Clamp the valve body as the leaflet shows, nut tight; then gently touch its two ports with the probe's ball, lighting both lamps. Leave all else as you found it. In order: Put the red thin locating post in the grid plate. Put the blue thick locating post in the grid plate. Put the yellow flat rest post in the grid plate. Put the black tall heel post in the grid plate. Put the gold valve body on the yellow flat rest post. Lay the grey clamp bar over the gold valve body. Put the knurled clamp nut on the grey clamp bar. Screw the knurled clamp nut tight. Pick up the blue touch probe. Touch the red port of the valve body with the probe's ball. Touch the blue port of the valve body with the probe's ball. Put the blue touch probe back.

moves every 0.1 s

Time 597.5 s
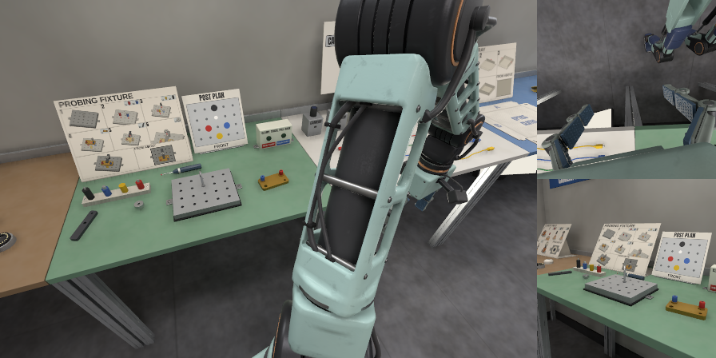C543 R589630355500600500413500451138e529511313

hold
B503502498
B512506494
B523511489
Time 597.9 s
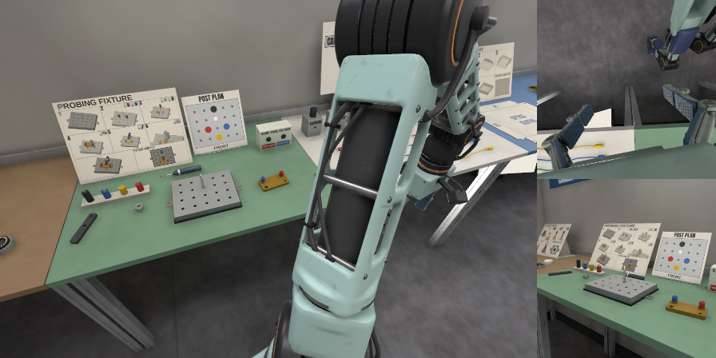C542 R589630355500600500413500451138e529511312

B534516483
B544520478
B551523475
B556525473
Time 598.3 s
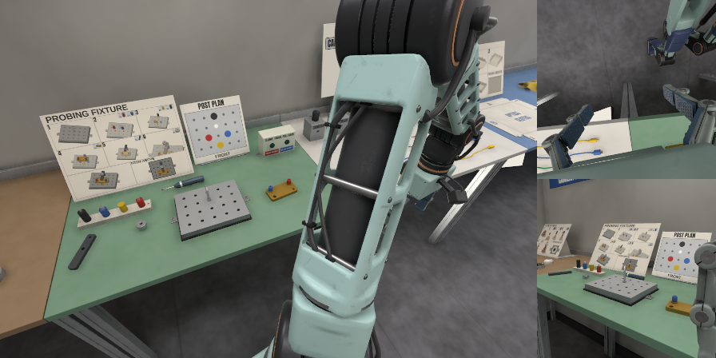C543 R589630355500600500413500451138e531511311

B557526471
B556525471
B553524474
B548522477
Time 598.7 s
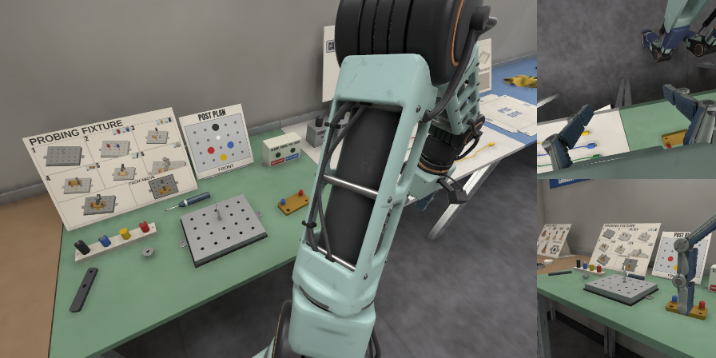C543 R589630355500600500413500451138e531511311

B539518480
B529513485
B519509490
hold
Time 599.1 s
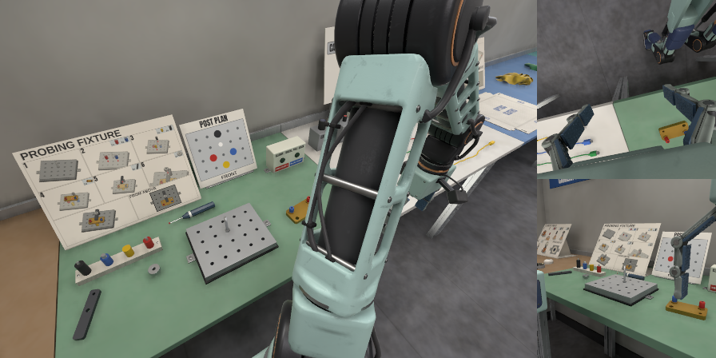C543 R589630355500600500413500451138e530511312

hold
hold
hold
hold
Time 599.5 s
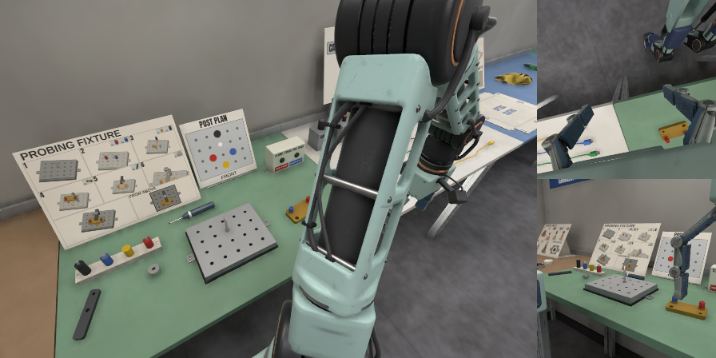C543 R589630355500600500413500451138e529511313

hold
R494500500
R485500500500500500460
R471500500500500500460
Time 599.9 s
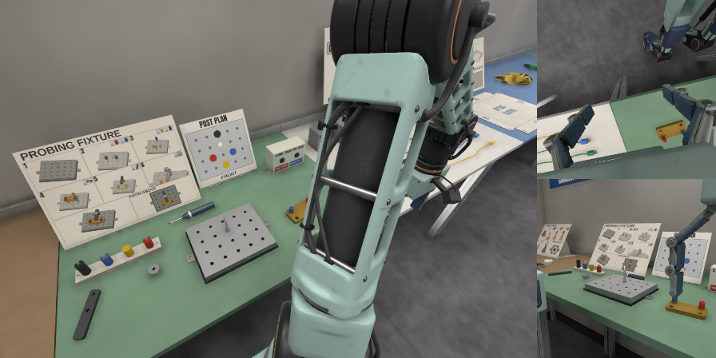C543 R585630355500600500413500451132e527510312

R460501500500500500460
R452501500500500500460
R448501500500500500460
R446501500500500501460
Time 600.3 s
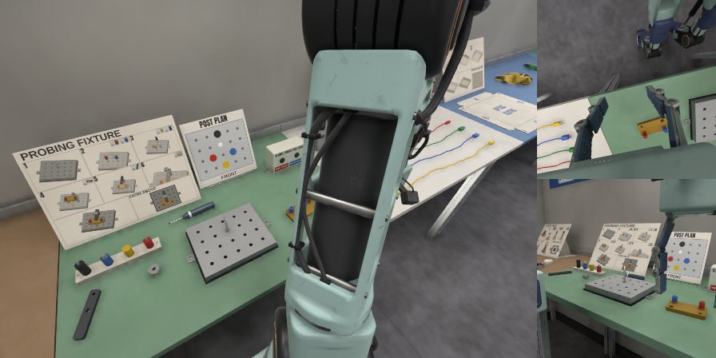C543 R563630356501600500413501451078e520506303

R445501500499500501460
R446501500
R446501500
R447501500
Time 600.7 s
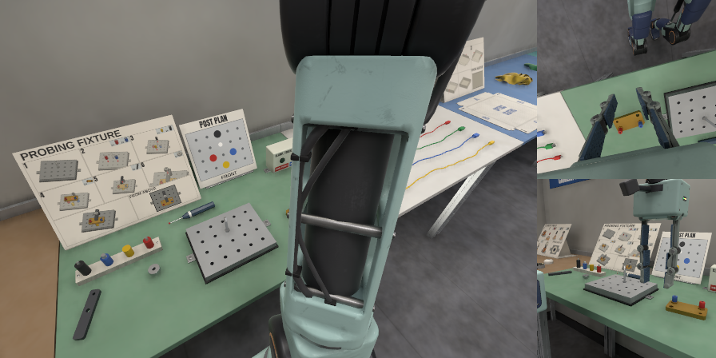C543 R539631356501600500413501451045e514504296

R446501500
R447501500
R446502500
R446502501
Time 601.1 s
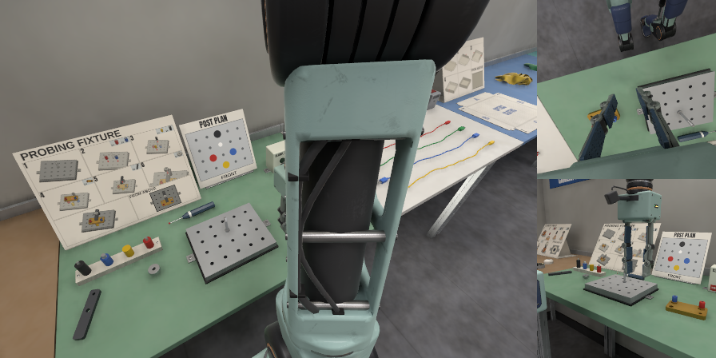C543 R515632357501600500413501451045e510503292

R446501500
R447501500
R447501501
R447501501
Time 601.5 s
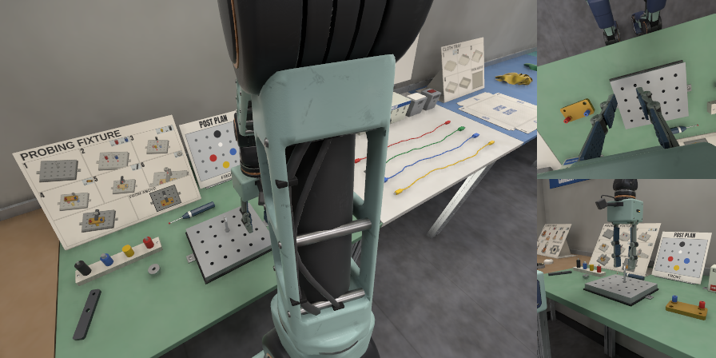C543 R492632358501600500413501451045e505503293

R446501500
R446502500
R446501501
R446501501
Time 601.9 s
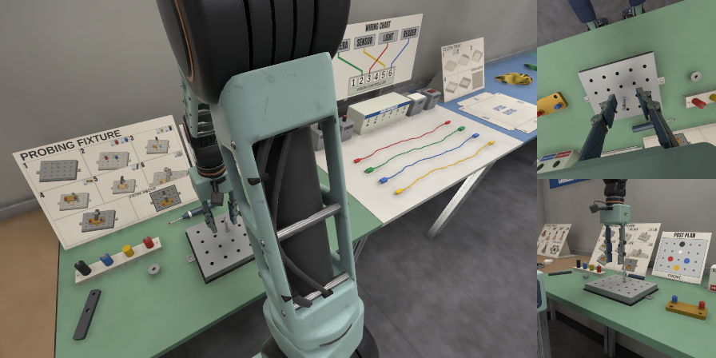C543 R468633358501600500413501451045e496506297

R446501500
R447502500
R446502500
R446502500e471513505
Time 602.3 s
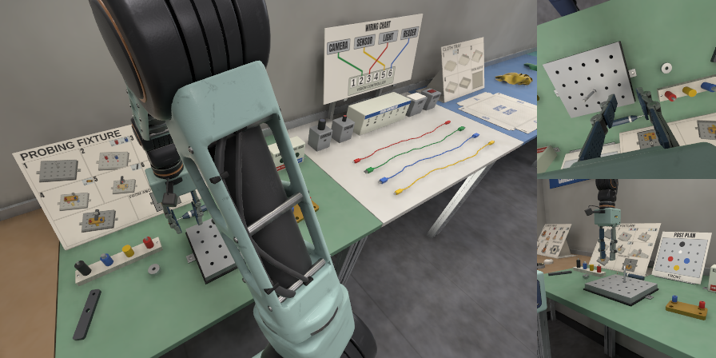C543 R444633359501600500413500451045e486510301

R446501501
R447501500
R446501500
R451504500
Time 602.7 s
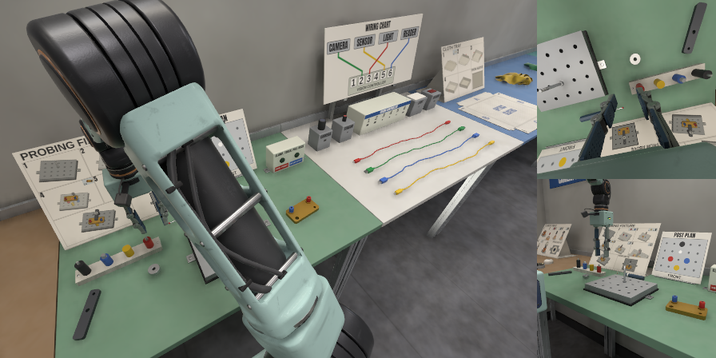C543 R420634359501600500413500451045e472517303

R458506501
R471508501
R483510500
R493508500
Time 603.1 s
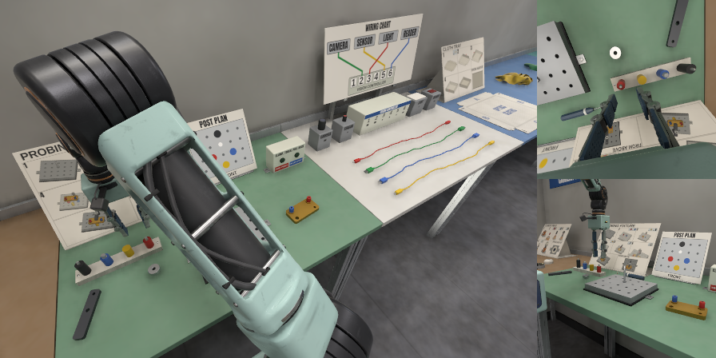C543 R409637360501600500413500451045e464524306

R498505500
R500502500
hold
hold
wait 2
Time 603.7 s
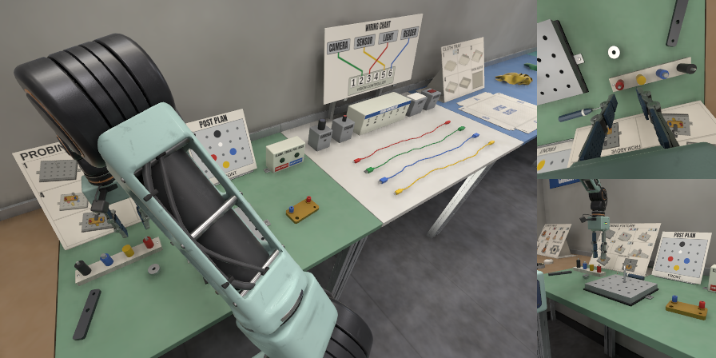C543 R409638360500600500413500451045e464525306

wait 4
R503503499
R507506498500501500500
R510510497
R511514497500501500500
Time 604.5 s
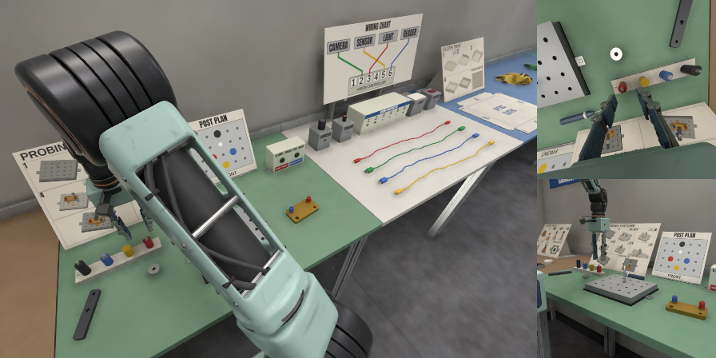C543 R412641359500600500413500451045e464524306

R508517497
R504518499
R501518500
R500516500
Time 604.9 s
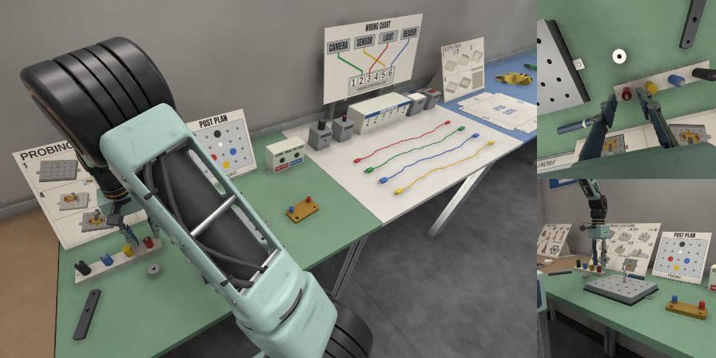C543 R414649358500600500412500452045e463526308

R500511500
R500507500
R500503500
hold
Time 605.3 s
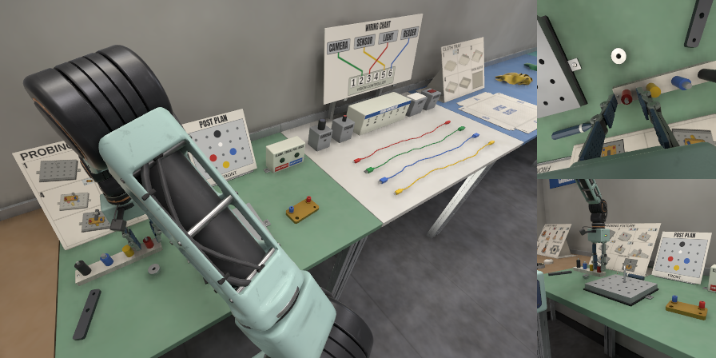C543 R414652358500600500412500452045e462527309

hold
R500500500500500500460
R500500500500500500460
R500500500500500500460
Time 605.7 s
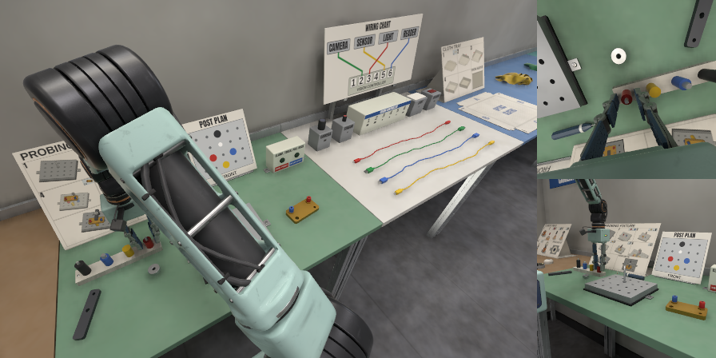C543 R414652358500600500412500452030e462527309

R500500500500500500464
hold
hold
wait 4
R500497500
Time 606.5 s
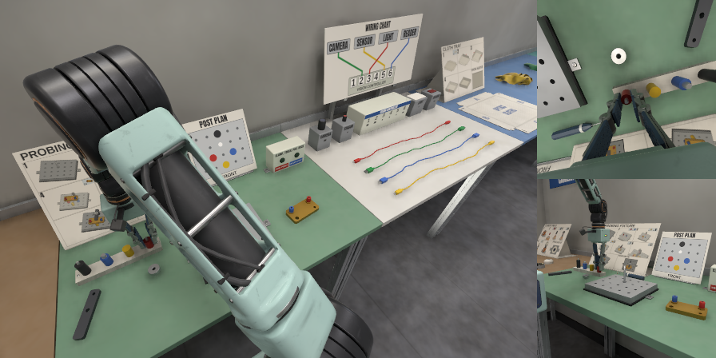C543 R414652358500600500412500452021e462527309

R500492500
R500485500
R502480500
R509480500
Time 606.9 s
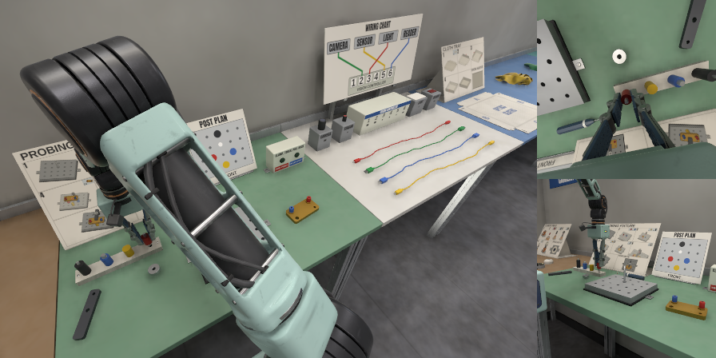C543 R414646358500600500412500452021e464525307

R518482500
R532488499
R543493498
R551497498
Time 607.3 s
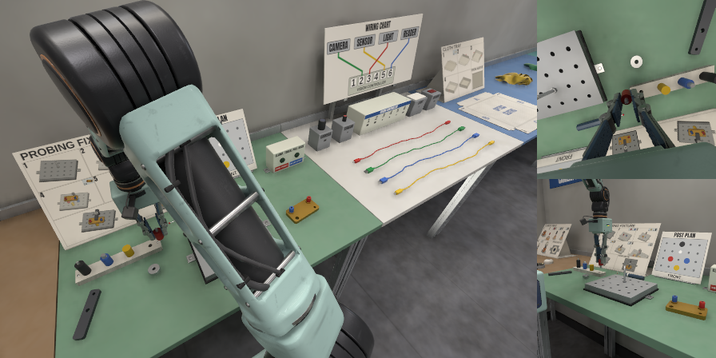C543 R427641357499600500412500452021e473517304

R554498498
R556499498
R555499498
R551501498
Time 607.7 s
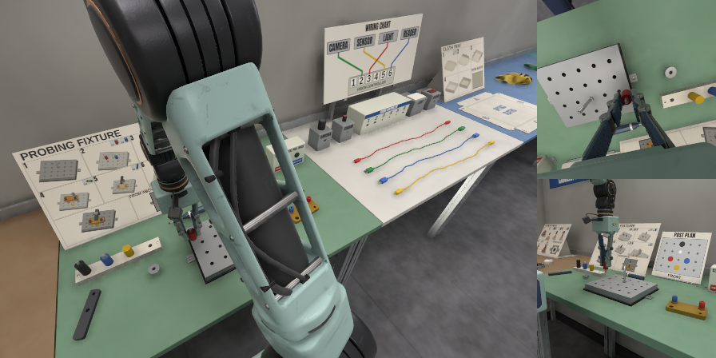C543 R451640356499600500412499452021e486510301

R544504498
R532507499
R519509500
R508508500
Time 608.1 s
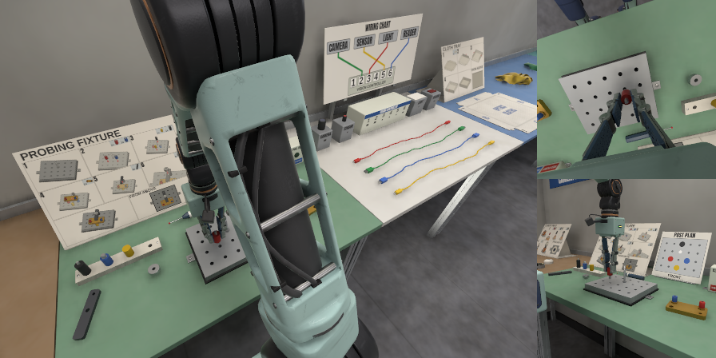C543 R465643355499600500412499452021e491509301

R502506500
hold
hold
hold
hold
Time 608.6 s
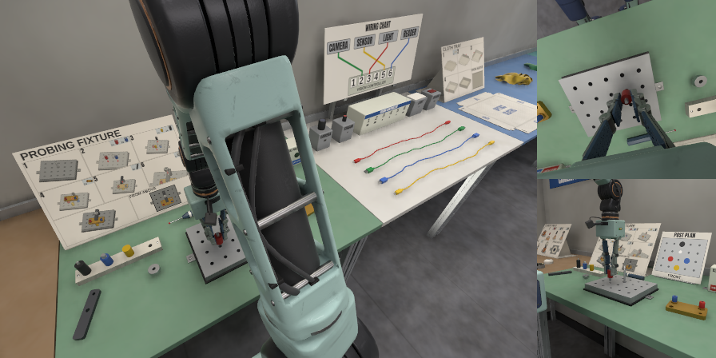C543 R466645355500600500412500452021e491509302

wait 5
R500501499
R500503499
R500505500
R500506500
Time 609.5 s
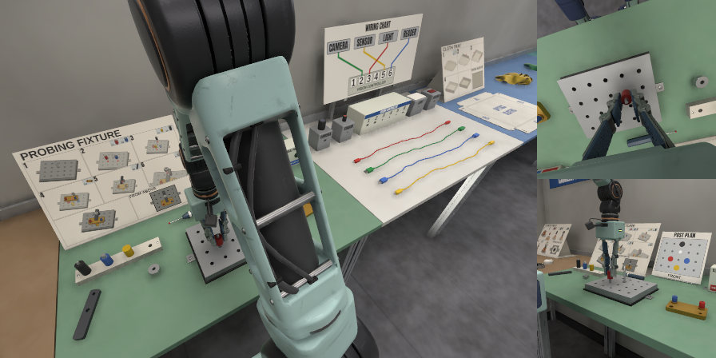C543 R466646355500600500412500452021e490509303

R500505500
R500505500
R500505500
R500505500
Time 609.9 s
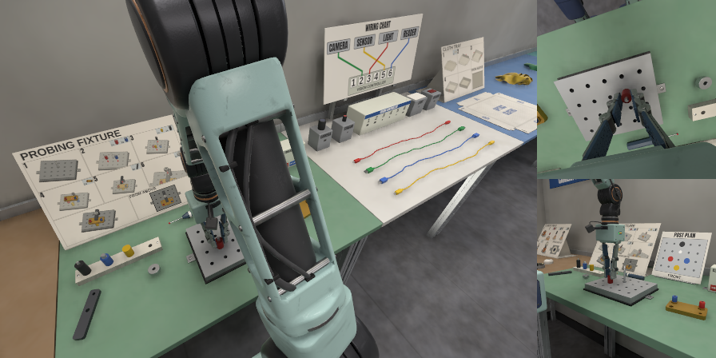C543 R466648355500600500412500452021e489510304

R500505500
R500505500
R500505500
R500506500
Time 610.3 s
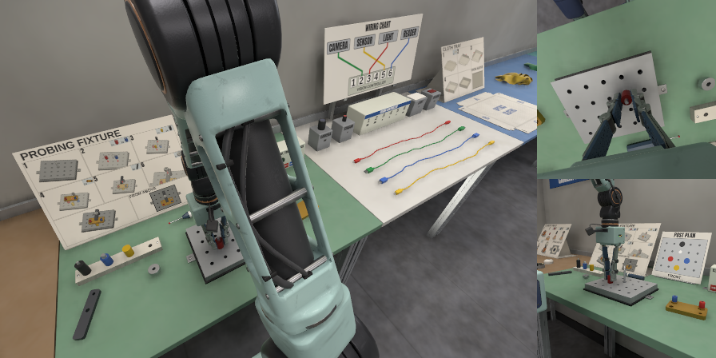C543 R466651355500600500412500452021e488511306

R500504500
hold
R500500500
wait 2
R500500500500500500524
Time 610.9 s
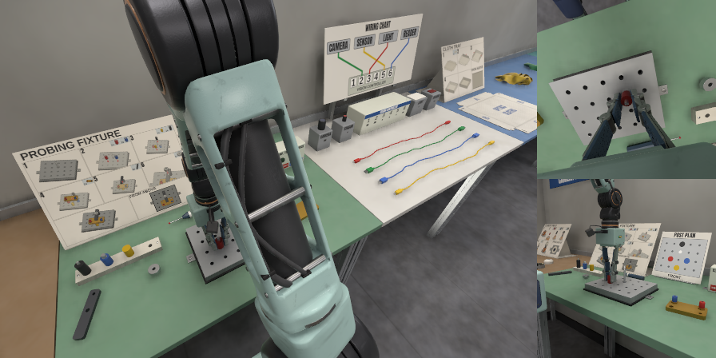C543 R466651355500600500412500452021e488512306

hold
hold
hold
hold
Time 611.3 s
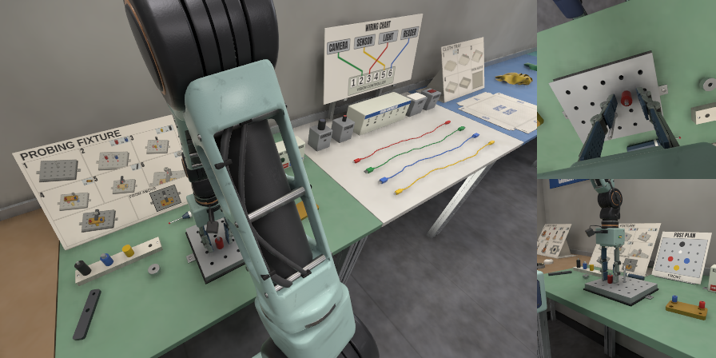C543 R466651355500600500412500452045e488512306

hold
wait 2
R500495500
R500489500
R496481499
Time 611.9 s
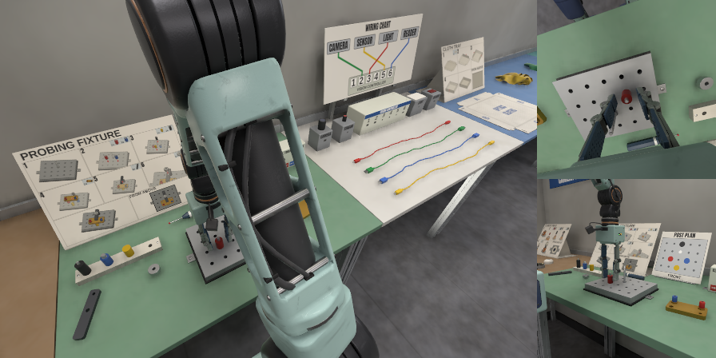C543 R466648355500600500412500452045e489511305

R491476499
R480477497
R470482495
R458489494
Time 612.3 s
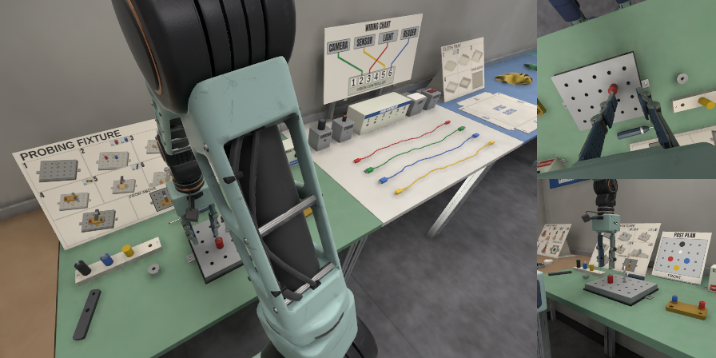C543 R455639354500600500412500452045e489508299

R452496492
R449499492
R449498492
R449498492e474511498
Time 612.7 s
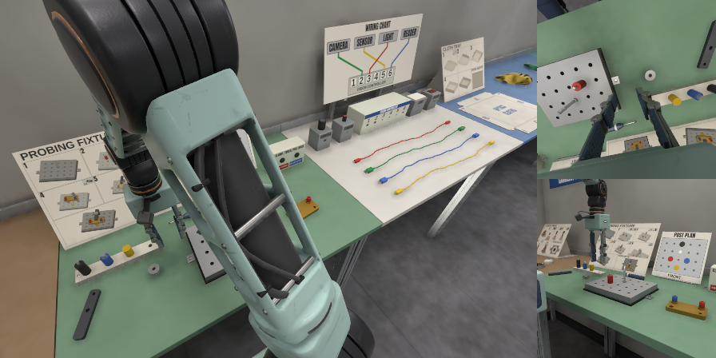C543 R433638351501600500412500452045e480512300

R449498492
R449498492
R448498492
R449499492501500501500
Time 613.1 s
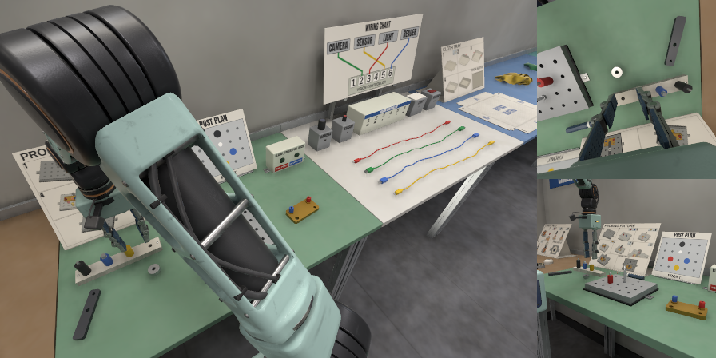C543 R410637348501600500412501452045e468519300

R450499492
R455501493
R463504494
R475507496
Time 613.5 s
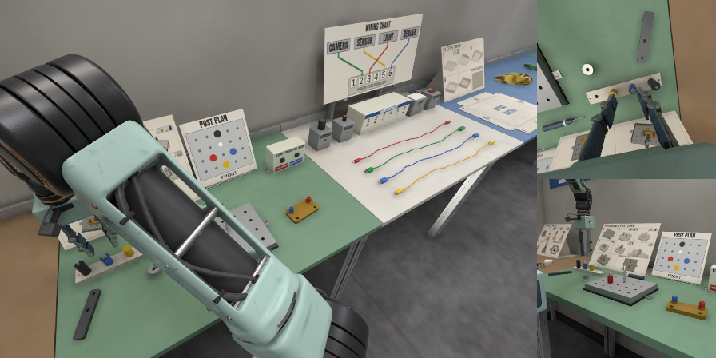C543 R392638345501600500412501452045e457527300

R485508498
R494507500
R498505500
hold
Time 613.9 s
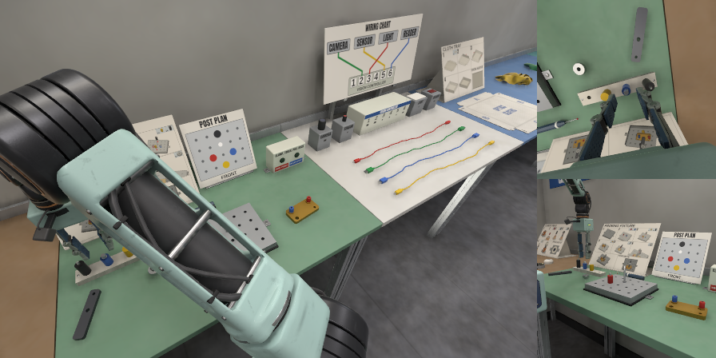C543 R389640345500600501412500452045e454530300

R501501500
hold
hold
R500504500
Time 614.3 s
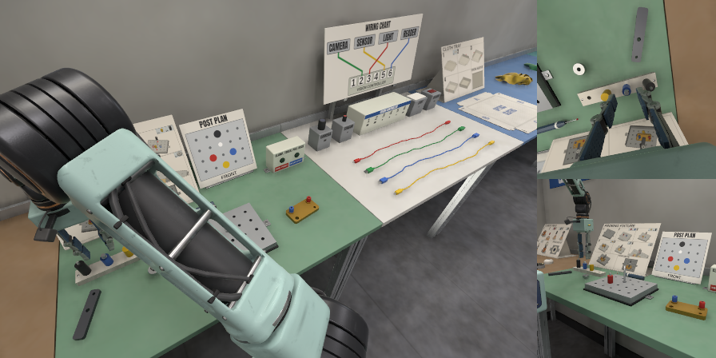C543 R390641345500600501412500452045e454530300

R500509500
R500515500
R500518500
R500518500
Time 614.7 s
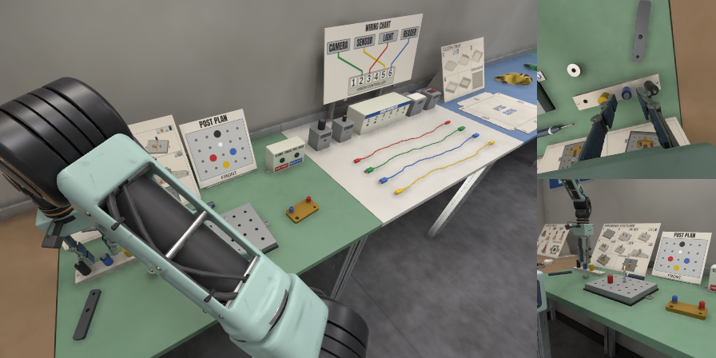C543 R390647345500600501412500452045e453532301

R501516500
R501512500
R500508500
hold
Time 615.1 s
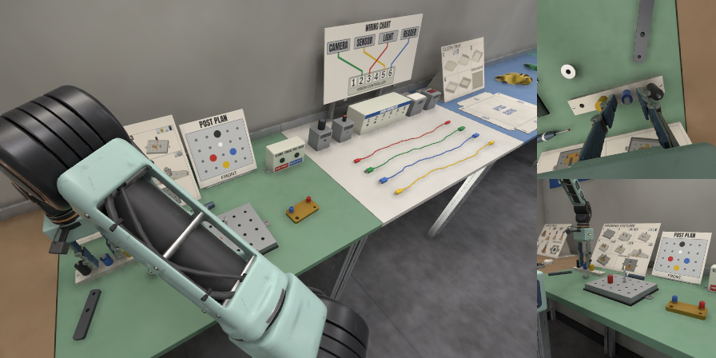C543 R390652345500600501412500452045e451534302

hold
R500500500500500500460
R500500500500500500460
R500500500500500500460
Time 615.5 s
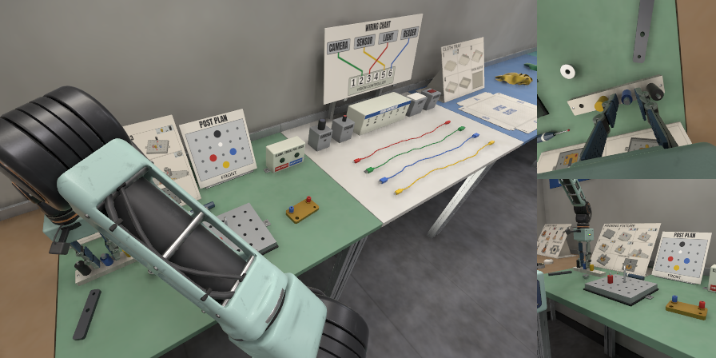C543 R390652345500600501412500452033e451535303

R500500500500500500462
hold
hold
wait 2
R500497500
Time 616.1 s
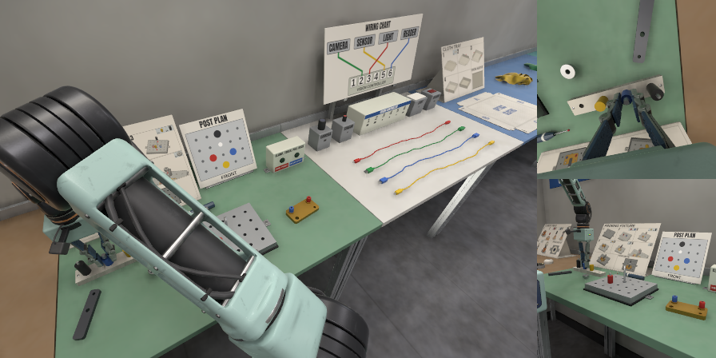C543 R390652345500600501412500452021e451535303

R500493500
R500486500
R501480500
R504476501
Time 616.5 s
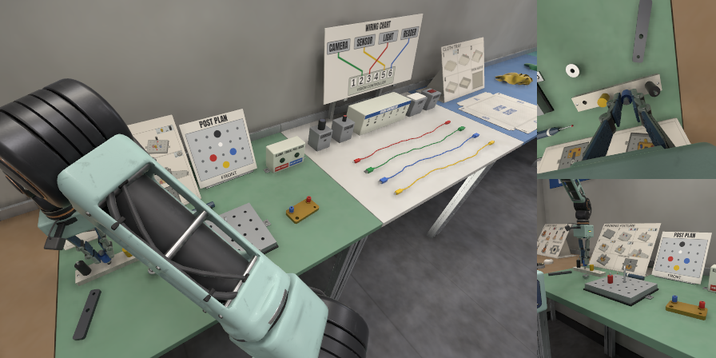C543 R390646345500600501412500452021e453532301

R510475502
R521478505
R532482508
R543487510
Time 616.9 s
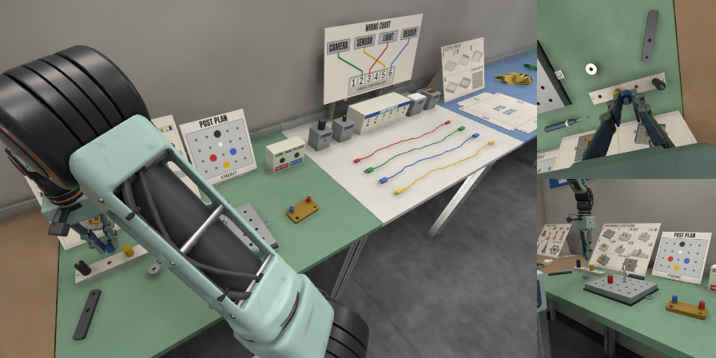C543 R399637346499600501412500452021e461524300

R549490512
R551492512
R551492512
R551492512
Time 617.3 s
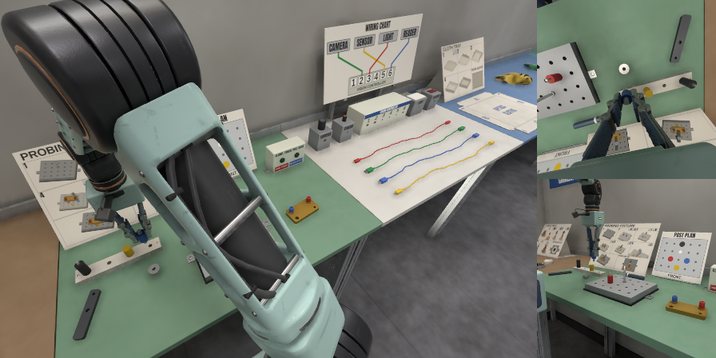C543 R421633351499600501412500452021e474515300

R552492512
R551492512
R551492512
R551492512
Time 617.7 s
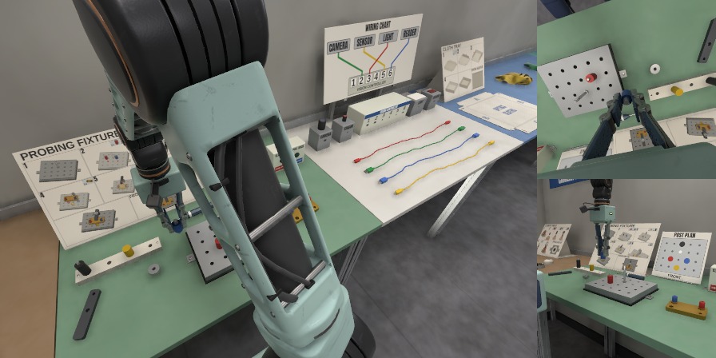C543 R443630356499600501412500452021e487509298

R552493512
R551494511
R549497511
R546506511
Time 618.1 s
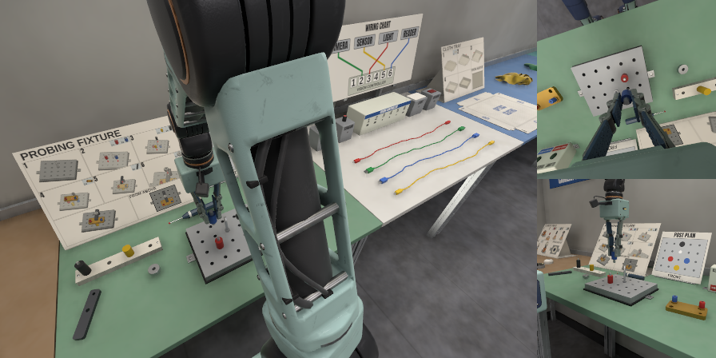C543 R466627361499600500412500452021e497506296

R541516510
R533527508
R524533506
R515530504
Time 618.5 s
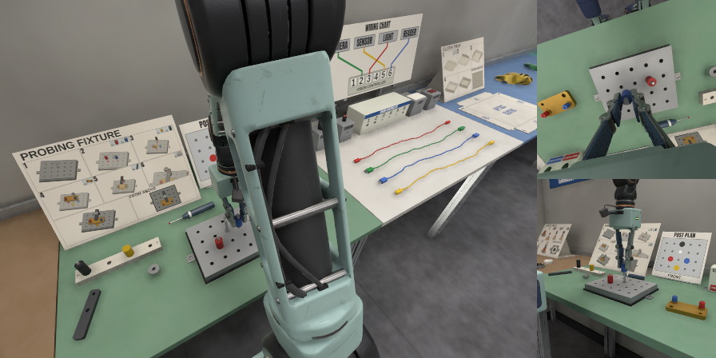C543 R481638364500600500412500452021e497508302

R509523502e491506512
R504513500
R501506500
R500502500
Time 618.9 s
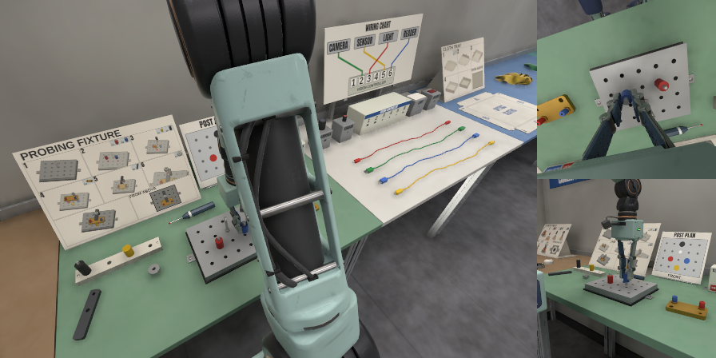C543 R484645365500600500412500452021e495510306

hold
hold
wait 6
R500501500
R500503500
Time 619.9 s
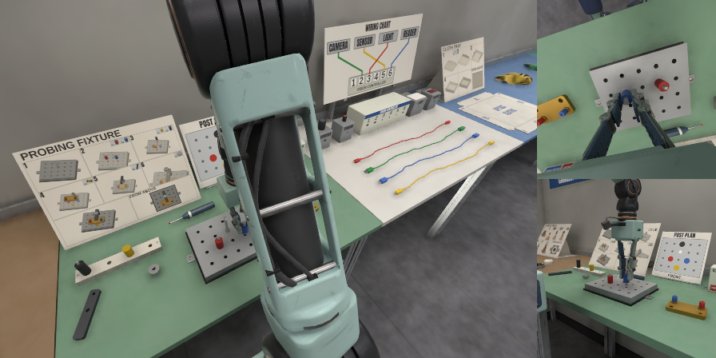C543 R484645365500600500412500452021e494510307

R500504500
R500505500
R500505500
R500504501
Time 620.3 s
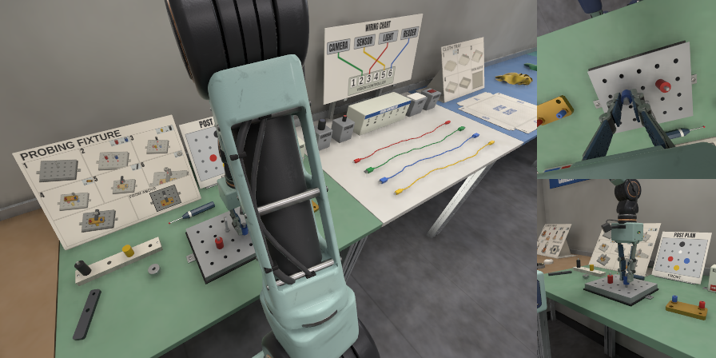C543 R484647365500600501412500452021e494511308

R500505500
R500505500
R500504500
R500504500
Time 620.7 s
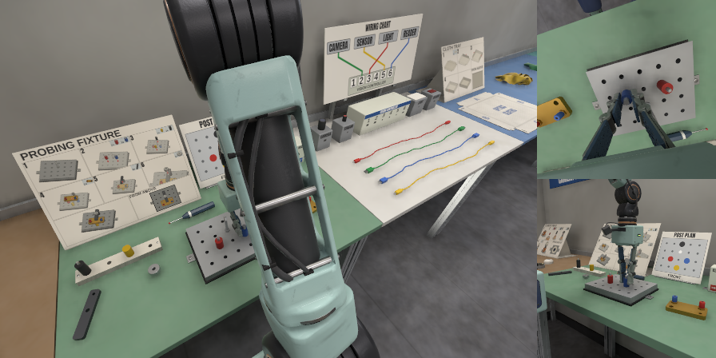C543 R484649365500600500412500452021e493511310

R500505500
R500505500
R500500500
hold
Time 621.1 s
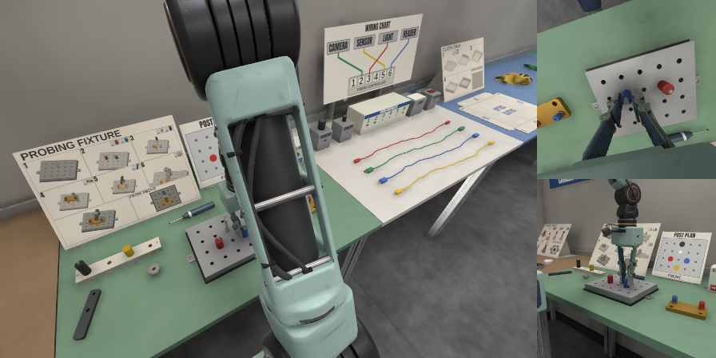C543 R483650365500600500412500452021e493512310

hold
hold
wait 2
R501500500500500500523
hold
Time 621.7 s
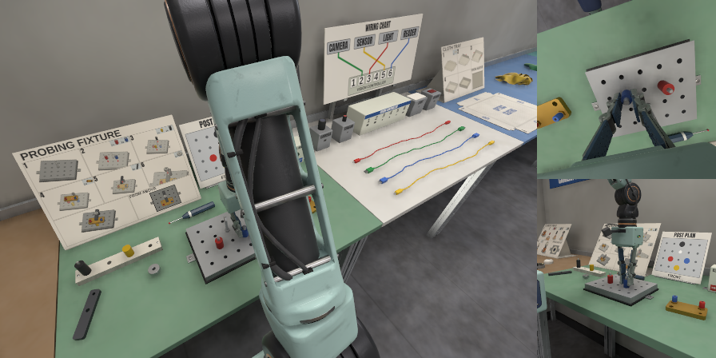C543 R484650365500600500412500452024e493512310

hold
hold
hold
hold
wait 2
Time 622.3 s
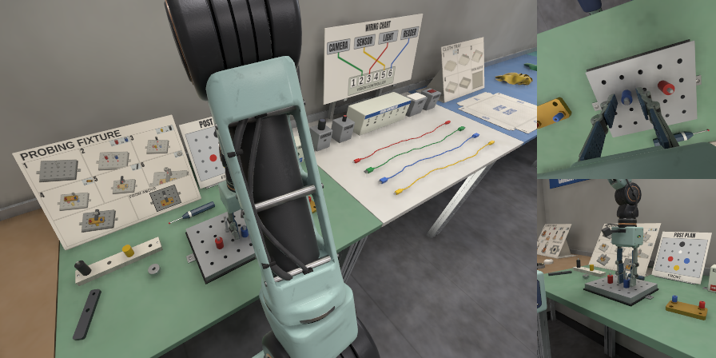C543 R484650365500600500412500452044e493512310

R500494499
R499487499
R496476499
R492468499
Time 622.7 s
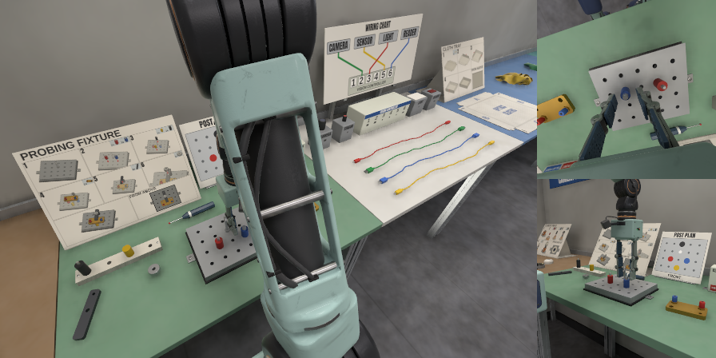C543 R483643364500600501412500452044e495509306

R480467497
R469473494
R458484492
R450493491
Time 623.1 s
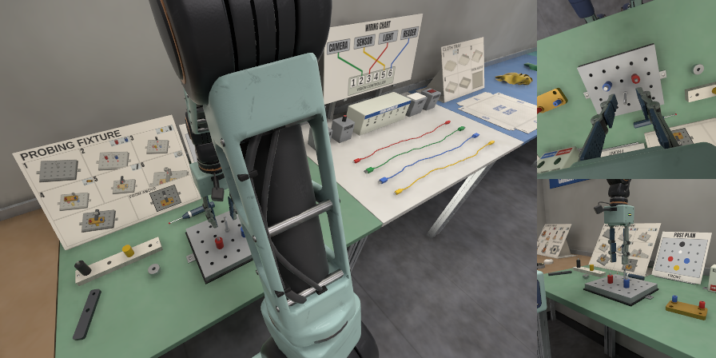C543 R467632362500600501412500452044e495507299

R446500490
R446503490
R446505490
R446506490
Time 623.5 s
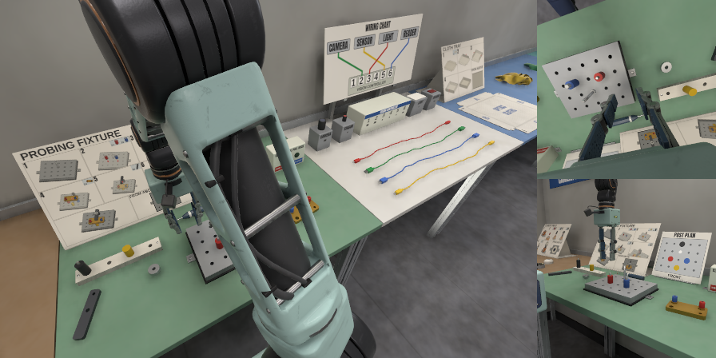C543 R444634358501600500412501452044e485510300

R445506490
R446506490
R446507490
R447507490
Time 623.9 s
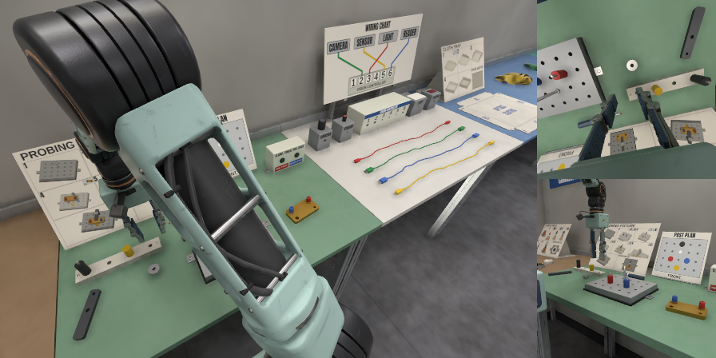C543 R419637354501600500412501452044e472517302

R451507491
R457509492
R469511494
R482512497
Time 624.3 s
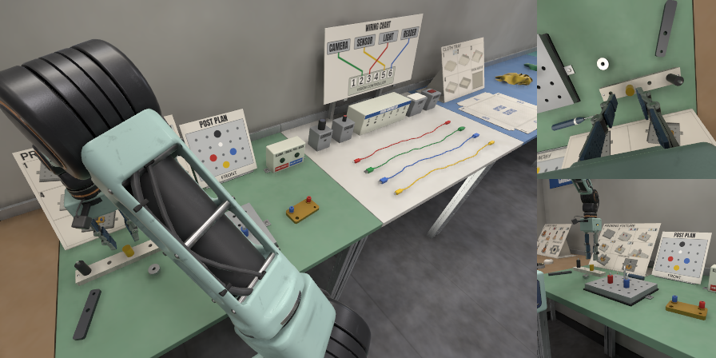C543 R403641351501600500412501452044e461525303

R492509499
R498505500
R500502500
hold
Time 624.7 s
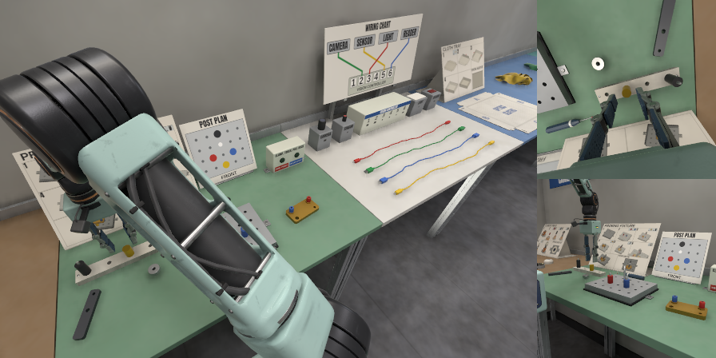C543 R402643351500600501412500452044e459527303

hold
R500503500
R500507500
R500511500
R500514500
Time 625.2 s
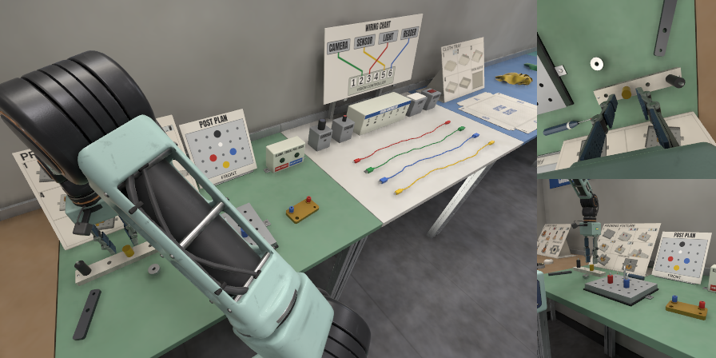C543 R402646351500600500412500452044e458528304

R500515500
R501514500
R500509500
R500505500
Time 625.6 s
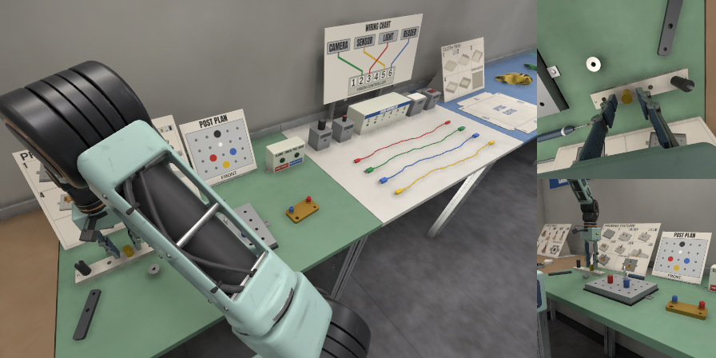C543 R402651351500600500412500452044e457530305

hold
hold
R500500500500500500460
R500500500500500500460
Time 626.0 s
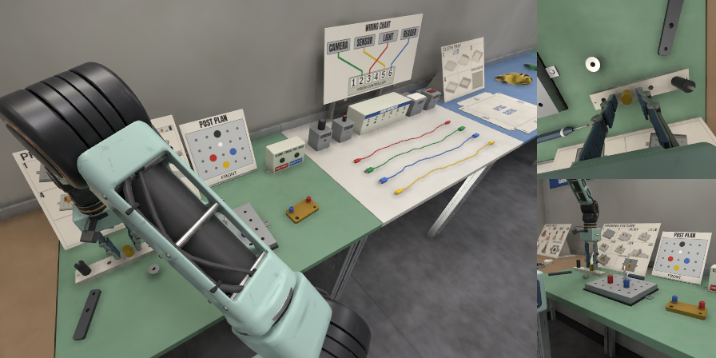C543 R402652351500600501412500452042e457530305

R500500500500500500460
R500500500500500500467
hold
hold
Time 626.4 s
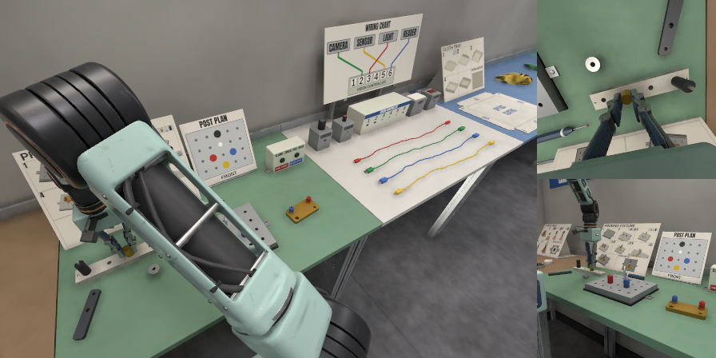C543 R402652351500600501412500452021e457530305

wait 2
R500497499
R500493499
R500487500
R501482500
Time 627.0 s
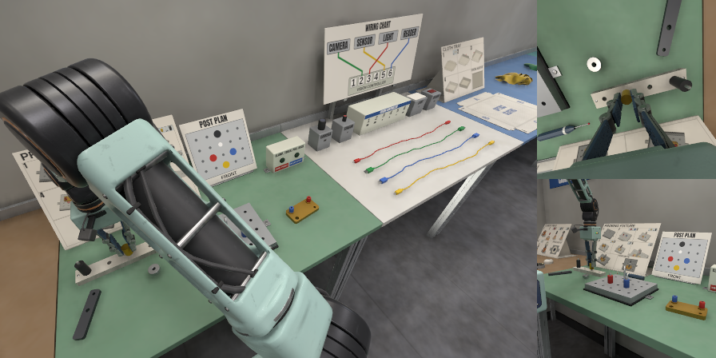C543 R402649351500600501412500452021e458529305

R506479500
R514480500
R527483501
R538487502e522480492
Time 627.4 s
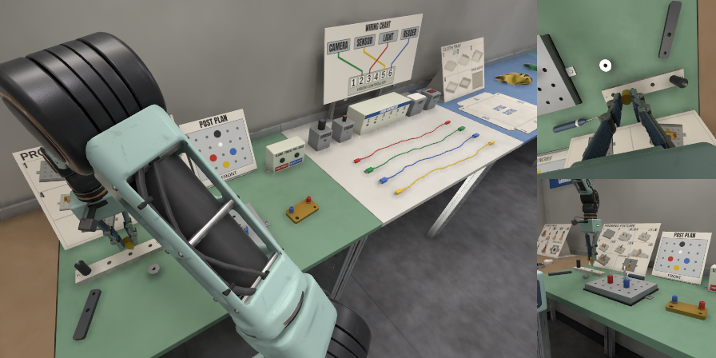C543 R408641351500600501412500452021e464522302

R547490502
R551492501
R553492501
R553492501
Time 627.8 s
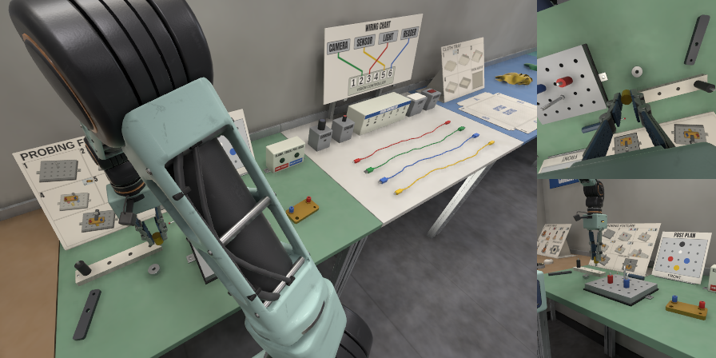C543 R430637351499600501412500452021e477513299

R552492501
R552492501
R552494501
R553496501
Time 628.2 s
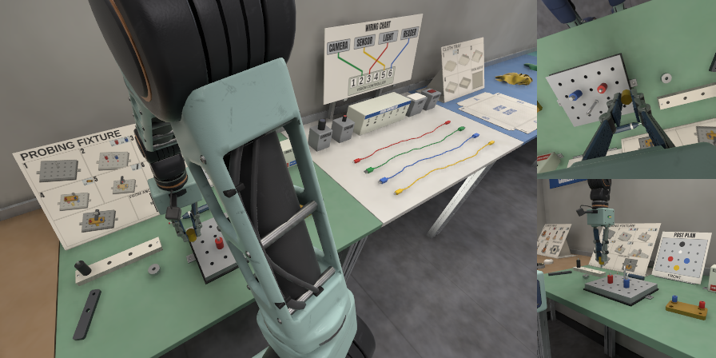C543 R453634351499600501412500452021e491507295

R551500502
R548505501
R540514501
R531521501
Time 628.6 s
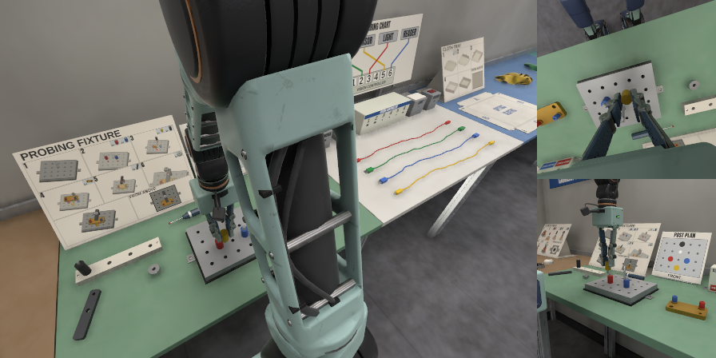C543 R473636351499600500412499452021e498504293

R520523501
R511519500
R504513499
R501506500
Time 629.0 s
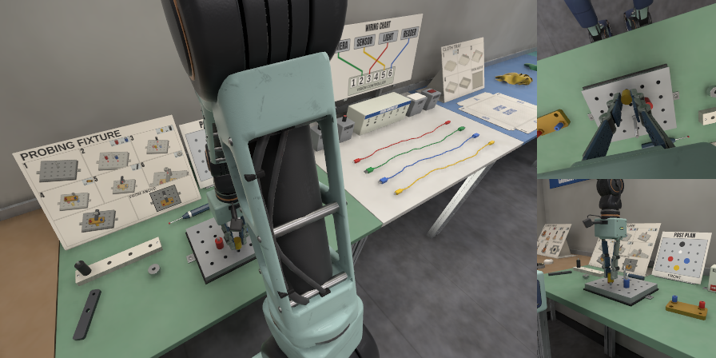C543 R480645351500600500412500452021e496506298

R500502501
hold
hold
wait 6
R500501499
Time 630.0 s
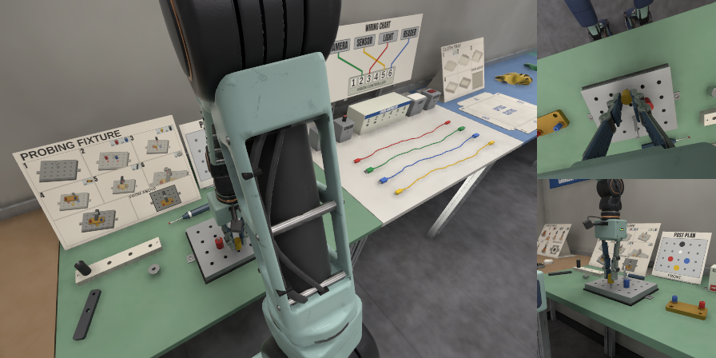C543 R480645351500600500412500452021e496506299

R500504499
R500505500
R500505500
R500505500
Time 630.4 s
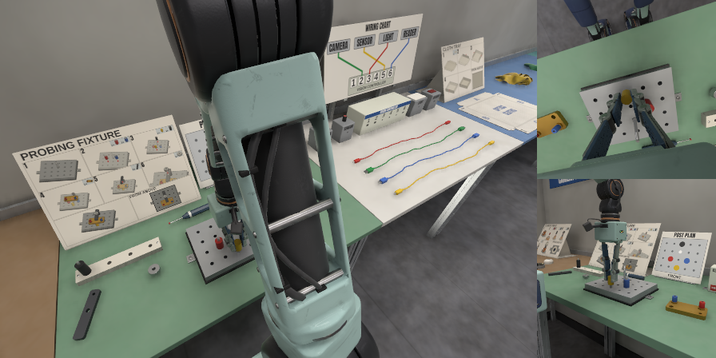C543 R480647351500600500412500452021e495507300

R500506500
R500506500
R500506500
R500505500
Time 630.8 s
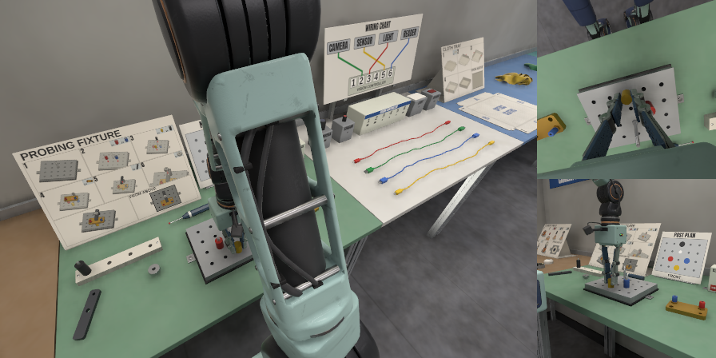C543 R480650351500600500412500452021e494508302

R500505500
R500505500
R500500500
hold
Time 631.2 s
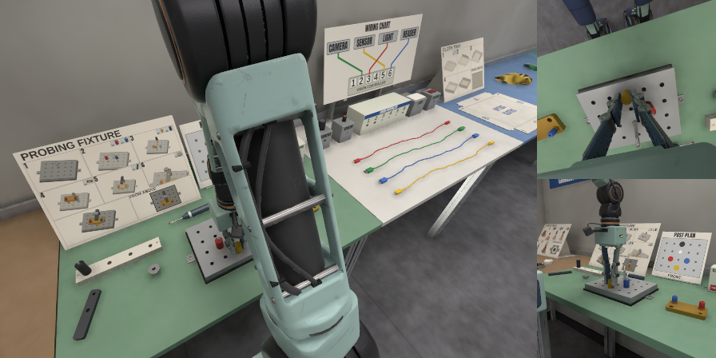C543 R479650351500600500412500452021e494508302

hold
hold
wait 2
R500500500500500500523
hold
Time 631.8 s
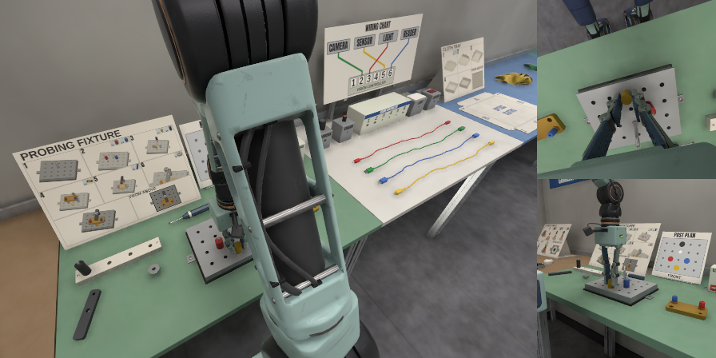C543 R480650351500600500412500452025e494508302

hold
hold
hold
hold
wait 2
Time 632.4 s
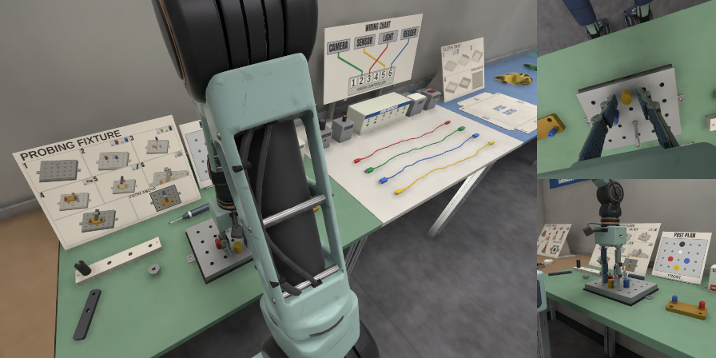C543 R480650351500600500412500452044e494508302

R500495500
R499489500
R495481499
R489477498
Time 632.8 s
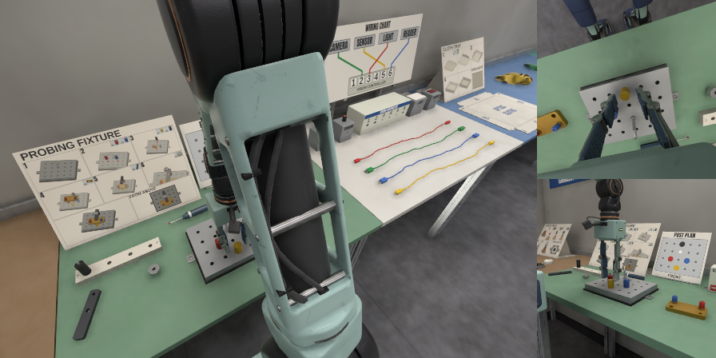C543 R478644351500600500412500452044e496507299

R477479497
R465485495
R456491493
R451496493
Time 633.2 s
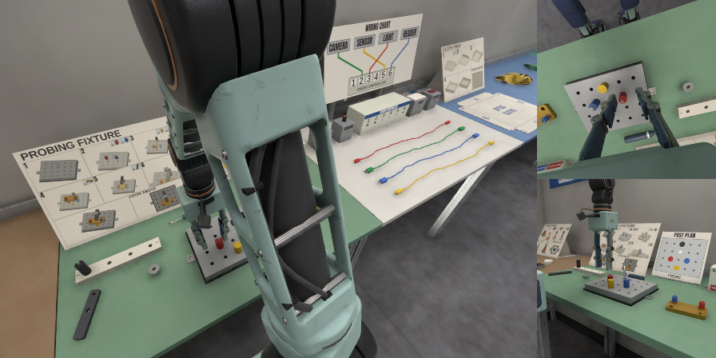C543 R462638349500600501412501452044e494506294

R448497493
R448497492
R448497492
R448497492
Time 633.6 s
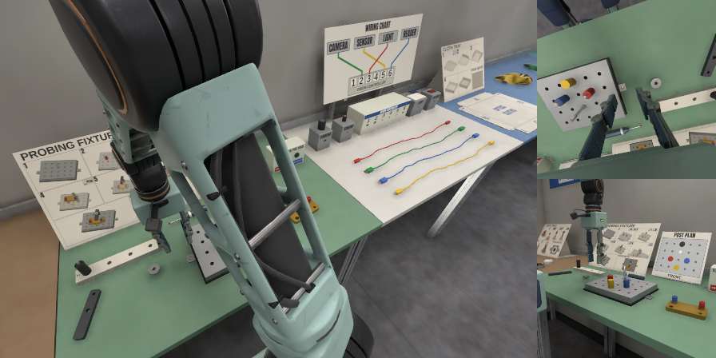C543 R439637346501600500412501452044e484509295

R448497492
R449497492
R448497493
R448497492
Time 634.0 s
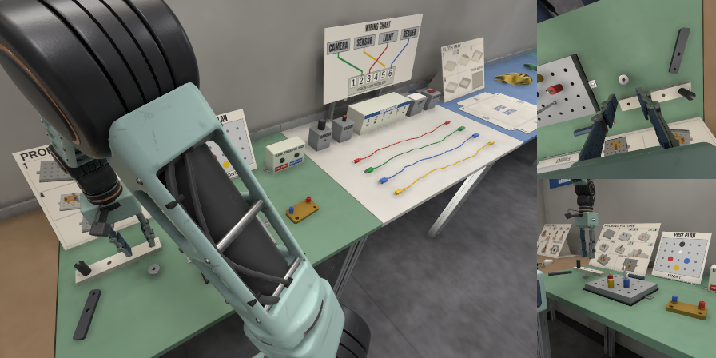C543 R416635343501600500412501452044e473515296

R449498492
R449497493
R448497493
R449498492
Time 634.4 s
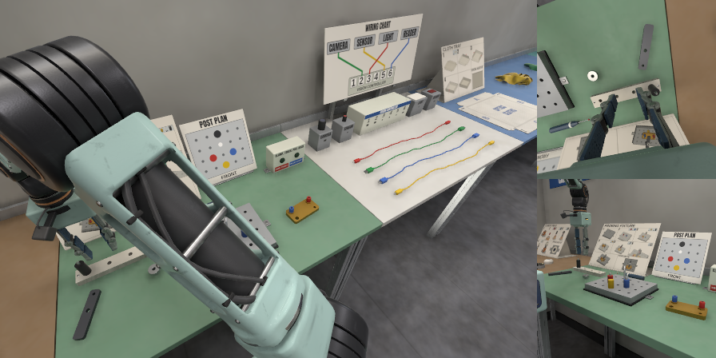C543 R393634340501600500412501452044e461523297

R454500493
R461503494
R473506497
R485509498
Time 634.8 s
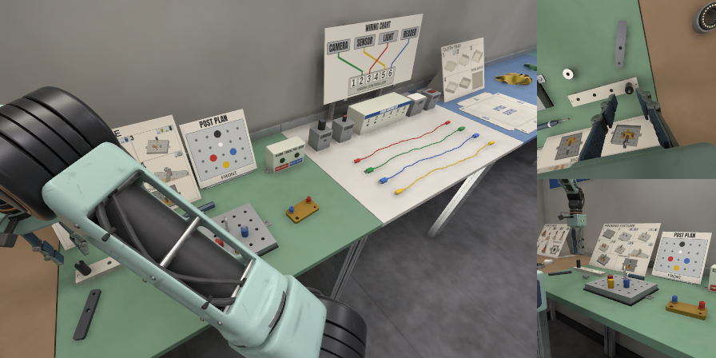C543 R379635338501600501412501452044e451533298

R494508499
R498505500
hold
hold
hold
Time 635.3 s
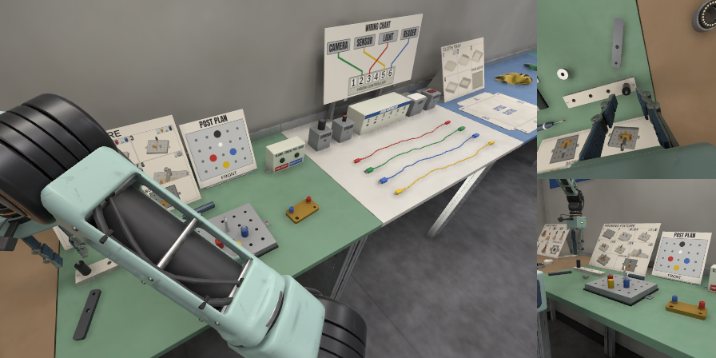C543 R377637338500600501412500452044e449535298

R501504500
R501509500
R500515500
R500518500
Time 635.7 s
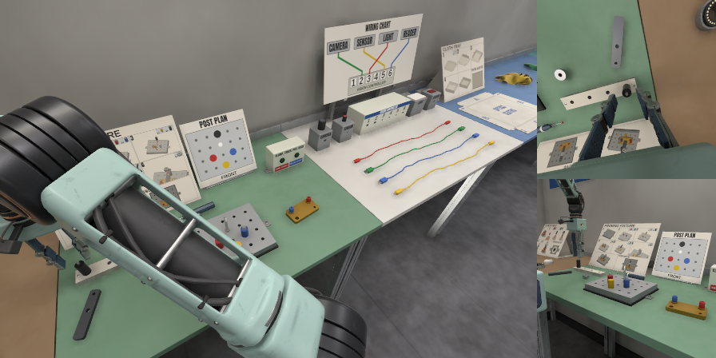C543 R378641338500600501412500452044e448536299

R500519500
R500517500
R500512500
R500507500
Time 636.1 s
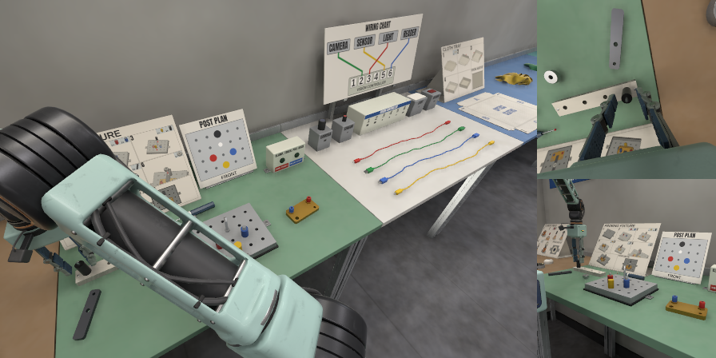C543 R378648338500600501412500452044e446539300

hold
hold
hold
R500500500500500500460
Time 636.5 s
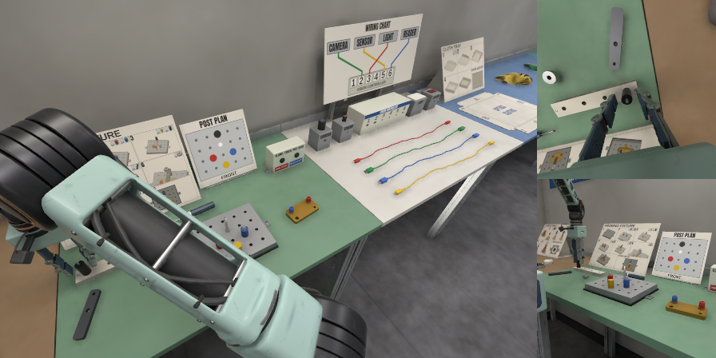C543 R378649338500600501412500452044e446539300

R500500500500500500460
R500500500500500500460
R500500500500500500466
hold
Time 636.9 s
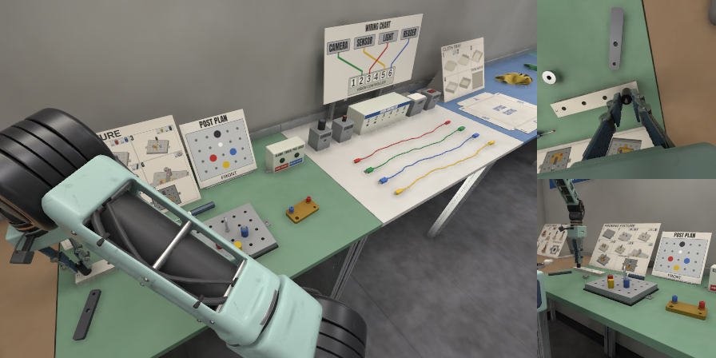C543 R378649338500600501412500452021e446539300

hold
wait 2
R500497500
R500493500
R500486500
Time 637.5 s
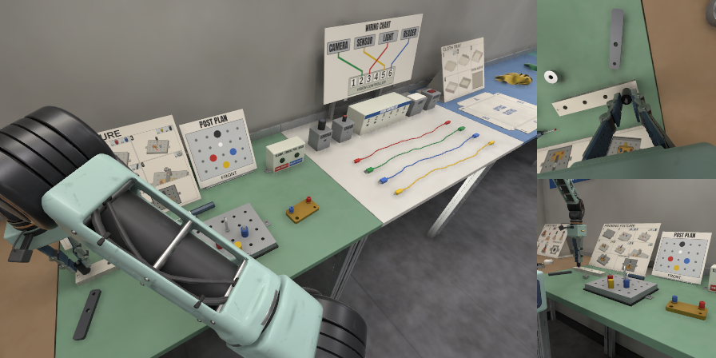C543 R378647338500600501412500452021e447538300

R501481501
R506479503
R514482507
R526487512e515483499
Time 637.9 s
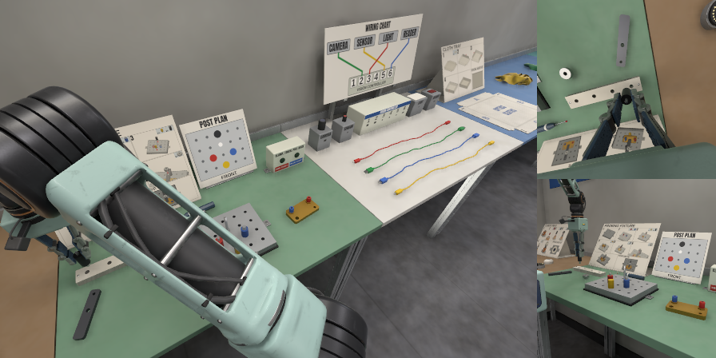C543 R382639340500600501412500452021e451533299

R536493517
R544497521
R548498523
R549499523
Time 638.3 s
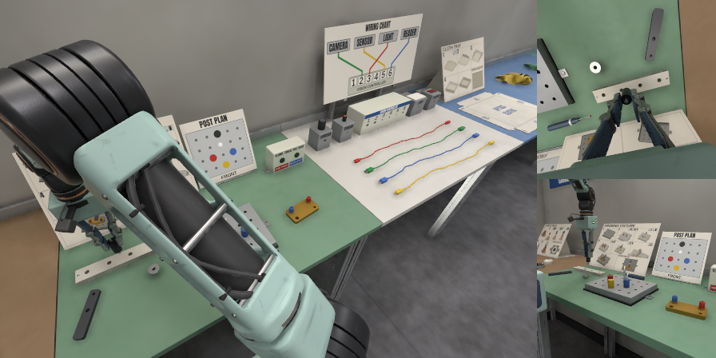C543 R399638348499600501412500452021e460525301

R548500523
R548500523
R549499523
R549499523
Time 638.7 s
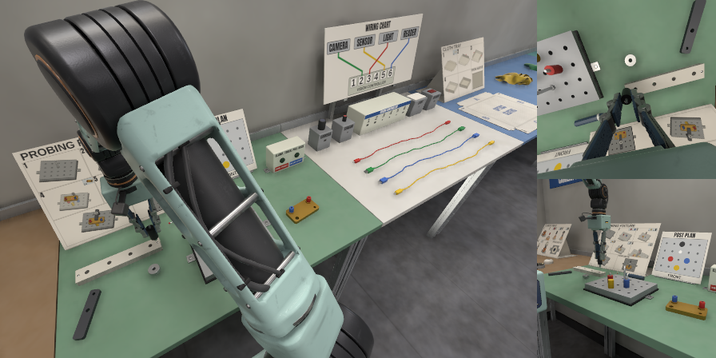C543 R423637359499600500412500452021e471518304

R548500523
R548500523
R548499522
R548499523
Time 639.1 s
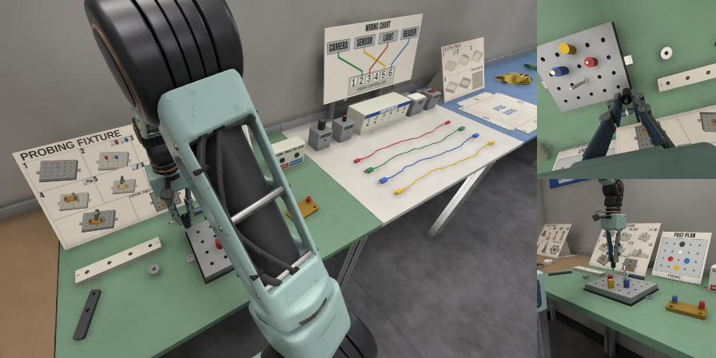C543 R445637368500600500412500452021e480515307

R547500523
R543502521
R537504517
R526508512
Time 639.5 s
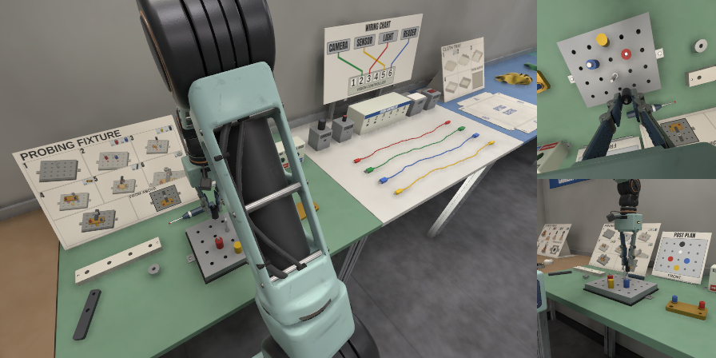C543 R463639376500600500412500452021e487514311

R515510507
R506508503
R502504501
R500502500
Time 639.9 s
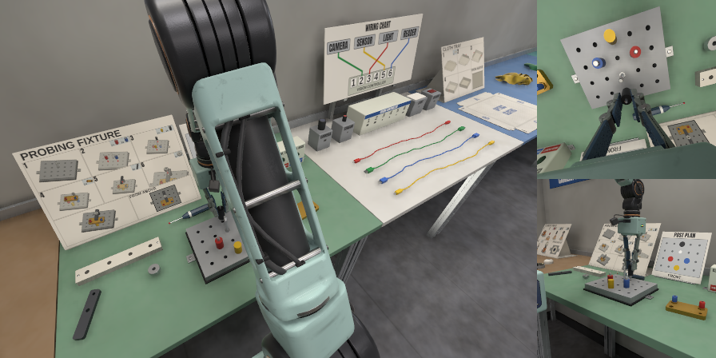C543 R465642377500600500412500452021e488515314

hold
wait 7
R500501500
R500503500
R500505500
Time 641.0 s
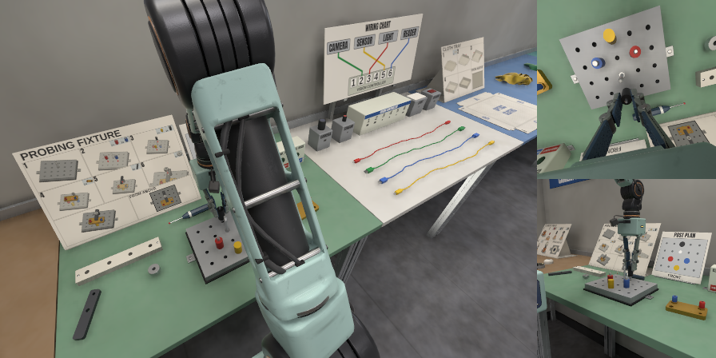C543 R465643377500600500412500452021e487516314

R501506500
R501506500
R500505500
R500505500
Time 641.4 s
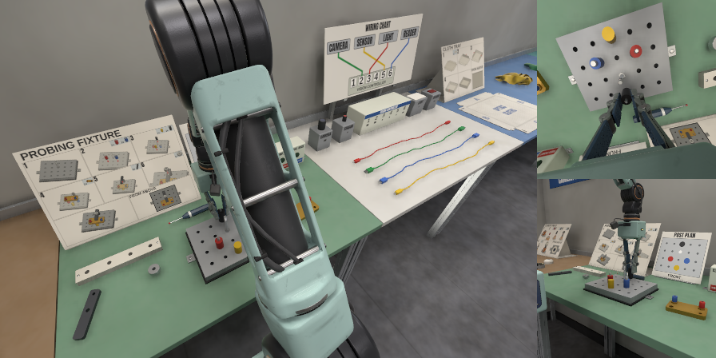C543 R465645377500600500412500452021e487516315

R500506500
R500506500
R500505500
R500500500
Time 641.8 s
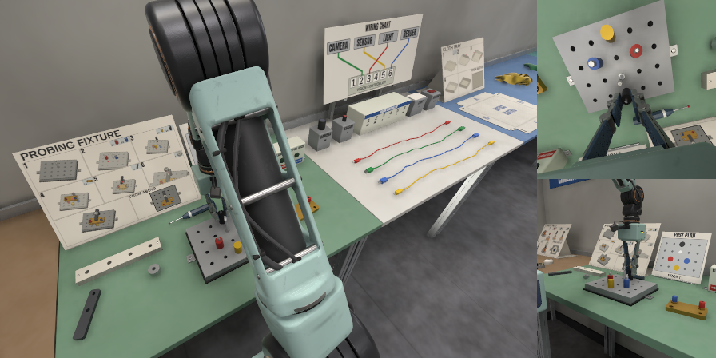C543 R465647378500600500412500452021e486517317

hold
hold
hold
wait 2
R500500500500500500523
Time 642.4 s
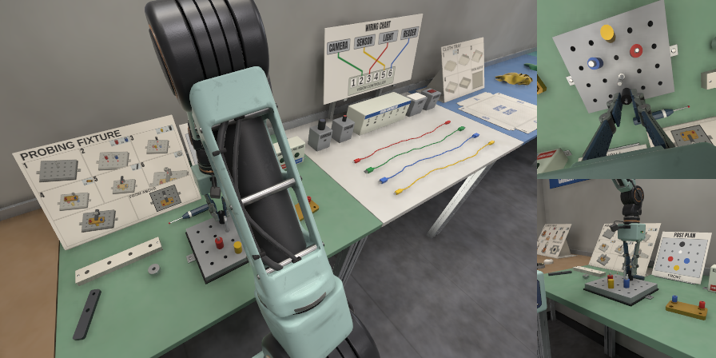C543 R465647378500600500412500452021e486517316

hold
hold
hold
hold
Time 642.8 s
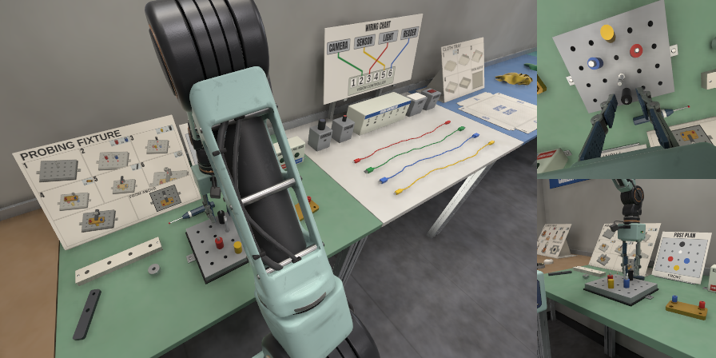C543 R465647378500600500412500452044e486517316

hold
R500495500
R501489500500502500500
R502480500500508500500
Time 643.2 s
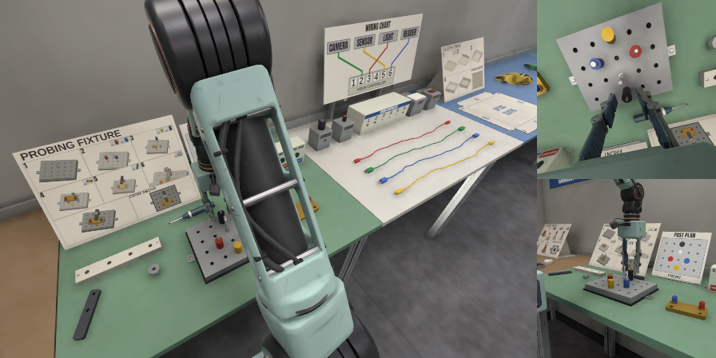C543 R466644377500600500411500455044e487516315

R505474501500515500500
R512474503500525500500
R519479505500533500540
R526488507500538500540
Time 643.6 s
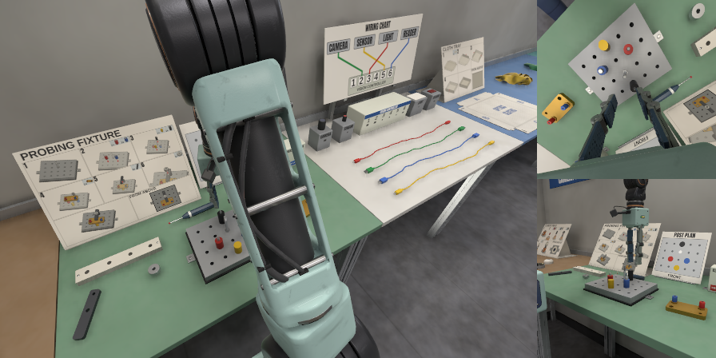C543 R472633379500600501400500494047e490512309

R532496508499541500540
R534504508499541500540
R535508508500542500540
R535509508500542500540
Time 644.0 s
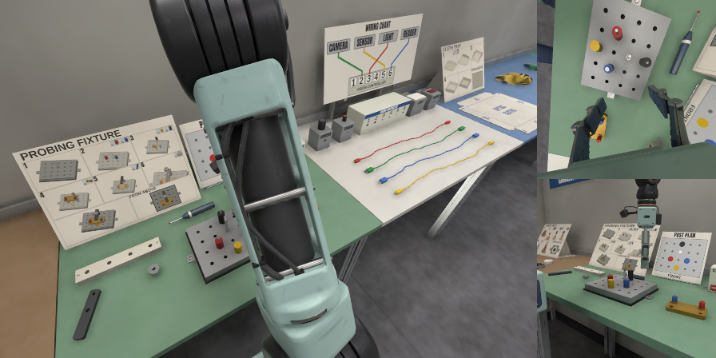C543 R487635382500600500416499555099e491513311

R535509508500542500540
R534510509500541499532
R534510508500541499500
R534510508500541500500
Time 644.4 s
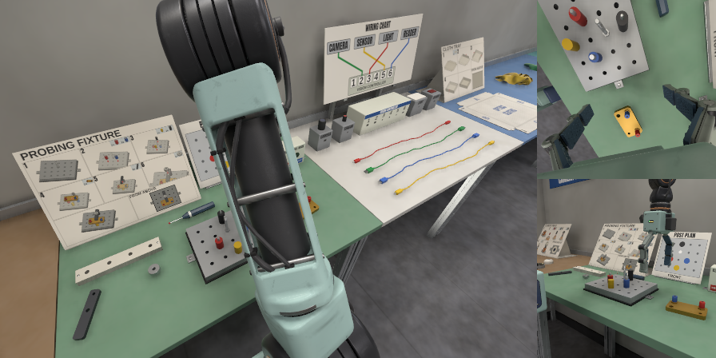C543 R502639385500600500465500594138e490515316

R535510508500541500500
R534510509500541500500
R534509508501541499500
R534509508501541499500
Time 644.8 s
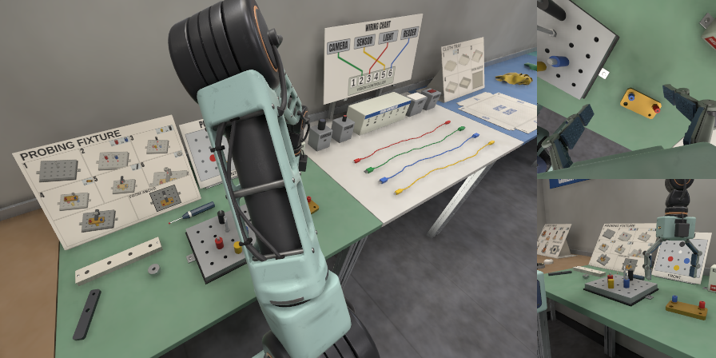C543 R517644388500600500528500596138e490520323

R534510508500541500500
R531511507500538500500
R525512506500534500500
R516512504501526499500
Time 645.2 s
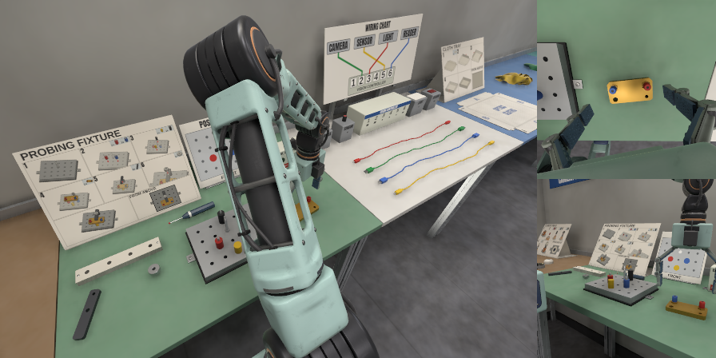C543 R530649391499600500575500567138e490527331

R509512502501517499500
R503509500500508500500
R501505500500502500500
R500502500
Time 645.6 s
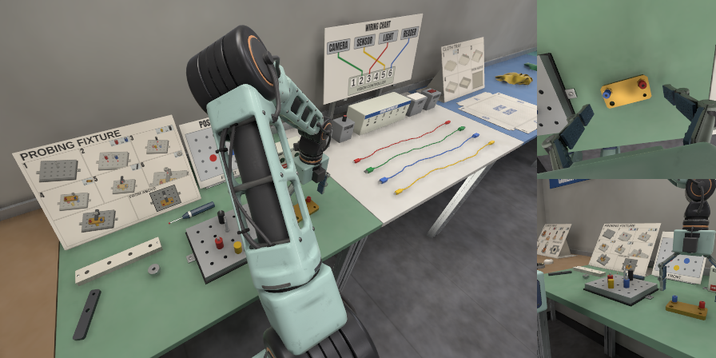C543 R531652392500600500582500558138e489530334

hold
R500500500
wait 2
R500503500
R500506500
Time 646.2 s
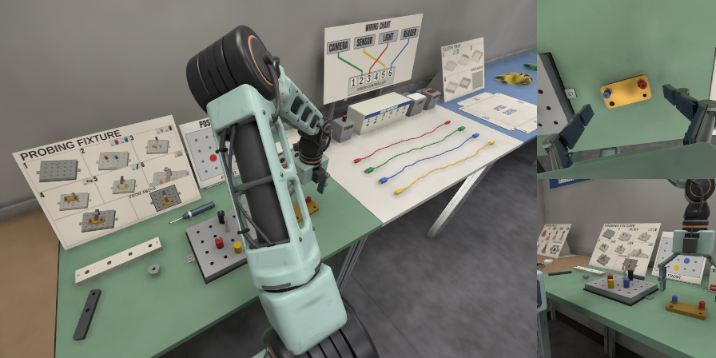C543 R531653392500600501581500558138e489530334

R499511501
R499515501
R500515501
R501513500e497508506
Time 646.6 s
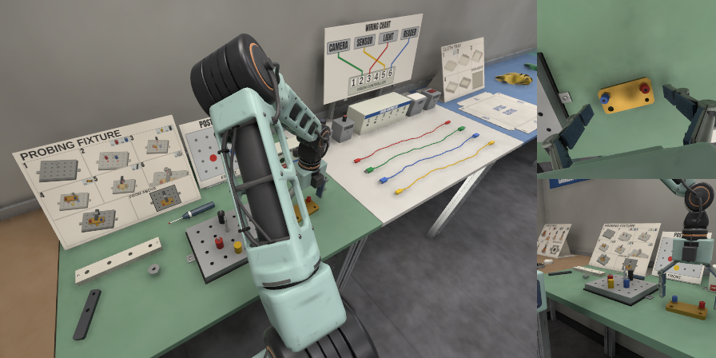C543 R531658392500600500581500558138e490533337

R500509499e496506504
R499506500e499503502
hold
hold
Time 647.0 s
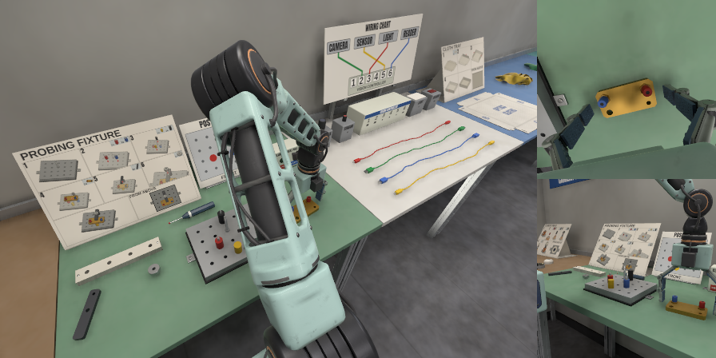C543 R531661392500600500581500558138e489535338

R500500500500500500460
R500500500500500500460
R500500500500500500460
R500500500500500500460
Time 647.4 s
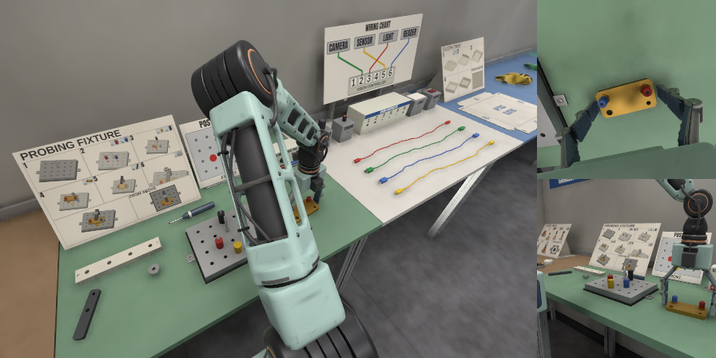C543 R531661392500600500581500558114e489535338

R500500500500500500460
R500500500500500500490
R500500500500500500490
R500500500500500499490
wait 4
R500496500
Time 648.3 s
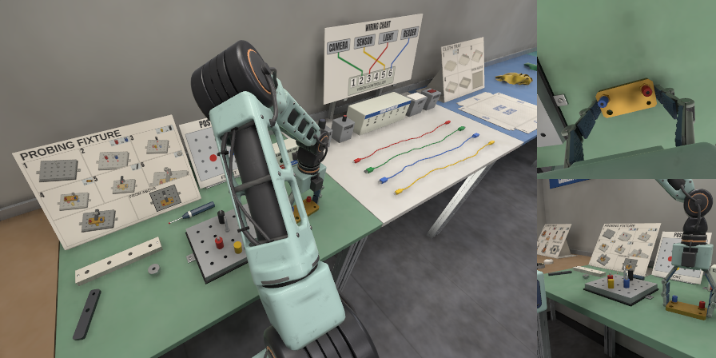C543 R531661392500600500581500558110e489535338

R500491500
R498484499501498500500
R496480497500494501500
R492478495500488500500
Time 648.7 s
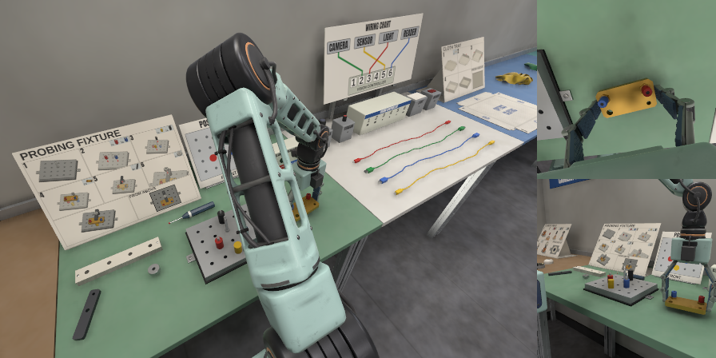C543 R530656391500600500579500561110e488531335

R488480492500482500500
R484485489500478500500
R482488488500475500500
R482489488499474500500
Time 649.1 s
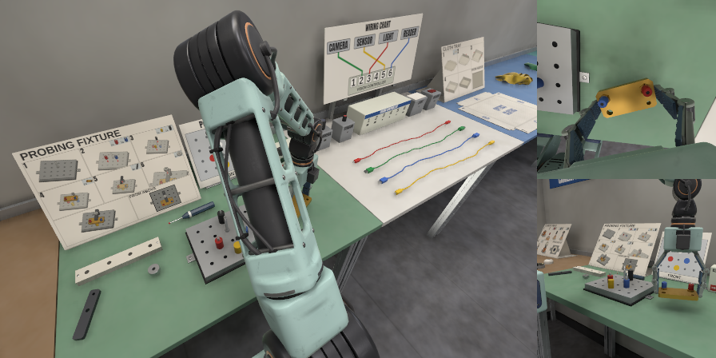C543 R523650387501600501555499583110e488524327

R482489488499474501500
R483489487500475501500
R483488487500475500500
R482489487499475500500
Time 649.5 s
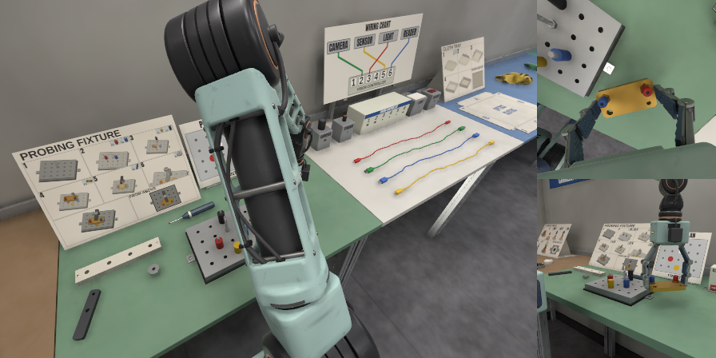C543 R516646382500600500518499598110e490518320

R482489488499474500500
R482489488500474501500
R482489488500475501500
R482489487499475500500
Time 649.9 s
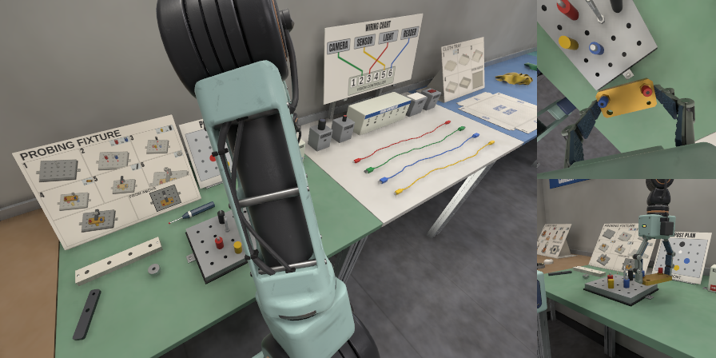C543 R508642376500600500479500598110e492513313

R482489487500475500500
R482489487500475500500
R483489487500474500500
R482489488499474500500
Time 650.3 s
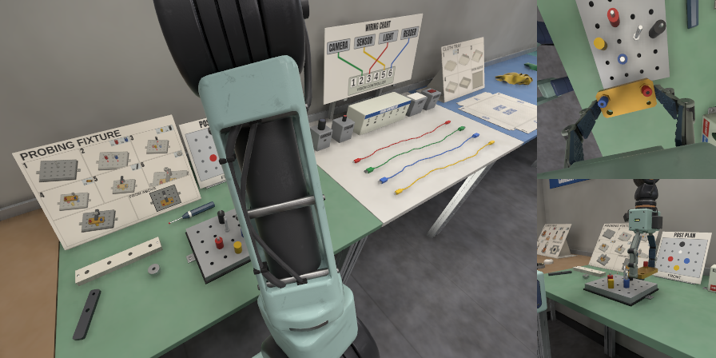C543 R500638371500600500443500582110e494509305

R482489488499475500500
R482490487500474501500
R482492486500474501500
R482494486500475500500
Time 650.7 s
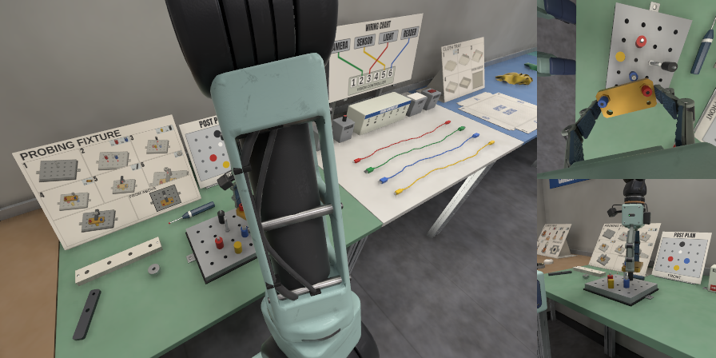C543 R492634366500600500415500553110e497507299

R481496487500475500500
R481497487499474500500
R481498487499474500500
R481498487500475500500
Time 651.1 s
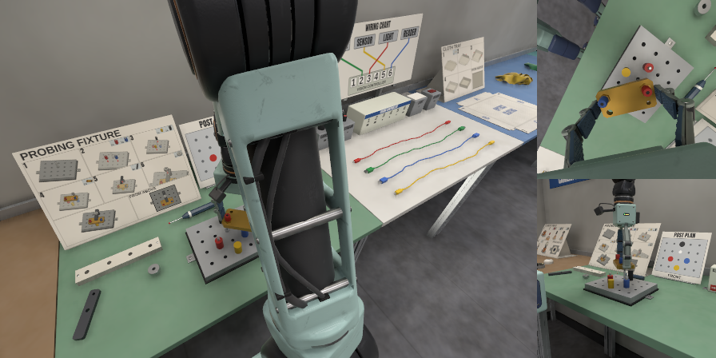C543 R483634360501600500401501516110e498505296

R484500488500475501500
R488503491500474501500
R492506494500475500500
R496509496500477500500
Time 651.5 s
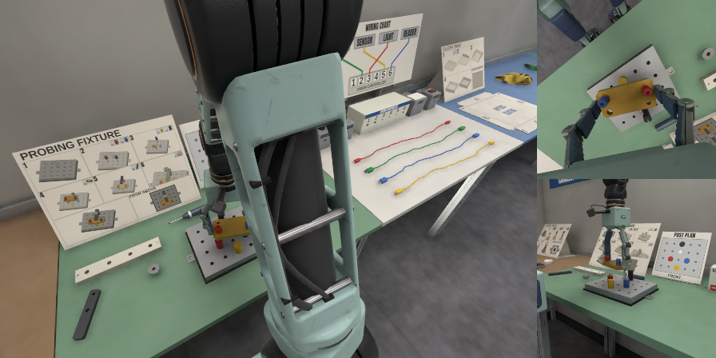C543 R477636356501600500403501477110e498505296

R498511499500479500500
R500510500500484500500
R500509500500490500500
R501506499500495500500
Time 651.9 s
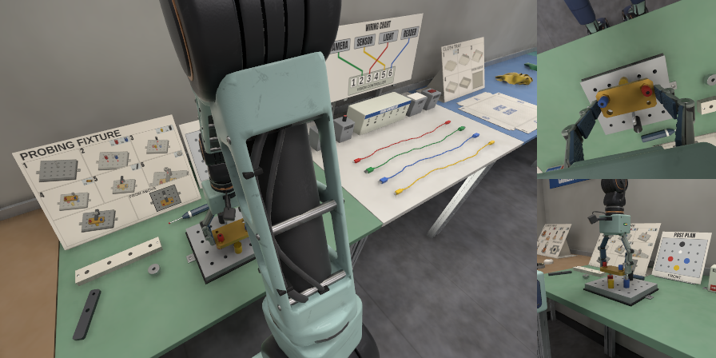C543 R477642356501600500411501454110e496507299

R500503500
R500500500
hold
hold
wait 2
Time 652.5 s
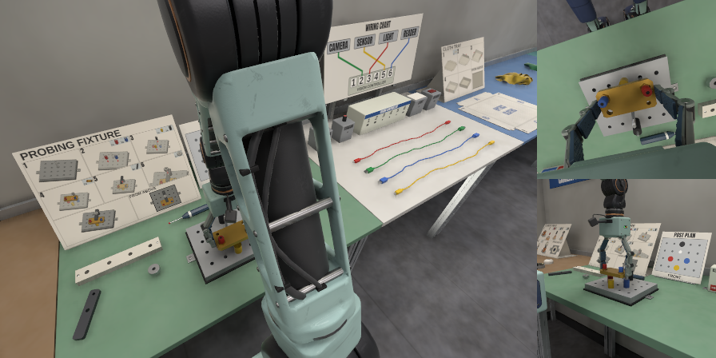C543 R477643356501600501412501452110e495507300

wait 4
R500499500
R500501500500499500500
R500503500
R501503500
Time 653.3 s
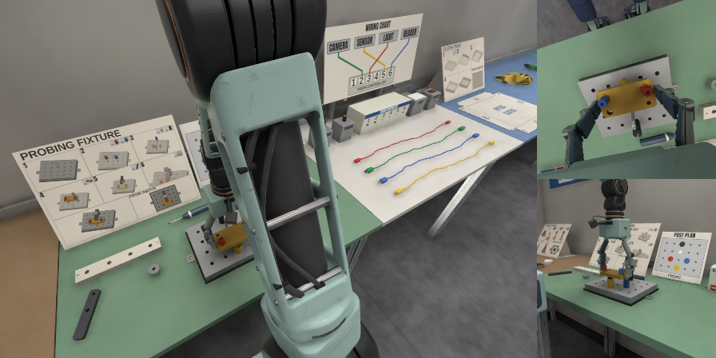C543 R477645356501600500412501452110e495508301

R500503500
R500503500
R500503500
R500502500
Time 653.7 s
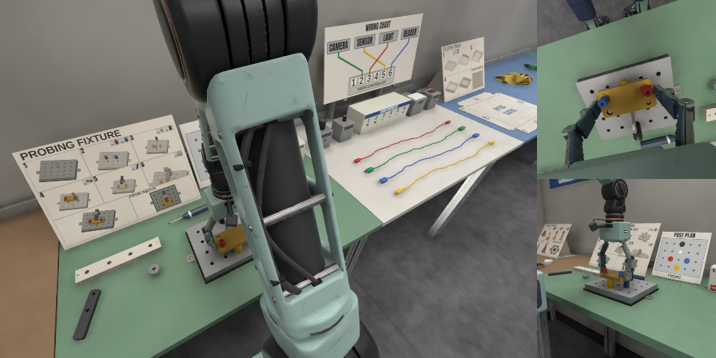C543 R477647356501600500412501452110e494508303

R500503500
R500503500
R501503500
R500498500
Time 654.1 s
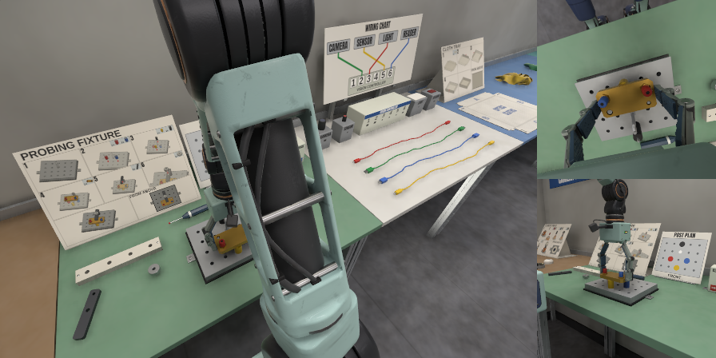C543 R477647356500600500412500452110e493509304

hold
hold
hold
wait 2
R501500500500500500516
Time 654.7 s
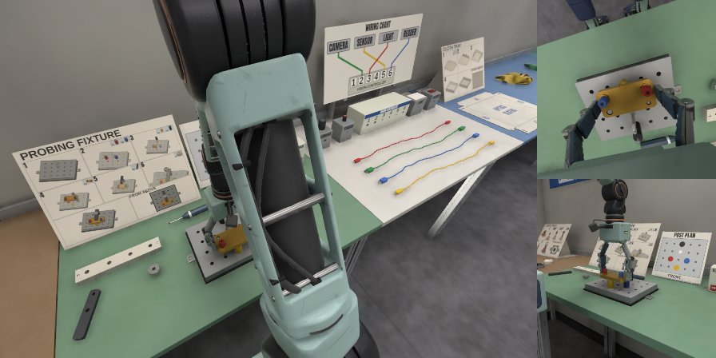C543 R477647356500600500412501452110e494509303

hold
hold
hold
hold
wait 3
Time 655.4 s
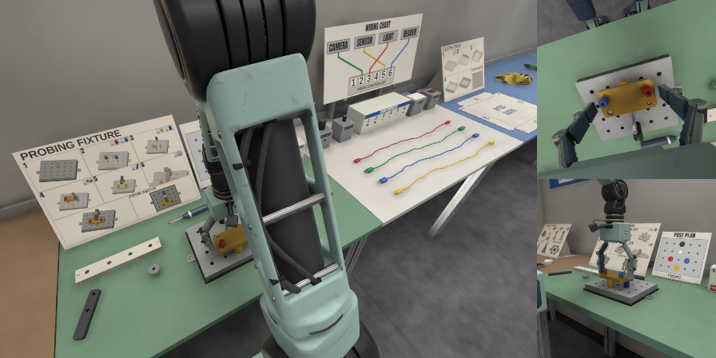C543 R477647356500600500412501452126e494509303

R500495500
R499488499
R494478497501501500500
R487472494500502500460
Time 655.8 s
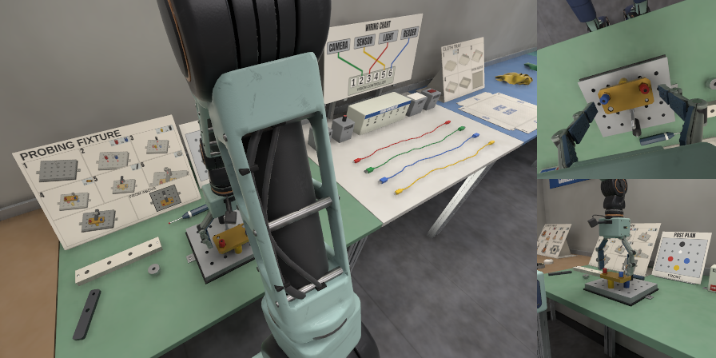C543 R476642356500600501412501452126e496507299

R476474488500503500460
R465482483500505500460
R456491479499506500460
R453498477499505500460
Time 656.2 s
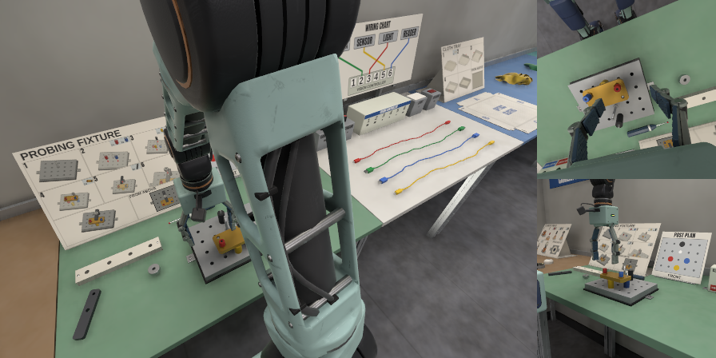C543 R462633349500600501409501458091e496505293

R451504476499505500460
R451506476500506500469
R451509476500506501500
R452511477500506501500
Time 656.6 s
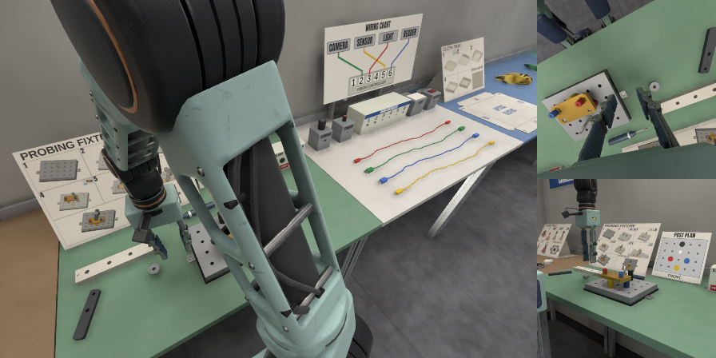C543 R440636339501600501406501467046e486508292

R452512477499505501500
R451512476499505501500
R452511477500506501500
R451511477500506501500
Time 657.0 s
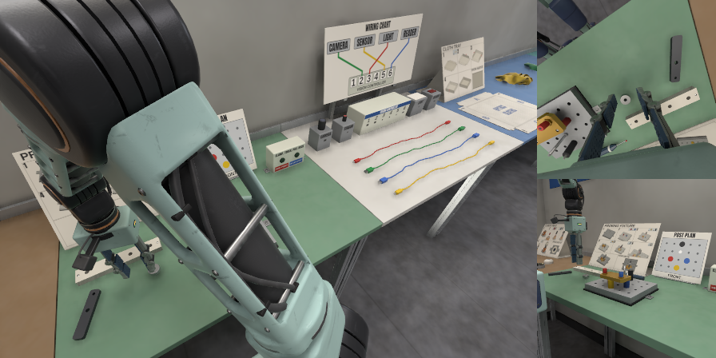C543 R418641329501600500403501475046e472513292

R451512477500506501500
R453512477500505501500
R457512479500505501500
R461513482500505501500
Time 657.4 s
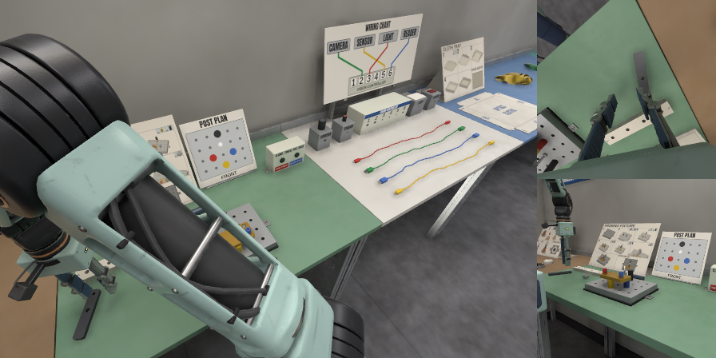C543 R397646320501600500401501483046e459522289

R472514487500504501500
R484514492
R493510497500501502500
R498506500
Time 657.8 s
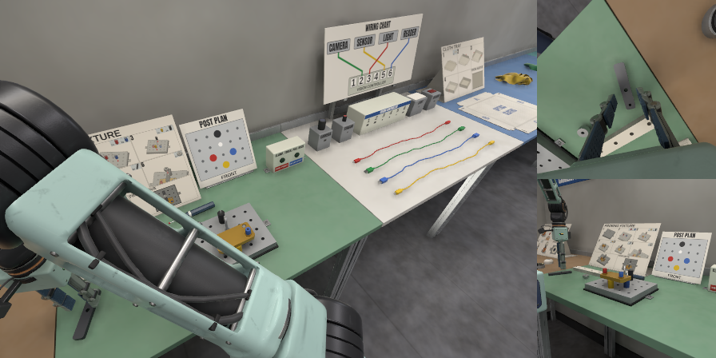C543 R388652315500600500401500487046e452528288

hold
R501500500500500500500
R500500500
hold
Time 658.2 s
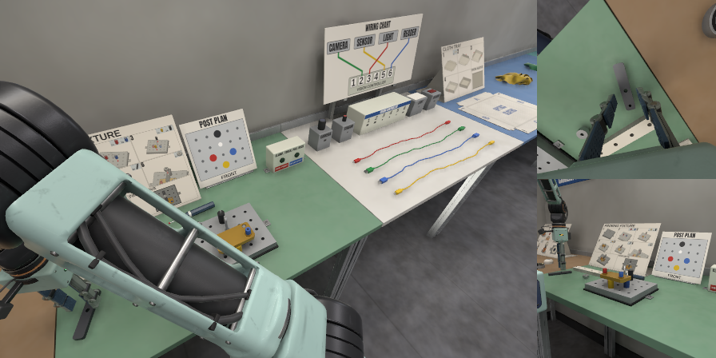C543 R389652316500600500401500487046e452528288

hold
hold
R500503500
R500507500
R500511500
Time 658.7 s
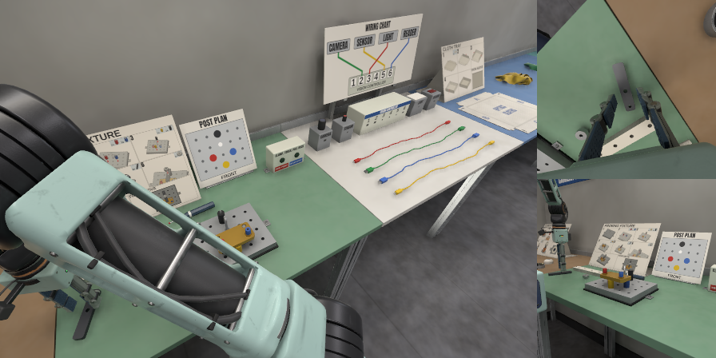C543 R389654316500600500401500487046e451529288

R501513499500501500500
R501511499
R500507500
hold
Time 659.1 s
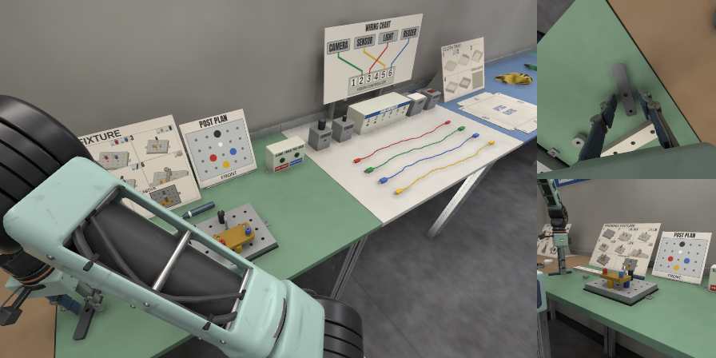C543 R389659315500600500401500488046e449531289

hold
R500500500500500500460
R500500500500500500460
R500500500500500500460
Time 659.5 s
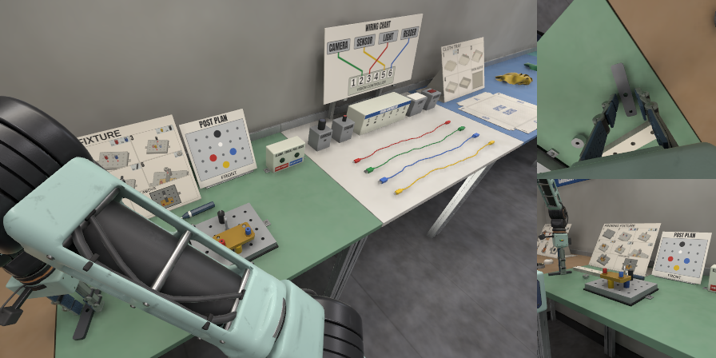C543 R389659315500600500401500488033e449531289

R500500500500500500461
hold
hold
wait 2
R500496500
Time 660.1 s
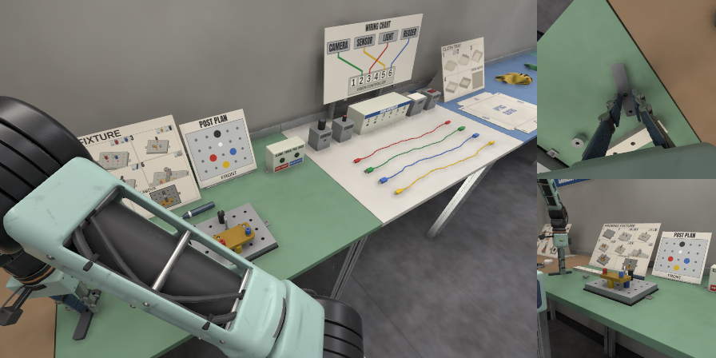C543 R389659316500600500401500488024e449531289

R501491500
R505484503500499500500
R511479508500498500500
R522478517500497500500
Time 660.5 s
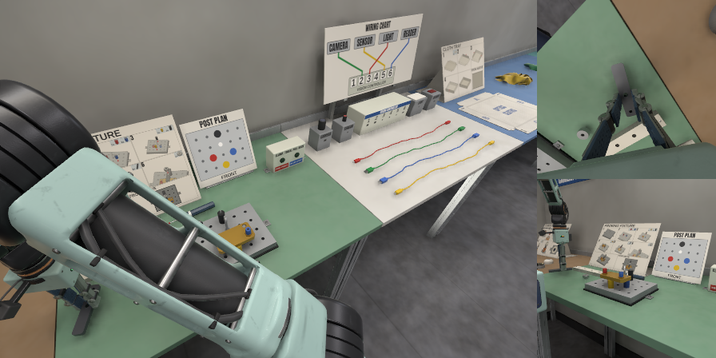C543 R391653317500600501401500487024e453527289

R533481524500496500500
R540484528500495500500
R543485530500494499500
R543486530500494499500
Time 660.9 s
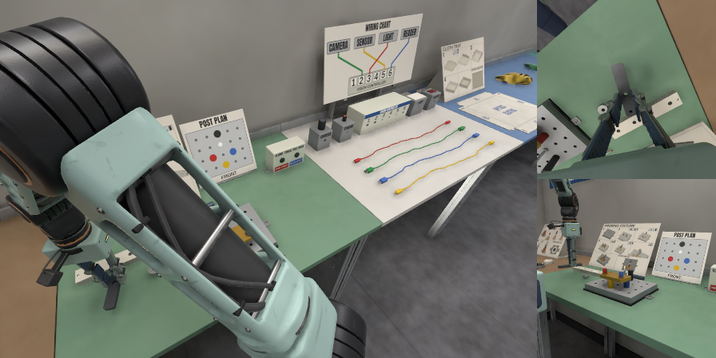C543 R408645328499600501402500479024e465518293

R544486531500494499500
R544486531500494499500
R543487530500495499500
R544487531500495499500
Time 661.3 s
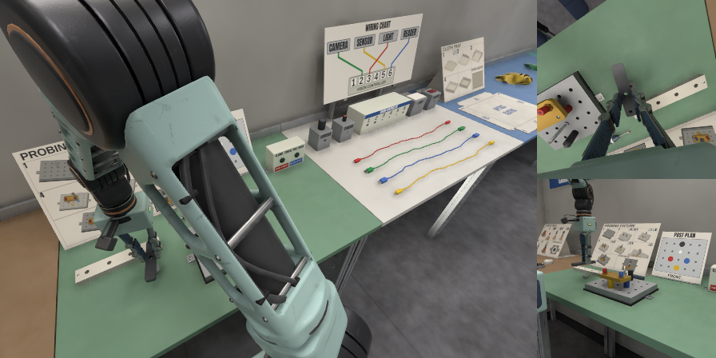C543 R427640342500600501404500471024e477512297

R544486531500494499500
R543486531500494500500
R544487531500494500500
R544488531500494499500
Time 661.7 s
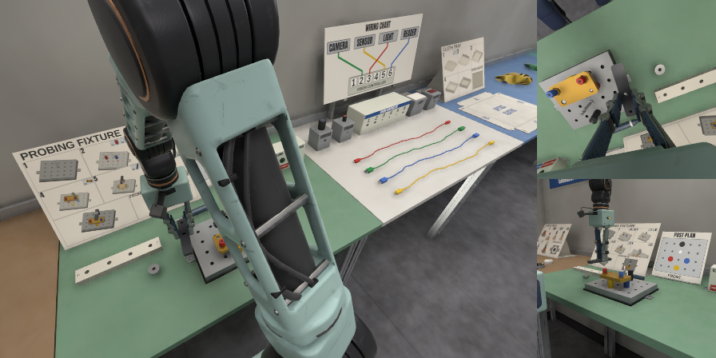C543 R447634355499600501407500462024e488509299

R543489531500494499500
R540493529500495499500
R536497526500495500500
R525503518501496500500
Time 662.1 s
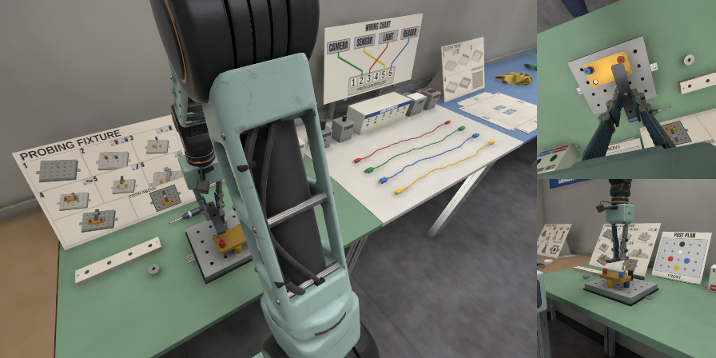C543 R465631367500600500411500454024e494508303

R515506511501498499500
R507507504500499499500
R501505501
hold
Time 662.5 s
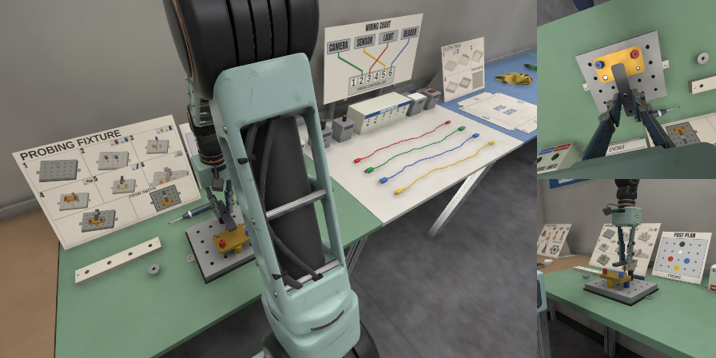C543 R470634370500600500412500452024e494509305

hold
R500499500
Re497500498
hold
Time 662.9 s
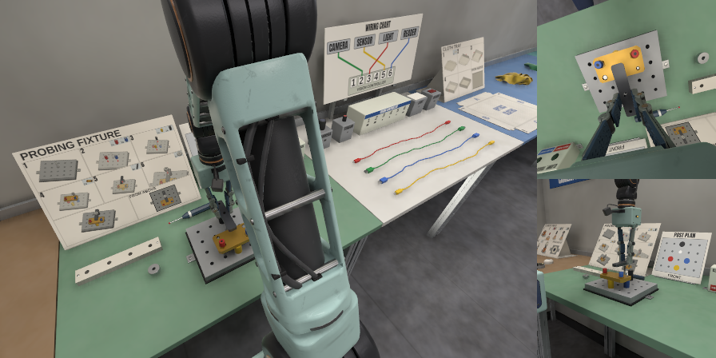C543 R469634370500600500412500452024e494509305

hold
hold
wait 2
R500501500
R501503500500499500500
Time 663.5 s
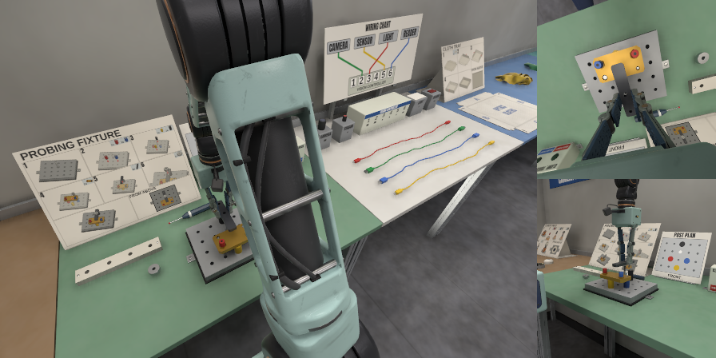C543 R469634370500600500412500452024e493509305

R501504500
R500504500
R500505500
R500505500
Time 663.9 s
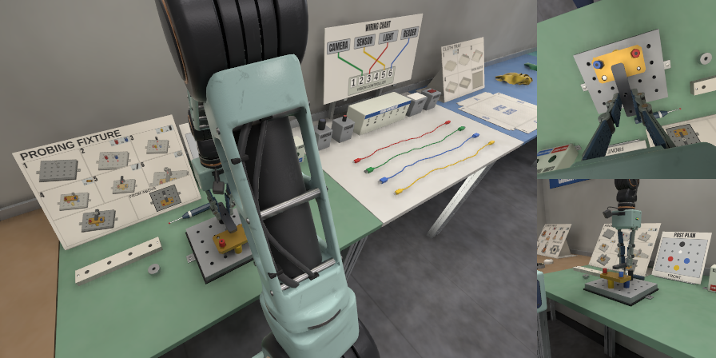C543 R469636370500600500413500452024e493510306

R500505500
R500504500
R500504500
R501505500
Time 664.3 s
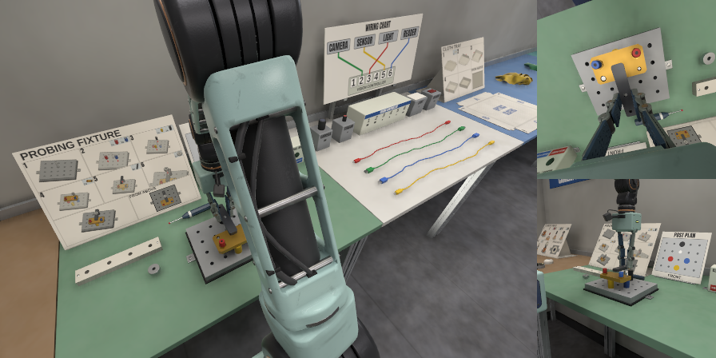C543 R469638370500600500413500451024e492511307

R501505500
R500505500
R500505500
R500505500
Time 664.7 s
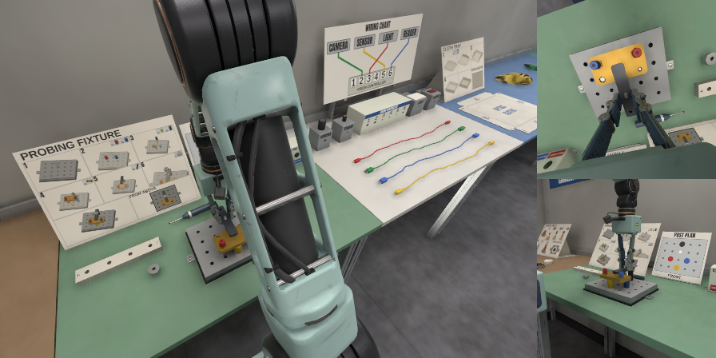C543 R469640370500600500413500451024e491511309

R500507500
R500500500
hold
hold
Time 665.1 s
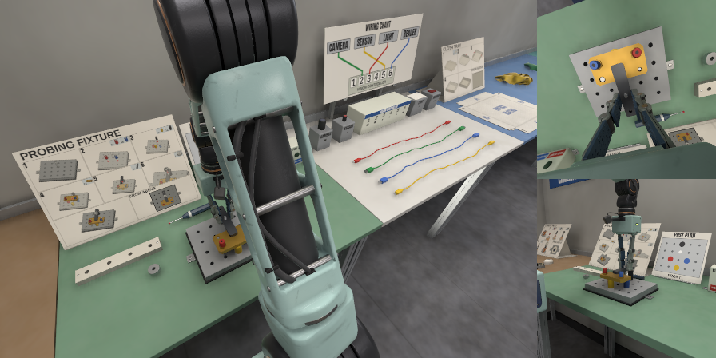C543 R469640370500600500413500451024e492511308

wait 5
R500500499
hold
hold
R500500500
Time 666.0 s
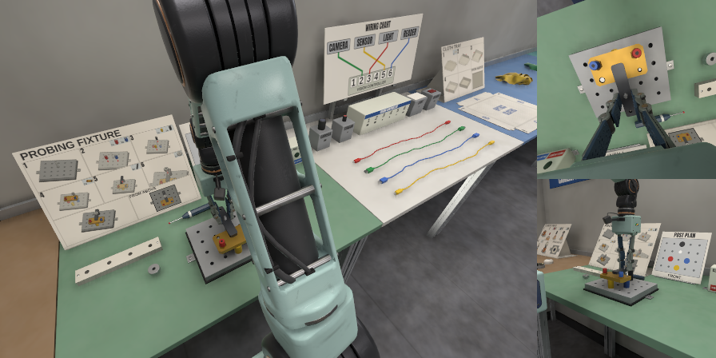C543 R469641370500600500413500452024e491511308

R500501500
R500503500
R500504500
R500504500
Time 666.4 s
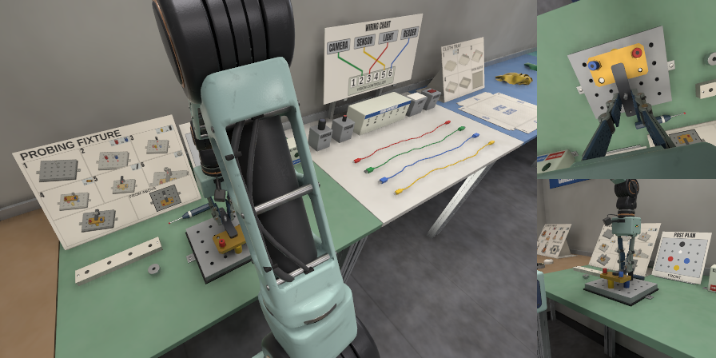C543 R469642370500600500413500452024e491512309

R500505500
hold
R500500500
hold
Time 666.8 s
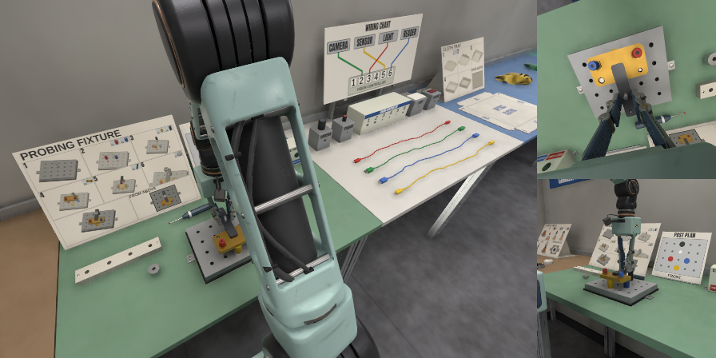C543 R469642370500600500413500451024e491512309

hold
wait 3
R500500500500500500522
hold
hold
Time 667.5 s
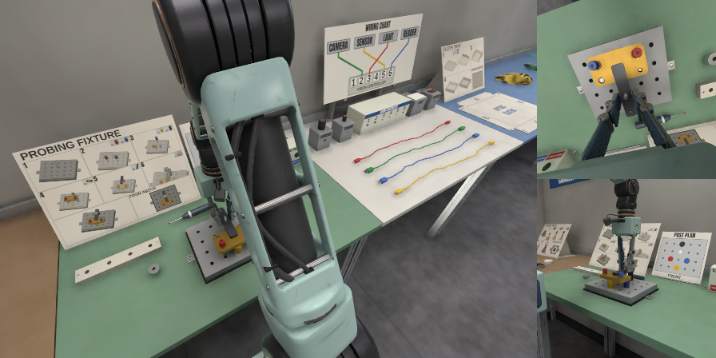C543 R469642370500600500413500451032e491512309

hold
hold
hold
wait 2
R500495500
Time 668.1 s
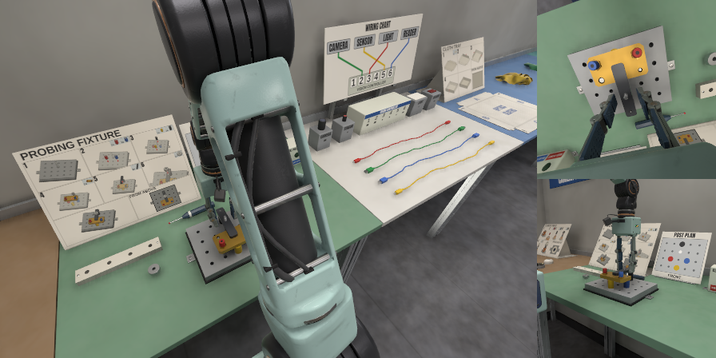C543 R469642370500600500413500451046e491512309

R499490499500499500500
R495483496500495500500
R489480493500490500506
R478484486500483500500
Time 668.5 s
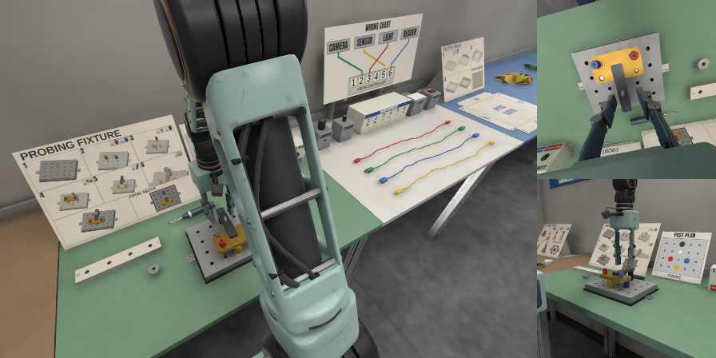C543 R467635368500600501417500445047e493510305

R468492479500476500500
R462501474500473500500
R459508472500472500500
R458513472500471500500
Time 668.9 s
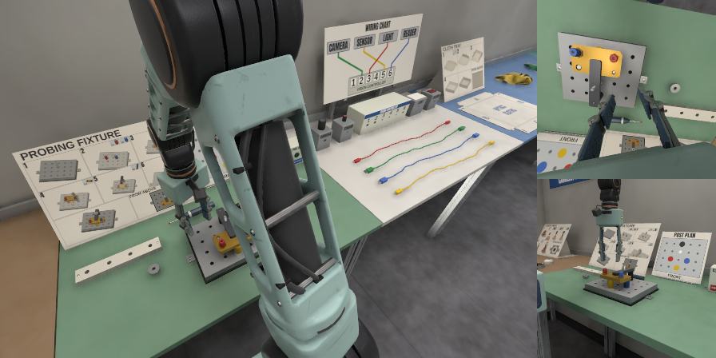C543 R451635358500600501444501417052e490509302

R458515472500471500500
R459517472500471500500
R460517473499471500500
R463518475499473500500
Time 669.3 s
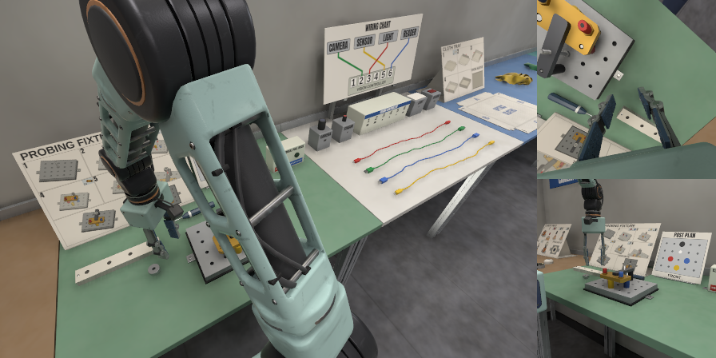C543 R433642346501600501485501401052e482513304

R470518479500476501500
R479516486500482501500
R488514492500489501500
R495510497500495501500
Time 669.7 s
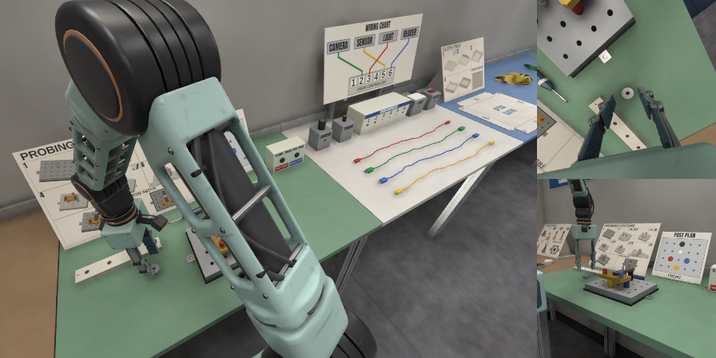C543 R423649340501600501513501401052e475517306

R499506499
R500502500
hold
R500500500500500500500
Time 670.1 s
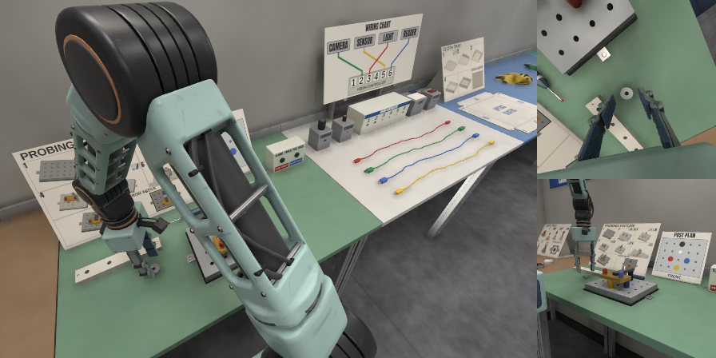C543 R422651340500600501515501401052e474518307

hold
hold
R500503500
R500508500
R500514500
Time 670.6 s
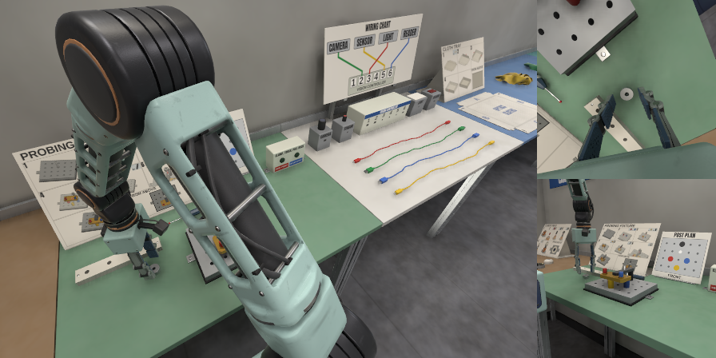C543 R422653340500600501515501401052e473519308

R500516500
R500513500
R500508500
hold
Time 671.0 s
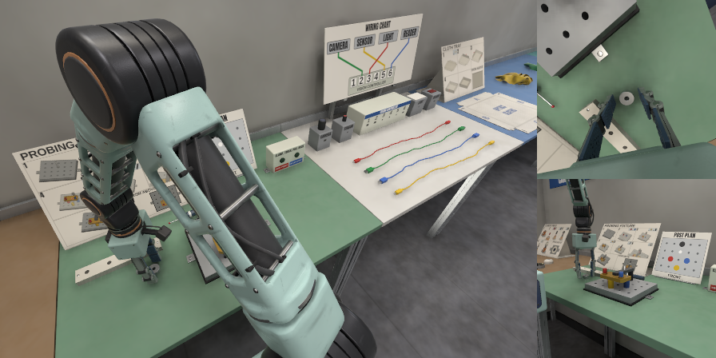C543 R422658340500600501515500401052e471521310

R500501500
R500500500500500500460
R500500500500500500460
R500500500500500500460
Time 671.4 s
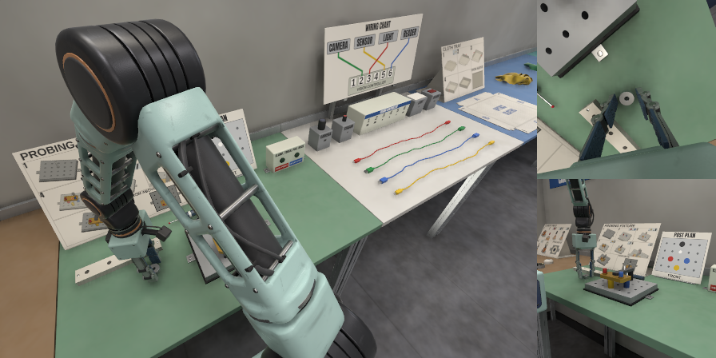C543 R422658340500600501515501401037e471521310

R500500500500500500460
R500500500500500500470
hold
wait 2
R500496500
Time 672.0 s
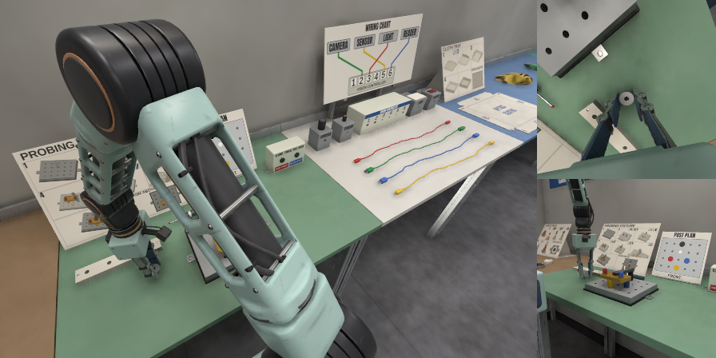C543 R422658340500600501515501401029e471521310

R501491500
R505483503500497500500
R510477506500492500500
R520474513500485500500
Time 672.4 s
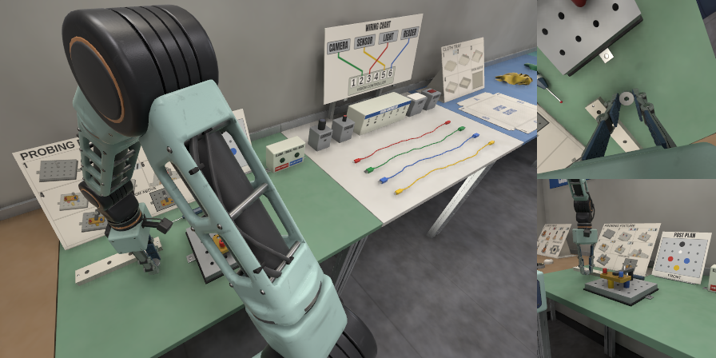C543 R424651341500600501520501402029e476518308

R529473518500480500500
R535473523499475500500
R539474525499472499500
R541476526500472499500
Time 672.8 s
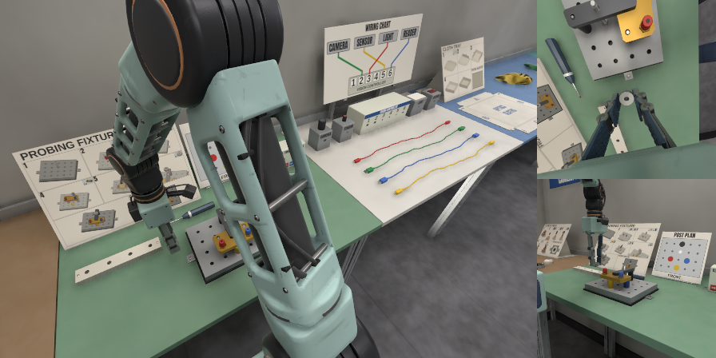C543 R439640350500600500554501416029e490511308

R541478526500472500500
R542482527500471500500
R543486528500471499500
R540491526501473499500
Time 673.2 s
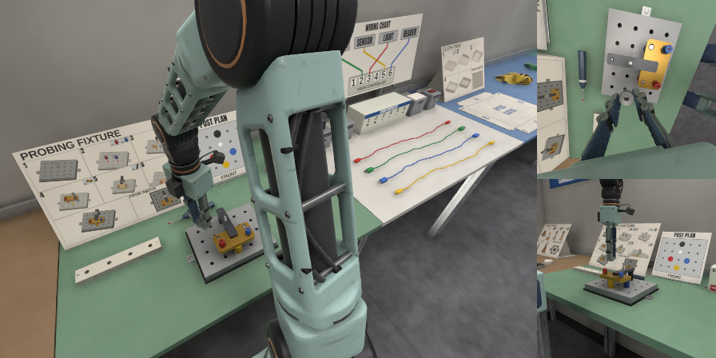C543 R458631362499600500584501446029e502508307

R534496522501475499500
R524502515500481499500
R514506509500488500500
R506506504501494500500
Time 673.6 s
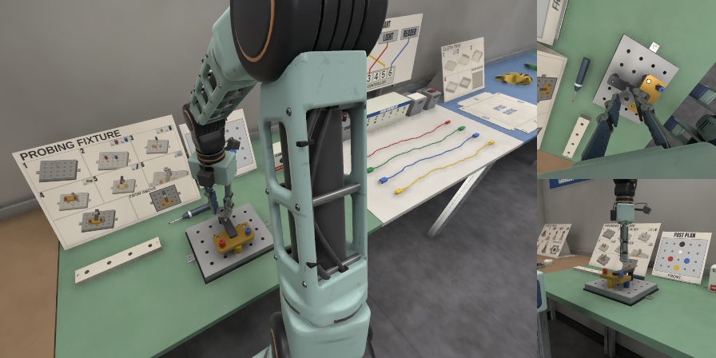C543 R470632368500600500596500472029e507509309

R502505501
hold
hold
hold
hold
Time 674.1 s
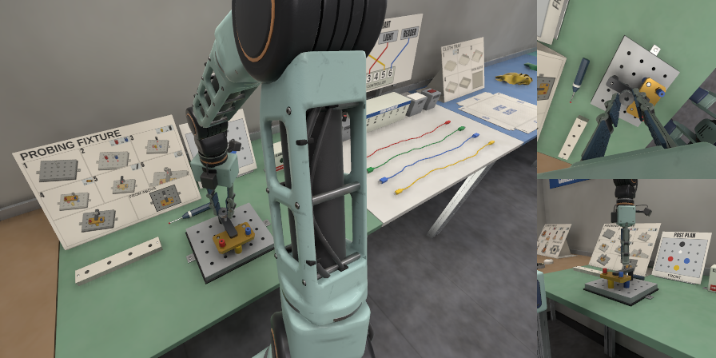C543 R470633369500600501596500474029e507509309

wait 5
R500501500
R501503501
R501504501
R500505500
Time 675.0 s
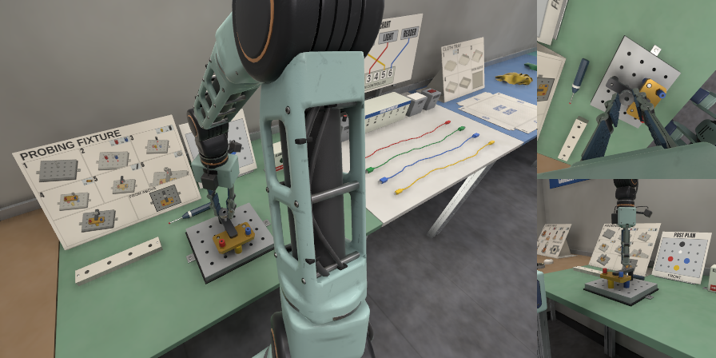C543 R470634369500600501596500474029e507509310

R500505500
R500505500e496501502
R500505500e496501502
R500505500500499500500e498502503
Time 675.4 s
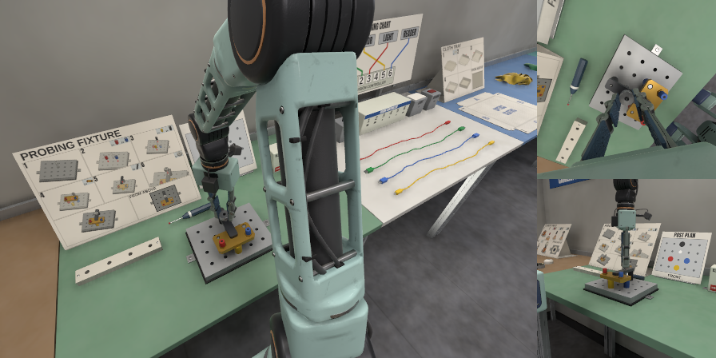C543 R470637369500600501596500474029e505510311

R500505500
R500505500500500500500
R500500500
hold
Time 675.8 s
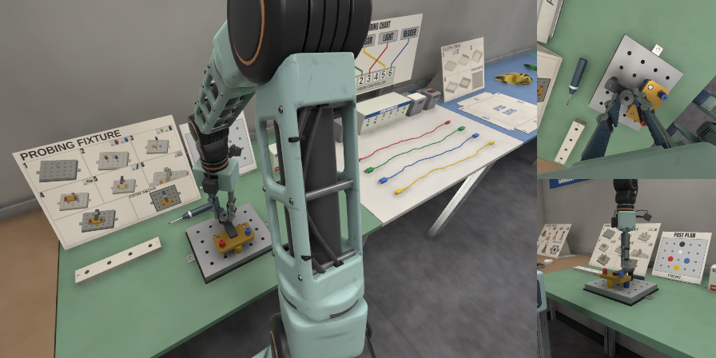C543 R470637369500600501597500474029e505510312

hold
hold
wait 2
R500500500500523500500
R500500500500545500500
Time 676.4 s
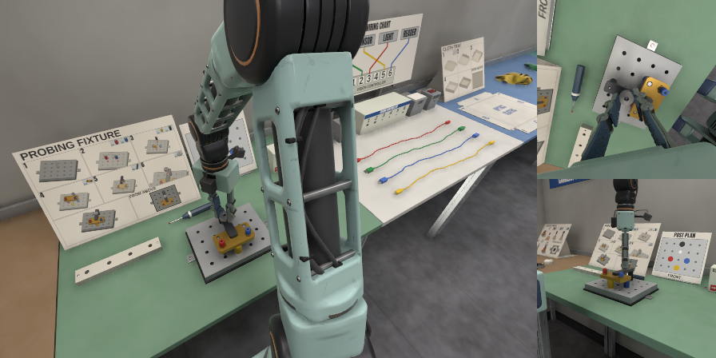C543 R470637369500600501588500452029e504510312

R500500500500552500500
R500500500500553500500
R500500500500553500500
R500500501500553501500
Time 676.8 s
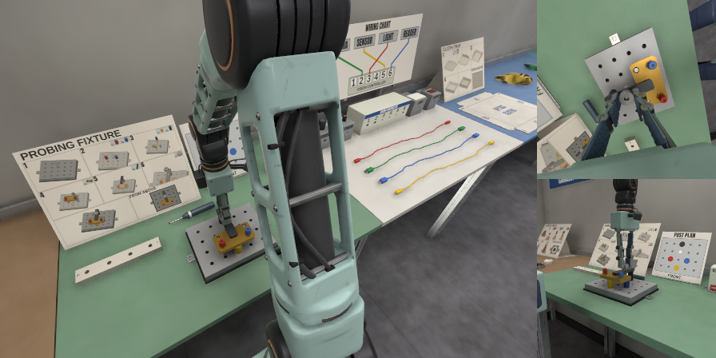C543 R470637369500600501527501404029e501510310

R500500501500553501500
R500500501500553500500
R500500501500554500500
R500500501500554500500
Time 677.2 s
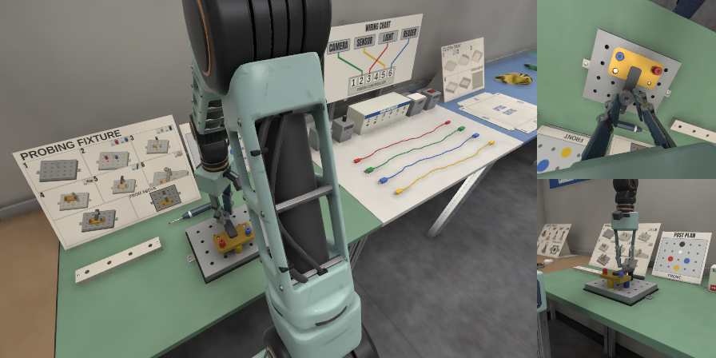C543 R470637369500600501448501414029e497510308

R500500502500553500500
R500500502500553500500
R501500502500553500500
R501500502501554500500
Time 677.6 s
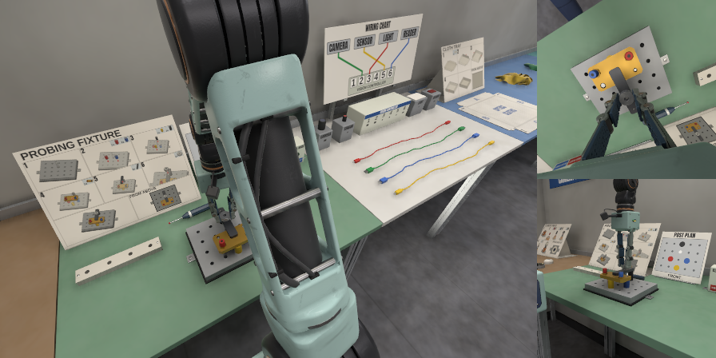C543 R470637369500600500402500478029e493510306

R501500502501553500500
R501500502501554500500
R501500502501553500500
R502500502501553500500
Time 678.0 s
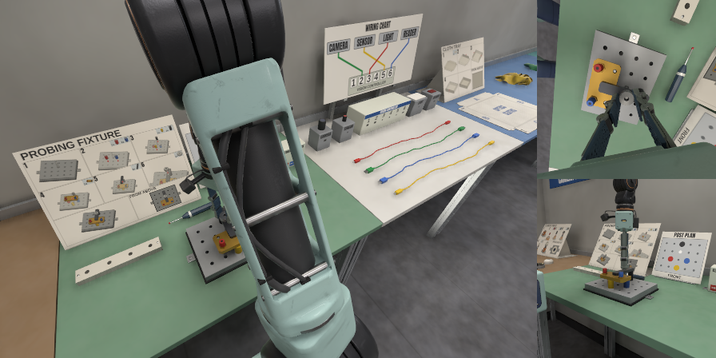C543 R470637369500600500417500555029e489510304

R502500502500554500500
R502500502500554500500
R502500502501553500500
R502500502501553500500
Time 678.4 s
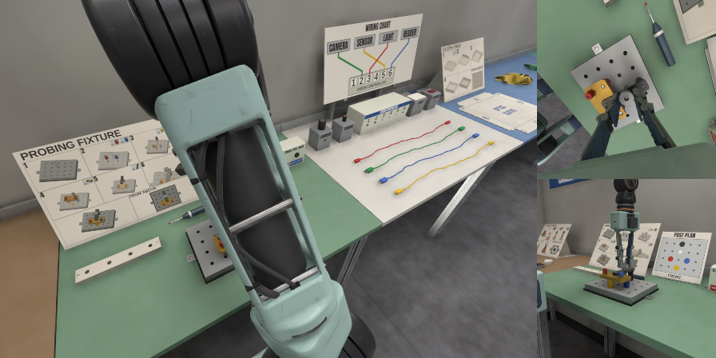C543 R470638369500600500483500599029e484511303

R502500502501554499500
R502500502501553499500e483505493
R503500502501553500500
R503500502500550500500
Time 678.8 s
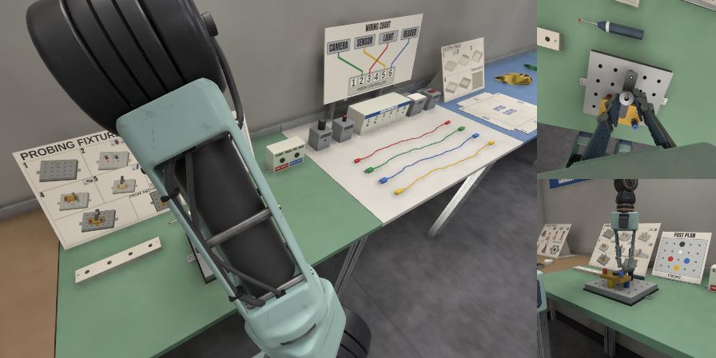C543 R470638369499600501559500581029e478513300

R502500502500530499500
R502500501500511499500
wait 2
R500500500500500500500
hold
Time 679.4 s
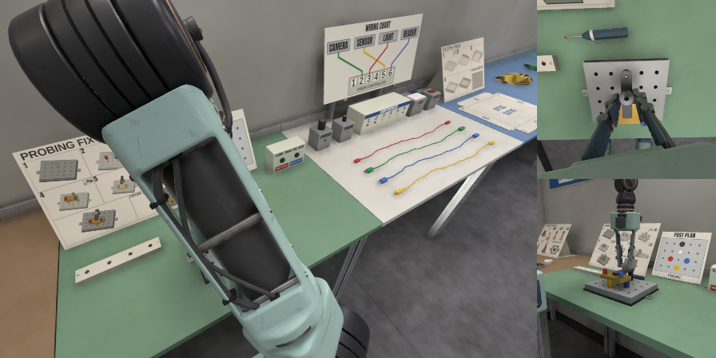C543 R470638369500600500574500568029e476514299

hold
hold
R500500500500499500510
hold
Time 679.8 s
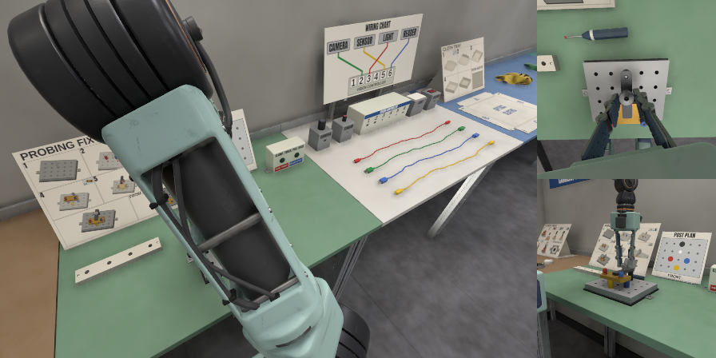C543 R470638369500600500573500568036e476514299

R500500500500500500500
hold
R500500500500499500500
R501500500500481499500
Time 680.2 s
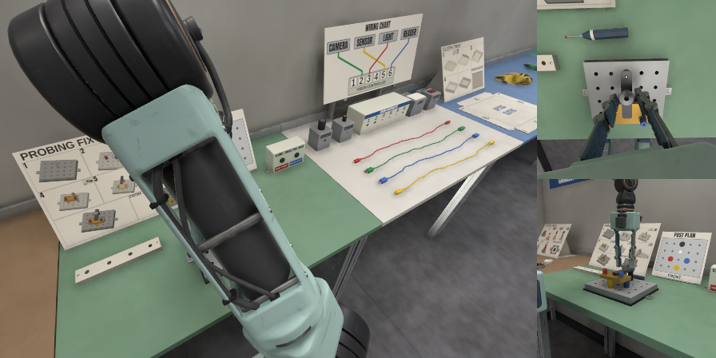C543 R470638369500600500570500571039e476514299

R502500501501460499500
R502500501500450500500
R501500500500448500500
R500500500500447500500
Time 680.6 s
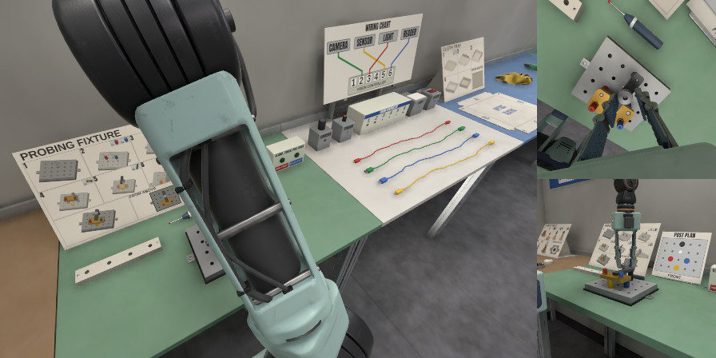C543 R470638369500600501503499600039e481512301

R500500500500447500500
R500500500500447500500
R499500500500447500500
R500500500500447500500
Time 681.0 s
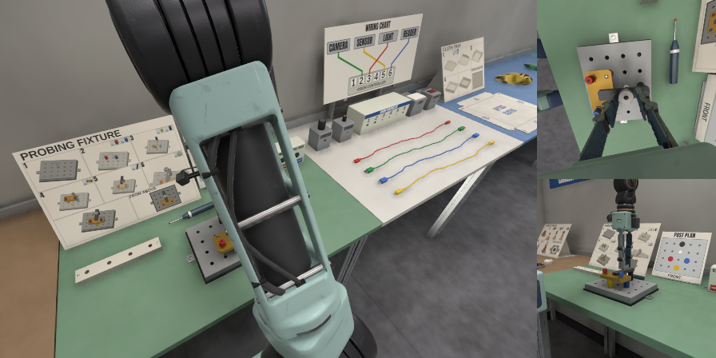C543 R470638369500600501429499571039e487511303

R500500500500447500500
R500500500500447500500
R500500500500448499500
R500500500500447499500
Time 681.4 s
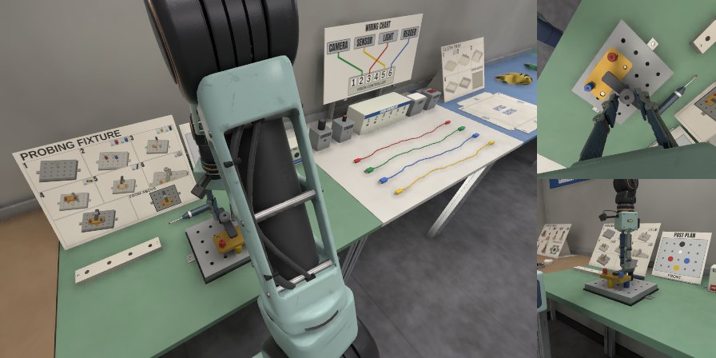C543 R470638369500600501400501498039e491510305

R500500500500447500500
R500500500500448500500
R500500500500448500500
R500500500500447500500
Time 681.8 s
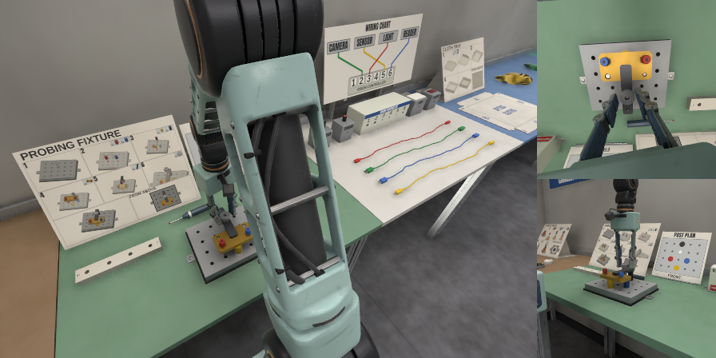C543 R470638369500600501432501427039e496510307

R500500500500447500500
R500500499500447499500
R500500500500447499500
R500500500500447500500
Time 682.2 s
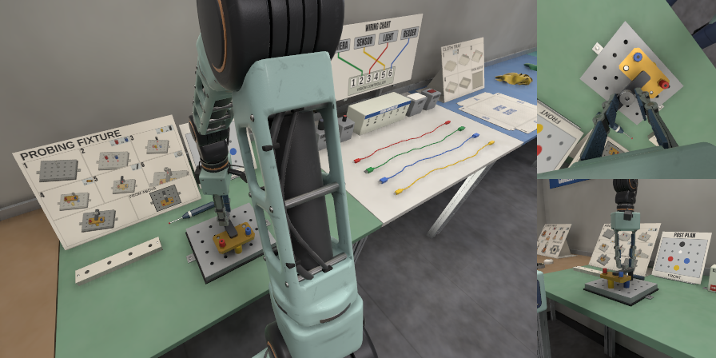C543 R470638369500600501506501400039e499510309

R500500500500447500500
R500500500500448500500
R500500500500447500500
R500500500500447500500
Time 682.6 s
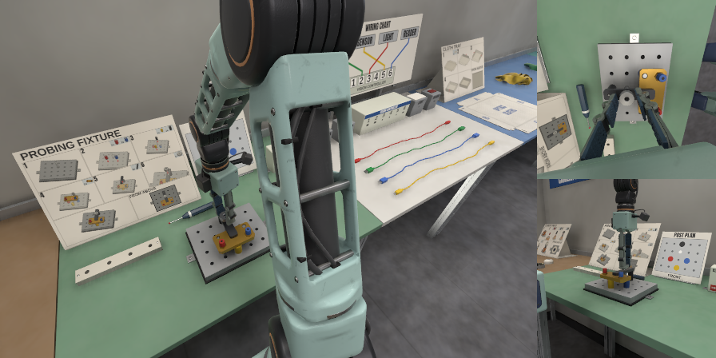C543 R470638369500600501576501435039e504510311

R500500499500449500500e506501503
R500500500500466500500
R500500500500486500500
hold
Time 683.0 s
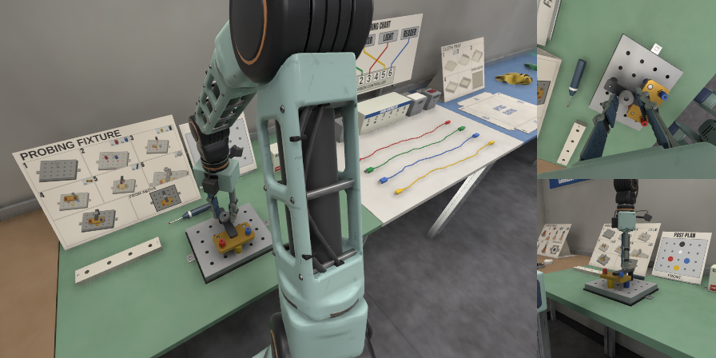C543 R470638369500600501596500472039e506510312

R500500500500500500461
hold
hold
hold
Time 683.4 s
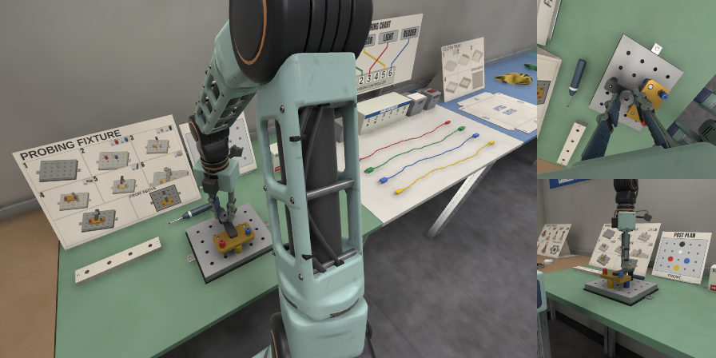C543 R470638369500600501596500472029e506510312

R500500500500502500500
R500500500500518500500
R500500500500539500500
R500500500500550500500
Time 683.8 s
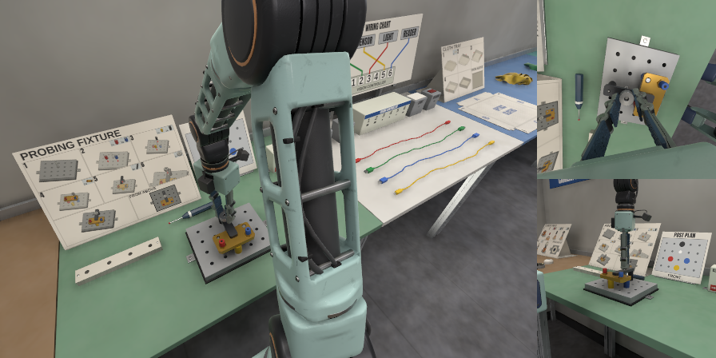C543 R470638369500600501578500437029e504510312

R500500500500553500500
R500500500500553500500
R500500500500553500500
R500500501500553500500
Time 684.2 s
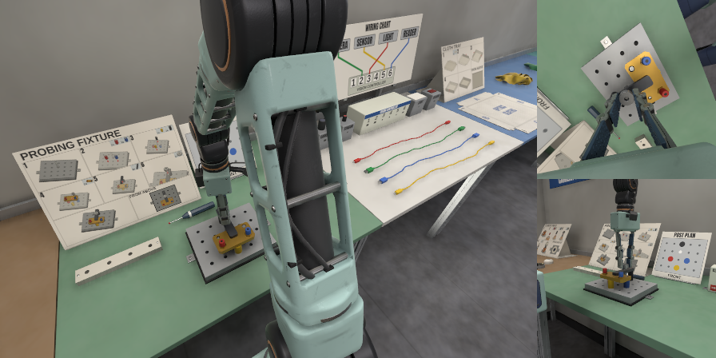C543 R470638369500600501509501400029e500510310

R500500501500552500500
R500500501500553500500
R500500501500552500500
R500500501500552501500
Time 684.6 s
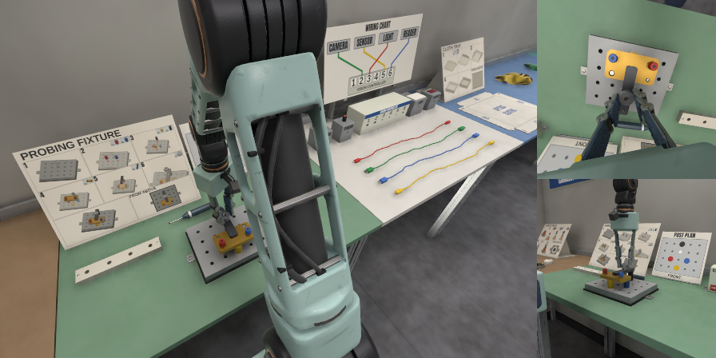C543 R470638369500600500435501424029e496510308

R500500502500553501500
R500500502500553500500
R501500502500553500500
R501500502501553500500
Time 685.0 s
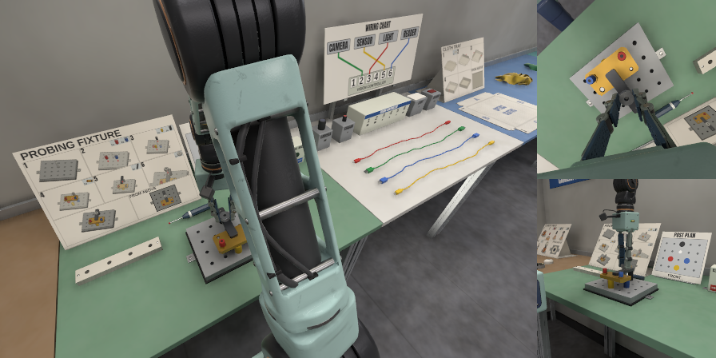C543 R470638369500600500400500494029e493510306

R501500502501553500500
R501500502500553500500
R501500502500552500500
R502500502501553500500
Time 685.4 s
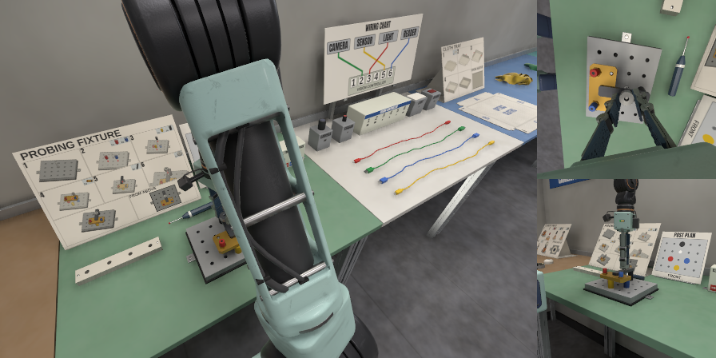C543 R470638369500600500426500568029e488511304

R502500502501553500500
R502500502501552500500
R502500502501553500500
R502500502500553500500
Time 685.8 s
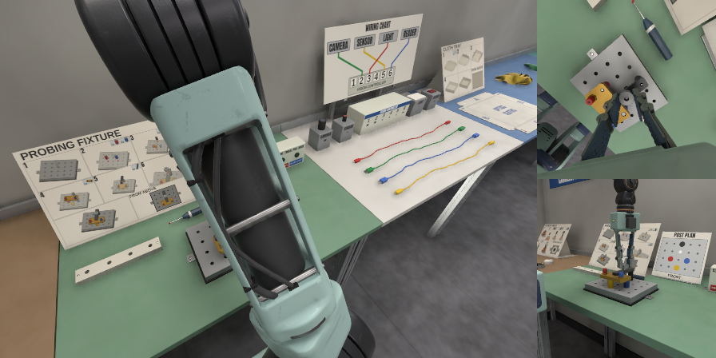C543 R470638369499600500497500600029e484511302

R502500502500553500500e483505493
R502500502500553499500
R502500502500551499500
R502500501501535499500
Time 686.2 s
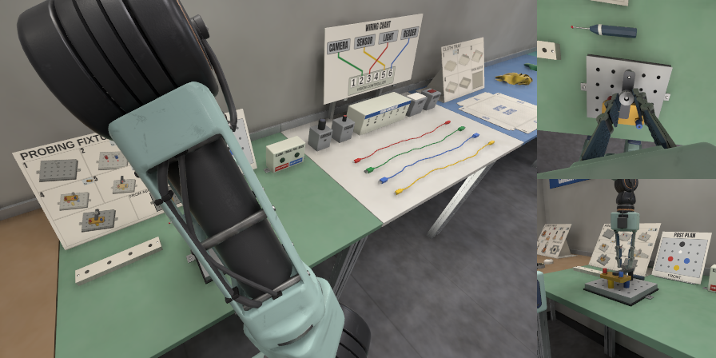C543 R470638369499600500567500574029e477514300

R502500501501514499500
hold
hold
R500500500500500500500
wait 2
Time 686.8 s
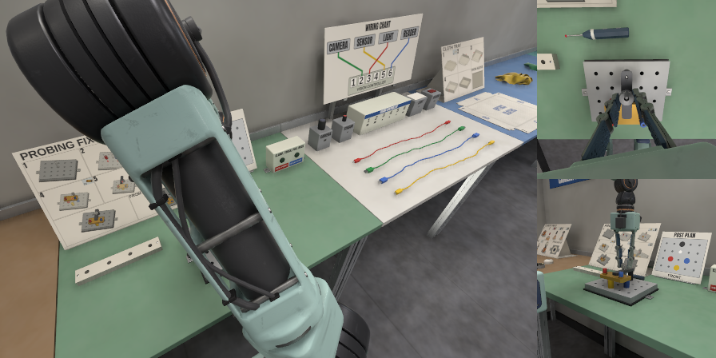C543 R470638369500600501572500570029e475514299

hold
R500500500500499500510
hold
hold
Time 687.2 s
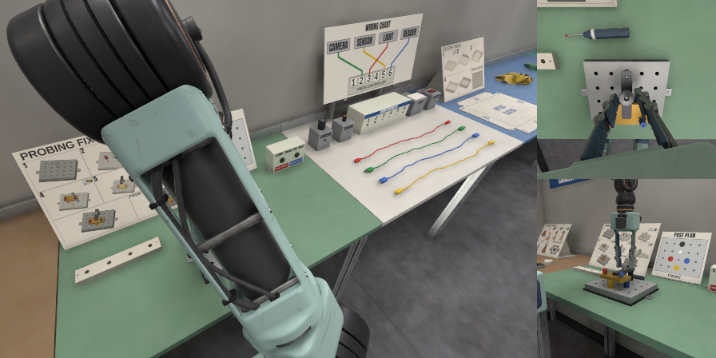C543 R470638369500600501571500570039e476514299

hold
R501500500500495500500
R501500500500475499500
R502500501500456499500
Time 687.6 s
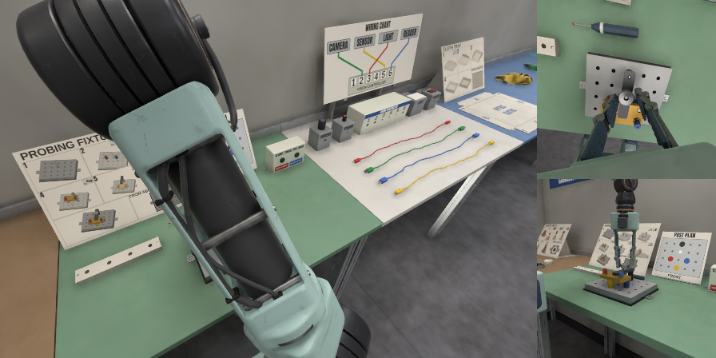C543 R470638369500600501551499586039e477513299

R501500501500448500500
R501500501500448500500
R500500500500447500500
R500500500500447500500
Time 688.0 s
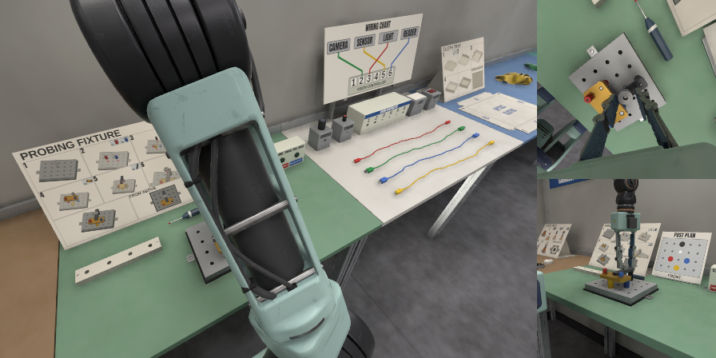C543 R470638369500600501473499596039e483512302

R500500500500448500500
R500500500500448500500
R500500500500447500500
R500500500500447500500
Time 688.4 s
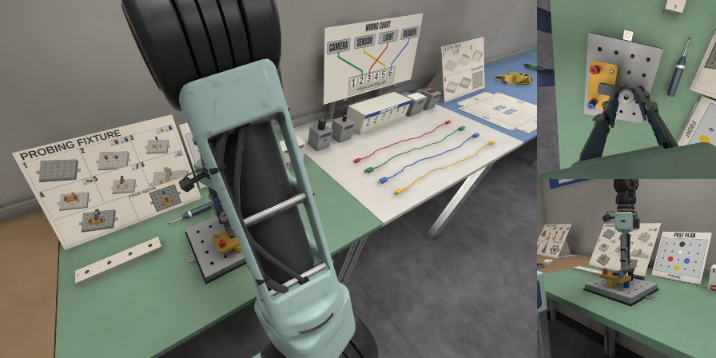C543 R470638369500600501412499548039e488511304

R500500500500447500500
R500500499500447499500
R500500499500447499500
R499500500500447500500
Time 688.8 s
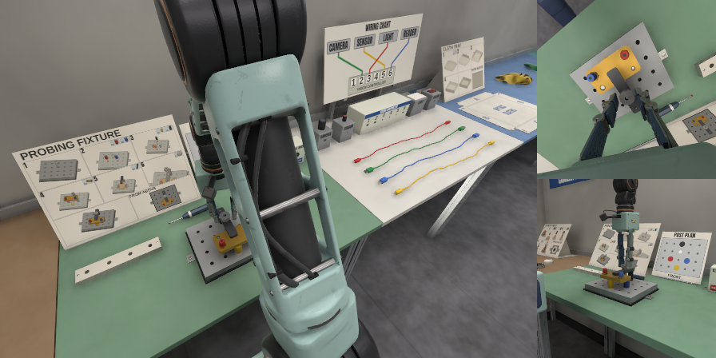C543 R470638369500600501405501470039e493510306

R500500501500448500500
R500500500500447500500
R500500500500446500500
R500500500500447500500
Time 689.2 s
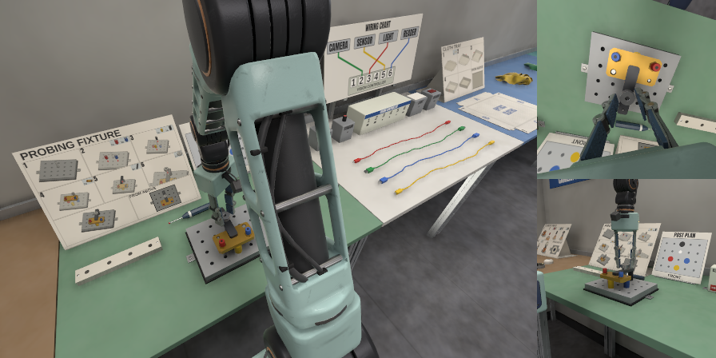C543 R470638369500600501456501410039e497510308

R500500500500447500500
R500500500500447499500
R500500500500447499500
R500500500500447500500
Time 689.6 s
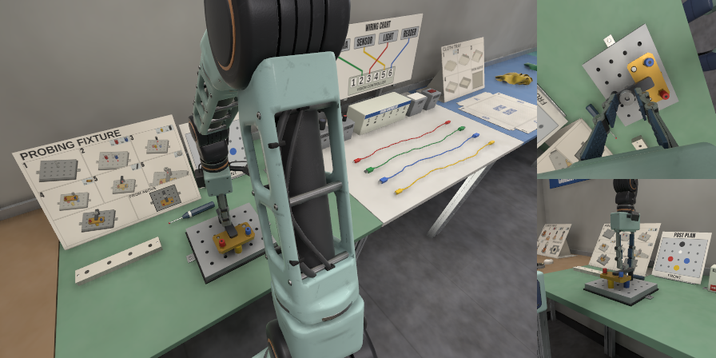C543 R470638369500600501534501406039e501510310

R500500500500448500500
R500500499500447500500
R500500500500447500500e506500503
R500500500500452500500
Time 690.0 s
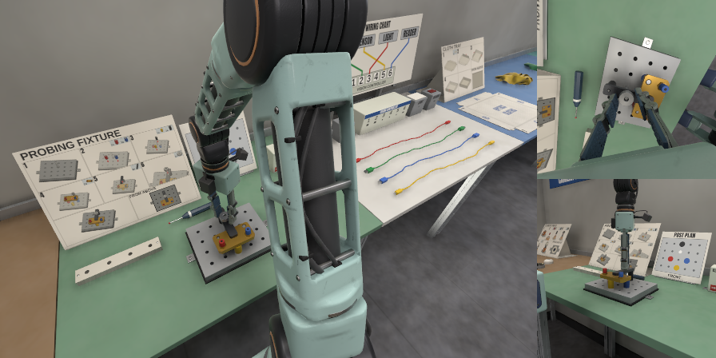C543 R470638369500600501591500459039e504510312

R499500500500472500500
R500500500500491500500
hold
R500500500500500500461
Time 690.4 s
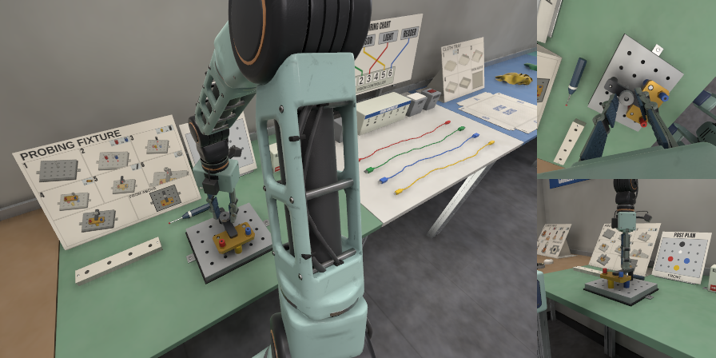C543 R470638369500600501597500474039e505510313

hold
hold
hold
hold
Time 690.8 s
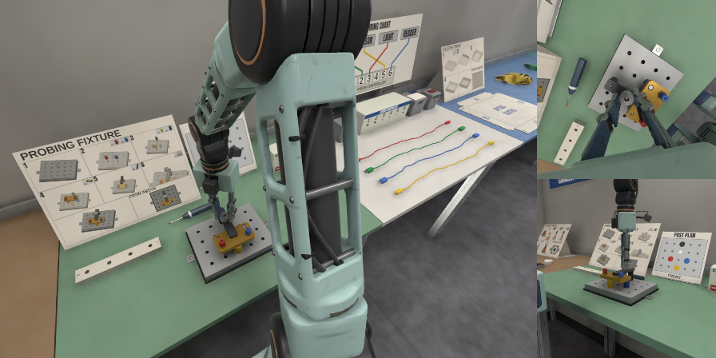C543 R470638369500600501597500474029e505510313

hold
R500500500500506500500
R500500500500525500500
R500500500500543500500
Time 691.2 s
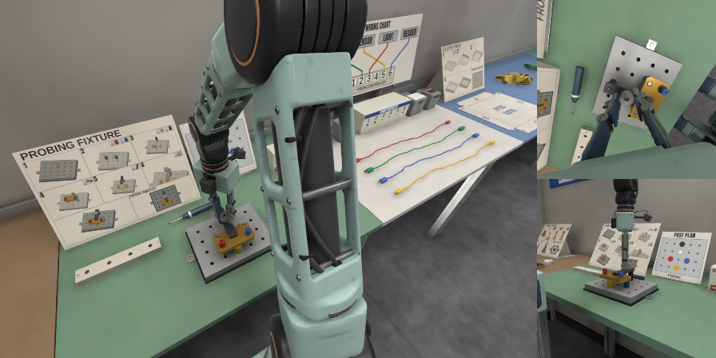C543 R470638369500600501587500451029e504510312

R500500500500551500500
R500500500500553500500
R500500500500553500500
R500500500500554500500
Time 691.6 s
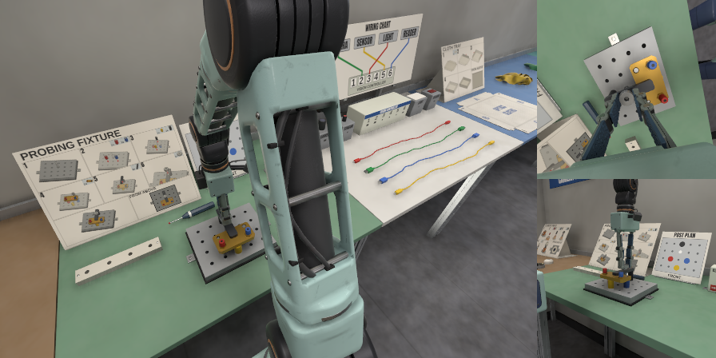C543 R470638369500600501525500403029e500510310

R500500501500554501500
R500500501500552501500
R500500501500553500500
R500500501500553500500
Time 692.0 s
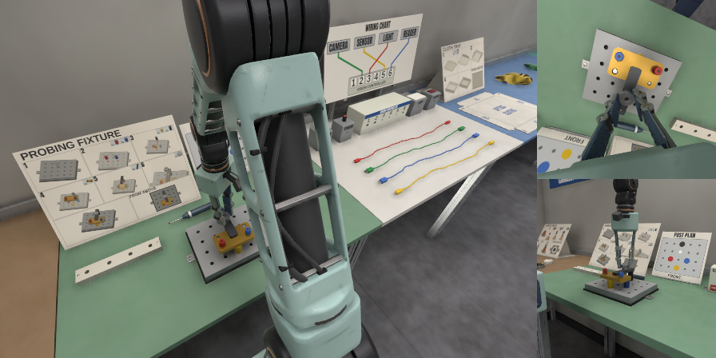C543 R470638369500600500447500415029e497510308

R500500502500552500500
R500500502500553500500
R500500502500553500500
R501500502501553500500
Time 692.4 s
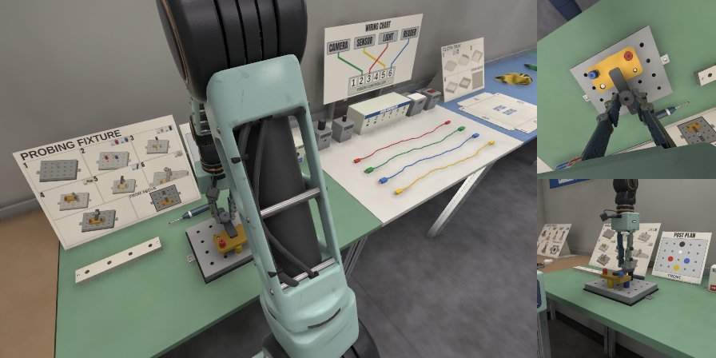C543 R470638369500600500402500479029e493510307

R501500502501553500500
R501500502500554500500
R501500503500553500500
R502500502501553500500
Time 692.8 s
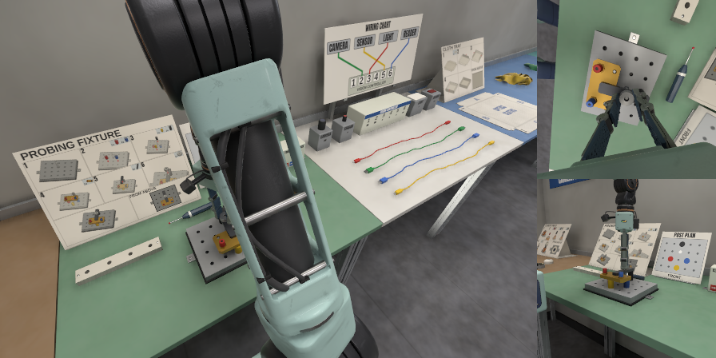C543 R470638369500600500417500556029e489511305

R502500502501553500500
R502500502501554500500
R502500502501553500500
R502500502501553500500
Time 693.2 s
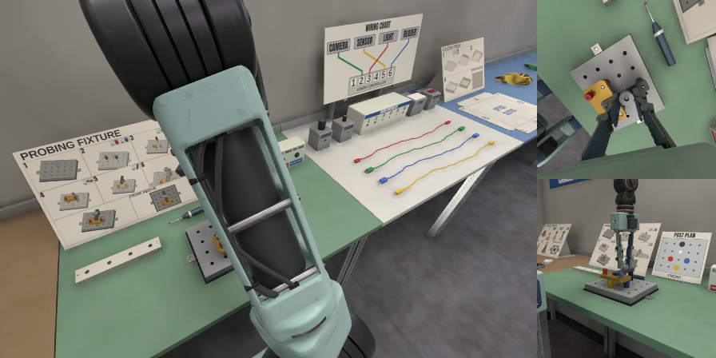C543 R470638369500600500483500599029e484512303

R503500502500553500500
R503500502500553499500
R503500502500553499500
R503500501500548499500
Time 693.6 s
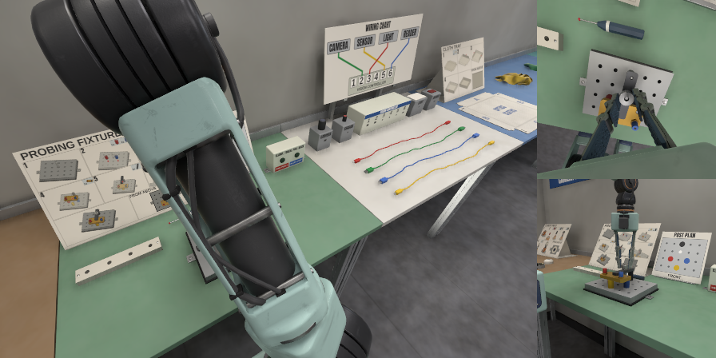C543 R470638369499600500559500581029e478513300

R503500501500528499500
R502500501500510499500
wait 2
R500500500500500500500
hold
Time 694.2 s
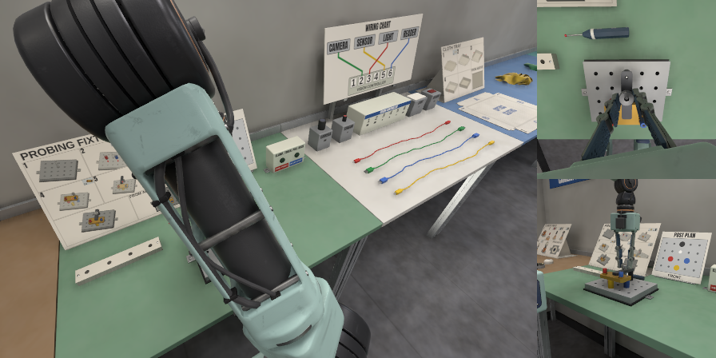C543 R470638369500600500572500570029e476514299

hold
hold
R500500500500500500510
hold
hold
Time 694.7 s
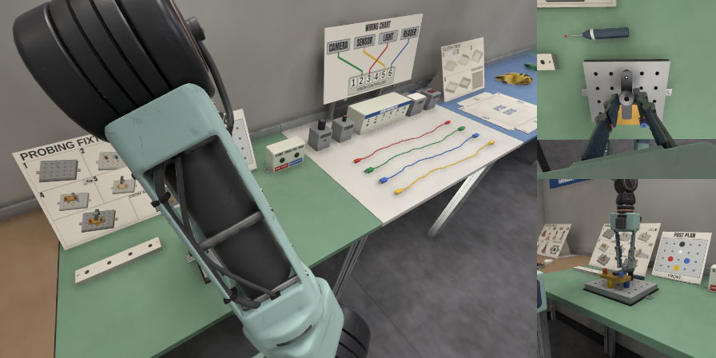C543 R470638369500600500572500569037e476514299

hold
R500500500500497500500
R501500500500479499500
R502500501500458499500
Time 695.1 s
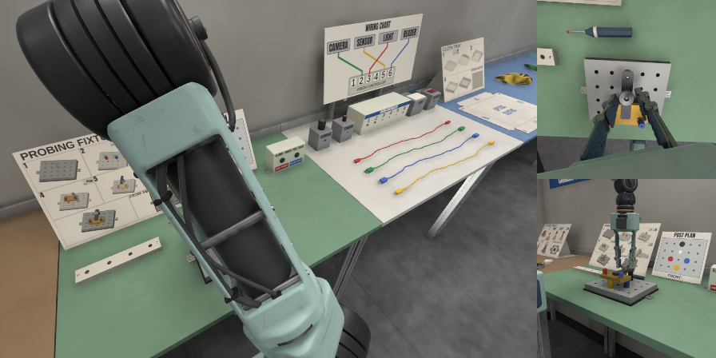C543 R470638369500600500562500578039e477514300

R502500501500448500500
R501500500500448500500
R500500500500448500500
R500500500500447500500
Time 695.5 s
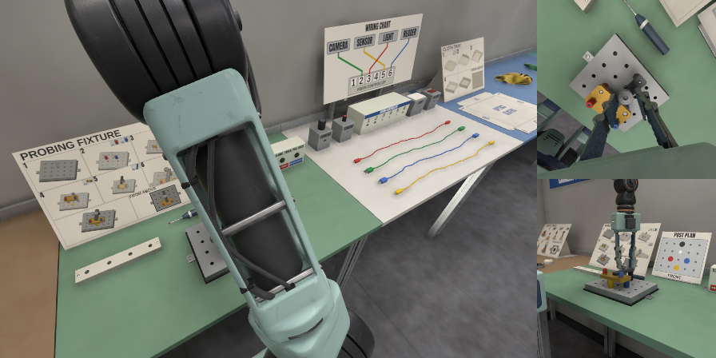C543 R470638369500600501487499599039e483512302

R500500500500447500500
R500500500500447500500
R500500500500447500500
R500500500500448500500
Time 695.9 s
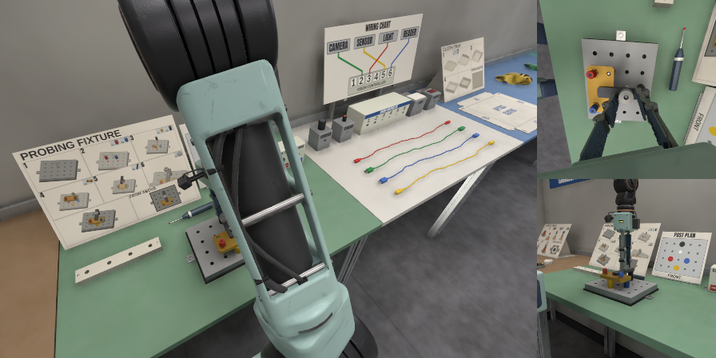C543 R470638369500600501420500559039e488511305

R500500500500448500500
R500500500500448500500
R500500500500447500500
R500500500500447499500
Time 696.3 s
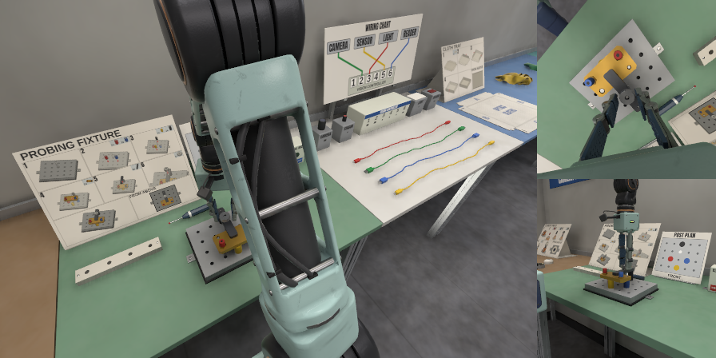C543 R470638369500600501401500483039e493510307

R500500500500448499500
R500499500500447500500
R500499500500447500500
R500500499500447500500
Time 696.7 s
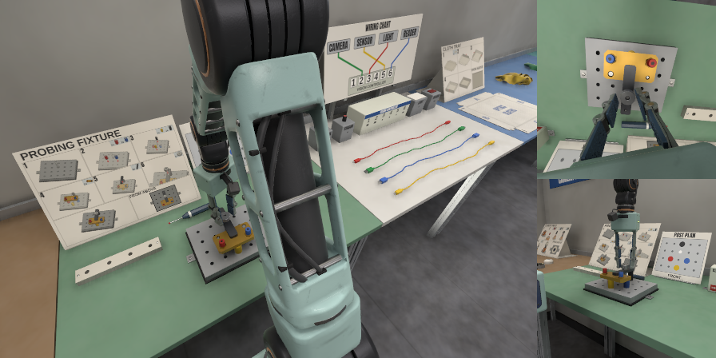C543 R470638369500600501444501417039e497510308

R499501500500447500500
R500500500500448500500
R500500500500448500500
R500500500500447499500
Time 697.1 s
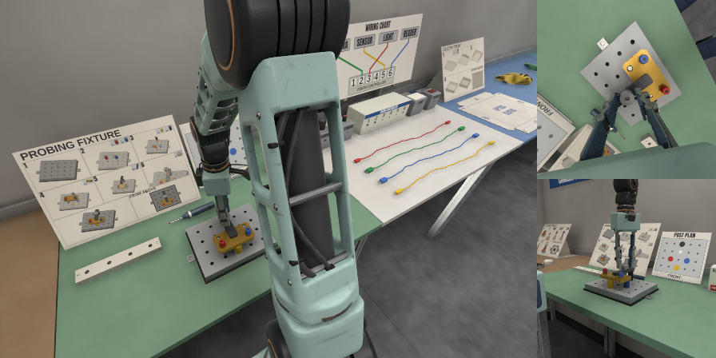C543 R470638369500600501520501402039e501510310

R500500500500447499500
R500500500500447500500
R500500500500447500500
R500500500500450500500
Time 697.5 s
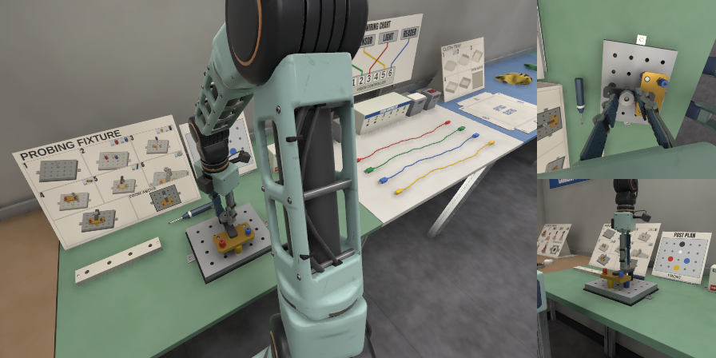C543 R470638369500600501585500447039e505511313

R500500500500467500500
hold
hold
R500500499500500500461
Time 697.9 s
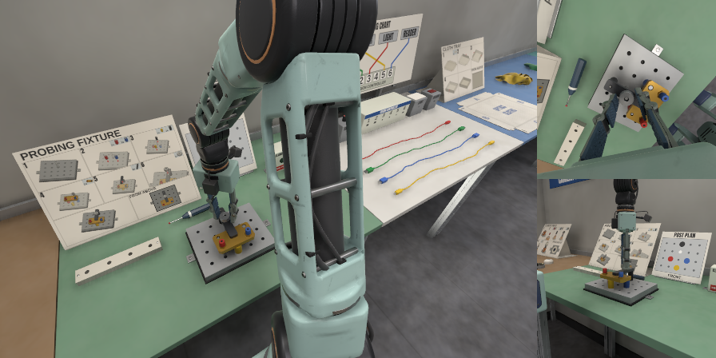C543 R470638369500600501596500474039e507511313

hold
R500500500
hold
R500500500500503500500
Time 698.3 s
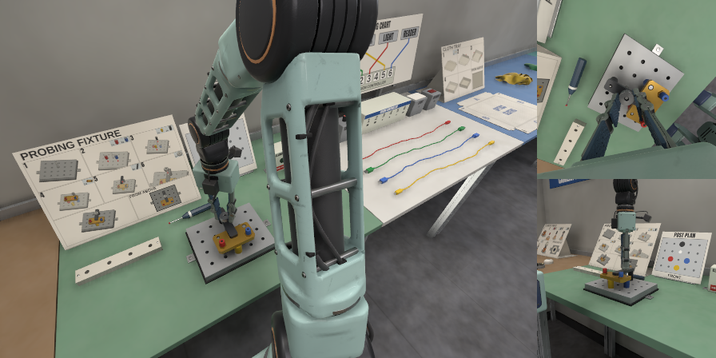C543 R470638369500600501597500474029e507511313

R500500500500521500500
R500500500500541500500
R500500500500551500500
R500500500500552500500
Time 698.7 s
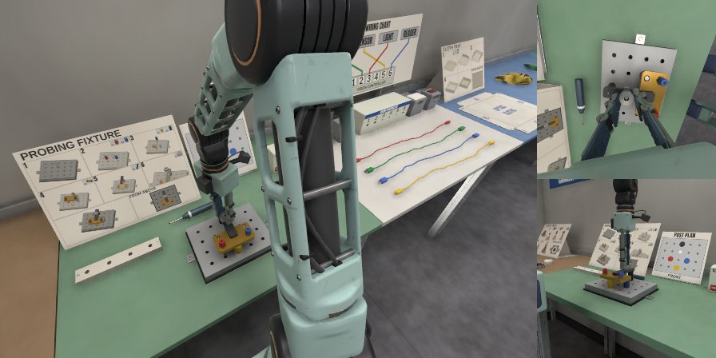C543 R470638369500600501571500430029e504510312

R500500501500552500500
R500500501500553501500
R500500501500553501500
R500500501500553500500
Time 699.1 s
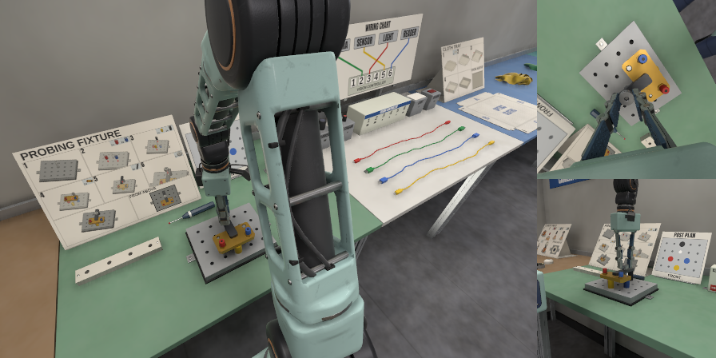C543 R470638369500600500499500400029e500510310

R500500501500553500500
R500500501500553500500e487500494
R500500501500552500500
R500500502500552500500
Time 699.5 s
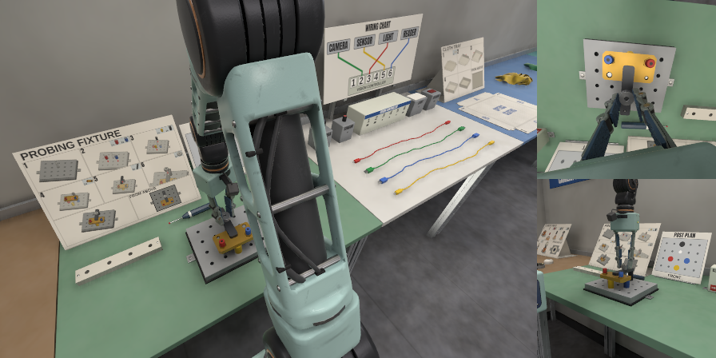C543 R470638369500600501427500431029e495510308

R501500502500553500500
R501501502500553500500
R501501502500553500500
R501501502501553500500
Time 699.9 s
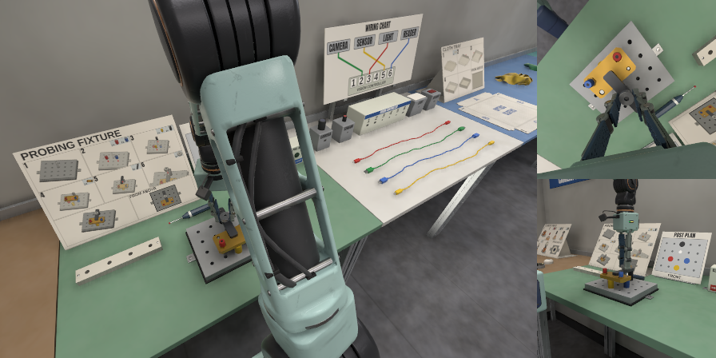C542 R470638369500600500400500505029e491510306

R501501502501553500500
R501501502501553500500
R502501502500553500500
R502501502500552500500
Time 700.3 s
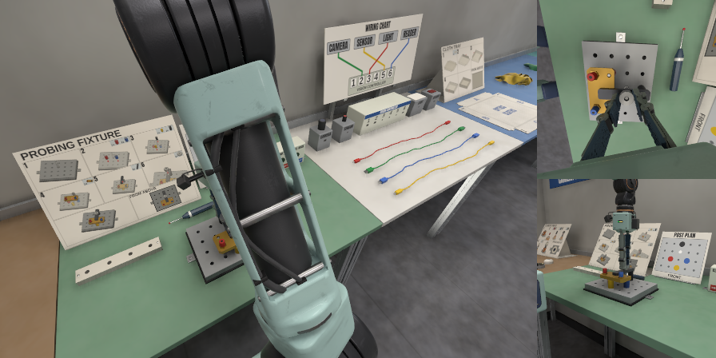C542 R470638369500600500434500575029e487511304

R502501502501553500500
R502501502501553500500
R502501502501553499500
R502501502500554499500
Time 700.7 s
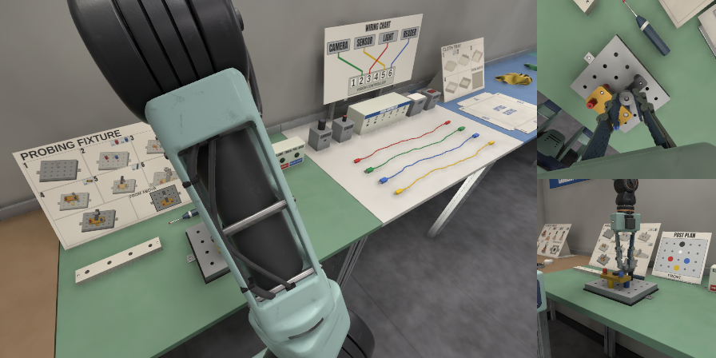C543 R470639369500600500508500600029e482512302

R502501502500554500500
R502501502501550500500
R502500502501532499500
R502500502500512499500
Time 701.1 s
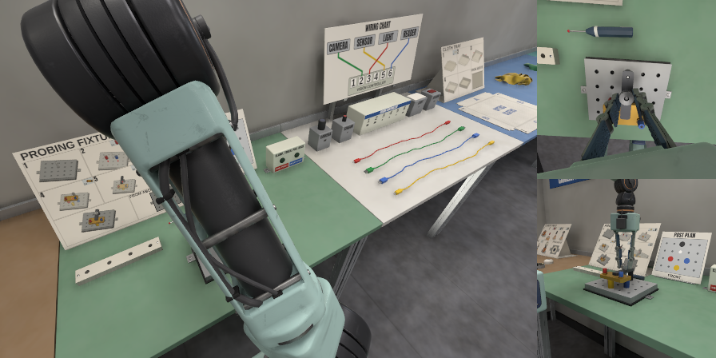C543 R470639369499600500569500573029e477514300

hold
hold
R500500500500500500500
hold
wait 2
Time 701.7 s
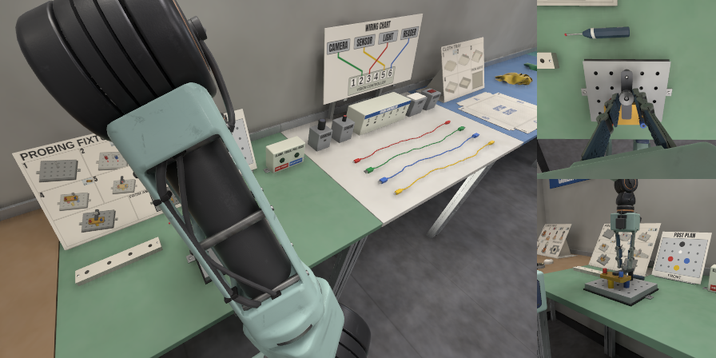C543 R470639369500600500571500570029e476514300

R501500500500499500510
hold
R500500500
hold
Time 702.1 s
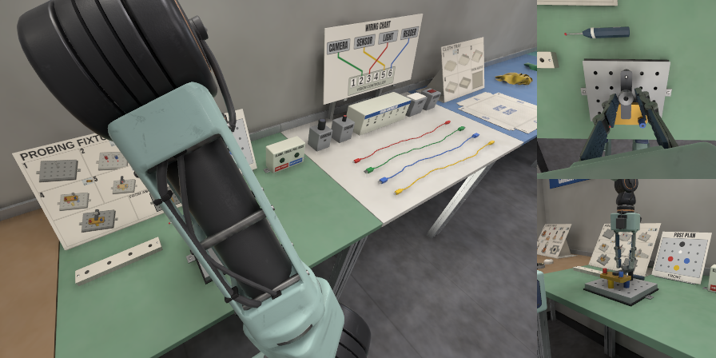C543 R470639369500600500571500571039e476514300

R500500500500493500500
R501501501500473499500
R502501501501455499500
R501500501500449500500
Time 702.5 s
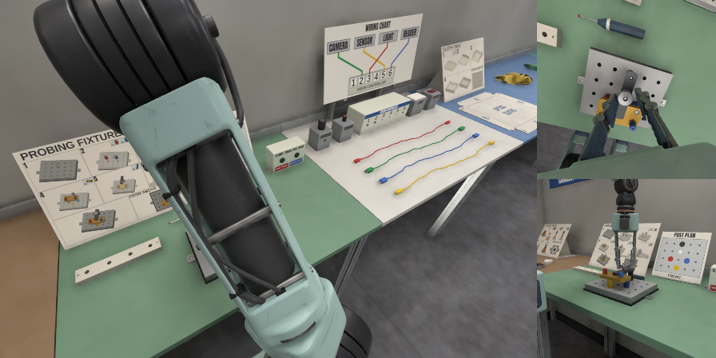C543 R470639369500600501539499592039e479513301

R500499499500447500500
R499500500500447500500
R500500500500447500500
R500500500500447500500
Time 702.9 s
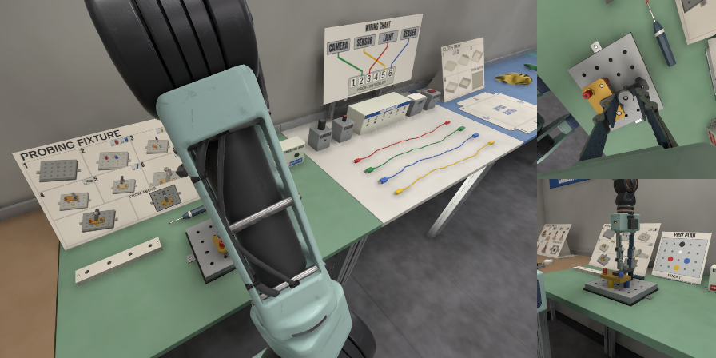C543 R470639369500600501461499592039e485511303

R500500500500447500500
R500500500500447500500
R500500500500447500500
R500500499500448499500
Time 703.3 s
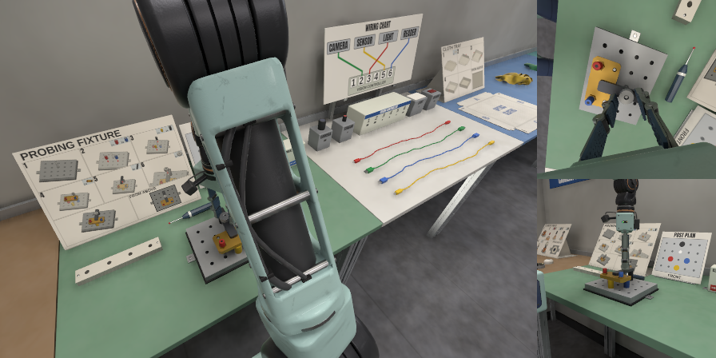C543 R470639369500600501407499536039e490511305

R500500500500447499500
R500500500500447500500
R500500500500448500500
R500500500500447500500
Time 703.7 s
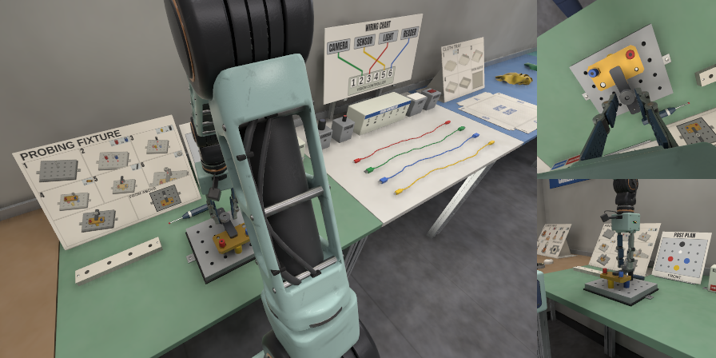C543 R470639369500600501409501458039e494510307

R500500500500447500500
R500500500500447500500
R500500499500447499500
R500500500500447499500
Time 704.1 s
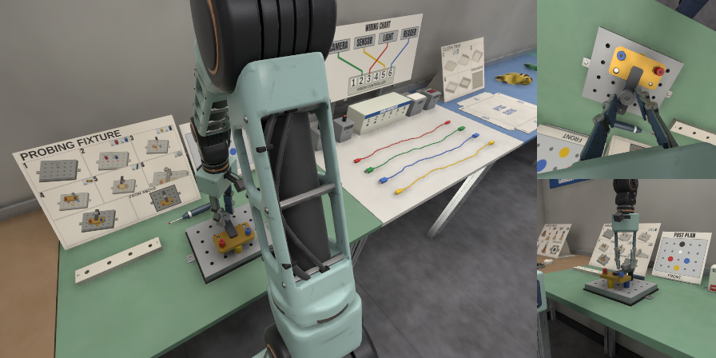C543 R470639369500600501468501405039e499510309

R500500500500448500500
R500500500500447500500
R500500500500447500500
R499500500500447500500
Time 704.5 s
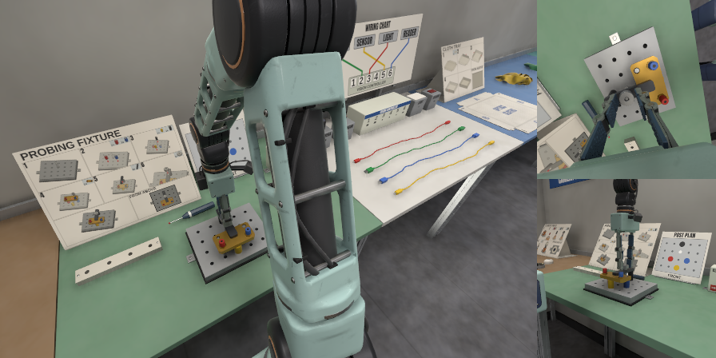C543 R470639369500600501546501411039e503510312

R500500500500447500500
R500500500500447500500
R500500500500454500500
R500500500500474500500
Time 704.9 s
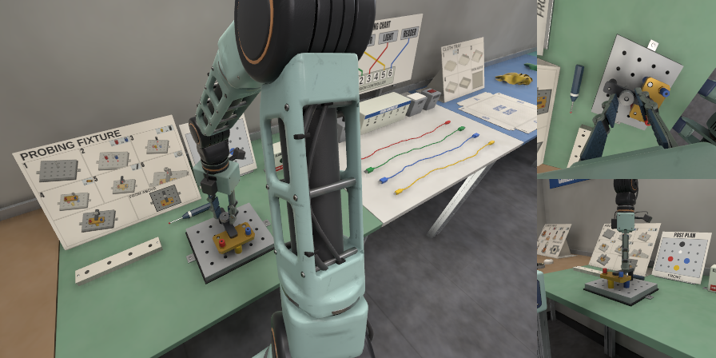C543 R470639369500600501595500468039e507511314

hold
hold
R500500500500500500462
hold
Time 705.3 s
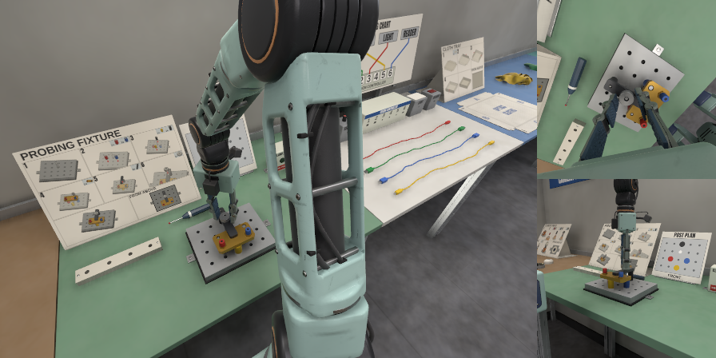C543 R470639369500600501597500475038e507511314

hold
hold
hold
hold
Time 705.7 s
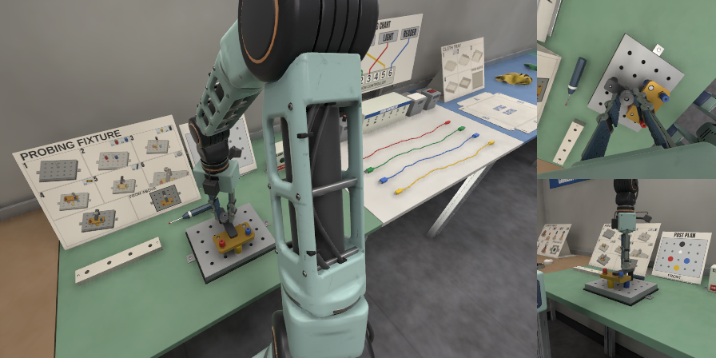C543 R470639369500600501597500475029e507511314

R500500500500507500500
R500500500500527500500
R500500500500545500500
R500500500500552500500
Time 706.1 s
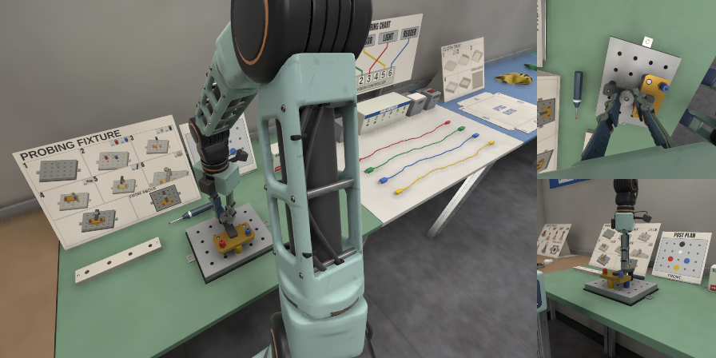C543 R470639369500600501581500441029e505511313

R500500500500553500500
R500500500500553500500
R500500501500553500500
R500500501500553500500
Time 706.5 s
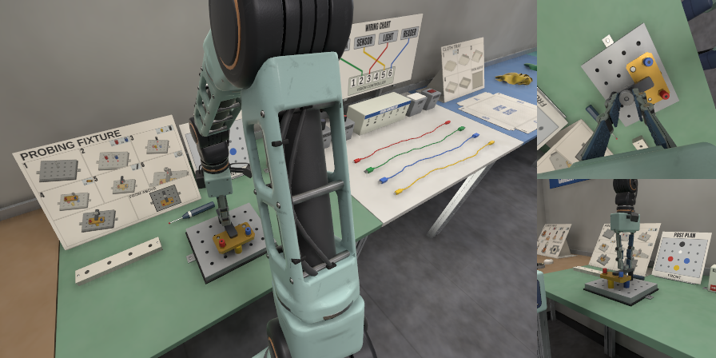C543 R470639369500600501513501401029e501510311

R500500501500552500500
R500500501500553500500
R500500501500553500500
R500500502500554500500
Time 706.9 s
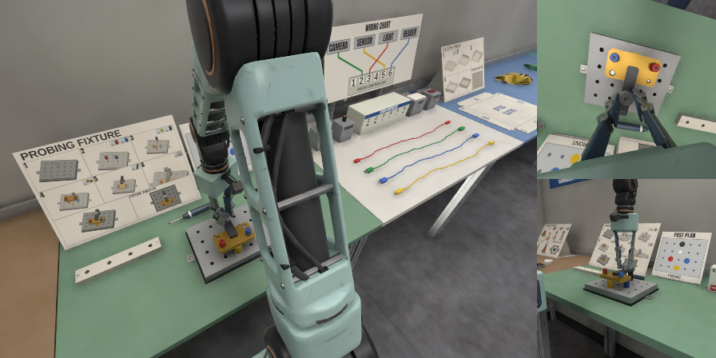C543 R470639369500600501438501422029e497510309

R500500502500553501500
R501500502500553501500e488501494
R501500502500553500500
R501500502500553500500
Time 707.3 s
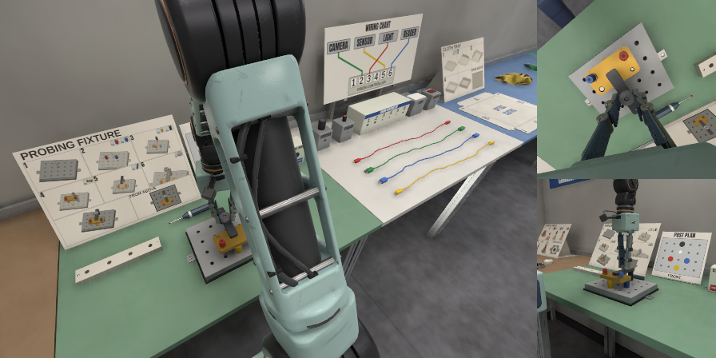C543 R470639369500600500401500490029e492510307

R501500502501554500500
R501500502501553500500
R502500502501553500500
R502500502500553500500
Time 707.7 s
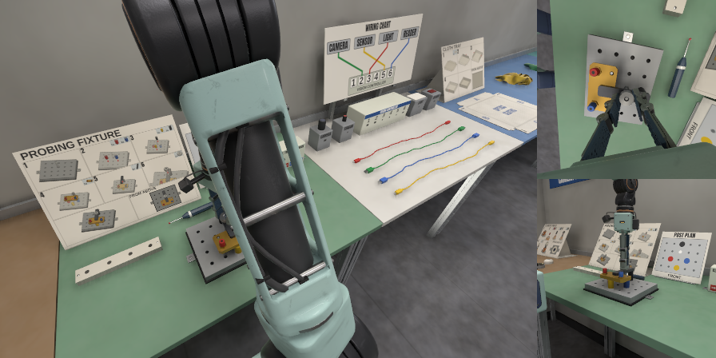C543 R470639369500600500424500565029e488511304

R502500502500553500500
R502501502501553500500
R502500502501546499500
R502500502500527499500
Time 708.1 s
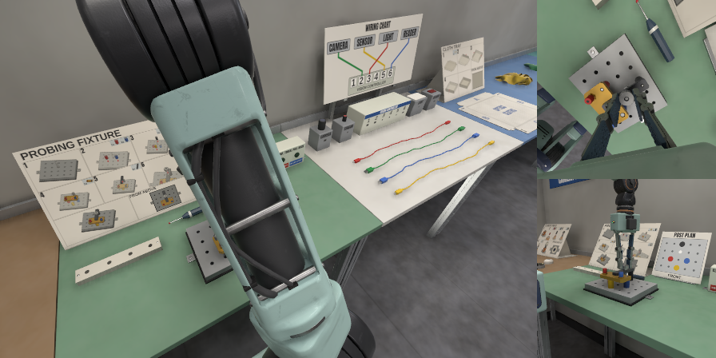C543 R470639369500600501490499600029e483512303

hold
hold
R501500501501507500500
R500500501501513500500
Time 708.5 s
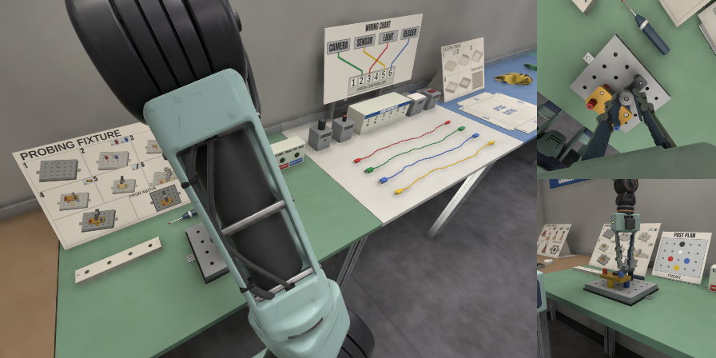C543 R470639369500600500502500600029e482512302

R500500501500515500500
R500500501500516500500
R500500501500516500500
R500500501500516500500
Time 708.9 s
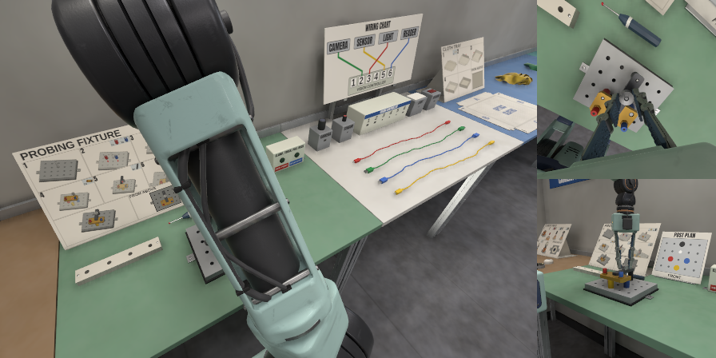C543 R470639369500600500524500597029e480513302

R500500501500517500500
R500500501500517500500
R500500501501517500500
R500500500501515500500
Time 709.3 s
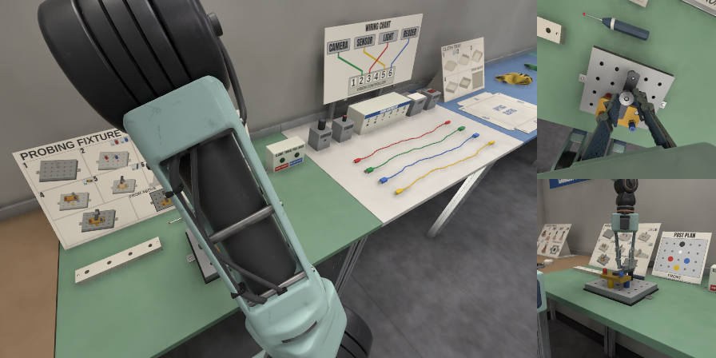C543 R470639369500600501547500588030e479513301

R501500500500509499500
hold
R501500500500501500500
hold
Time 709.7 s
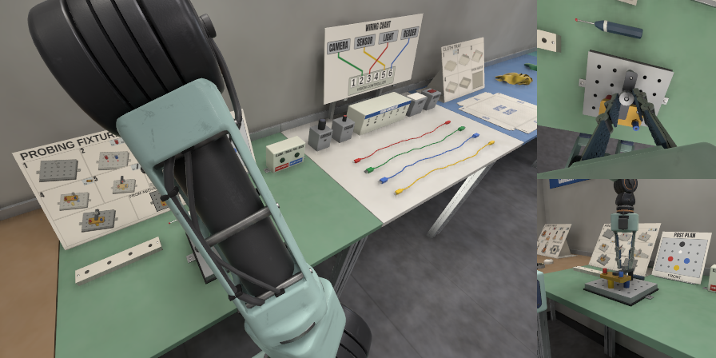C543 R470639369500600501554499584029e478513300

R500500500500500500522
hold
hold
hold
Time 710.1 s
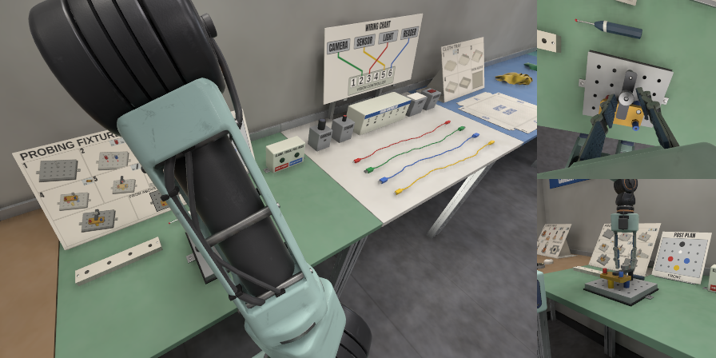C543 R470639369500600501554499584050e478513300

R500500500
hold
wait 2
R500496500
R500490500500499500500
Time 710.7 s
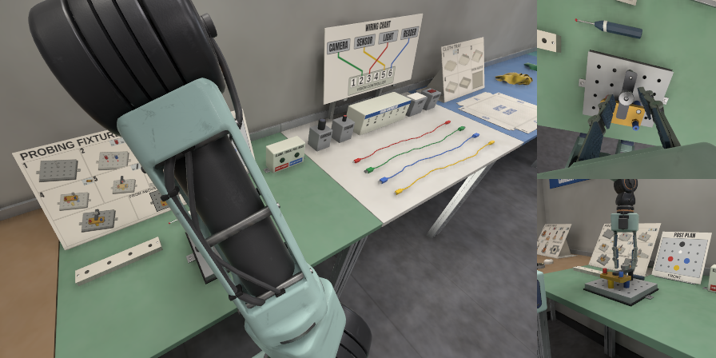C543 R470638369500600501554499584052e478513300

R499484501500493500500
R497483503500485499495
R494487505499475498500
R492492507499467498500
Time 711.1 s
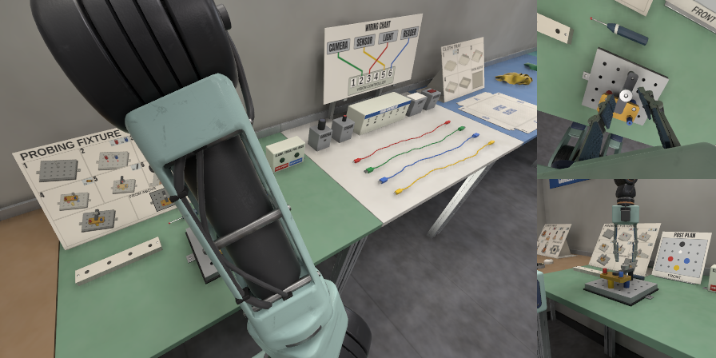C543 R468631370501600500534499594052e481511299

R491497509499462498500
R490499510500460498500
R489500510501460498500
R489500510501459498500
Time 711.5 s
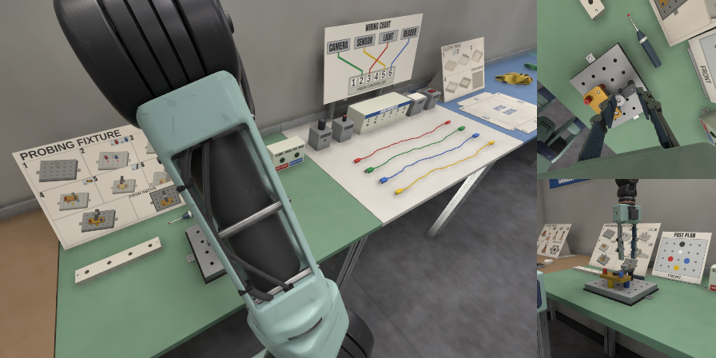C543 R464631374505600502474500597047e481513302

R489500510501459498500
R489501511502459498500
R489501510502459498500
R490501510502459499500
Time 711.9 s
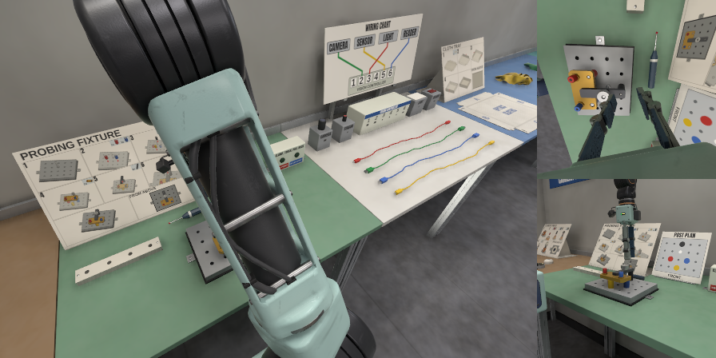C543 R460631379506600507423500563047e482513305

R490501510502459499500
R490503509503459500500
R490506509503458500500
R491508508503458500500
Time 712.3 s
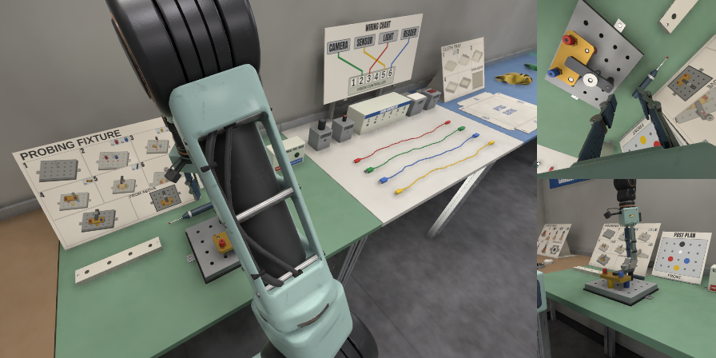C543 R455632383501599512400500505047e485513308

R491509508503459501500
R492509507502459501500
R492509508502459501500
R491510508502459502500
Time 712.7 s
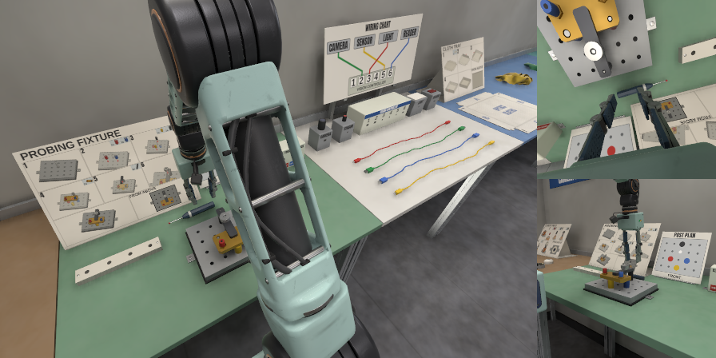C543 R452636387492599513416500445046e489515314

R491510507502459503500
R492509507502459503500
R492509507502459503500
R491510507501459503500
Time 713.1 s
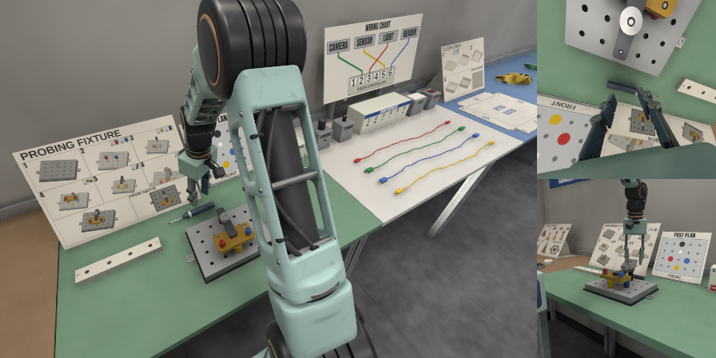C543 R448641390481598507464500407047e496519324

R491510507501458503500
R492509506500459503500
R494509505500461503500
R496510504500466503500
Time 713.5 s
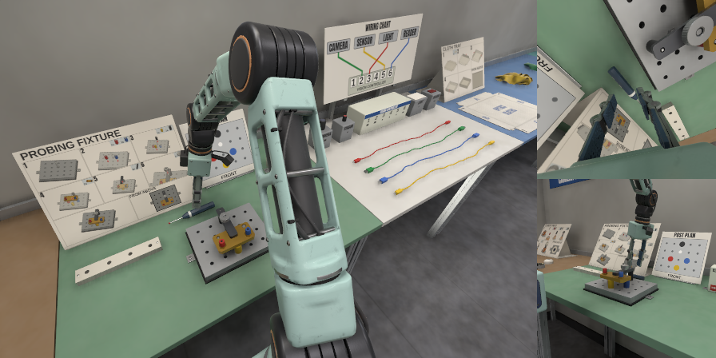C543 R445645393477597494525500403047e502528336

R498510501500474502500
R499510500500483501500
R500508500500492501500
R500505500
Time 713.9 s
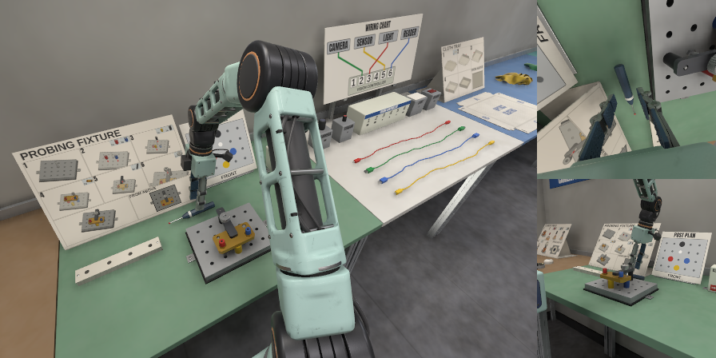C543 R444649393478597487551500414047e503534342

R500502500500500500500
hold
hold
hold
R500503500
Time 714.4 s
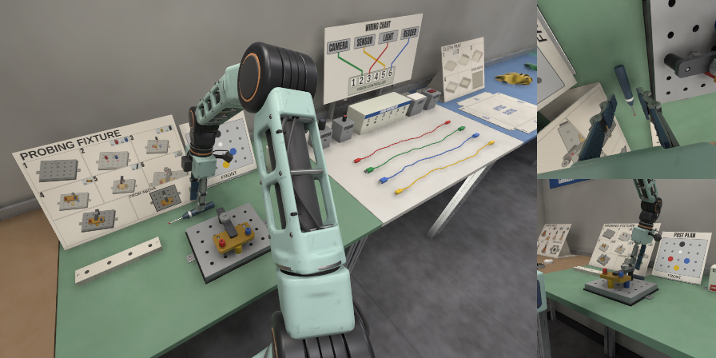C543 R444649393478597487551500414047e503535342

R500506500
R501511500500499500500
R501514500
R501515500
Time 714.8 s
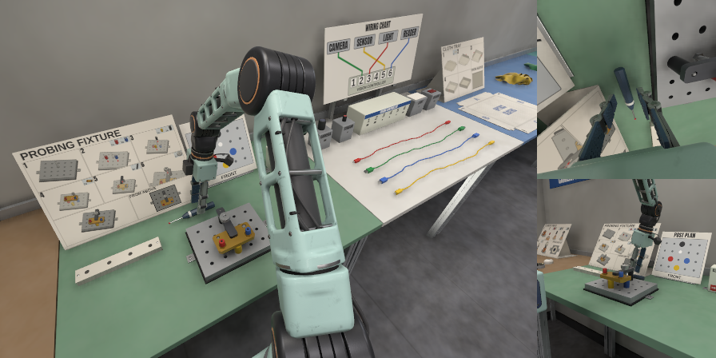C543 R444654393478597487552500415047e503537344

R501513500
R501509500
R500505500
hold
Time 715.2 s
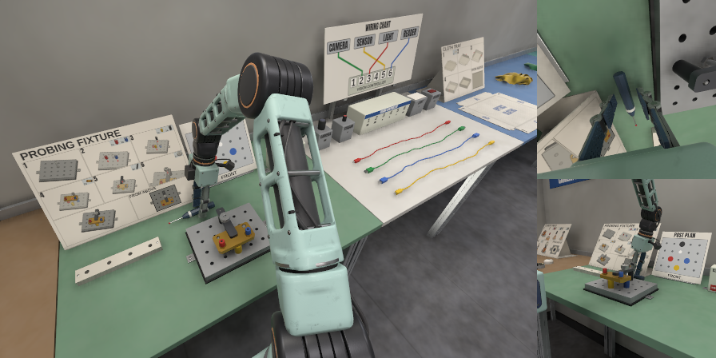C543 R444658393478597487552500415047e502539345

hold
R500500500500500500460
R500500500500500500460
R500500500500500500460
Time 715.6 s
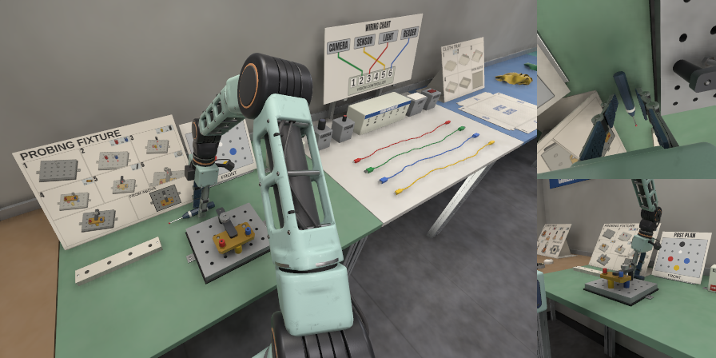C543 R444658393478597487552500415036e502539345

R500500500500500500464
hold
hold
hold
hold
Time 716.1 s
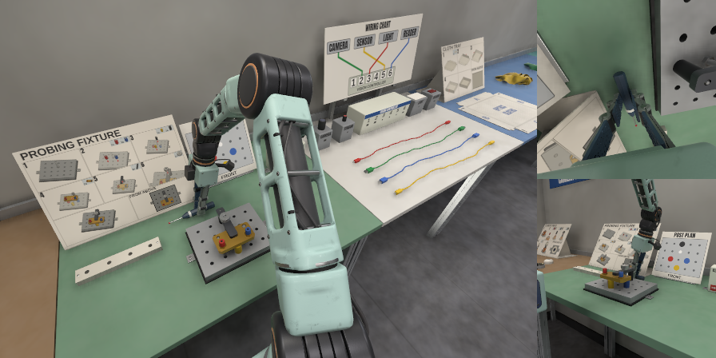C543 R444658393478597487552500415021e502539345

R500496500
R501492500
R503483498501500499500
R505476496502500497500
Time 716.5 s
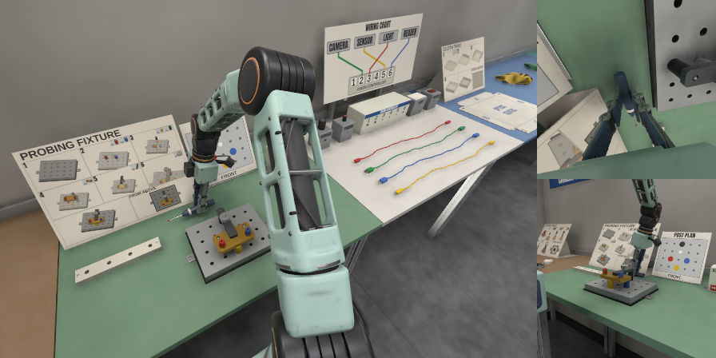C543 R445653393479597488552501415021e503537343

R510468492503499495500
R516464487504499493500
R523463482505500490500
R527465478506500489500
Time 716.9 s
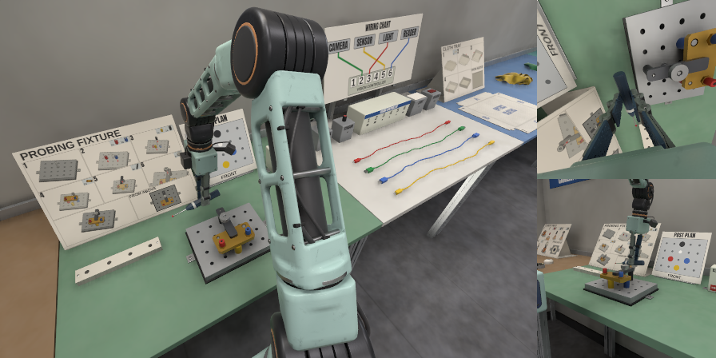C543 R453638386491599495552501415021e503523331

R530468476507500489500
R533471475507500488500
R534474473506500488500
R536476472506500488500
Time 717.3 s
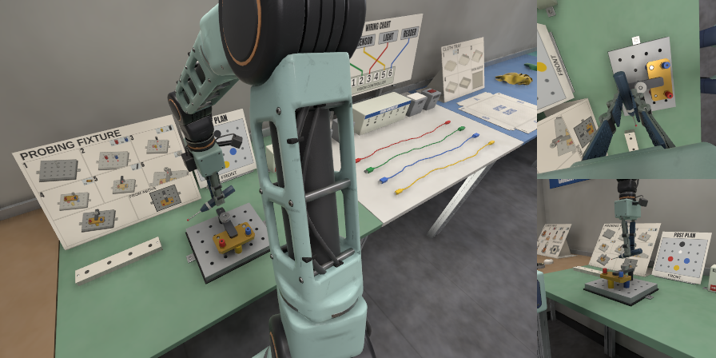C543 R468625374507600506552502415021e504510311

R537479471506500488500
R537484471506500488500
R534491473506500488500
R529497477505500490500
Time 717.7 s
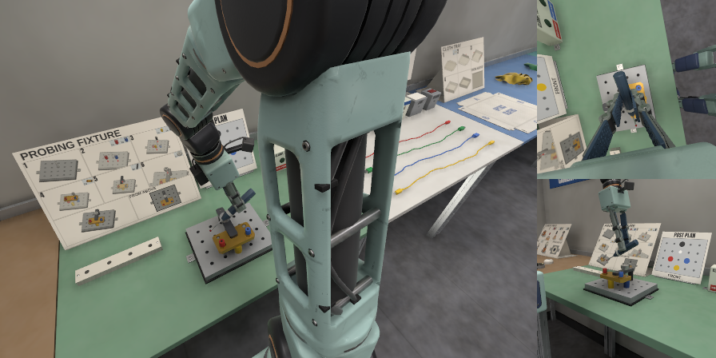C543 R481619364522596515552502415021e507503293

R520503484503500492500
R511506492502500495500
R504507497
R501505499
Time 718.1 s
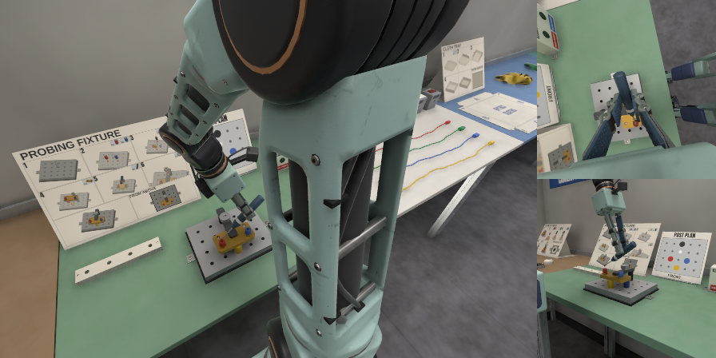C543 R487622359529594519553501415021e507502289

R500502500
hold
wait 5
R500501500
hold
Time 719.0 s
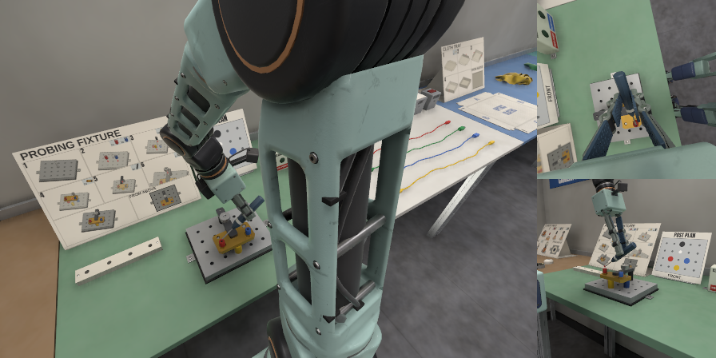C543 R487622359529594518553501415021e507502289

R499502500
hold
R500501500
R500501500
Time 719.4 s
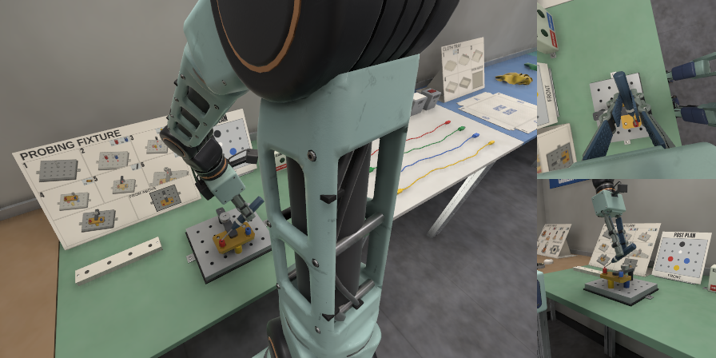C543 R486623359529594518553501415021e507503290

R500502500
hold
hold
hold
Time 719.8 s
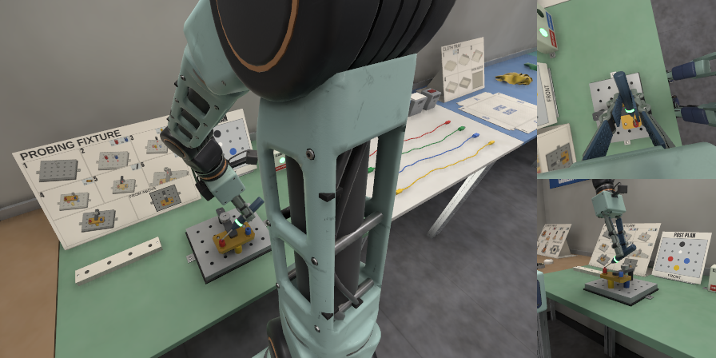C543 R486623359529594518553501415021e507503290

R500499500
R501496500
R505493502
R510492506
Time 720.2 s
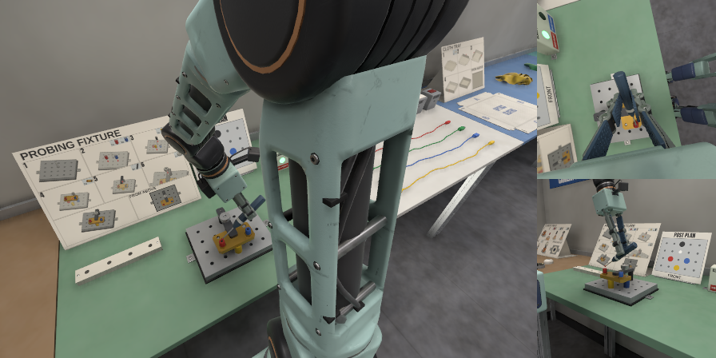C543 R488621359529594519553501415021e507502289

R518493511
R526495515
R529498517
R528501516
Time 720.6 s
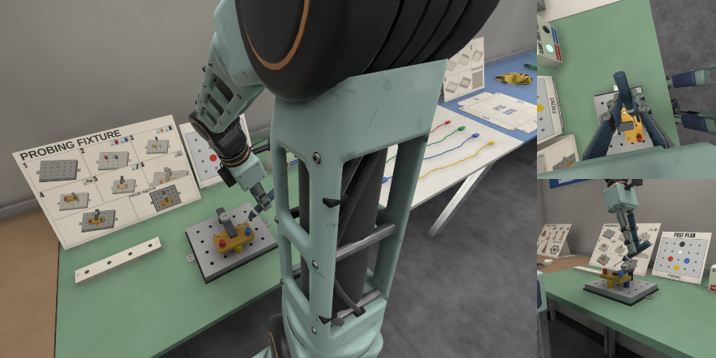C543 R499620366529594518553500415021e509502289

R520503512
R512504507501500499500
R506505503
R501504500
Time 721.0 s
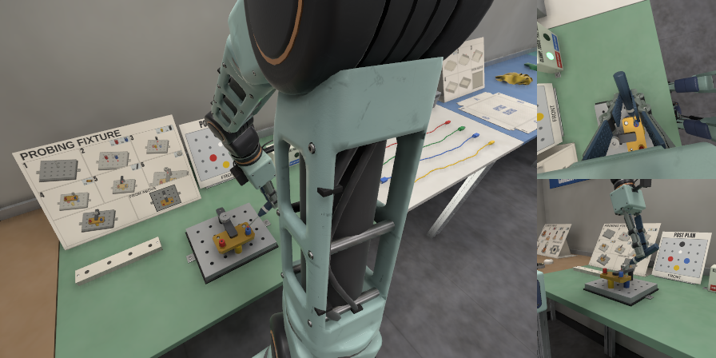C543 R504622368529594519552501415021e510503291

hold
R500500500
hold
hold
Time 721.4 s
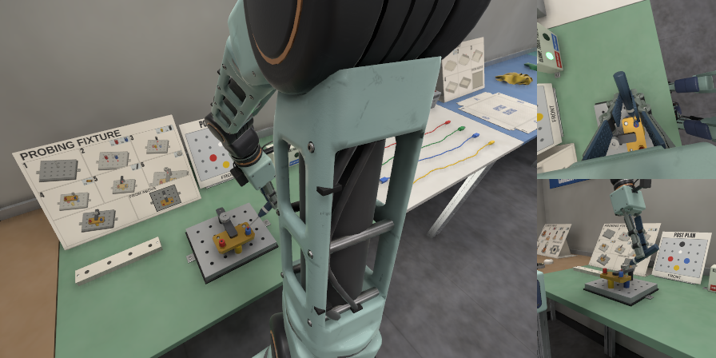C543 R504622368529594519552501415021e510503291

hold
R499501500
R499502500
hold
R500501500
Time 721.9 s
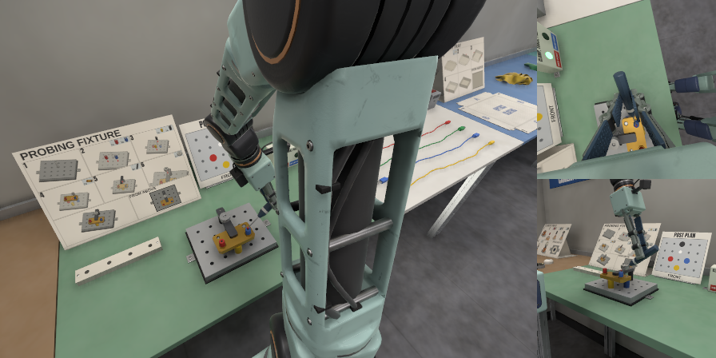C543 R504623368529594519552501415021e510503291

R500502500
hold
R500501500
R500501500
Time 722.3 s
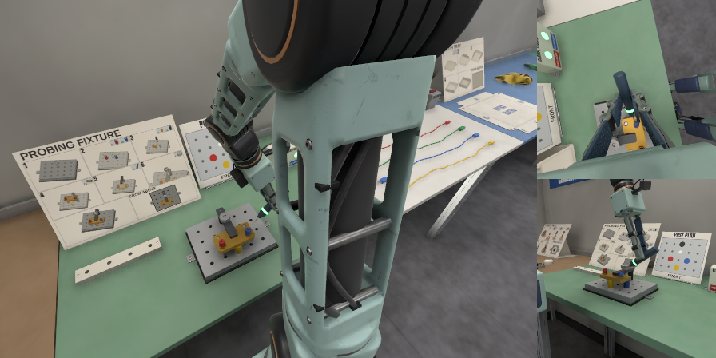C543 R504623368529594519553501415021e510503292

hold
hold
hold
R500497500
R498494500
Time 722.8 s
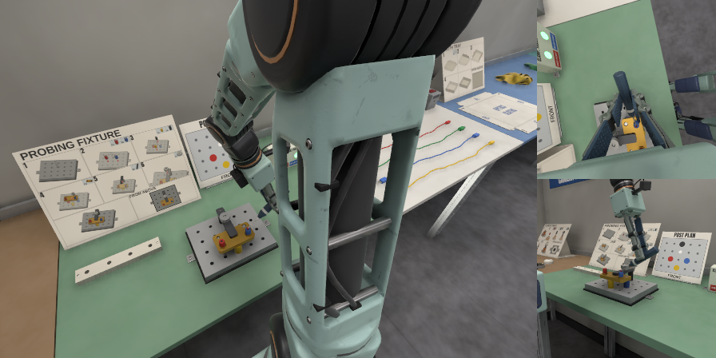C543 R504623368529594519552501415021e510503292

R492489502499500502500
R485487506498500503500
R474489511496500505500
R463494515495500507500
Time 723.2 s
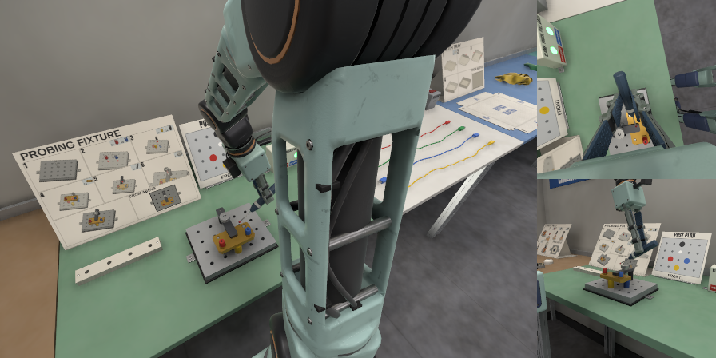C543 R497618371525596516552501415021e509503293

R456501518494500509500
R454507519494500510500
R454514519494500511500
R455520518494500511500
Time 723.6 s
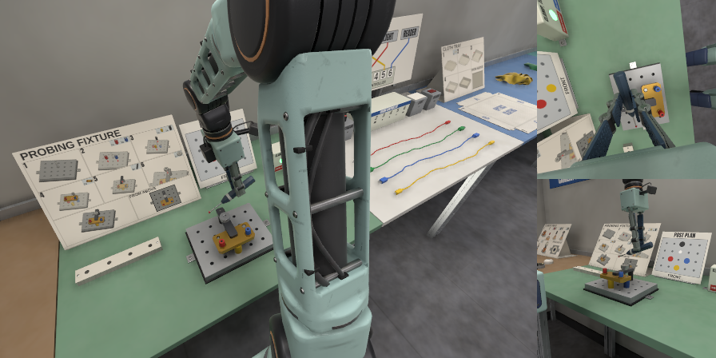C543 R477621379511599506552500415021e506508308

R458525518495500510500
R459529517495500510500
R460532516494500511500
R463534515494500511500
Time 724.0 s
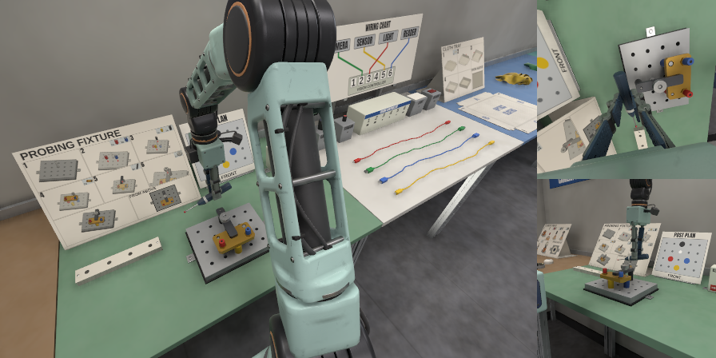C543 R460633387497600497552499415021e502519325

R467537513495500511500
R471538512495500510500
R477536509496500509500
R484532506497500508500
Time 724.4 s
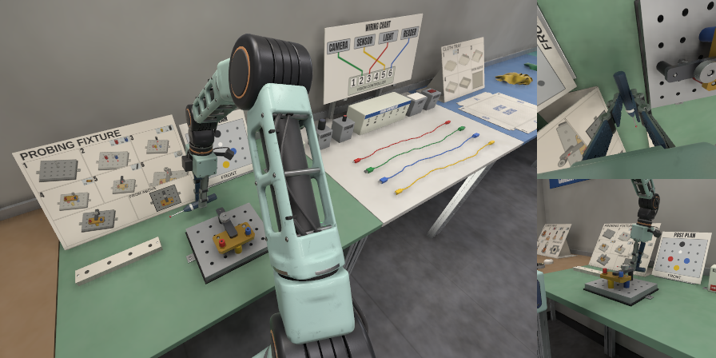C543 R447649392483598488553499415021e501533340

R492524503498500505500
R498516502
R500510500500501501500
R500506500
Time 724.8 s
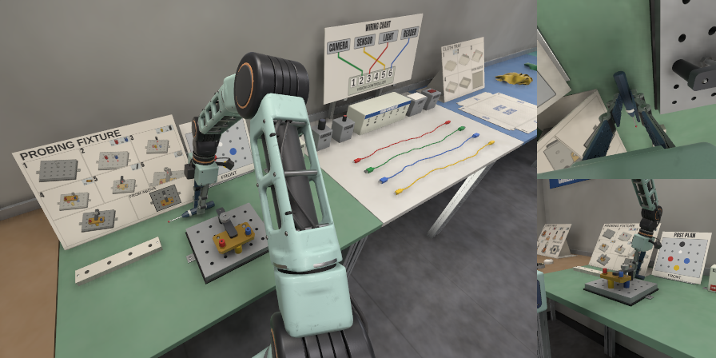C543 R444657393478597486552500415021e501539345

hold
hold
hold
R500500500500500500529
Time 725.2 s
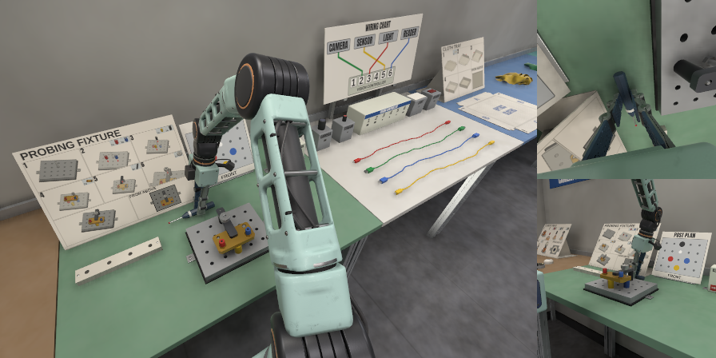C543 R444658393477597487552500415021e501539345

hold
hold
hold
hold
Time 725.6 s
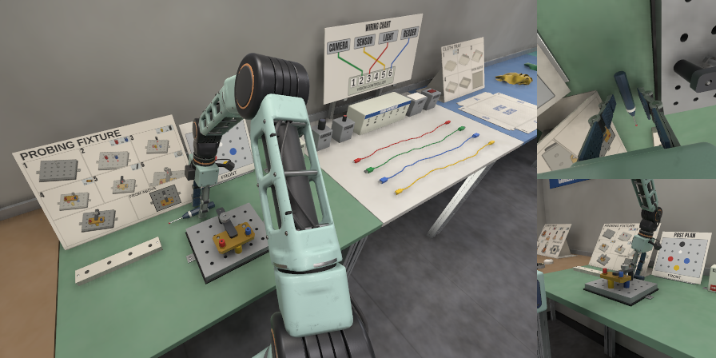C543 R444658393477597487552500415050e501539345

hold
hold
R501496500
R500491500
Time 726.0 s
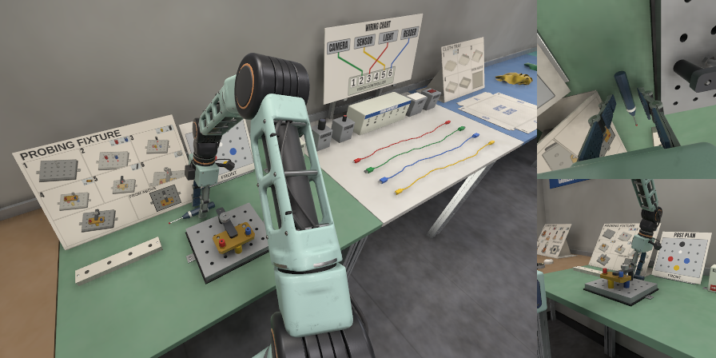C543 R444658393477597487552500415050e501538345

R500481500
R500471500
R500461500
R499455500
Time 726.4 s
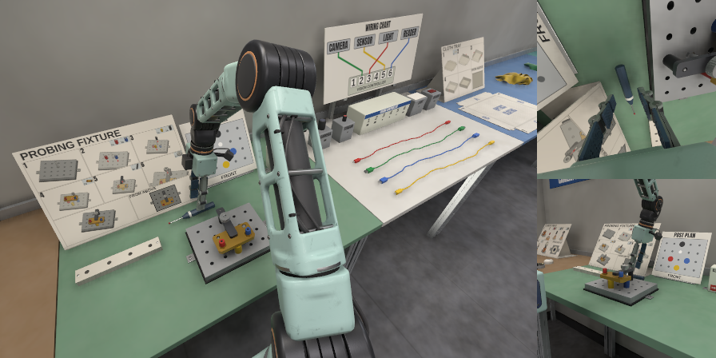C543 R445645393477597487552501415050e503533340

R499454500
R500458501
R501470500
R500482500
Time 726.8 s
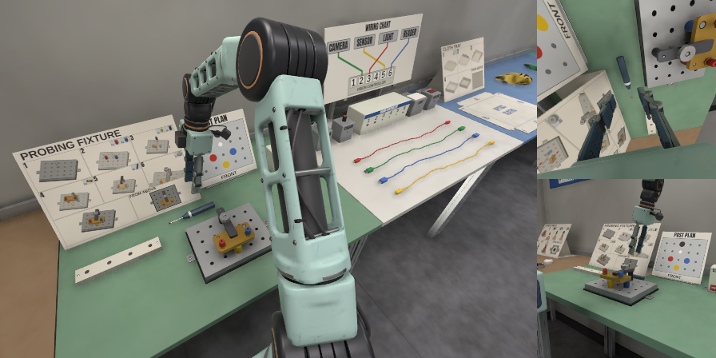C543 R444628393477597487552501415050e504526335

R499491500
hold
R500501500
hold
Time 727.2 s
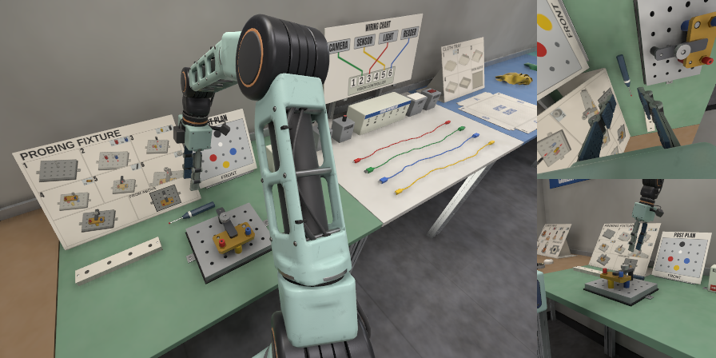C543 R444626393477597487552500415050e504526334

hold
hold
hold
hold
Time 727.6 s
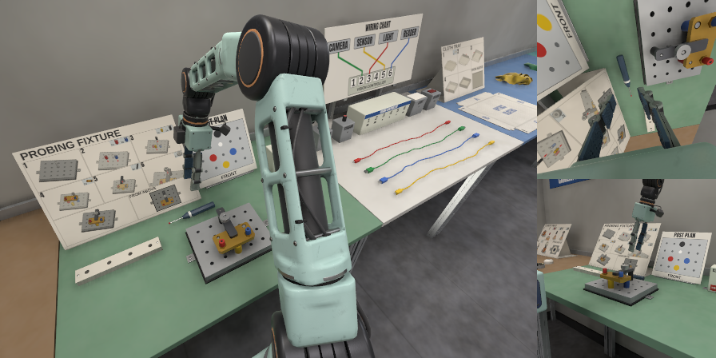C543 R444626393477597487552500415050e504526334

hold
hold
hold
hold
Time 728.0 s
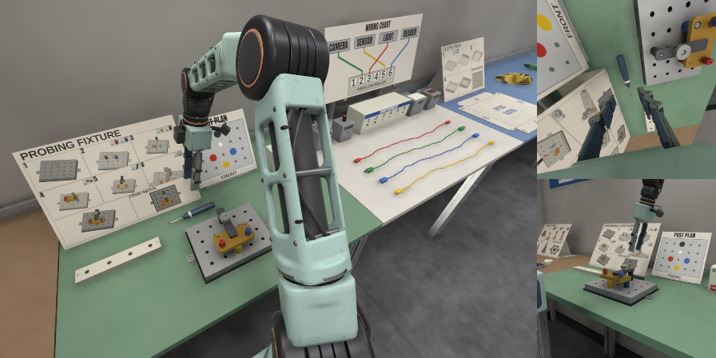C543 R444626393477597487552500415050e504526334

done
